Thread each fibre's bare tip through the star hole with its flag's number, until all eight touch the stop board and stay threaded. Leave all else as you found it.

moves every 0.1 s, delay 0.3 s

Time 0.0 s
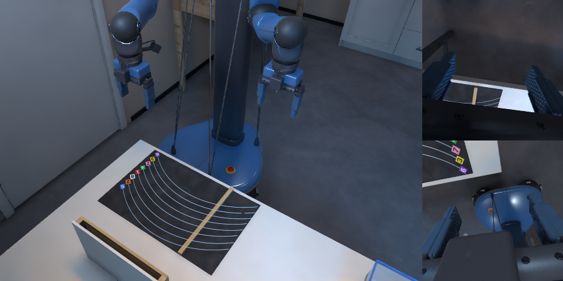C543 R443659466500600500416500555094e447606546 L546656454500600500584500445094e539621530

hold
R500497500 L500497500
R500490500e500491500 L500490500e500491500
R500483500e500482500 L500484500e500482501
R500482500e500480500 L500483500e500480501
R500488501e500486500 L500487501e500486501
R500494501
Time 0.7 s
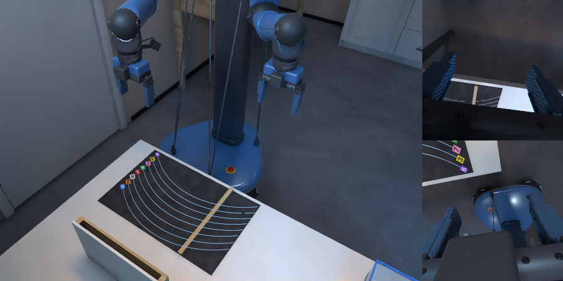C543 R443656466500600500416500555094e447604546 L546653454500600500584500445094e539620530

hold
hold
L500499500
hold
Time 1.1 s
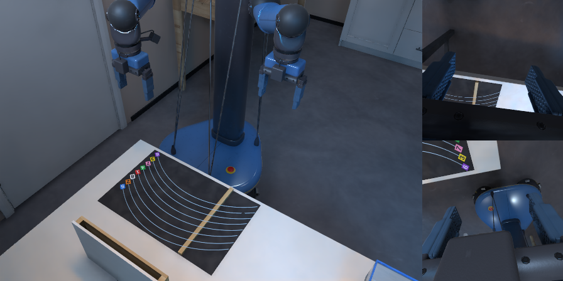C543 R443652466500600500416500555094e447598546 L546649454500600500584500445094e539614530

hold
B503504499
R500500500 B507509496
B512515494
B517521492
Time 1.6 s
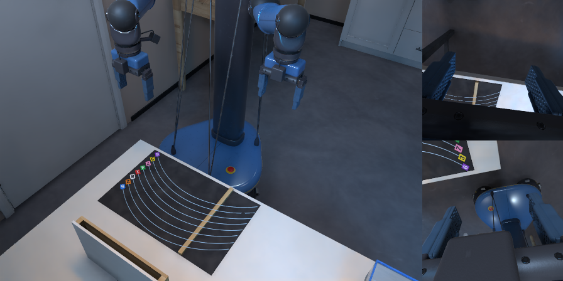C543 R443652466500600500416500555094e447598546 L546649454500600500584500445094e539614530

B521527490
B525531488
B528535486
B531539484
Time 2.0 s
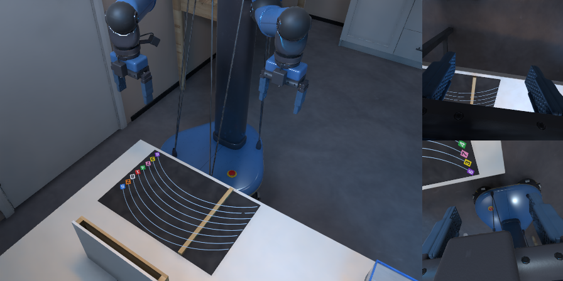C543 R443652460500600499417500556094e448598539 L546648447500600500583500444094e541614522

B533542483
B535544482
B536545482
B537546482
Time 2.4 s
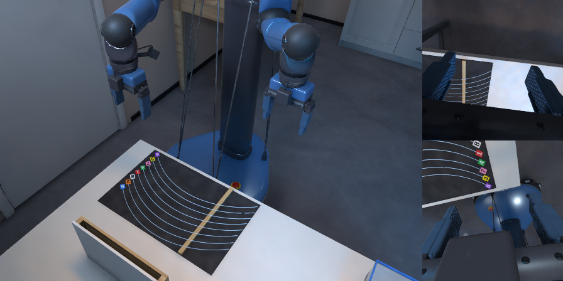C543 R444652444500600500420500560094e453598523 L546648426500600500580500440094e544614502

B538546482
B537545482
B535543483
B532540484
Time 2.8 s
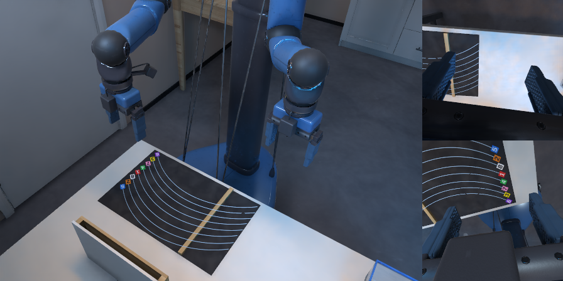C543 R444652422500600500423500564094e457598501 L545649399500600500577500436094e547614475

B530537485
B527534486
B523530488
B519525490
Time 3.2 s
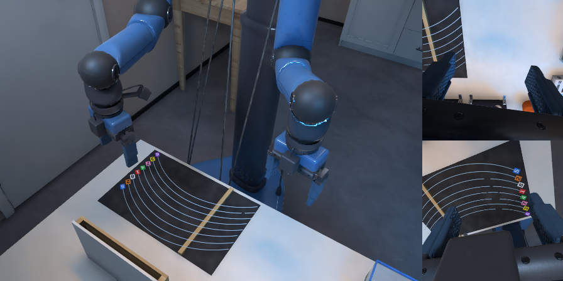C543 R443652402500600500427500568094e460598480 L542649373500600500573500432094e548614449

B515519493
B510513495
B506507497
hold
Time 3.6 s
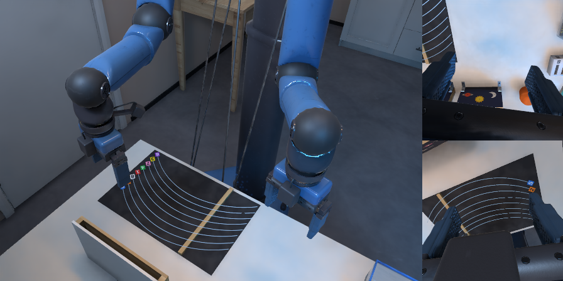C543 R441652388500600500429500571094e461598466 L539649356500600500570500429094e549614432

hold
hold
hold
hold
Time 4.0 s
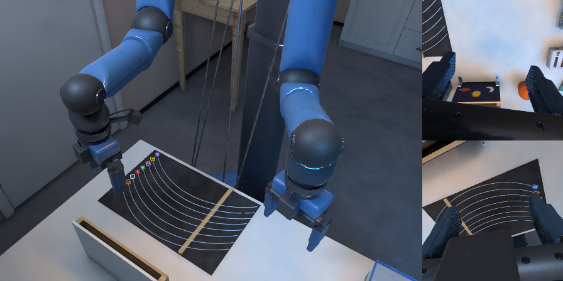C543 R441652384500600500430500571094e461598461 L538649351500600500570500428094e548614426

hold
hold
hold
hold
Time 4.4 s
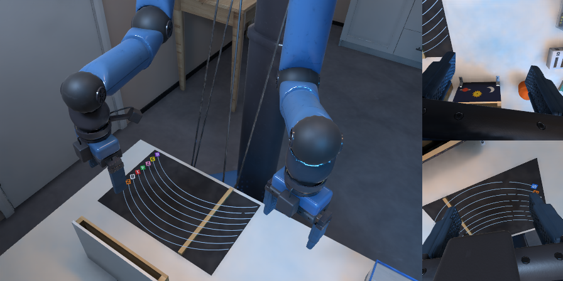C543 R441652385500600500430500571094e461598462 L538648351500600500570500428094e548614427

R496501514500496500500 L492499503
R491502527499490500500 L483500506500501501500
R488503535498481500500 L476500508499502501500
R487504538498473500500 L470500510498503502500
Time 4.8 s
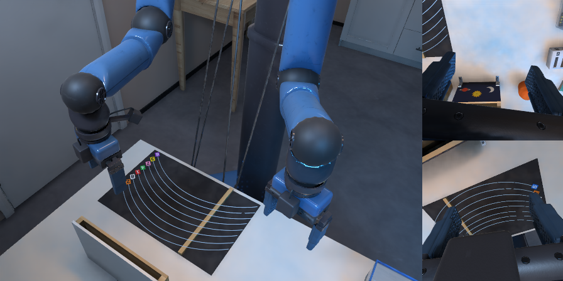C543 R441652384500600500430500571094e461598462 L538649351500600500570500428094e548614427

R487504539498470500500 L465500511498505503500
R487503539498470500500 L462500511497505504500
R487504538499470500500 L460501512497505504500
R487504537499470500500 L459501512497506505500
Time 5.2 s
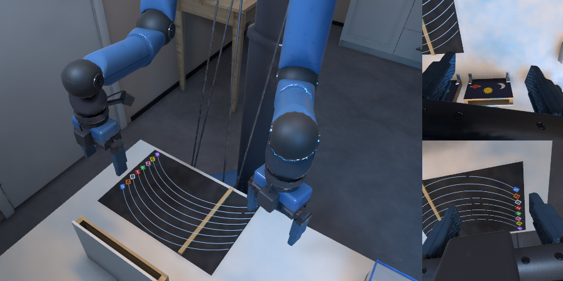C543 R436653398500600497413502549094e462606475 L528649354498600499568500426094e548614429

R487504537498469500500 L458501512498506505500
R488504538498469500500 L458500513498506504500
R488503539498470500500 L458500513497506504500
R487503539498470500500 L458500513497505505500
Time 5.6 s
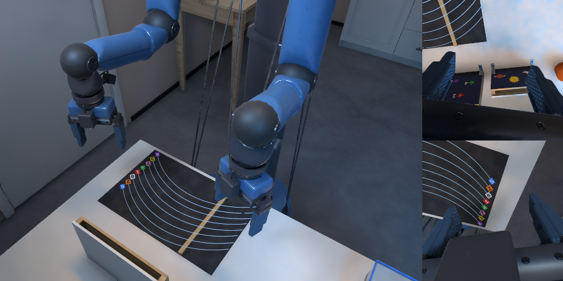C543 R430655415502600495400503505094e463611489 L510649359493600495561500421094e548614431

R487504538499470500500 L461500512497505505500
R488504538499469500500 L464500511498505504500
R488503538498470500500 L468500509498504503500
R488503537498473500500 L473500507499503502500
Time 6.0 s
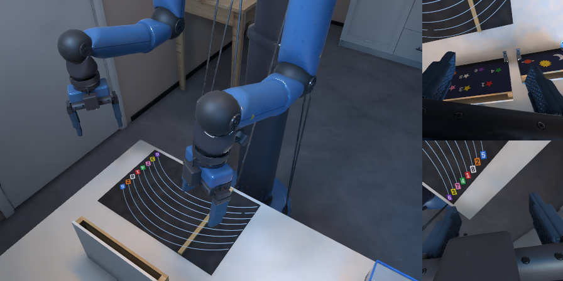C543 R425656430505600493406502465094e467613500 L494649364487599492555500416094e547614430

R489503533499481501500 L479500506500502502500
R492503526500490501500 L484500505
R495501514500496500500 L491500503
hold
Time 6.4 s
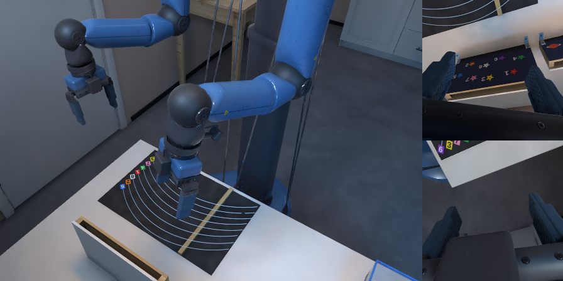C543 R418658449509599493435500424094e470614507 L478650369482598489549500413094e544614428

hold
hold
hold
hold
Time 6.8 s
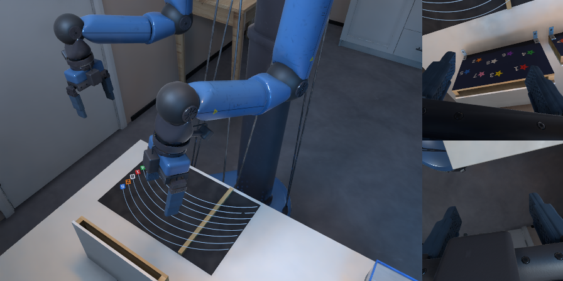C543 R416658456510599493443500418094e472614509 L473650370481598490548500412094e542613427

R501500488498501498500 L509511500500503496460
R501500475496504495500 L518523499502507491460
R502500463492507492500 L526533498504511486460
R503500454488509489500 L531538497505514481500
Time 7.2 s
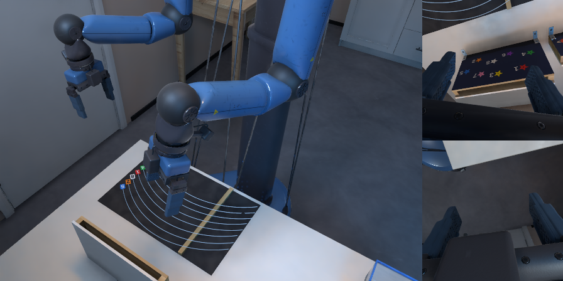C543 R416659456509599493443500418094e472614509 L473650370481598490548500412094e542614427

R503499448486511486500 L534540497505516478460
R503499445485512484500 L534540498505517477460
R503498449486511486500 L533538498505516478460
R502498456488510488500 L530534497504515480465
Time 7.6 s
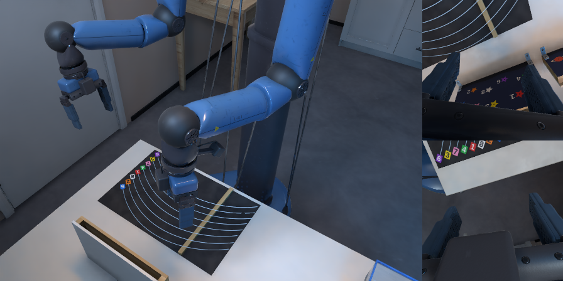C543 R417659441520596481435498424094e466613504 L484663370500600497533497406076e542613426

R501498466491507492500 L524527498503510486500
R501499476495504495500 L517520499502506492500
R501499487497502498500 L510511499
hold
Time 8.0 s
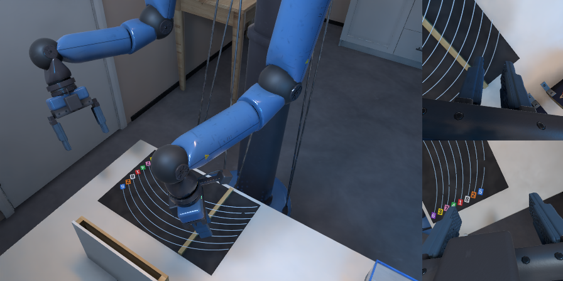C543 R418658421533586461424499435094e458611496 L497679369529596501511498401026e537612422

hold
hold
L497510499500501499500
L495521498500502498500
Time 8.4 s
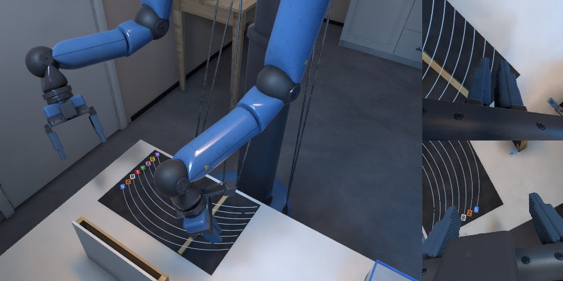C543 R419658412536581453421500439094e456610494 L503686368539592501502500400012e536612421

L494526497500503497500
L494527497500503498497
L496522498
L499515500
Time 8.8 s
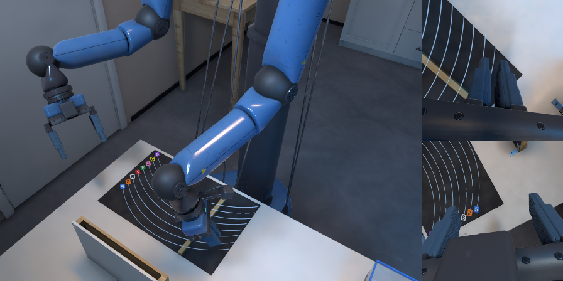C543 R419658412536581453421500439094e456611494 L502691368540591500501500400012e534612419

L500507501
L500501500499500500497
L500500500
L500500500500500500497
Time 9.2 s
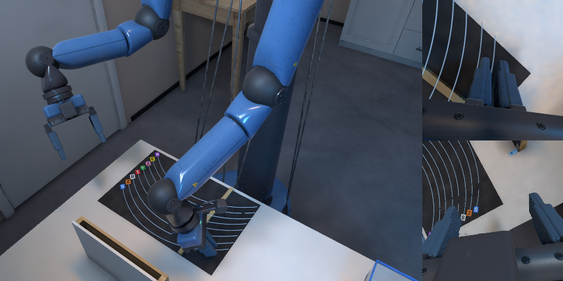C543 R418658412536581453421500439094e456611494 L501701367542591499498500400008e528609415

hold
hold
L500489501500500498500
L499476502500500496500
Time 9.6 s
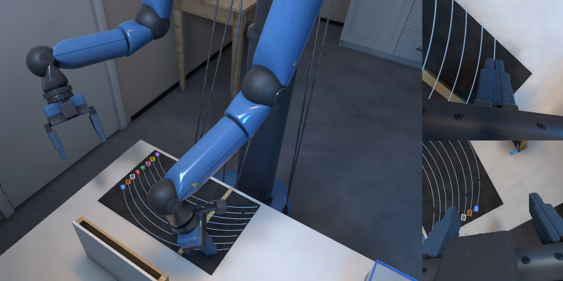C543 R419658412536581453421500439094e456611494 L501701367543591499498499400000e528609414

L496467503
L493462503500502501500
L488459502501509506500
L484459500502515511500
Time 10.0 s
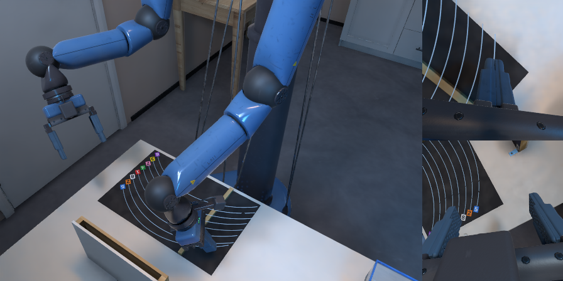C543 R419658412536581453421500439094e456611494 L500696367545589499498499400000e529610416

L482467498503520512500
L481476496503523511500
L480484496503524510500
L480490497504524508500
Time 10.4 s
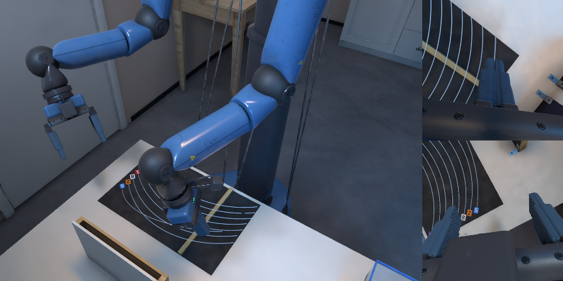C543 R419658412536580453421500439094e456611494 L495679368536593494486500401000e535612421

L478494499504524506500
L476497502503525504500
L473498506502526502500
L471499509501525501500
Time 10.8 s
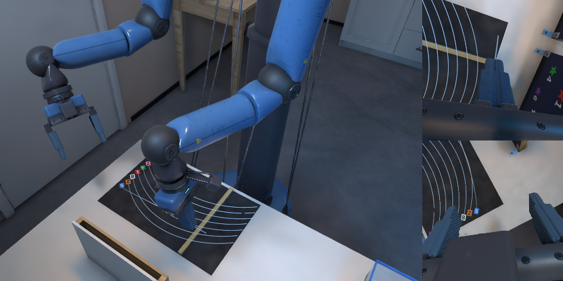C543 R419658412536581453421500439094e456611494 L487671366519598489452500412000e537613423

L469500511499525500500
L467501511496525499500
L466502512494525497500
L465503511492524497500
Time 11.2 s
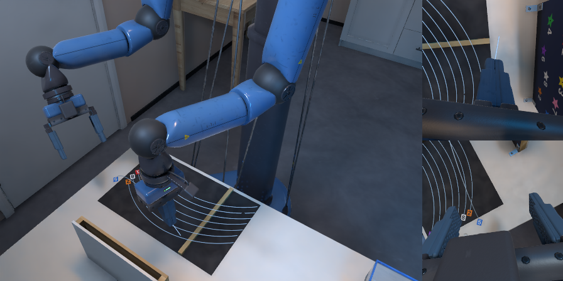C543 R419658412536581453421500439094e456611494 L475670368511599487422500437000e533612422

L464506510491523498500
L465509509490523498500
L467512507488523499500
L469516504488522501500
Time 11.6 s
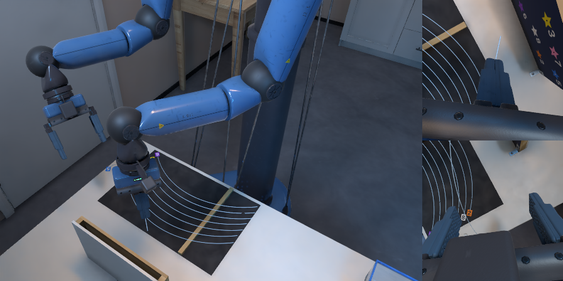C543 R419658412536581453421500439094e456611494 L460671373508597475404500471000e527610423

L473519502488521502500
L478520500488519502500
L485518499491515502500
L492515499496510502500
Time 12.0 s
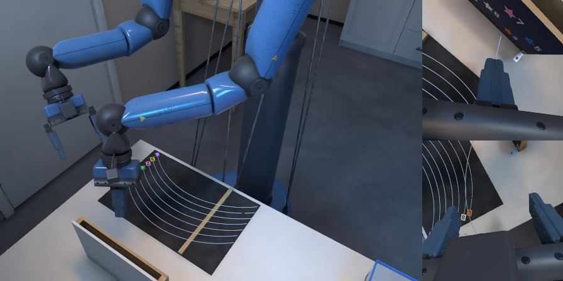C543 R419658412536581453421500439094e456611494 L445677376498591458400501506000e520609424

L497509499499505502500
hold
hold
hold
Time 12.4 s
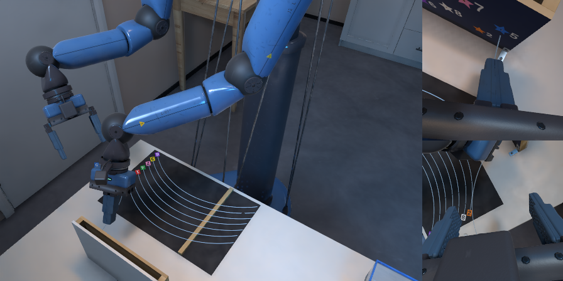C543 R419658412536581453421500439094e456611494 L437685376486585449404501529000e518608425

hold
L501498499
L502497498
L501498497
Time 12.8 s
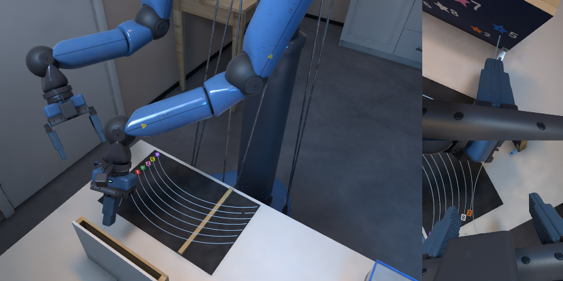C543 R419658412536581453421500439094e456611494 L437685375484584449405500530000e519608425

L500499497
L498499497
L498499496499500500500
L497500493497500501500
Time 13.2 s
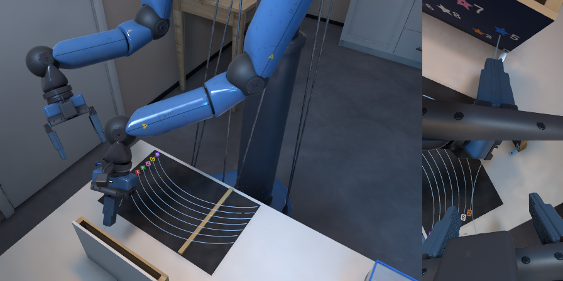C543 R419658412536581453421500439094e456611494 L438685375484584449405500530000e520609425

L496501491495500503500
L496500491494500504500
L497500492494500505500
L497500494495500504500
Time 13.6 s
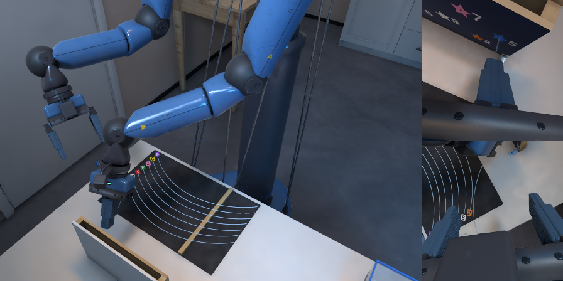C543 R419658412536581453421500439094e456611494 L437685372483583447405500530000e518608425

L498500496497500502500
L499499498498500501500
hold
hold
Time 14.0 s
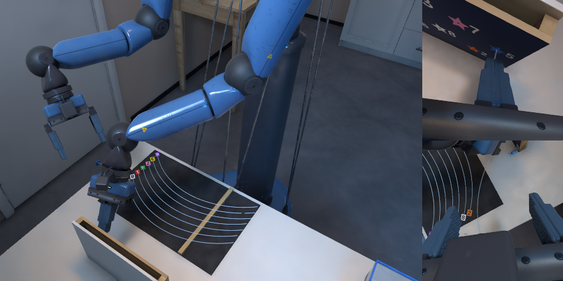C543 R419658412536581453421500439094e456611494 L435685369479577440405497530000e518608425

hold
hold
L500500499500500500512
hold
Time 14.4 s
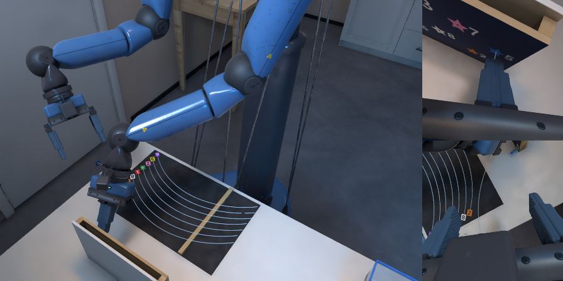C543 R419658412536581453421500439094e456611494 L435685369478576439405496530000e518608425

hold
hold
L500499500
L504489502
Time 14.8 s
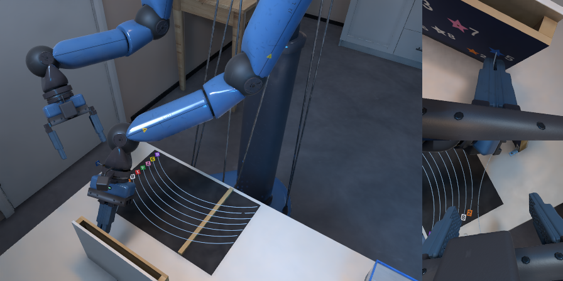C543 R419658412536581453421500439094e456611494 L435685368478576439405496530009e518608425

L510478504
L522478504502492501500
L534485502503481502500
L539493500504474502500
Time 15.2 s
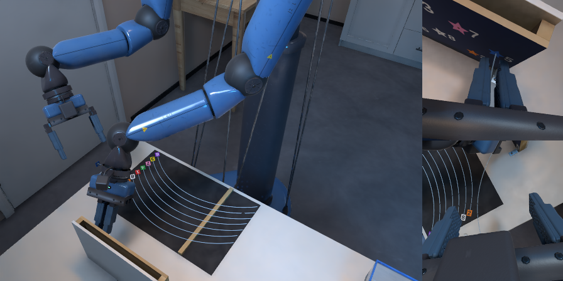C543 R418658412536581453421500439094e456611494 L435683368478576439405496530012e520609425

L538499499505471502500
L536503499505470502500
R500500500 L536504499505470502500
L536504500505470502500
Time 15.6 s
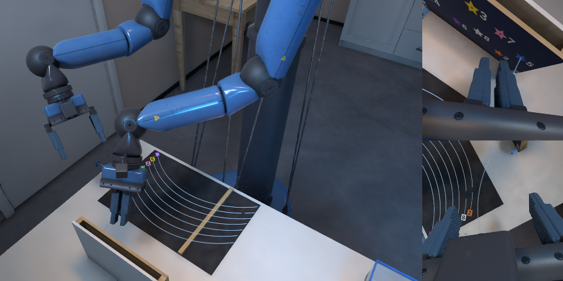C543 R419658412536580453421500439094e456611494 L446676370488578438401494512012e528611427

L536505501505470502500
L536506502505470502500
L535507502505470503500
L533509502505471503500
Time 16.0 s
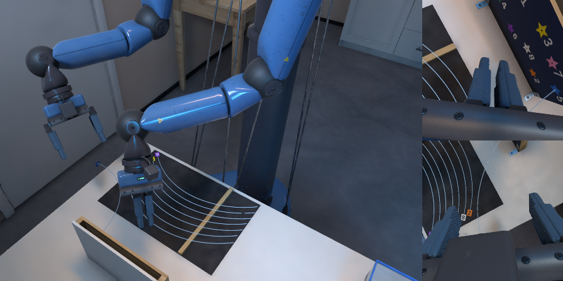C543 R419658412536581453421500439094e456611494 L462677369511582444406490467012e530612427

L532510502505471502500
L531511502505471502500
L531512502505471502500
L531512503505471502500
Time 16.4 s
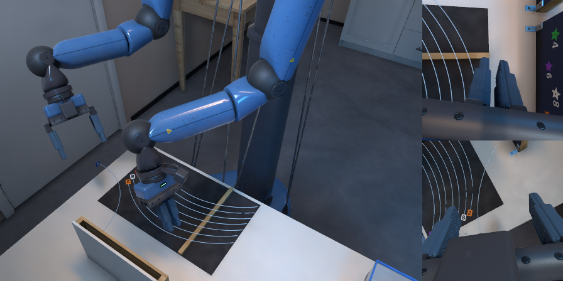C543 R419658412536581453421500439094e456611494 L477680370529587460431491428012e532612425

L531512503505472502500
L528512502504479502500
L524510501502487501500
L516506500500494500500
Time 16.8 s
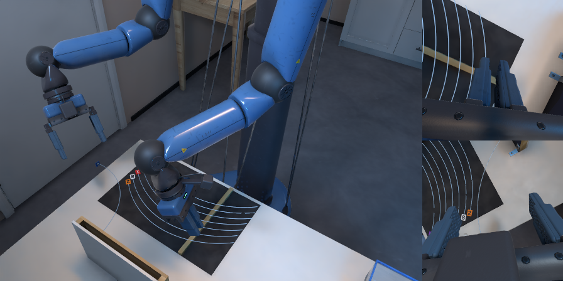C543 R419658412536581453421500439094e456611494 L493686372539591486475496403012e534612423

L505502500500498500500
hold
hold
L501508499500500499500
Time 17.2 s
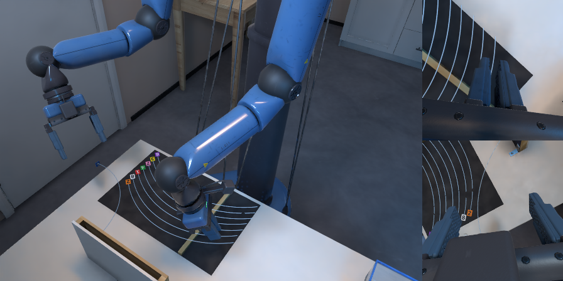C543 R419658412536581453421500439094e456611494 L503690372539592498498499400012e538613423

L502516497500500498500
L501518497500500498500
L500518498500500498497
L500515500
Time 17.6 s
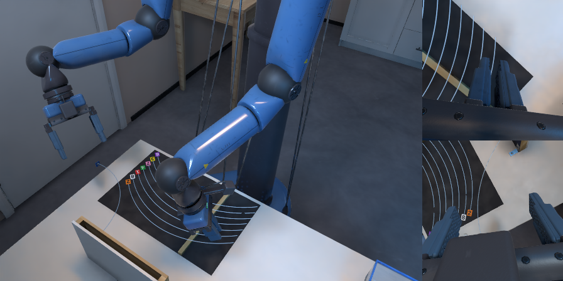C543 R419658412536581453421500439094e456611494 L503692372540592499498500400012e537613423

L500510500
L500505500
L500501500499500500497
hold
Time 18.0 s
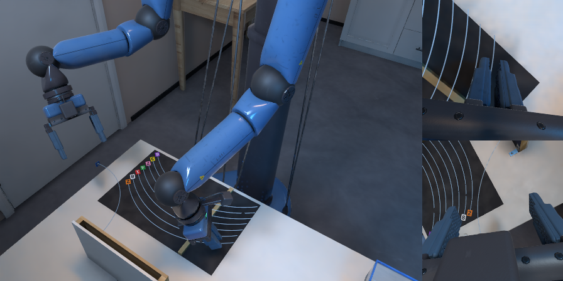C543 R419658412536581453421500439094e456611494 L504700372543590499498500400012e533611419

L500500500500500500497
hold
hold
hold
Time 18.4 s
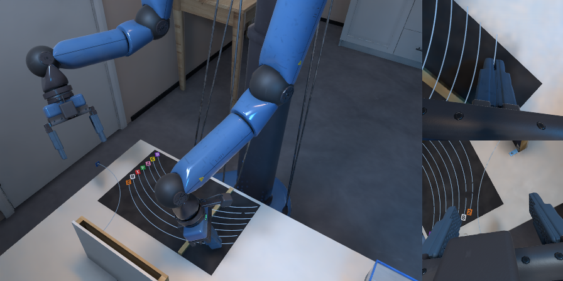C543 R419658412536581453421500439094e456611494 L504701371543590499498499400001e532611419

L500489501500500498500
L499478502500500496500
L497470502
L495465503500502501500
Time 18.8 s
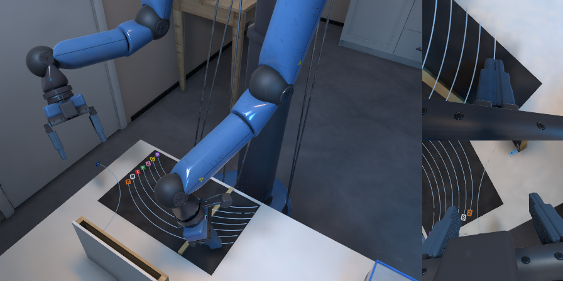C543 R419658412536581453421500439094e456611494 L504701371543590499498499400000e532611419

L490462503501507506500
L486461501502513511500
L484466498502518512500
L483474497502520511500
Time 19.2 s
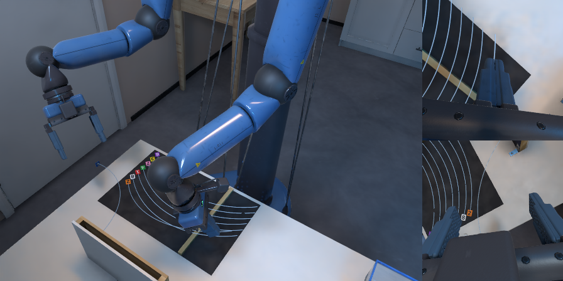C543 R419658412536581453421500439094e456611494 L502689372545589498497499400000e535612422

L483482496503522509500
L483488495504523507500
L484492497504523506500
L484495499503523505500
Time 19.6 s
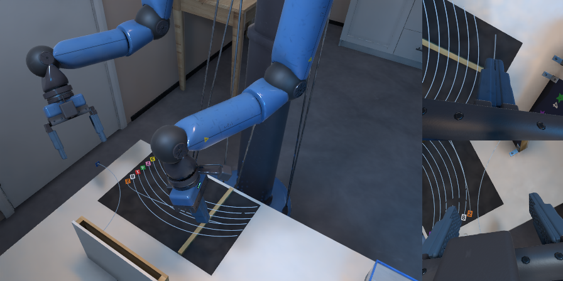C543 R419658412536581453421500439094e456611494 L494673372525596491468499405000e541613427

L484497502502524503500
L482498504501524502500
L481499506500524501500
L480500507499524499500
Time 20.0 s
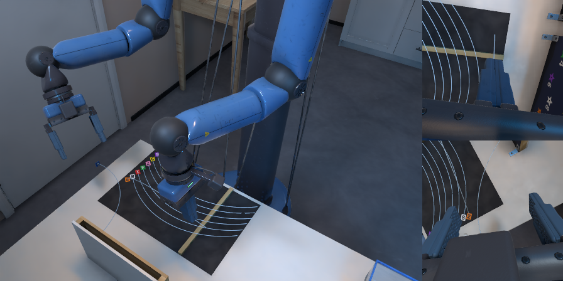C543 R419658412536581453421500439094e456611494 L487670370514598489437500422000e541613427

L478501508497524498500
L476502508495523498500
L475503507492522497500
L474504506491522497500
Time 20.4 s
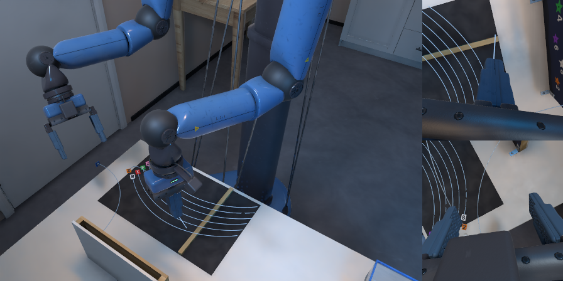C543 R419658412536581453421500439094e456611494 L480670373509598485415500447000e540613427

L472506504490521499500
L470509502488521500500
L469517498488521500500
L468524495489521501500
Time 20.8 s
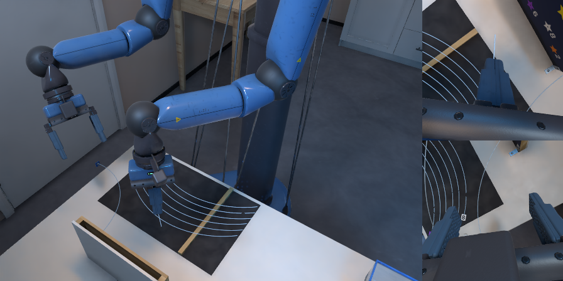C543 R419658412536581453421500439094e456611494 L467671376506595470401501484000e536613427

L470529492489519502500
L475532492490516503500
L481530493493512503500
L486526495495509502500
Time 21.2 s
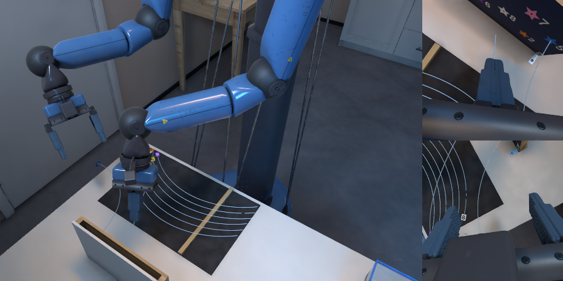C543 R419658412536581453421500439094e456611494 L453680374493588453401501515000e532612427

L492521496498506501500
L497516497500503501500
L499508498
L500502500501500500500
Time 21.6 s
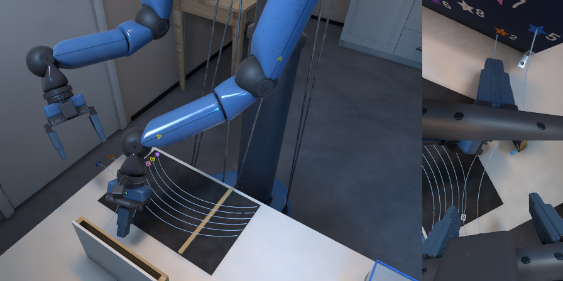C543 R419658412536581453421500439094e456611494 L445693371483583447405501532000e525610426

hold
L501500500500500500500
hold
hold
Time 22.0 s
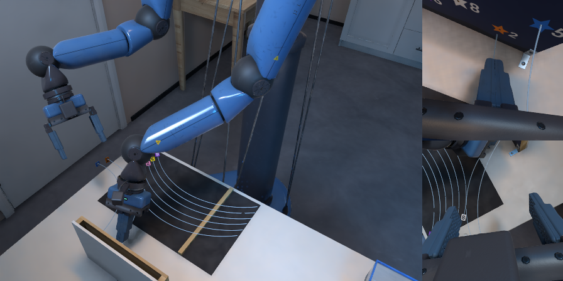C543 R419658412536581453421500439094e456611494 L444696371482583448406500534000e522609424

L499500500
L497501500
L497500499
L498499497
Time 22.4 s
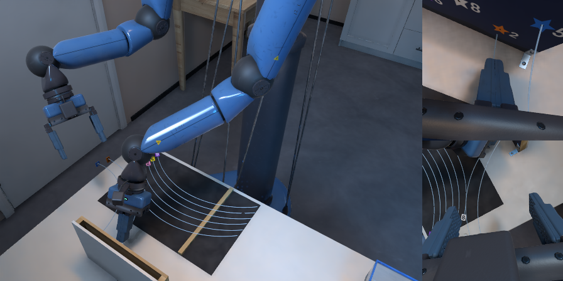C543 R419658412536581453421500439094e456611494 L445696371481583448406500534000e522609424

L498499496
L498499495
L497499493499500501500
L497499491498500501500
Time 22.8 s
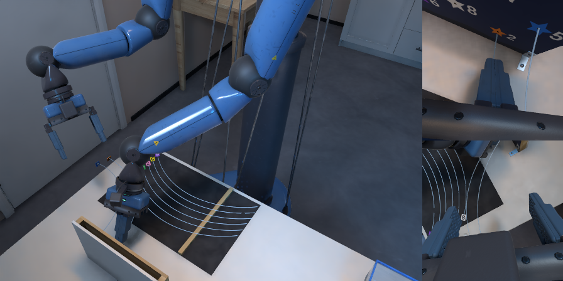C543 R419658412536581453421500439094e456611494 L443696370482583448406500534000e521609424

L497498491497500502500
L497498491497500502500
L498499493498500501500
L498499496499500501500
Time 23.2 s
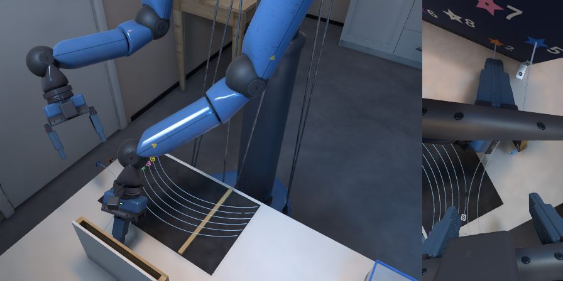C543 R419658412536581453421500439094e456611494 L442696366480582446406500534000e519608422

L499499498499500501500
hold
hold
hold
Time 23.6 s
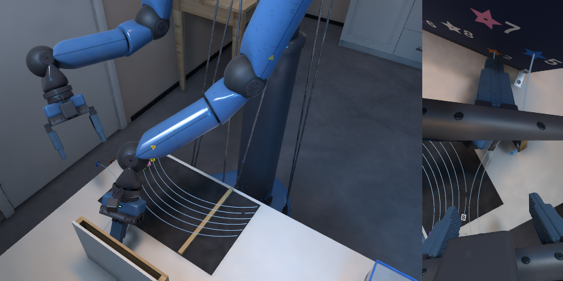C543 R419658412536581453421500439094e456611494 L441696364479580444406499534000e518608422

L499499499500500500512
hold
hold
hold
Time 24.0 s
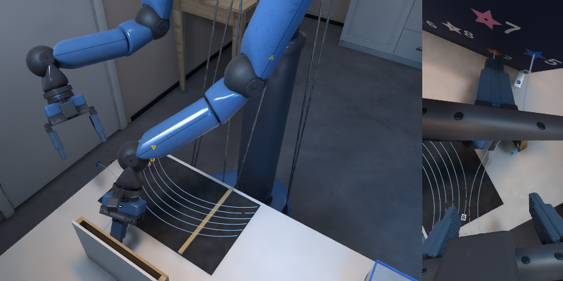C543 R419658412536581453421500439094e456611494 L441696364479580444406499534000e518608422

hold
L501500500
L501495501
L502482502
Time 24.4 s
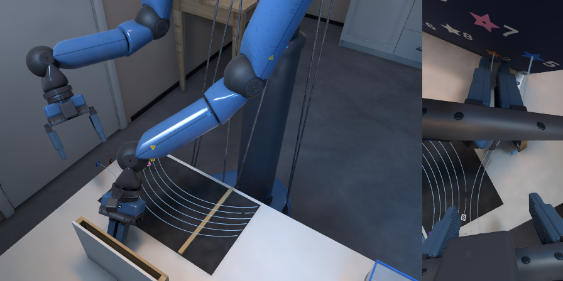C543 R419658412536581453421500439094e456611494 L441695364479580444406499534012e518607421

L505470503500496501500
L514466505502486501500
L522469505503477502500
L529479505503472502500
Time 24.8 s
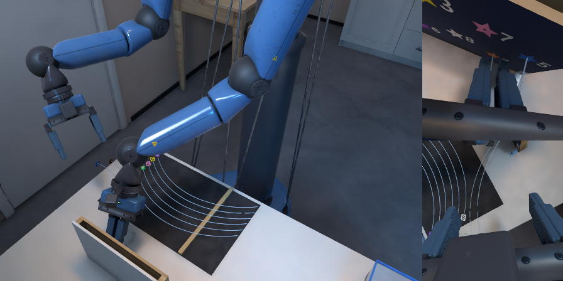C543 R419658412536581453421500439094e456611494 L442690364479580444406499533012e521609423

L534490505504470502500
L536498505504469502500
L537502505504469502500
L538503505504469502500
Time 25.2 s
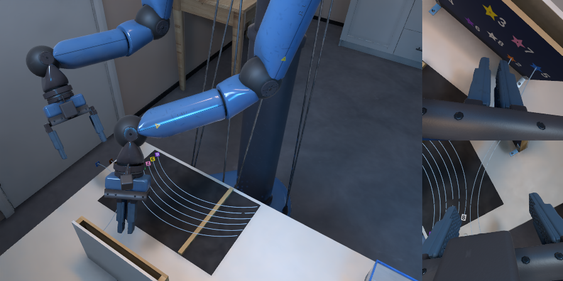C543 R419658412536580453421500439094e456611494 L452679367496582443400495499012e527611426

L537504505504469502500
L537506506504469502500
L536507507504470502500
L535507507504470502500
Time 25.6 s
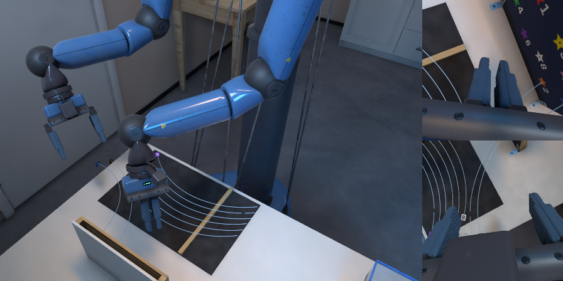C543 R419658412536581453421500439094e456611494 L468679369518586452412492454012e530612426

L534508507504470502500
L534510507504470502500
L533511507504470502500
L532512508504470502500
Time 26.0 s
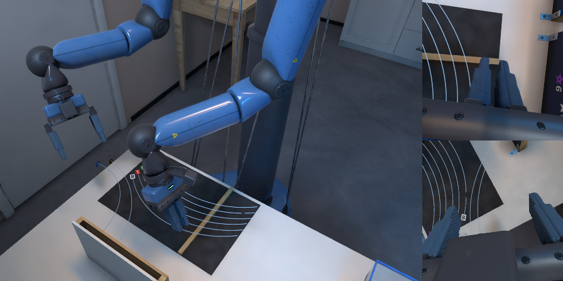C543 R419658412536581453421500439094e456611494 L484682372533589469443493418012e533612426

L532512508504474501500
L528510506503483501500
L521507503501491501500
L511503502500496500500
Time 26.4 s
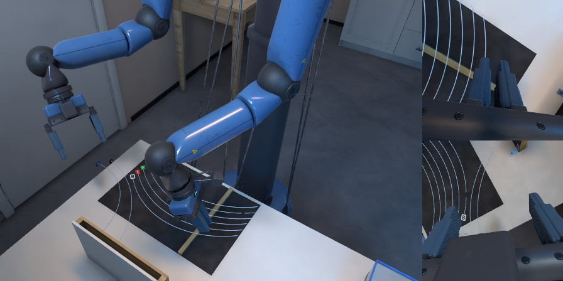C543 R419658412536581453421500439094e456611494 L499688376539592492485498401012e537613425

hold
hold
hold
L500508499500501499500
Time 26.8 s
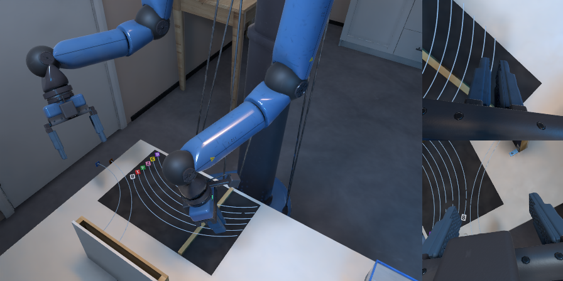C543 R419658412536581453421500439094e456611494 L506690377539592499498499400012e542613427

L501516498500501498500
L501519498500500498500
L500519498500500498497
L500515499
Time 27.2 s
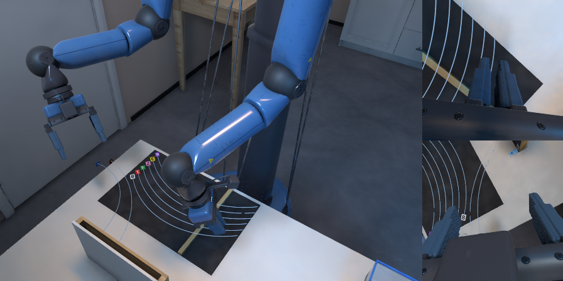C543 R419658412536581453421500439094e456611494 L506693377540591498497499400012e541613427

L500510500
L500505501
L500501500500500501497
L500500500
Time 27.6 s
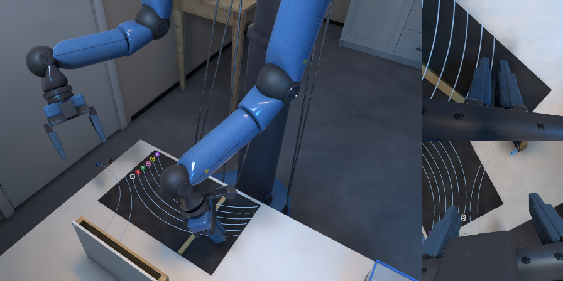C543 R419658412536581453421500439094e456611494 L506700376543590499497500400011e537613423

L500500500500500500497
hold
hold
hold
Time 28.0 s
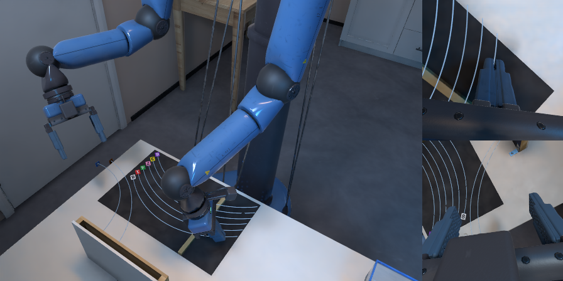C543 R419658412536581453421500439094e456611494 L506701377542591498497500400000e537613423

L500489501500500498500
L499477502499500496500
L497468503499501497500
L494463503500503500500
L489460502502508506500
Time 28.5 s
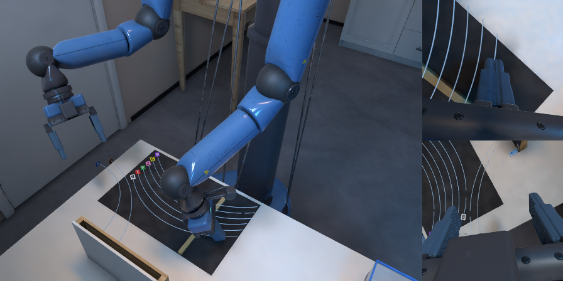C543 R419658412536581453421500439094e456611494 L506701377543590499497500400000e537613423

L484460501502514512500
L482467498502519512500
L482476496503522511500
L482483494504523509500
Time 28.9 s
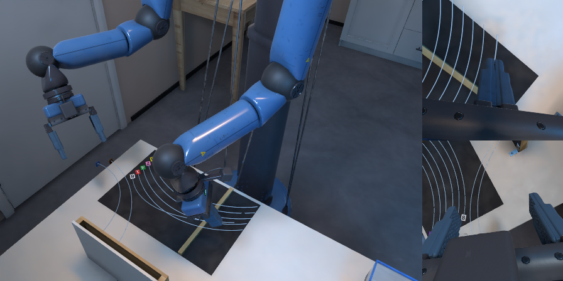C543 R419658412536581453421500439094e456611494 L503683377541591496491500400000e541613427

L483489494504524507500
L483493496503525506500
L485496498503525505500
L485497499502524503500
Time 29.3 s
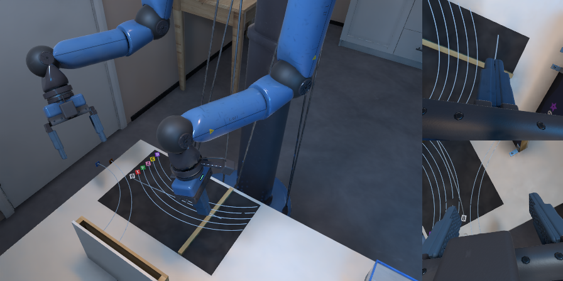C543 R419658412536581453421500439094e456611494 L495672376523597490460500408000e545614430

L484498500501524501500
L482500501500525499500
L481501501498525498500
L480502500495524498500
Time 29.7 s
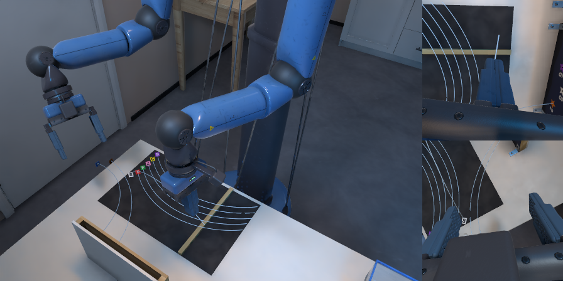C543 R419658412536581453421500439094e456611494 L488670374511599488429499430000e545614430

L479502500493524498500
L478503498491523498500
L477505496490523498500
L474509493489523499500
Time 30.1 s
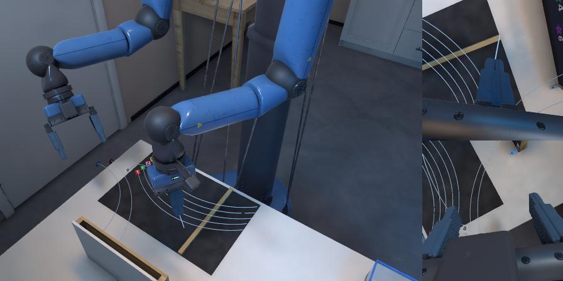C543 R419658412536581453421500439094e456611494 L479670374508598481408500461000e542614429

L473515490488522500500
L473522487487521501500
L475526485487520503500
L479526486489516503500
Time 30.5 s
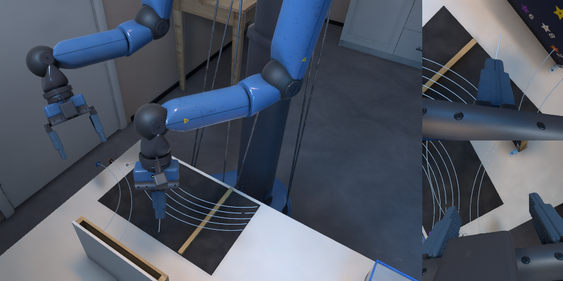C543 R419658412536581453421500439094e456611494 L469673373502594465400500497000e539613429

L484524489492512503500
L490520493496508502500
L496516495499505501500
L498508497
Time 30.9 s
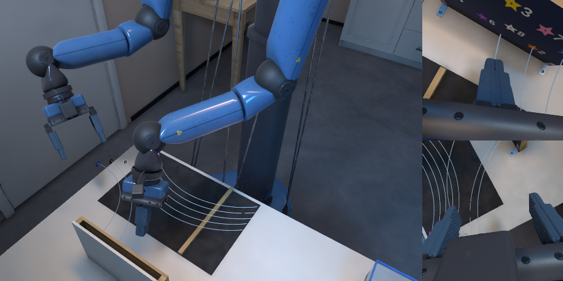C543 R419658412536581453421500439094e456611494 L459682367489586451403501523000e536613427

hold
L501500500
hold
hold
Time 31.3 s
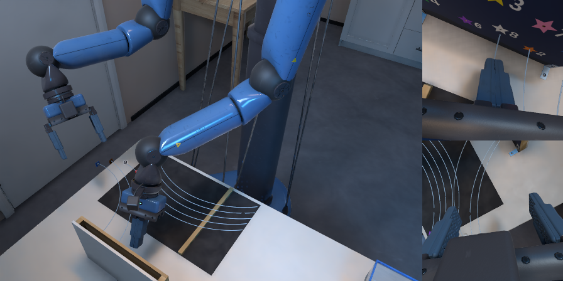C543 R419658412536581453421500439094e456611494 L455691364482583448406501534000e533612426

L500500500
hold
L500499499
L500499498
L500499498
L499499498
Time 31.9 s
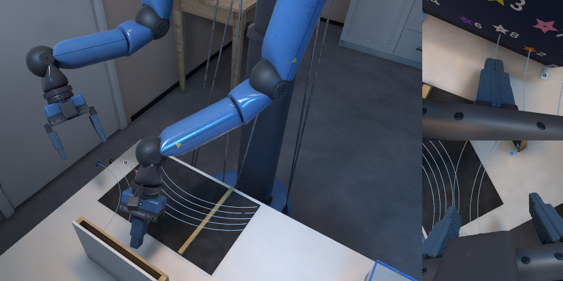C543 R419658412536581453421500439094e456611494 L455691364482583448406500534000e533612426

L498499496
L497499494498500501500
L496499492496500503500
L496500491495500504500
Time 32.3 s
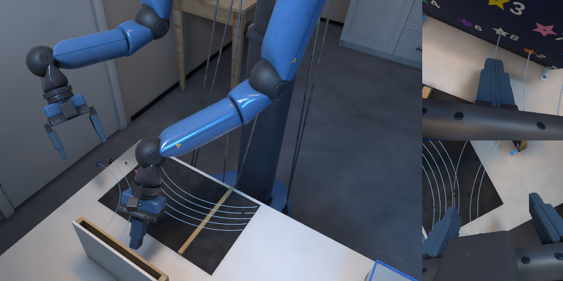C543 R419658412536581453421500439094e456611494 L455690363482583448406500534000e533612426

L496500491493500504500
L496500493494500504500
L497500495496500503500
hold
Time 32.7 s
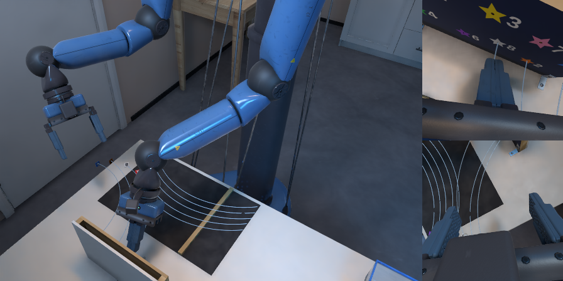C543 R419658412536581453421500439094e456611494 L453690360479580444406499534000e532612425

L500499499499500501500
hold
hold
hold
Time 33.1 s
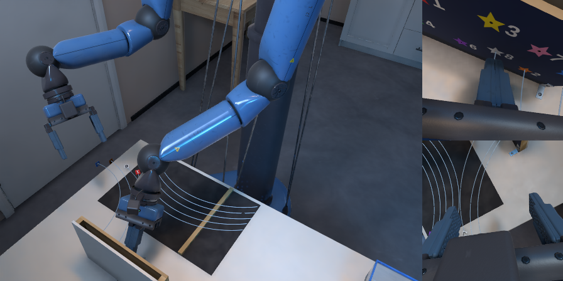C543 R419658412536581453421500439094e456611494 L452691357476575439406497534000e531612425

L499500499500500500512
hold
hold
hold
hold
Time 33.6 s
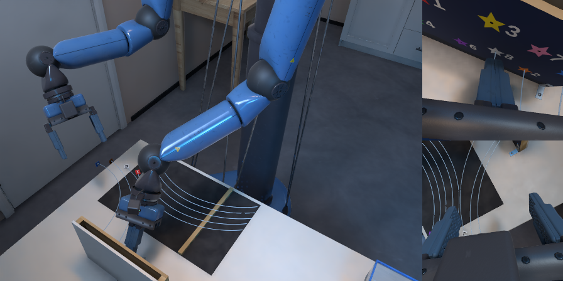C543 R419658412536581453421500439094e456611494 L452691357475575439406497534000e531612425

hold
L502493502
L505480504
L512473507501494500500
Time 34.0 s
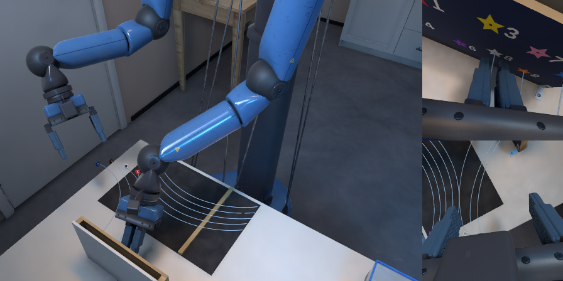C543 R419658412536581453421500439094e456611494 L452690357475575439406497534012e531612425

L521474509503484501500
L528481510504476502500
L530491510505472503500
L531499510505471503500
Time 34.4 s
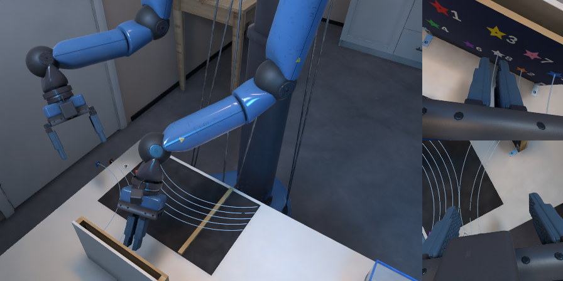C543 R419658412536581453421500439094e456611494 L455682359479576438404496527012e536613427

L531502510505470502500
L532504511505470502500
L531504512505470503500
L531505512506470503500
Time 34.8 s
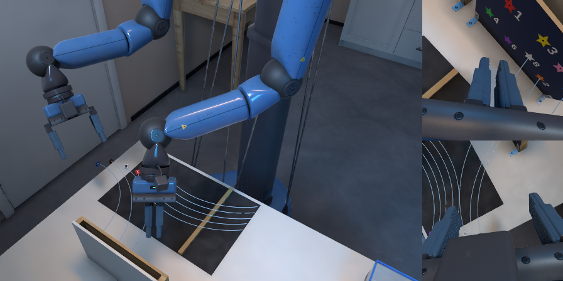C543 R419658412536581453421500439094e456611494 L469678364501580440401491486012e540613430

L531506512506470502500
L530507512505470502500
L529508512505471502500
L528509513506471502500
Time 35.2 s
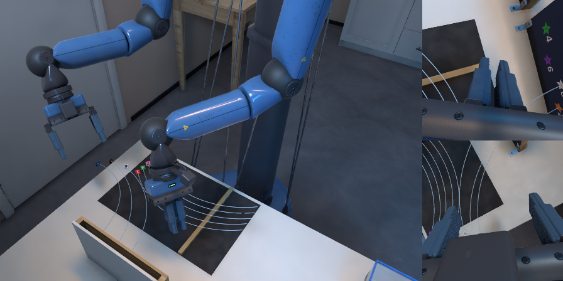C543 R419658412536581453421500439094e456611494 L482680369522585452418490443012e540613430

L527510513506471502500
L527511513505471503500
L527511513505471503500
L526510512505476502500
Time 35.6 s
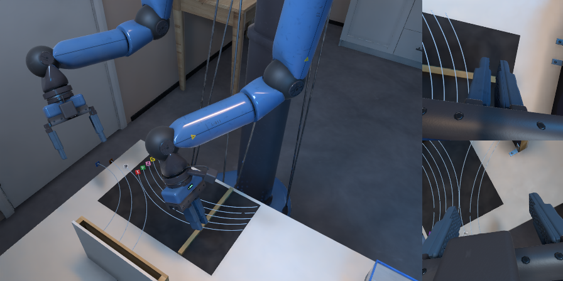C543 R419658412536581453421500439094e456611494 L495684375536589473452493413012e541614429

L524510510503483501500
L517507508502491501500
L507503504
hold
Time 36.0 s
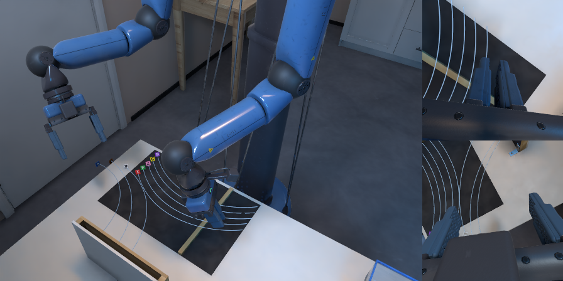C543 R419658412536581453421500439094e456611494 L506689380539592494489499401012e544614430

hold
hold
L501507499500500498500
L501515498500499497500
L501519498
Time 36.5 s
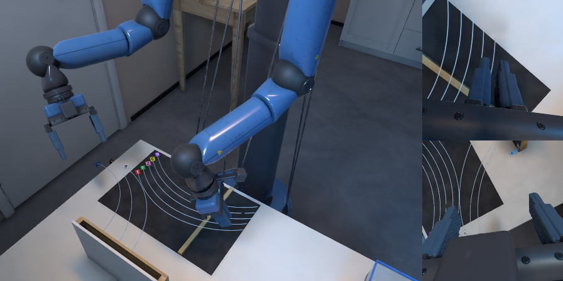C543 R419658412536581453421500439094e456611494 L510691382539592498494500400012e547614431

L500518498499500499497
L500515499
L500510500
L501505501
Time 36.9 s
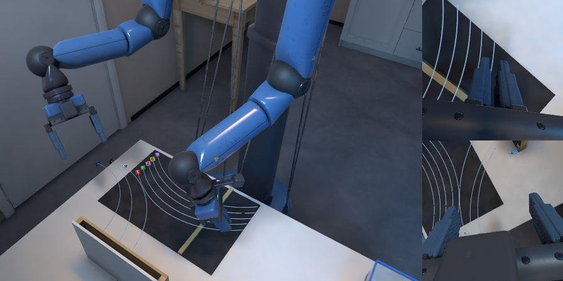C543 R419658412536581453421500439094e456611494 L510696381541591498495500400012e544614429

L501501500500500500497
L500500500
L500500500500500500497
hold
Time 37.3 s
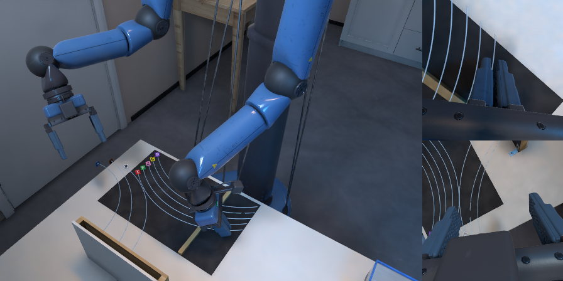C543 R419658412536581453421500439094e456611494 L510701381542591497495499400008e542614428

hold
L499489501500500498500
L498477502500500496500
L497468503500501497500
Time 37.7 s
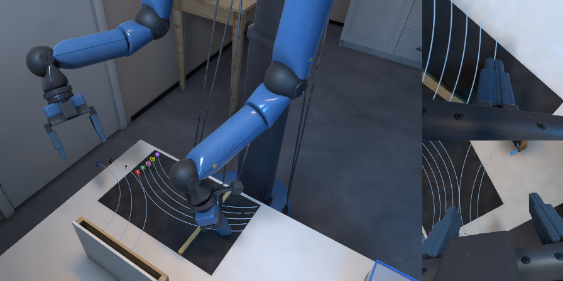C543 R419658412536581453421500439094e456611494 L510701381542591497495499400000e542614428

L494463503500502500500
L488460501501508505500
L483459499502514510500
L479466495503519512500
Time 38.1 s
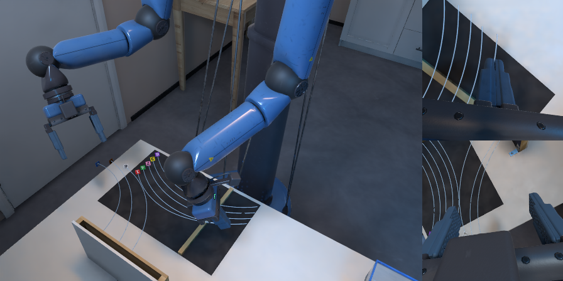C543 R419658412536581453421500439094e456611494 L509694381545589497495499400000e543614429

L478475491503522511500
L478483488504523509500
L480489488504524507500
L482493487504524506500
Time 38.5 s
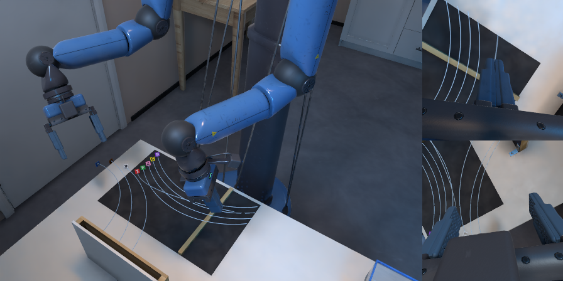C543 R419658412536580453421500439094e456611494 L502676381532594491475500403000e548614433

L484496487503524505500
L485498488502524504500
L486498488502525502500
L486499487500525500500
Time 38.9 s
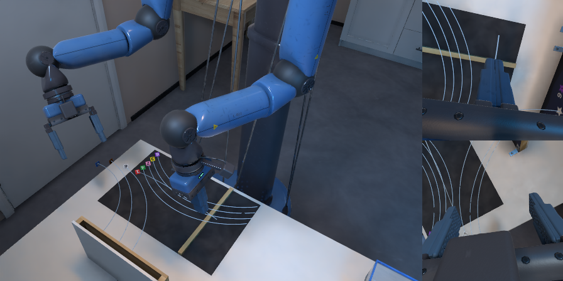C543 R419658412536581453421500439094e456611494 L493670375517598488442500418000e546614431

L486500487498525499500
L485501486496525498500
L485502486494524498500
L485503486492524498500
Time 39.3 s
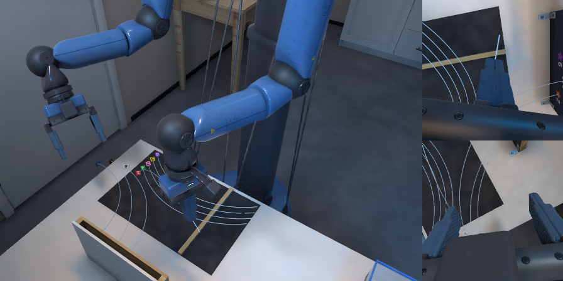C543 R419658412536581453421500439094e456611494 L487670370509599486416500445000e543614429

L485504486490523498500
L485505486489522499500
L486508486488522500500
L488510486487521502500
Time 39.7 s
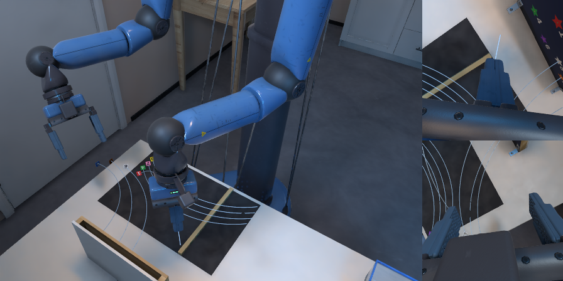C543 R419658412536581453421500439094e456611494 L480671363505597475402500481000e541613427

L489511488486520503500
L492512490488517503500
L494511492490514503500
L498507495494508502500
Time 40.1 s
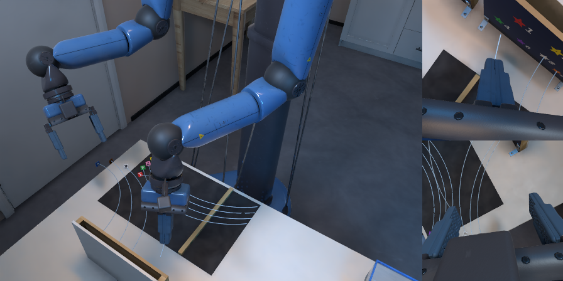C543 R419658412536581453421500439094e456611494 L475674358497592460401501510000e542614428

L500502499
hold
hold
L500500499
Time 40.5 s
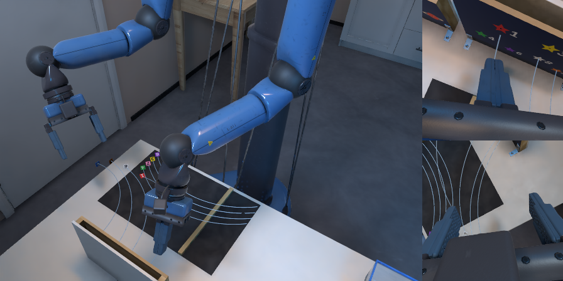C543 R419658412536581453421500439094e456611494 L471679353482583448406501534000e545614430

L500501498
L499500497
L499499497
L498499496
L498499495
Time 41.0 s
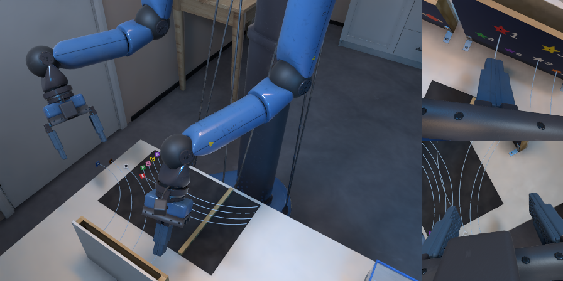C543 R419658412536581453421500439094e456611494 L471679353482583448406501534000e545614430

L497499494498500502500
L496500492496500503500
L496500491495500503500
L496499491494500504500
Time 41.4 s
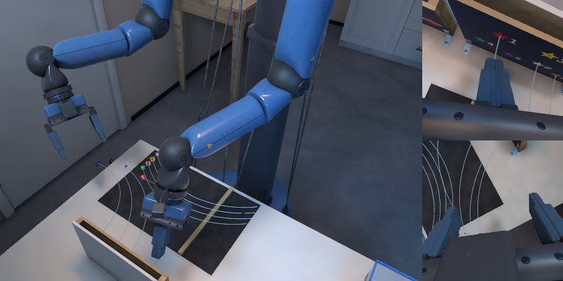C543 R419658412536581453421500439094e456611494 L470679351482583448406501534000e544614429

L497499494495500504500
L498499497
L499499498499500501500
hold
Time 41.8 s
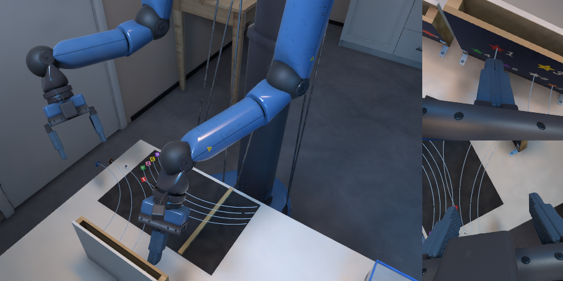C543 R419658412536581453421500439094e456611494 L469679347477578442406498534000e543614429

hold
hold
L499499499500500500512
hold
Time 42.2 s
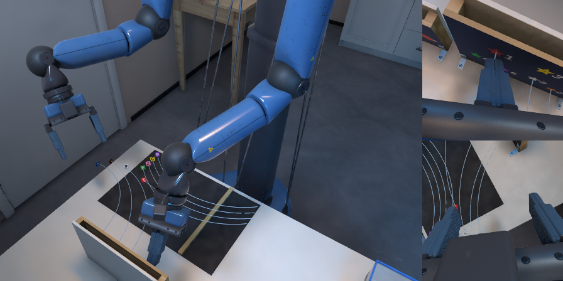C543 R419658412536581453421500439094e456611494 L468679346476576440406497534000e543614429

hold
hold
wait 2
L503493503
L506482507
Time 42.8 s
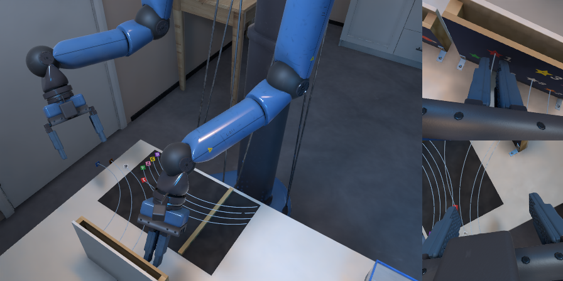C543 R419658412536581453421500439094e456611494 L468678346476576440406497534012e543614429

L513478513501494500500
L522482518502483501500
L526491520504475502500
L526498519505472503500
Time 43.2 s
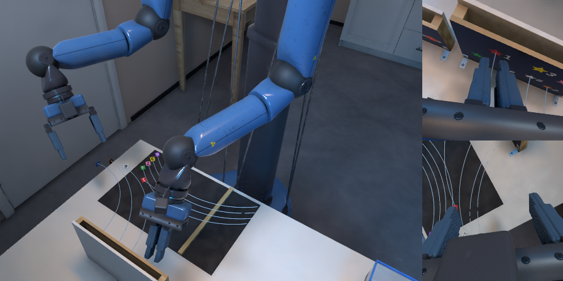C543 R419658412536581453421500439094e456611494 L469675347476576440406497534012e545614431

L525502519505471503500
L525504519505470502500
L525506519505470502500
L525507519505470502500
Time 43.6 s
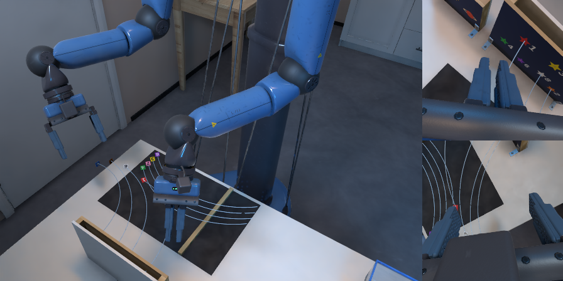C543 R419658412536581453421500439094e456611494 L481670357496580440400492496012e550614434

L524509520505470502500
L523511520505470503500
L522513519505470503500
L521515519505470502500
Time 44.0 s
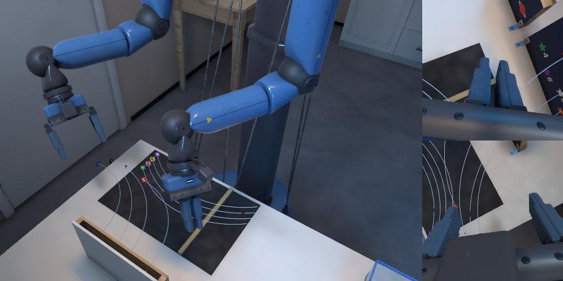C543 R419658412536581453421500439094e456611494 L492672365518584449412491453012e550614434

L519516519506471502500
L518517518506471503500
L518517518505471503500
L518517519505471502500
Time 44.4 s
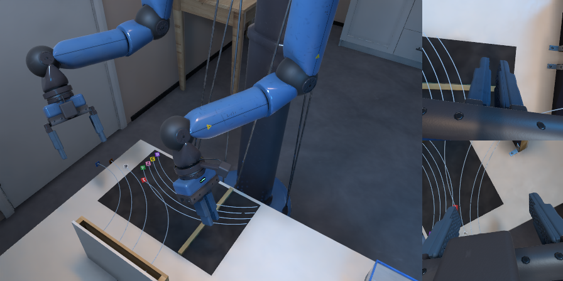C543 R419658412536581453421500439094e456611494 L500678373533588465438491422012e549614433

L517517518504475502500
L516517516503483502500
L512512512502490501500
L505505505
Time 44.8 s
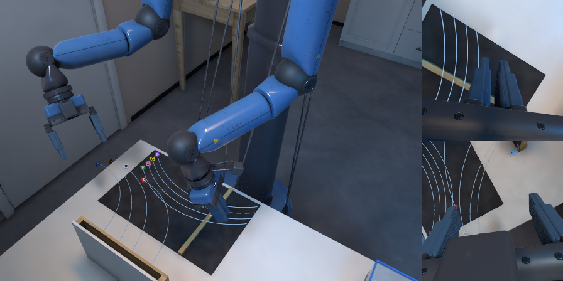C543 R419658412536581453421500439094e456611494 L509686382540591491483497401012e548614433

L501501501
hold
hold
L500507499500500499500
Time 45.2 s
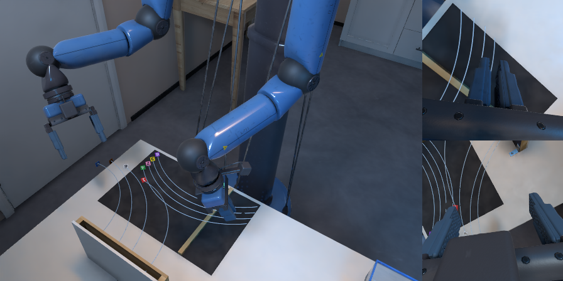C543 R419658412536581453421500439094e456611494 L513691386539592498497499400012e550614434

L501515498500500498500
L500519498500500498500
L500518499500500498497
L500515499
L500510500
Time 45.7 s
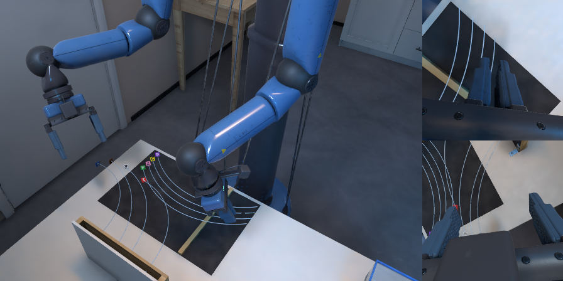C543 R419658412536581453421500439094e456611494 L513694386541591498496500400012e549614433

L500505501
L500501500500500500497
L500500500
L500500500500500500497
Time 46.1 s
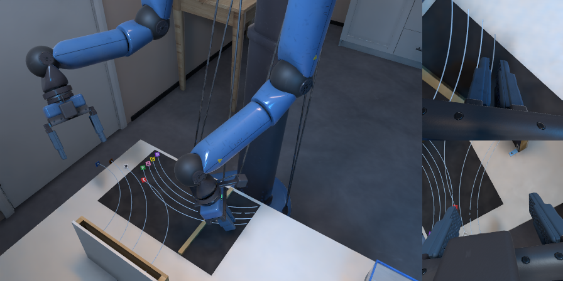C543 R419658412536581453421500439094e456611494 L513701386542591498496500400008e546614431

hold
hold
L499488501500500498500
L499476502500500496500
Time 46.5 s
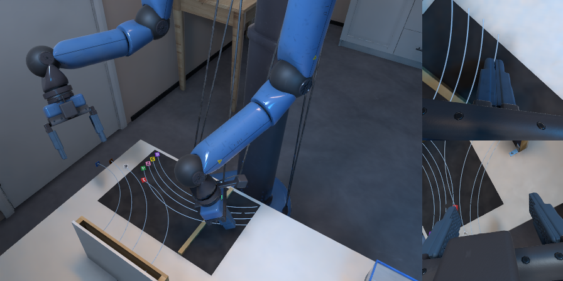C543 R419658412536581453421500439094e456611494 L513701386543590498496500400000e545614431

L497468503
L494463503500502501500
L489460501501509507500
L484460498502515511500
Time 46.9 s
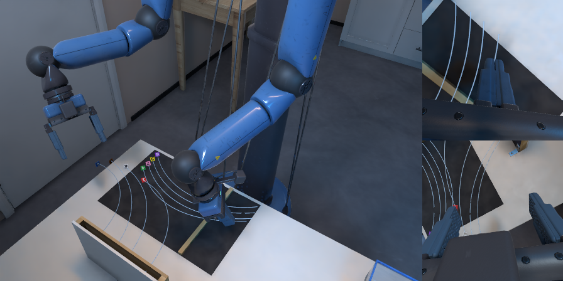C543 R419658412536581453421500439094e456611494 L512696386545589498496500400000e546614431

L482468495502519512500
L481476490503522511500
L482483487504524509500
L483489486503524507500
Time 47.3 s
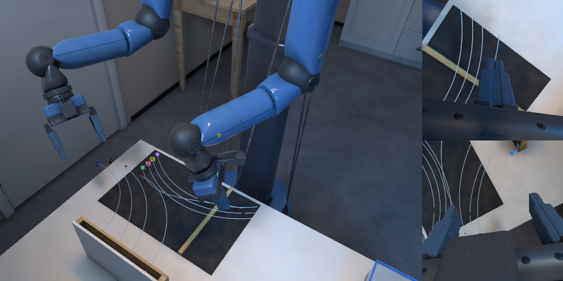C543 R419658412536580453421500439094e456611494 L507679386536593494484500401000e551614435

L485493485503525506500
L487495485503525504500
L488497485502525503500
L488499486501525501500
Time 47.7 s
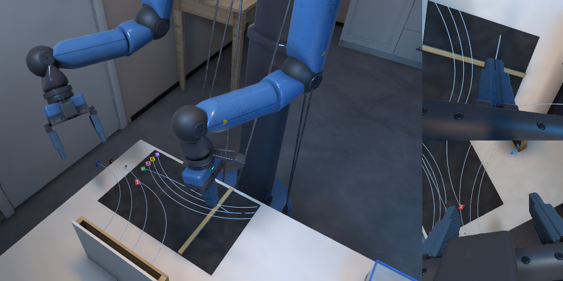C543 R419658412536581453421500439094e456611494 L500671381519598489451500413000e552614436

L488500485499525499500
L489501485498525498500
L489501484496525498500
L488502483493524498500
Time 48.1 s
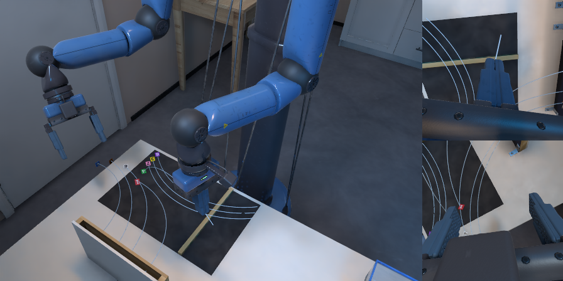C543 R419658412536581453421500439094e456611494 L494670374510599487421500438000e549614433

L488503483491523498500
L487504483489523499500
L486509482488523499500
L486515480488522500500
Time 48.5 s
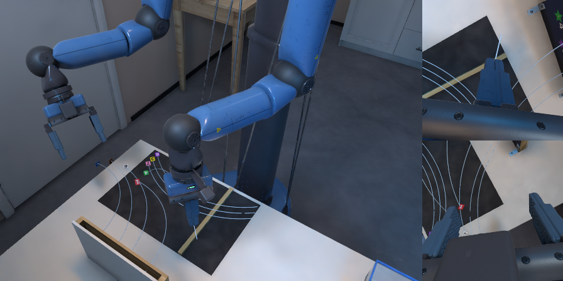C543 R419658412536581453421500439094e456611494 L489670367507597478404500472000e546614431

L485522479487521502500
L485528480487520503500
L488529484489516503500
L491527488491511503500
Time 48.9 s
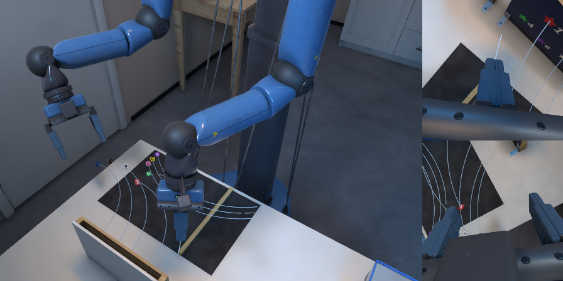C543 R419658412536581453421500439094e456611494 L483674360500593463400501503000e546614431

L495522492495507502500
L497516495
L499509498500501501500
L500503500
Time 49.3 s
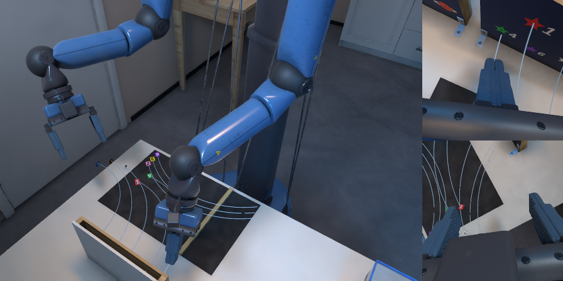C543 R419658412536581453421500439094e456611494 L477687351484584448405501531000e545614430

L501500500500500500500
hold
hold
hold
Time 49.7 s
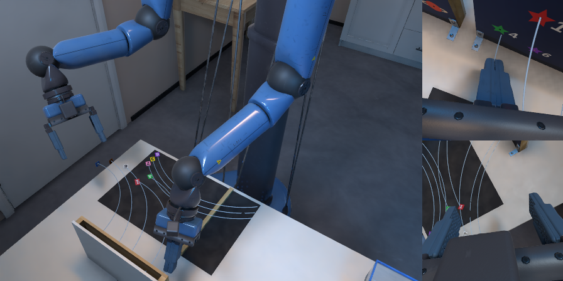C543 R419658412536581453421500439094e456611494 L476692350481583448406500534000e544614429

L500500499
L501500498
L501500497
L500500498
L498499497
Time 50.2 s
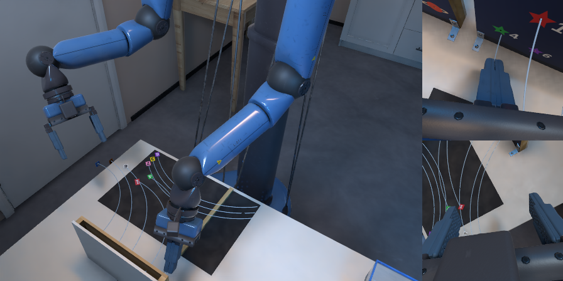C543 R419658412536581453421500439094e456611494 L477692349481583448406500534000e544614429

L497499495
L496499493498500502500
L496500492495500503500
L496501491493500504500
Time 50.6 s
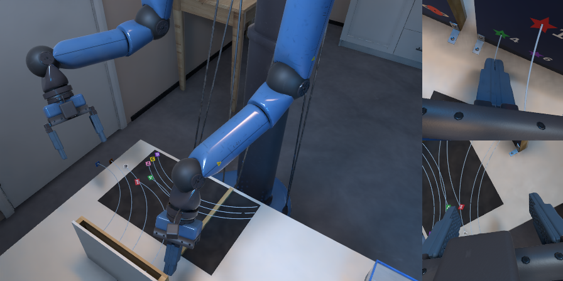C543 R419658412536581453421500439094e456611494 L476692348481583448406500534000e543614428

L496500492493500504500
L497499495495500503500
L497499496497500503500
hold
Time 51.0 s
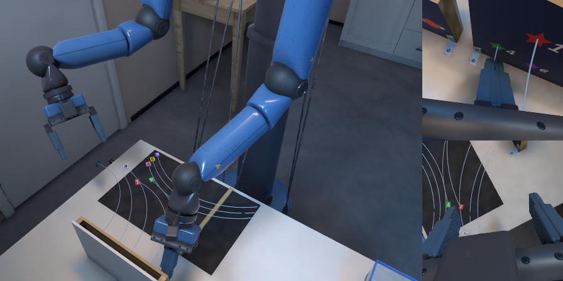C543 R419658412536581453421500439094e456611494 L474692344477578442406498534000e542613427

L500499499
hold
hold
L500499499500500500512
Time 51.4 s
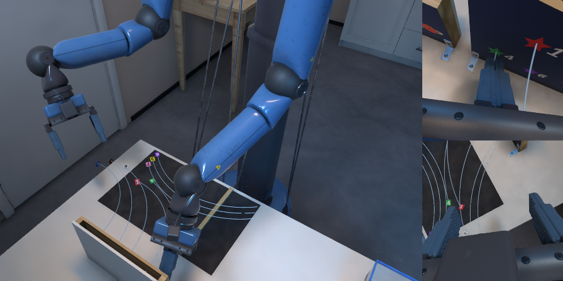C543 R419658412536581453421500439094e456611494 L474692343475575439406497534000e542613427

hold
hold
hold
L500499501
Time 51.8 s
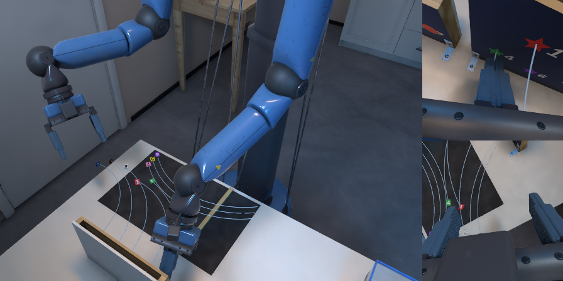C543 R419658412536581453421500439094e456611494 L474692343475575439406497534000e542614427

L501486502
L503473503500498500500
L506465505502490501500
L510463509504480502500
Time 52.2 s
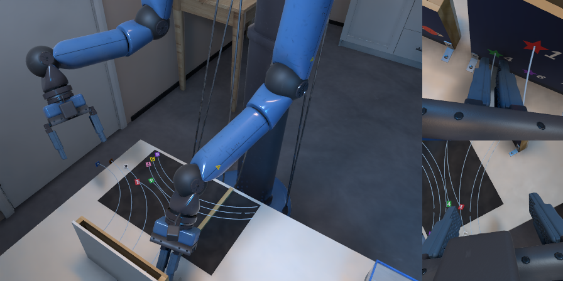C543 R419658412536581453421500439094e456611494 L474690343475575439406497534012e542613427

L516470515504473502500
L521481520505471502500
L525492524505470503500
L527499526505469503500
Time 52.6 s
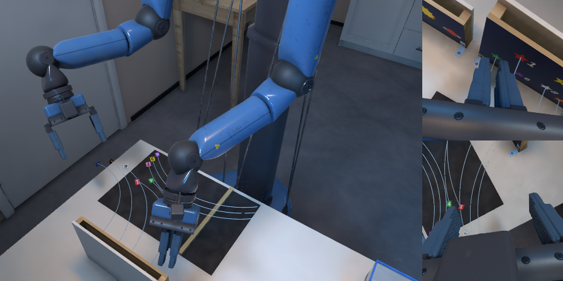C543 R419658412536581453421500439094e456611494 L476677345483577438402494519012e546614431

L528503527506469502500
L527505528506470502500
L526508528505470503500
L526510528505470503500
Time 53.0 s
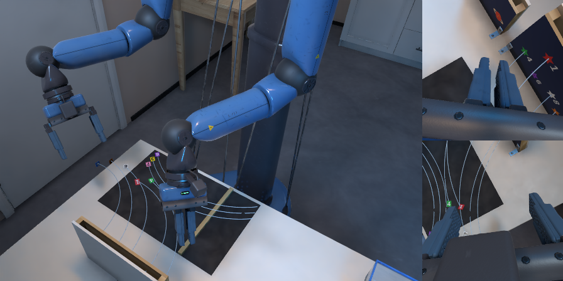C543 R419658412536581453421500439094e456611494 L488672357510582443406490468012e548614433

L525512528506470502500
L524514528506469502500
L523517527506469503500
L522519526506470503500
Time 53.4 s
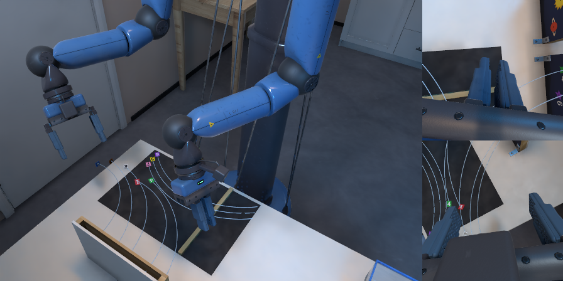C543 R419658412536581453421500439094e456611494 L499676369529586459430490430012e550614434

L521519527506471502500
L520519526506472502500
L518517523504480502500
L515514518502489501500
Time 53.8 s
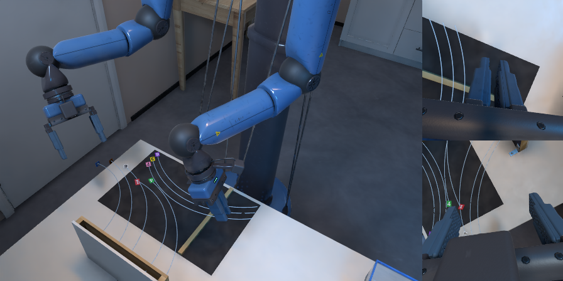C543 R419658412536581453421500439094e456611494 L508682380538590480464494407012e551614435

L509508510
L503502503
L500500500500500500500
hold
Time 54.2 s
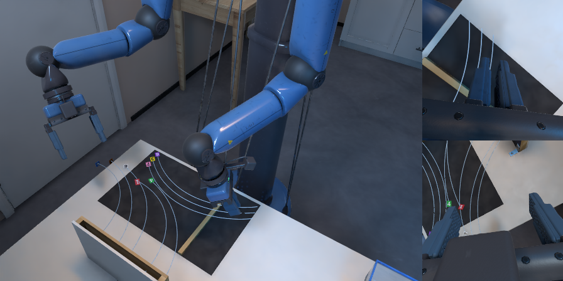C543 R419658412536581453421500439094e456611494 L516690391539592498495499400012e554614437

L500501500
L500507499500500499500
L501514498500500498500
L501518497500500498500
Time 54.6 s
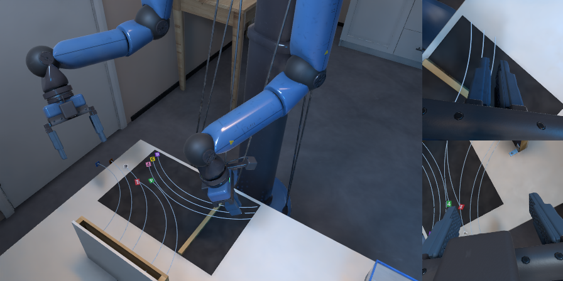C543 R419658412536581453421500439094e456611494 L516691391539592498495499400012e555614438

L501518498500500498497
L500515499
L500511500
L500506501
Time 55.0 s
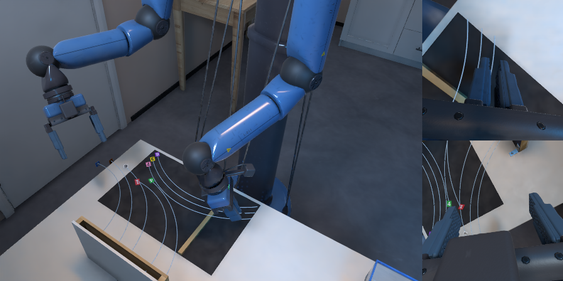C543 R419658412536581453421500439094e456611494 L517697390542591498495500400012e552614436

hold
L500499500500500500497
hold
L500500500500500500497
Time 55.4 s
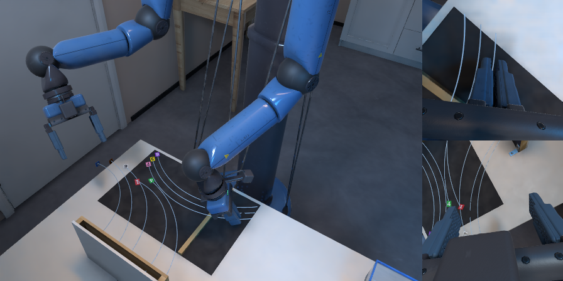C543 R419658412536581453421500439094e456611494 L517701390543590498495500400008e550614434

hold
hold
L500499500
hold
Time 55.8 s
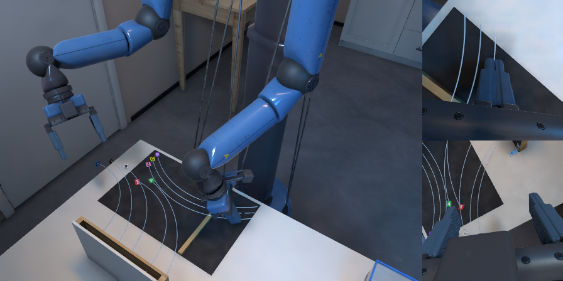C543 R419658412536581453421500439094e456611494 L517701390543590498495500400000e550614434

hold
L500500500
L500494500500500499500
L499484501499499497500
L498474502499500497500
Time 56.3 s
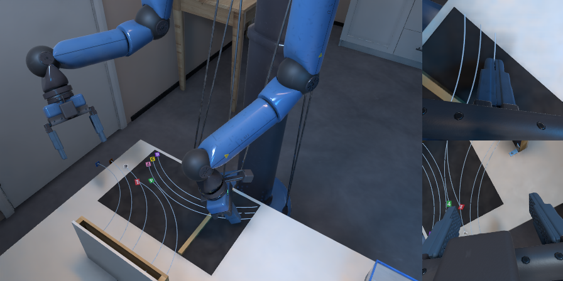C543 R419658412536581453421500439094e456611494 L517701390543590498495500400000e550614434

L496467503
L492462503501505503500
L486459501502511508500
L482463498502517511500
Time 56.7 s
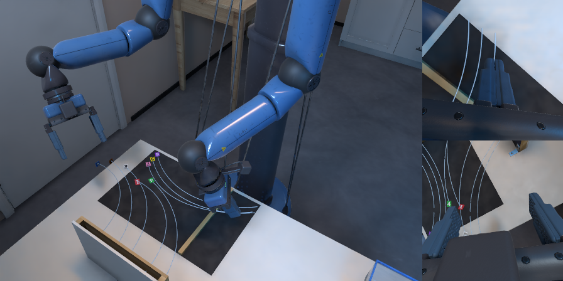C543 R419658412536581453421500439094e456611494 L516693390545589497495499400000e551614435

L480471495503521511500
L480480493504522510500
L479486492504523508500
L479490491503524507500
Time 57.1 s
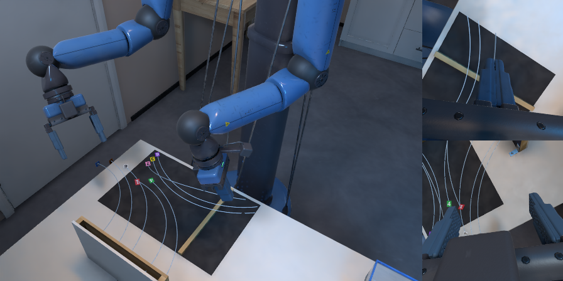C543 R419658412536580453421500439094e456611494 L509676390532594491476499403000e556614438

L479494491503524506500
L479497492503524504500
L477498492503525502500
L475499492501525501500
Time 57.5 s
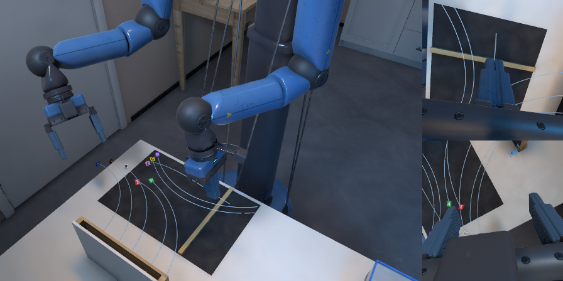C543 R419658412536581453421500439094e456611494 L500670386517598488443500418000e557614439

L473499492499524500500
L471500492498524499500
L471501492496524498500
L470502492494524498500
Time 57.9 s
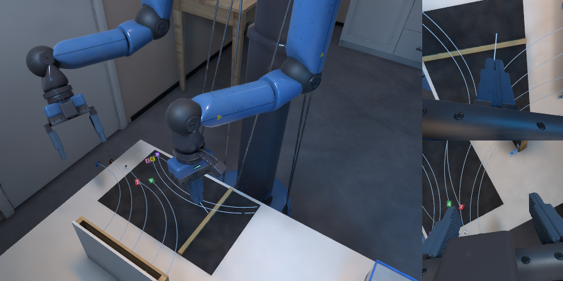C543 R419658412536581453421500439094e456611494 L491670383510599487419500441000e552614435

L469502491492524499500
L468503490491523499500
L467505489489522500500
L466507489488521501500
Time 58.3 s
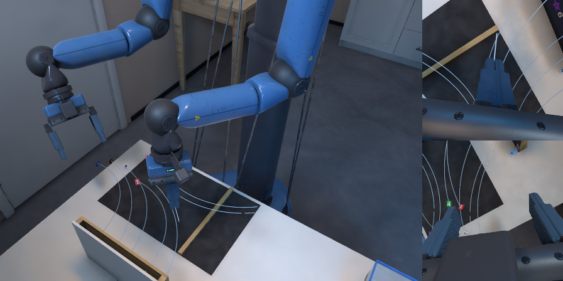C543 R419658412536581453421500439094e456611494 L478670379506597478403501474000e544614431

L467510489487521502500
L470512488486520503500
L473513489486518504500
L478512490488515505500
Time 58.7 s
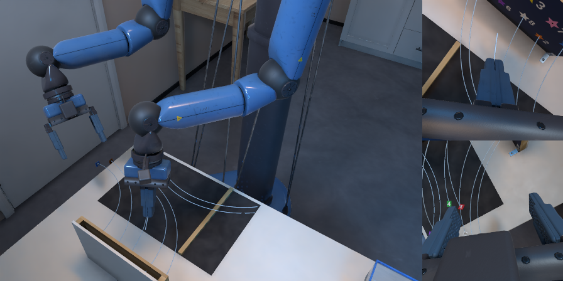C543 R419658412536581453421500439094e456611494 L463673374497593462400501509000e538613429

L485511493491511504500
L492508496495507503500
L497503498498503502500
hold
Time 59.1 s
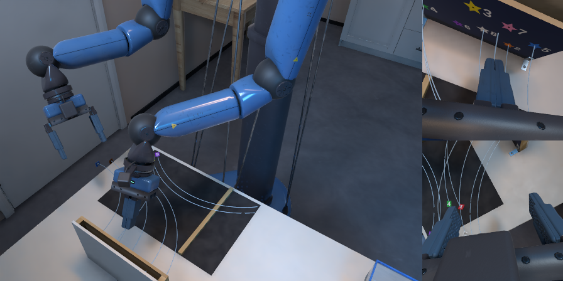C543 R419658412536581453421500439094e456611494 L450679369479582446407501537000e535613428

hold
hold
L499500500
L497501500
L497500500
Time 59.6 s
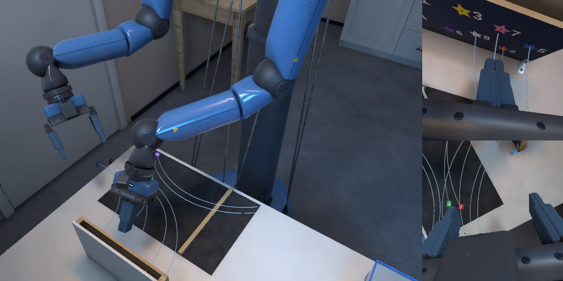C543 R419658412536581453421500439094e456611494 L449680368475580445409500541000e535613428

L498499499
L498499497
L498499495
L497499493498500501500
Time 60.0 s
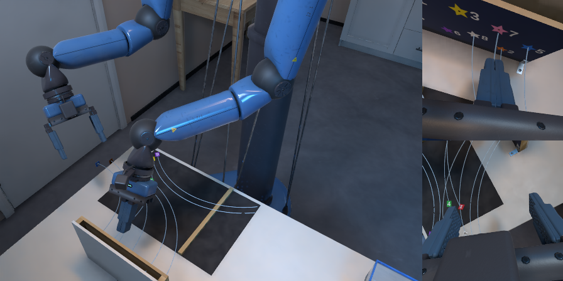C543 R419658412536581453421500439094e456611494 L448681368475580445409500541000e534613428

L496500492496500503500
L496500491495500504500
L496499491494500504500
L497498493495500503500
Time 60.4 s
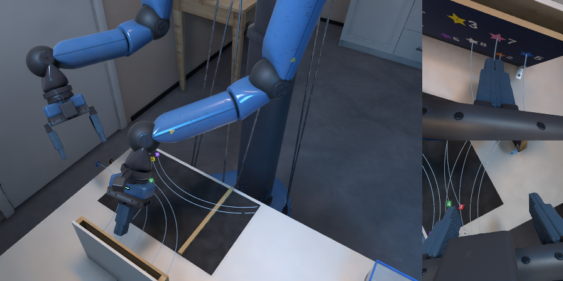C543 R419658412536581453421500439094e456611494 L447680365474578443409500541000e533612427

L498499496
hold
hold
hold
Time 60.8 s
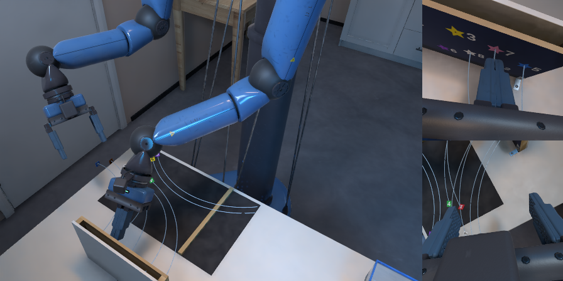C543 R419658412536581453421500439094e456611494 L445680362471573438409499541000e533612427

L500500499499500500512
hold
hold
hold
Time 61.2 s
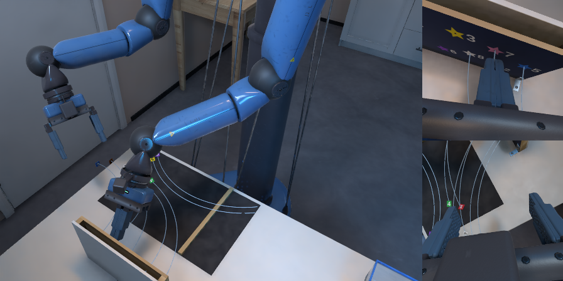C543 R419658412536581453421500439094e456611494 L445680362471573438409499541000e532612427

hold
hold
L501498501
L505488504
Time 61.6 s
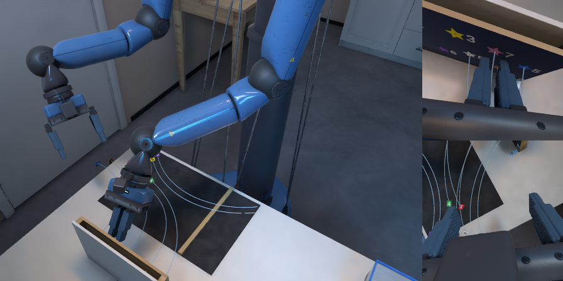C543 R419658412536581453421500439094e456611494 L445680362471572437409499541012e532612427

L511477508501499501500
L524478512502490502500
L537486515504479502500
L541494515505473502500
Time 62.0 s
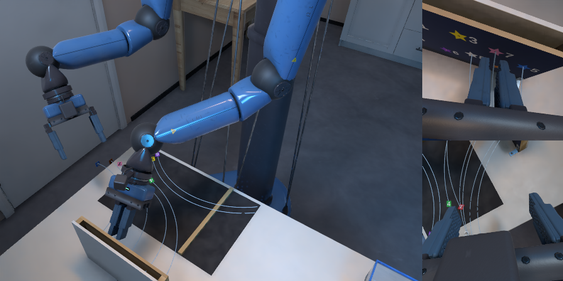C543 R419658412536581453421500439094e456611494 L446677363471572437409499541012e534613428

L540500514506470503500
L539504514506468503500
L539505515506468503500
L539505516506468503500
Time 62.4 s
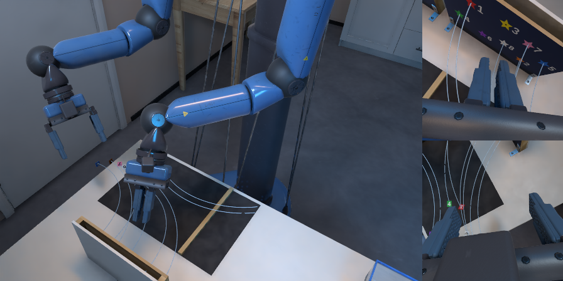C543 R419658412536581453421500439094e456611494 L462671369488576436401493511012e543614431

L540506516506468503500
L539508516506468503500
L537510517507469503500
L536513517507469502500
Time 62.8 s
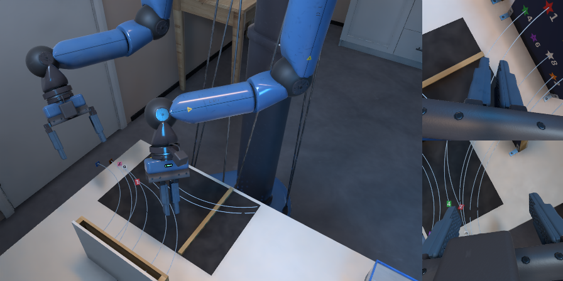C543 R419658412536581453421500439094e456611494 L479673376513581443408489463012e546614433

L536516516506469502500
L534517516506469503500
L533517517506469503500
L533517517506469503500
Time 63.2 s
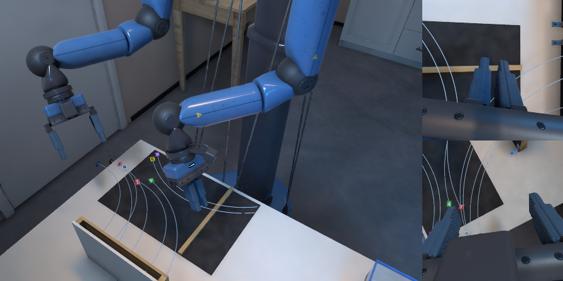C543 R419658412536581453421500439094e456611494 L493677383530586460431490428012e549614434

L532517517506471503500
L528515515504479502500
L524513511502488501500
L514507507501495500500
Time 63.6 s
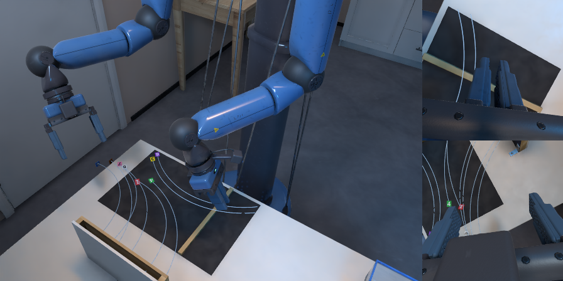C543 R419658412536581453421500439094e456611494 L509686391539591488478496403012e554614436

L504502502
L500500500
hold
L500501500
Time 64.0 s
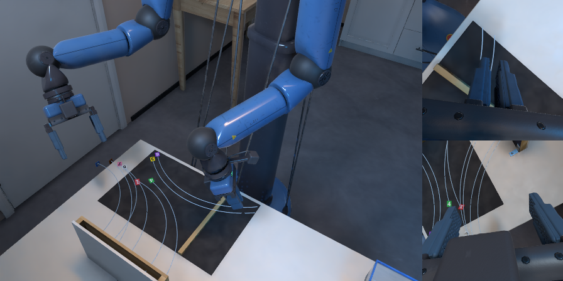C543 R419658412536581453421500439094e456611494 L518690395539592497494499400012e558613440

L501507499500500499500
L502514498500499498500
L502518498500499498500
L501518499500500499497
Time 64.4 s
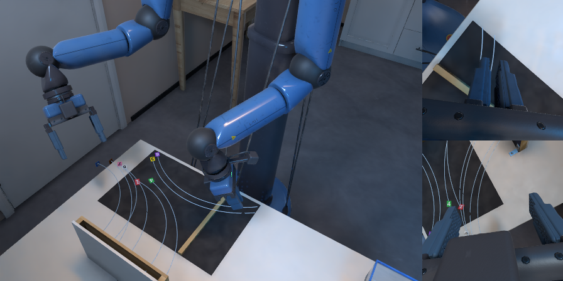C543 R419658412536581453421500439094e456611494 L518691395540592497494499400012e558613440

L500515499500500499500
L500511500
L500506500
L500502500500500500497
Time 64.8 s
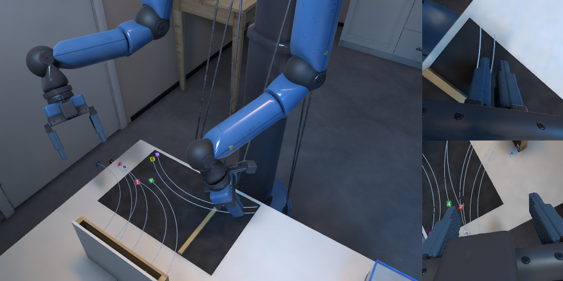C543 R419658412536581453421500439094e456611494 L519699395542591498495500400012e555614437

hold
L500499500500500500497
hold
hold
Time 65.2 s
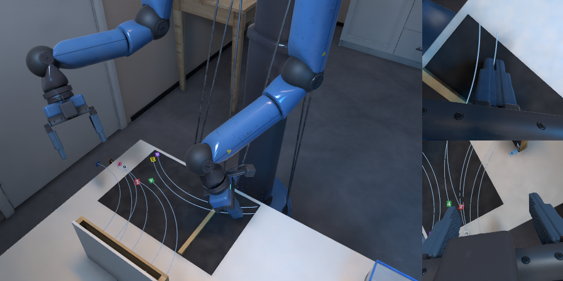C543 R419658412536581453421500439094e456611494 L518701395543590498495500400002e553614436

L500489501500500498500
L499478502499500496500
L497470503
L495465503500502500500
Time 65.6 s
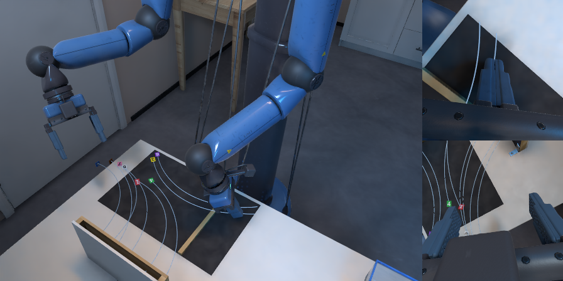C543 R419658412536581453421500439094e456611494 L518701395543590498495500400000e553614436

L489461501501508506500
L484460500502514510500
L481466497503518511500
L480475494503521510500
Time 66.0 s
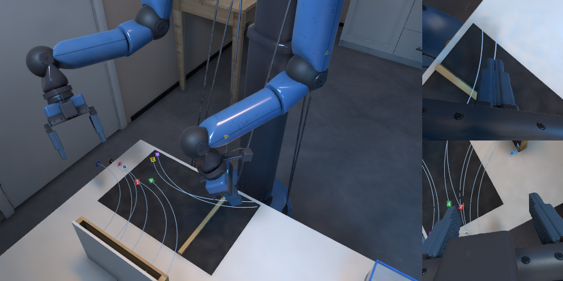C543 R419658412536581453421500439094e456611494 L517689395545589496494499400000e556614438

L480483492504523509500
L480488491504523508500
L480492489503523506500
L480495489503524505500
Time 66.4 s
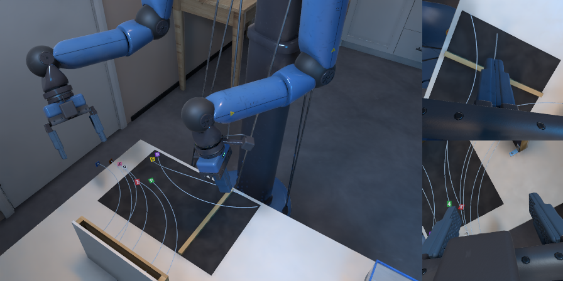C543 R419658412536581453421500439094e456611494 L508673394526596489464500407000e561613440

L480497488503524504500
L479498487502524502500
L478499487501524501500
L477500486499524500500
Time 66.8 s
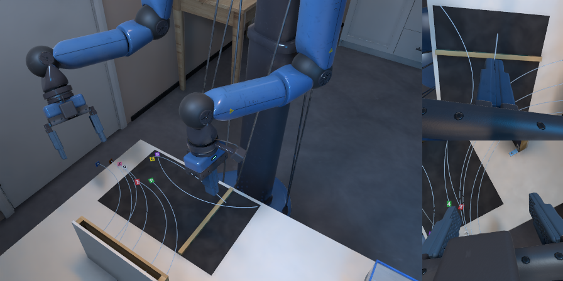C543 R419658412536581453421500439094e456611494 L499670389513598488433500426000e559613440

L476500484497524499500
L475501484496524498500
L474502484494524498500
L474502483492523499500
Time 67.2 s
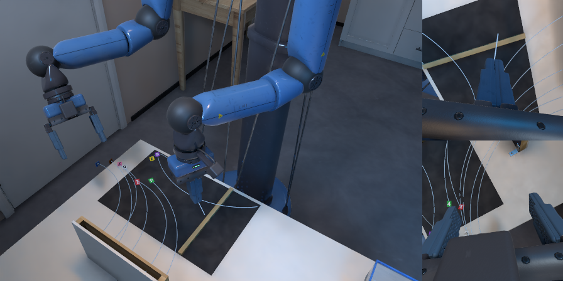C543 R419658412536581453421500439094e456611494 L489670383508598484411500455000e553614436

L473503483490522499500
L473505482489522500500
L472506482488521501500
L474507482486520502500
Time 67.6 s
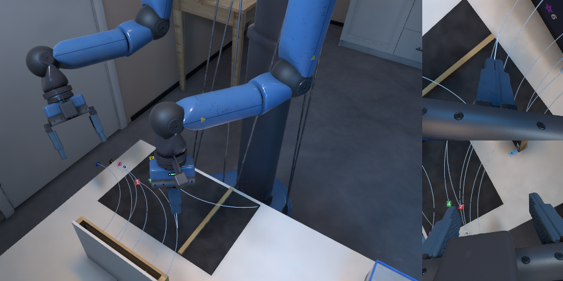C543 R419658412536581453421500439094e456611494 L479671376504597474401500486000e546614432

L476509483485519503500
L479510485486518504500
L483508488488515505500
L488507491491511505500
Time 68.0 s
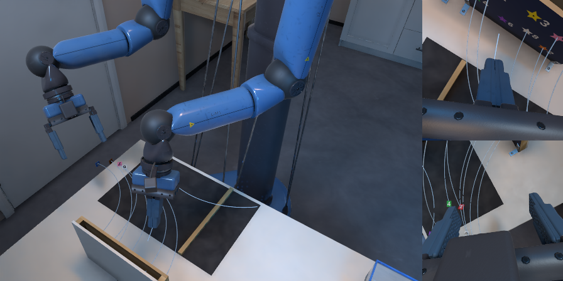C543 R419658412536581453421500439094e456611494 L466674367491589455402501522000e542614430

L494505495
L499501498499501501500
hold
hold
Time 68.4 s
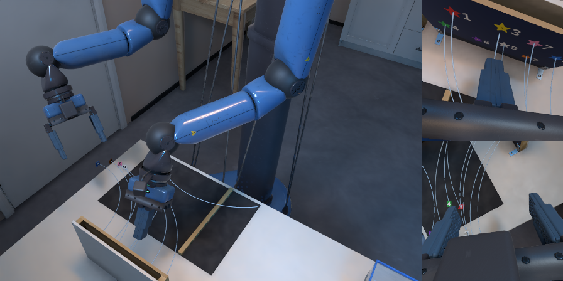C543 R419658412536581453421500439094e456611494 L459678362476580445409501541000e542614430

L500499500
L499498500
L499497500
L499498499
L499499497
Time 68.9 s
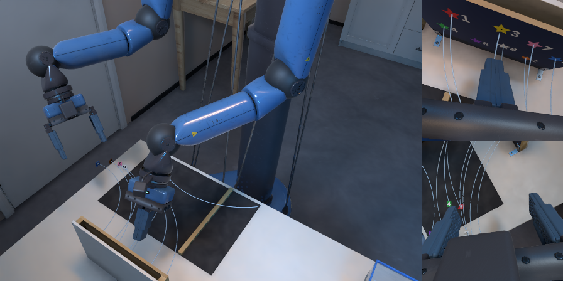C543 R419658412536581453421500439094e456611494 L459678361475580445409500541000e542614430

L498500496499500500500
L496500494497500501500
L495500492496500503500
L496501491494500504500
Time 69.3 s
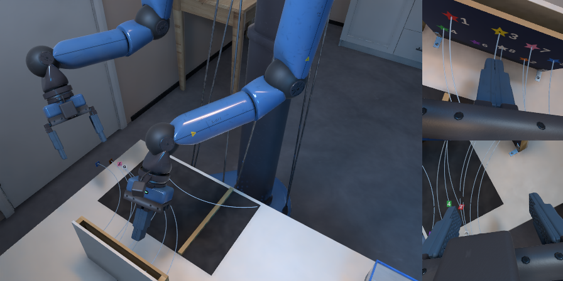C543 R419658412536581453421500439094e456611494 L458677361475580445409500541000e542614430

L496500492493500505500
L496500494495500504500
L498499496497500502500
L499499498
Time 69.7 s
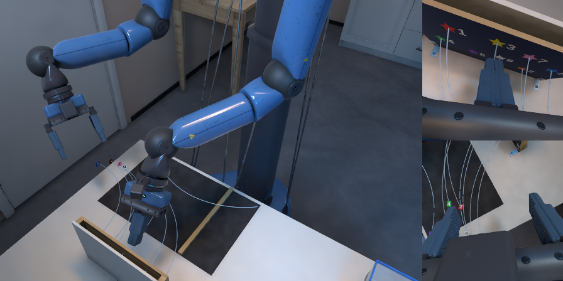C543 R419658412536581453421500439094e456611494 L456677357473575440409500541000e541613429

hold
hold
hold
L500500500500500501512
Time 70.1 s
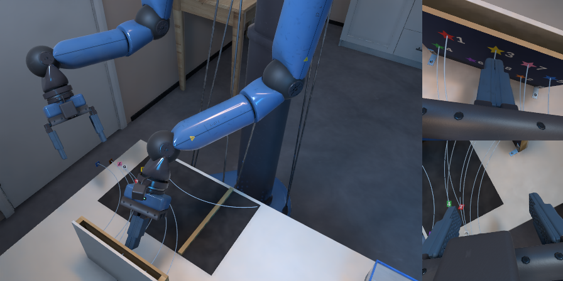C543 R419658412536581453421500439094e456611494 L455677355470571436409498541000e541613429

hold
hold
hold
hold
hold
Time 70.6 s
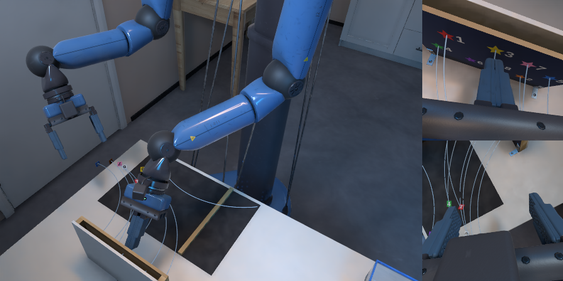C543 R419658412536581453421500439094e456611494 L455677355469571436409498541000e541614429

L502493502
L506482505
L515478511501495500500
L526481517502487501500
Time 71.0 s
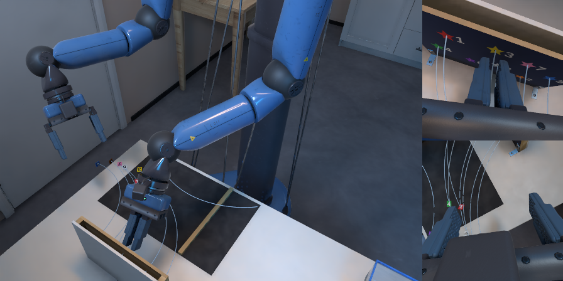C543 R419658412536581453421500439094e456611494 L455677355469571436409498541012e541614429

L533489520504479502500
L534497519505474503500
L533502518506472503500
L533504518506471503500
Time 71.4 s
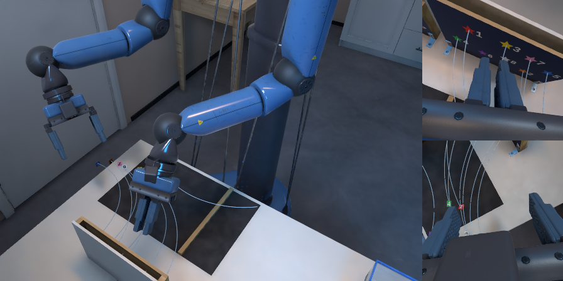C543 R419658412536581453421500439094e456611494 L464669361477572434404496529012e547614433

L533504519506471503500
L533504519506471503500
L533506520506471503500
L532508521506471503500
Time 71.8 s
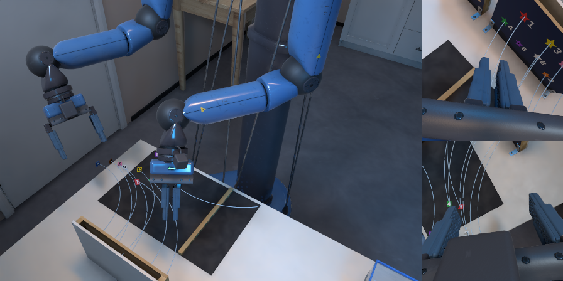C543 R419658412536581453421500439094e456611494 L478669370501577436401490487012e552614435

L531510520506471503500
L530513520506471503500
L529515520506471502500
L528516520507471502500
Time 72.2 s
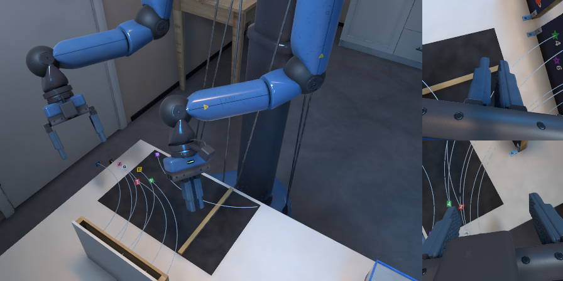C543 R419658412536581453421500439094e456611494 L491672378519582446414488450012e554614435

L527517519506472503500
L526518519506472503500
L526518520506472503500
L526518520506473503500
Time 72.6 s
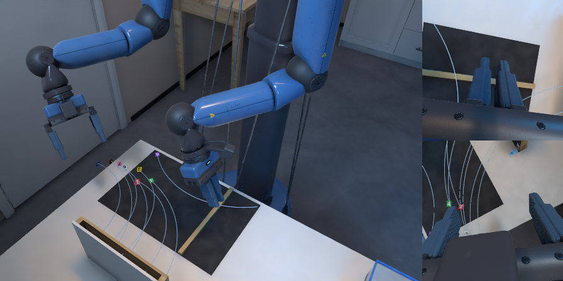C543 R419658412536581453421500439094e456611494 L505679388536588470449491414012e556614436

L524517519505478503500
L521514515503487502500
L514509510501494501500
L506504504
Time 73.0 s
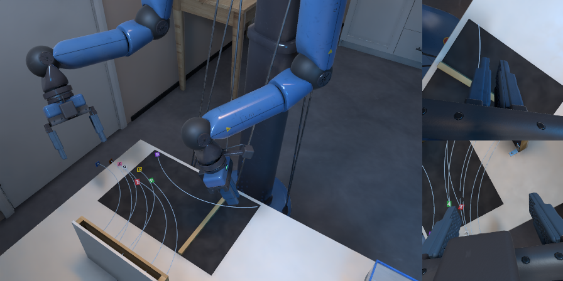C543 R419658412536581453421500439094e456611494 L516687396540591493488498401012e559613439

hold
L500500500
hold
L500504500500500499500
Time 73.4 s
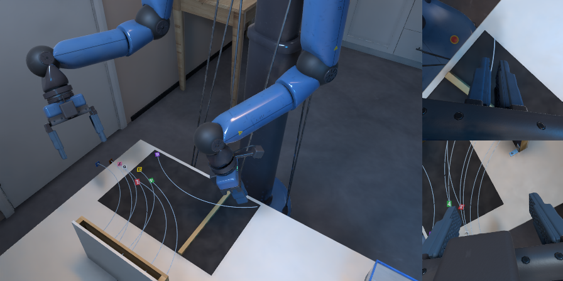C543 R419658412536581453421500439094e456611494 L521691400539592498497499400012e563613442

L501511499500500498500
L501517498500500498500
L500519498500500498500
L500517499500500498497
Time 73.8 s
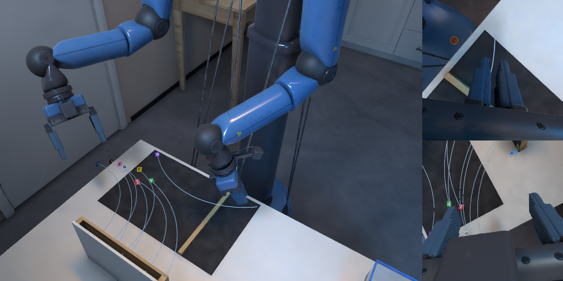C543 R419658412536581453421500439094e456611494 L521692400540592498497500400012e562613442

L499513499
L500508500
hold
L500500501500500501497
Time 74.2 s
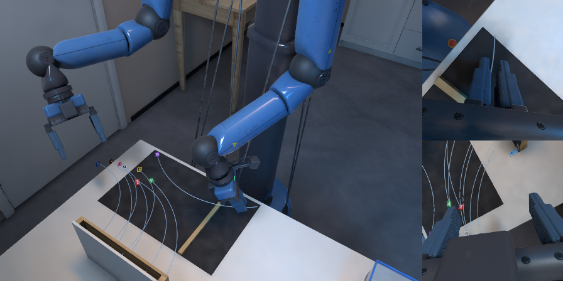C543 R419658412536581453421500439094e456611494 L521699399543590498497500400012e558613439

hold
L500499500500500500497
hold
hold
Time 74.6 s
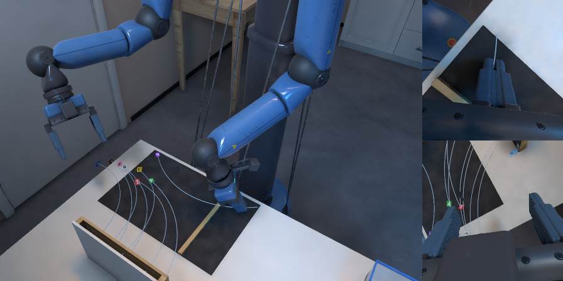C543 R419658412536581453421500439094e456611494 L521701400542591498497500400002e558614439

L500500500
hold
hold
L499489500500500498500
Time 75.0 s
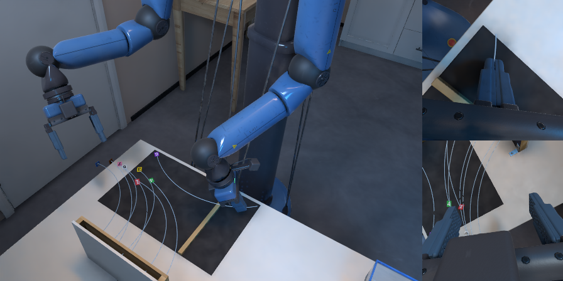C543 R419658412536581453421500439094e456611494 L521701399542591498497500400000e558614439

L498477501500500496500
L496468503
L494462504500502500500
L489459503501508506500
L484459500502515512500
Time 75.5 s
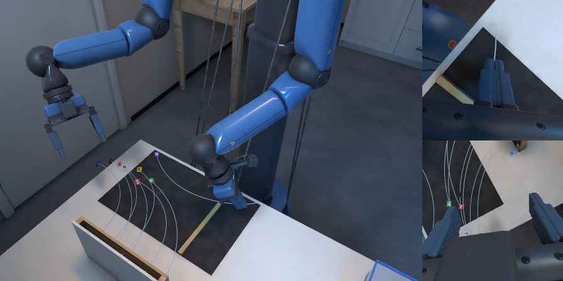C543 R419658412536581453421500439094e456611494 L521696400545589498497500400000e558613439

L483466498502520512500
L482475496503522510500
L481483493504524509500
L482488491503524508500
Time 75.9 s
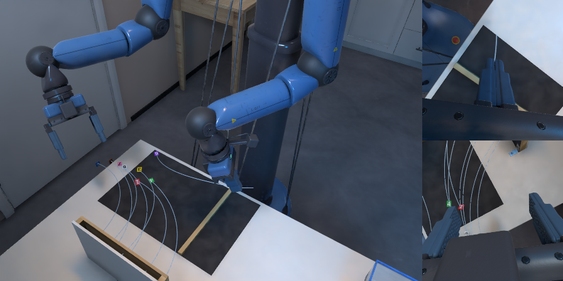C543 R419658412536580453421500439094e456611494 L516679400536593494485500401000e564612442

L482492490503525506500
L482496488503525504500
L481498486502525502500
L480499485500525501500
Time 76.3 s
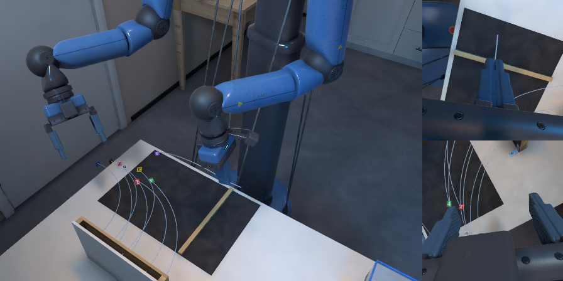C543 R419658412536581453421500439094e456611494 L508670398519598489451500413000e566612443

L478500483499525499500
L476501481497525498500
L475501481494525498500
L475502480492525497500
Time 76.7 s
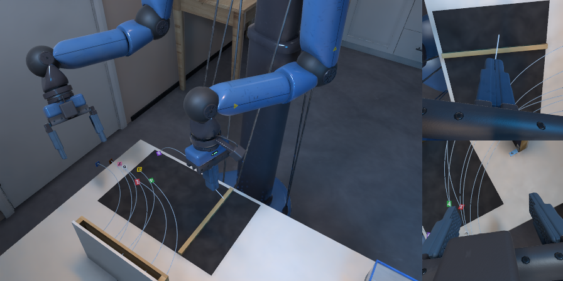C543 R419658412536581453421500439094e456611494 L499669392510599486422500438000e561613441

L474503479490524497500
L473503478488522498500
L472504478487521498500
L472505478485521498500
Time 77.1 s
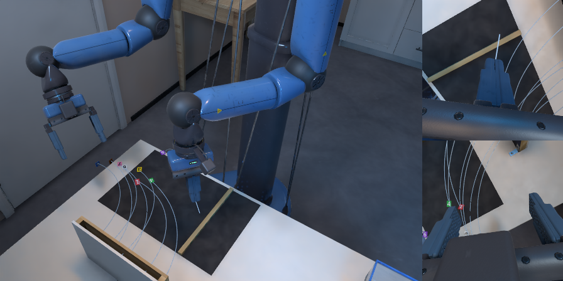C543 R419658412536581453421500439094e456611494 L488670383507597476404500472000e554614436

L472505478483520498500
L474505479482518499500
L476506480481517500500
L479509482482515500500
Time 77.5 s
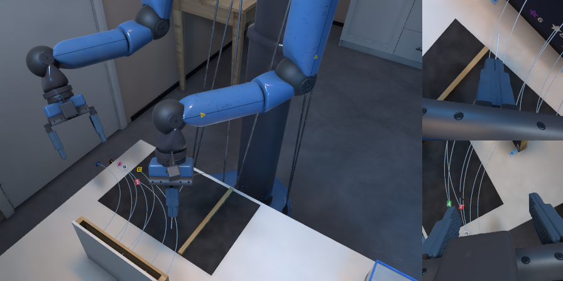C543 R419658412536581453421500439094e456611494 L476672372500590456400503505000e548614433

L487522484490510498500
L495536485500504496500
L501539488506500496500
L503533492508498497500
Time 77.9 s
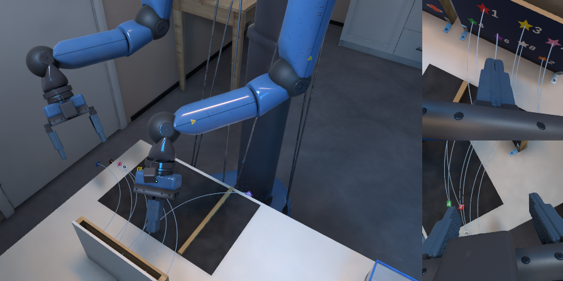C543 R419658412536581453421500439094e456611494 L465675363488575435405510529000e545614432

L502526496507499498500
L501518498505499498500
L502509499503499499500
L501502500
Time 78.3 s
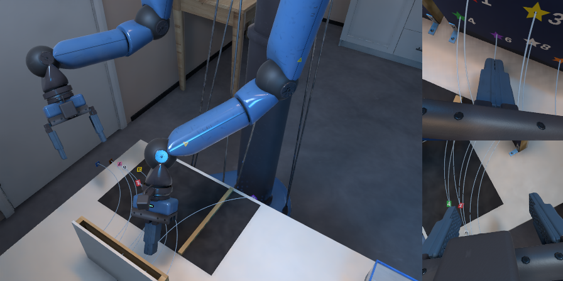C543 R419658412536581453421500439094e456611494 L465691358491579439406514532000e536613427

hold
hold
hold
hold
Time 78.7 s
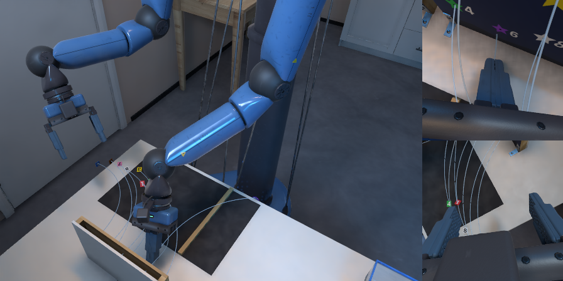C543 R419658412536581453421500439094e456611494 L465696357493582443406514532000e532612425

hold
hold
hold
hold
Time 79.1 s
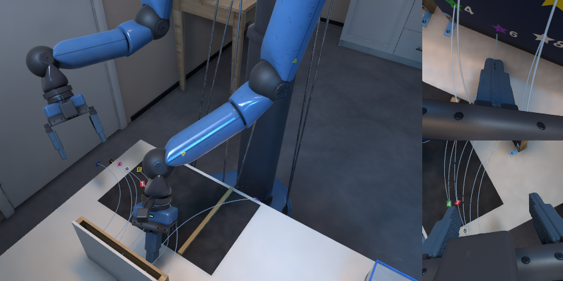C543 R419658412536581453421500439094e456611494 L465696357492582443406514532000e532612425

hold
hold
hold
hold
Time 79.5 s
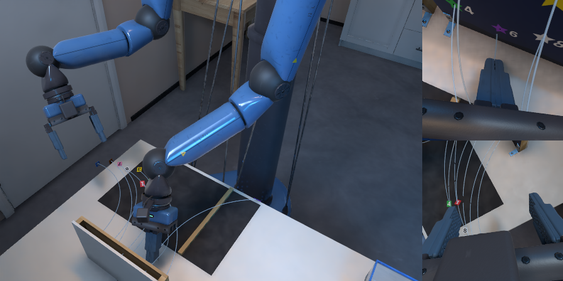C543 R419658412536581453421500439094e456611494 L465696357492582443406514532000e533612425

hold
hold
hold
hold
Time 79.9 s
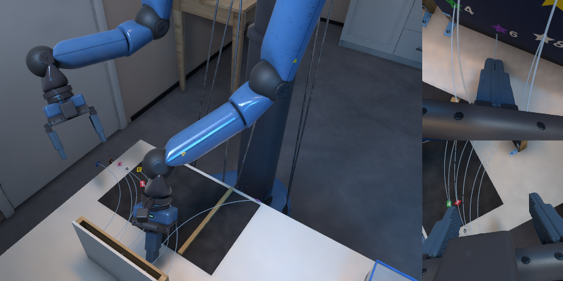C543 R419658412536581453421500439094e456611494 L465696357492582443406514532000e533612425

hold
hold
hold
hold
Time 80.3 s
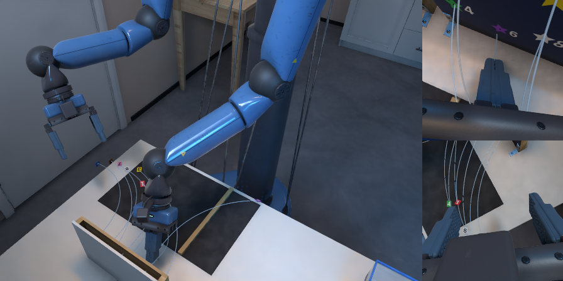C543 R419658412536581453421500439094e456611494 L465696357492582443406514532000e533612425

hold
hold
hold
hold
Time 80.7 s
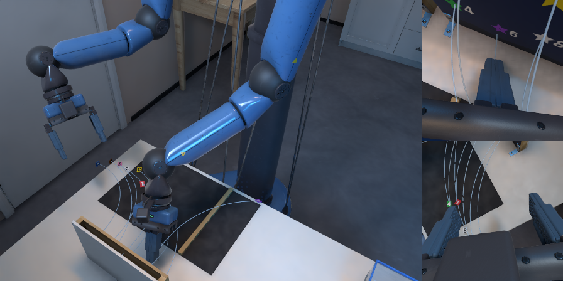C543 R419658412536581453421500439094e456611494 L465696357492582443406514532000e533612425

hold
hold
hold
hold
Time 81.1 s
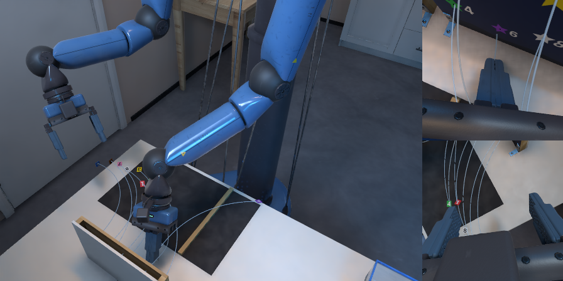C543 R419658412536581453421500439094e456611494 L465696357492582443406514532000e533612425

hold
hold
hold
hold
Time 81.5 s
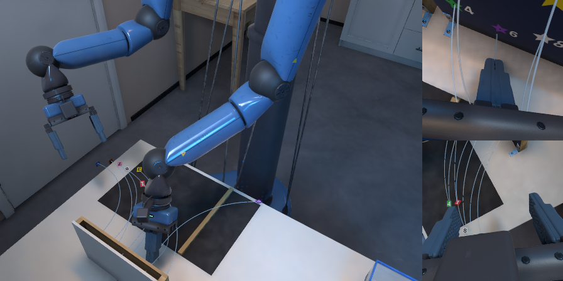C543 R419658412536581453421500439094e456611494 L465696357492582443406514532000e533612425

hold
hold
hold
hold
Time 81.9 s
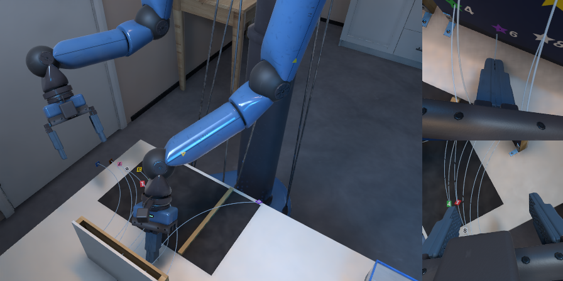C543 R419658412536581453421500439094e456611494 L465696357492582443406514532000e533612425

hold
hold
hold
hold
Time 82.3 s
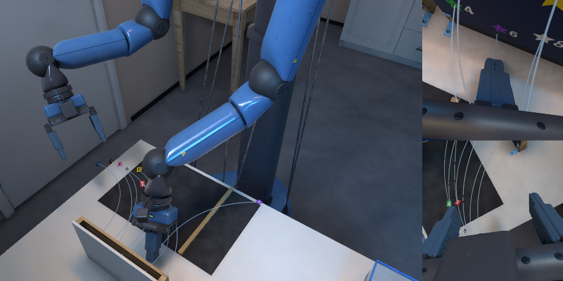C543 R419658412536581453421500439094e456611494 L465696357492582443406514532000e533612425

hold
L500499500503501500500
L500498501506501501500
L500497501508501502500
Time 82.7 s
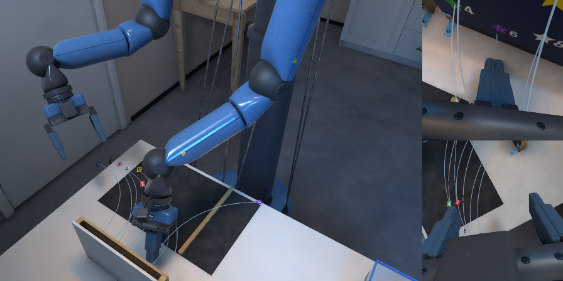C543 R419658412536581453421500439094e456611494 L465696357492582443406514532000e533612425

L500496500510502502500
L501496500511502502500
L501496500510502502500
L501497500508502501500
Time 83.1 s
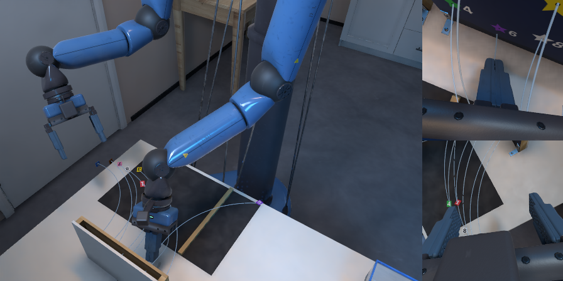C543 R419658412536581453421500439094e456611494 L465695358491585448407511534000e533612424

L500497500506501501500
hold
L500499500501500500500
hold
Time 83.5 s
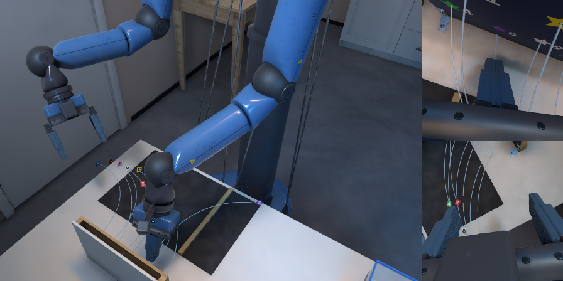C543 R419658412536581453421500439094e456611494 L465694358487591462407502538000e534612423

L500500500
hold
L499501500
L498503500
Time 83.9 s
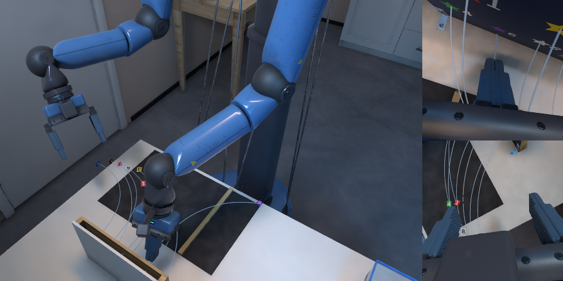C543 R419658412536581453421500439094e456611494 L465693358486593466408500538000e534612422

L498503499
L498501498
L499500496
L499500495
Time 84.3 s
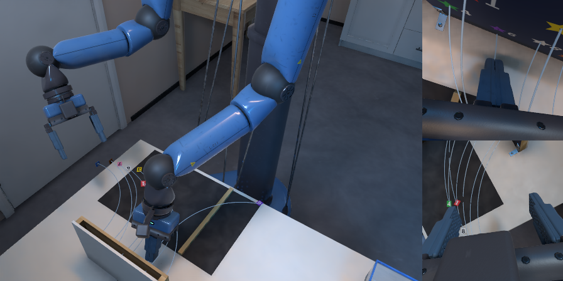C543 R419658412536581453421500439094e456611494 L465694358486593466408500538000e533612422

L498500494500499500500
L497499492500498500500
L497499491501498500500
L497499491501497499500
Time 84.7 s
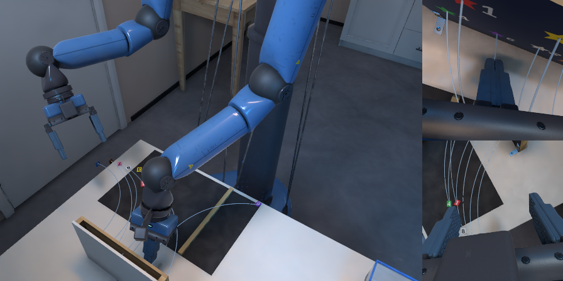C543 R419658412536581453421500439094e456611494 L464694356486593466408500538000e532611421

L497499493501497499500
L498499495
L499500497500499500500
hold
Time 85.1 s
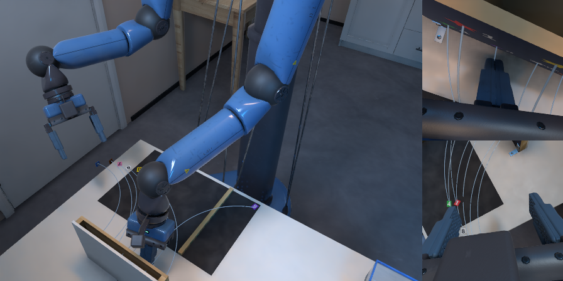C543 R419658412536581453421500439094e456611494 L463694353487593466407500536000e529610418

hold
hold
L500499499500500500512
hold
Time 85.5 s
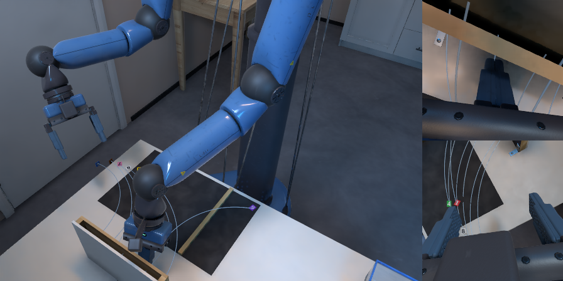C543 R419658412536581453421500439094e456611494 L462694351489594467406501533000e527610416

L500500499
hold
hold
L501492501
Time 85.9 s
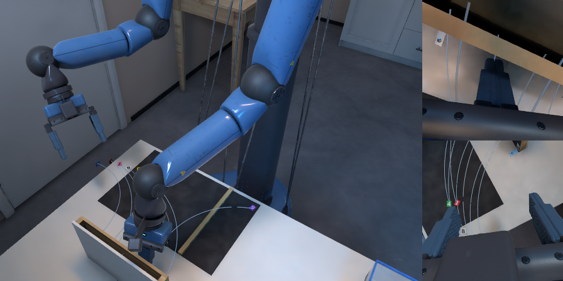C543 R419658412536581453421500439094e456611494 L462694351489594467406501533000e527610416

L501480502
L501467503500503500500
L502458504500507500500
L498452505500510500500
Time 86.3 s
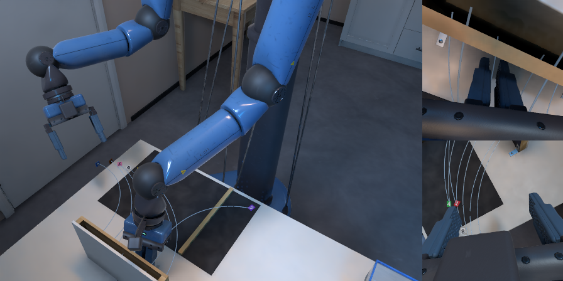C543 R419658412536581453421500439094e456611494 L462693351489594467406501533012e528610417

L493449506500513500500
L484455508500514500500
L474467511500512500500
L471477510500509500500
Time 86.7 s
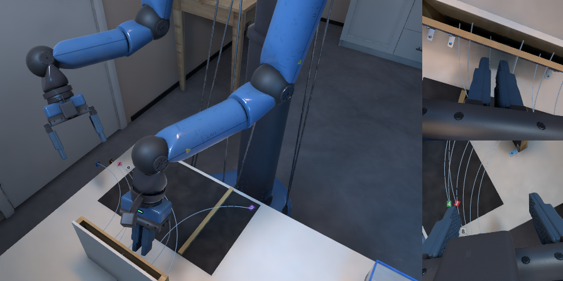C543 R419658412536581453421500439094e456611494 L462675352486593468409500542012e533612421

L475485508500506500500
L484492505
L494496502
hold
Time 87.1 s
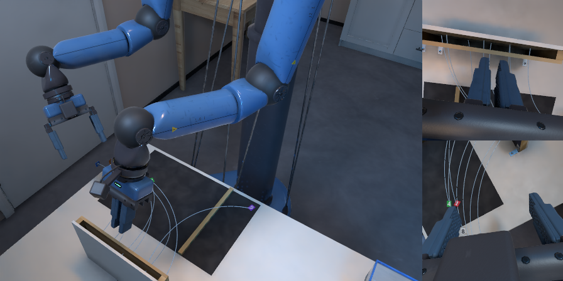C543 R419658412536581453421500439094e456611494 L451659357479593470419500558012e529611420

hold
L501499502500500500540
L506494509500500500540
L512488517500500500540
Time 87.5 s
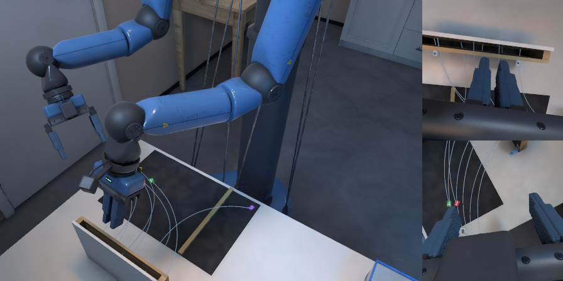C543 R419658412536581453421500439094e456611494 L448657358479593471419500559012e527610419

L517484524500500500540
L518482527500500500539
L516484523
L512488517
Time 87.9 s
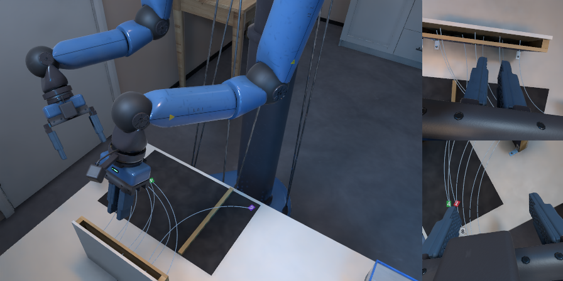C543 R419658412536581453421500439094e456611494 L452653363479593471419500559025e530611421

L506494509
hold
L500500500
hold
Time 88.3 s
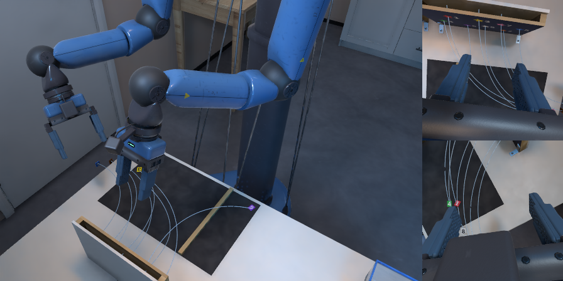C543 R419658412536581453421500439094e456611494 L458647372479593471419500559056e537613427

hold
hold
hold
hold
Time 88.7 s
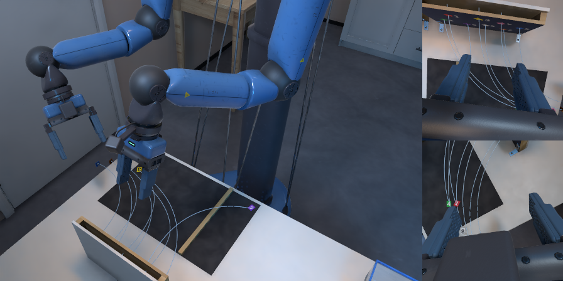C543 R419658412536581453421500439094e456611494 L458647372479593471419500559056e538613427

hold
hold
hold
hold
hold
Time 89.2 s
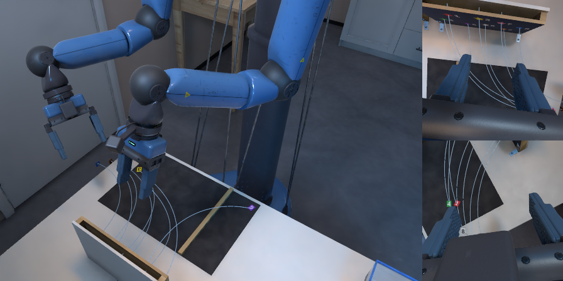C543 R419658412536581453421500439094e456611494 L458647372479593471419500559056e538613427

hold
hold
hold
hold
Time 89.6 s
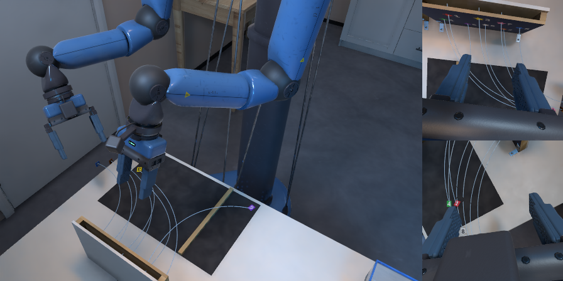C543 R419658412536581453421500439094e456611494 L458647372479593471419500559056e538613427

hold
hold
hold
hold
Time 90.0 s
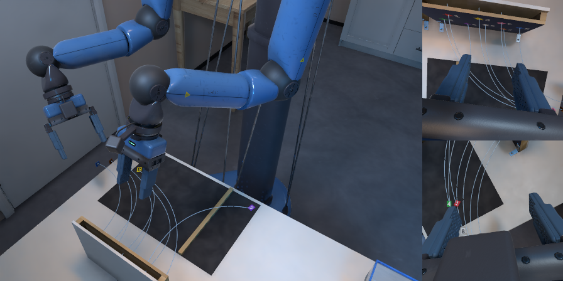C543 R419658412536581453421500439094e456611494 L458647372479593471419500559056e538613427

done
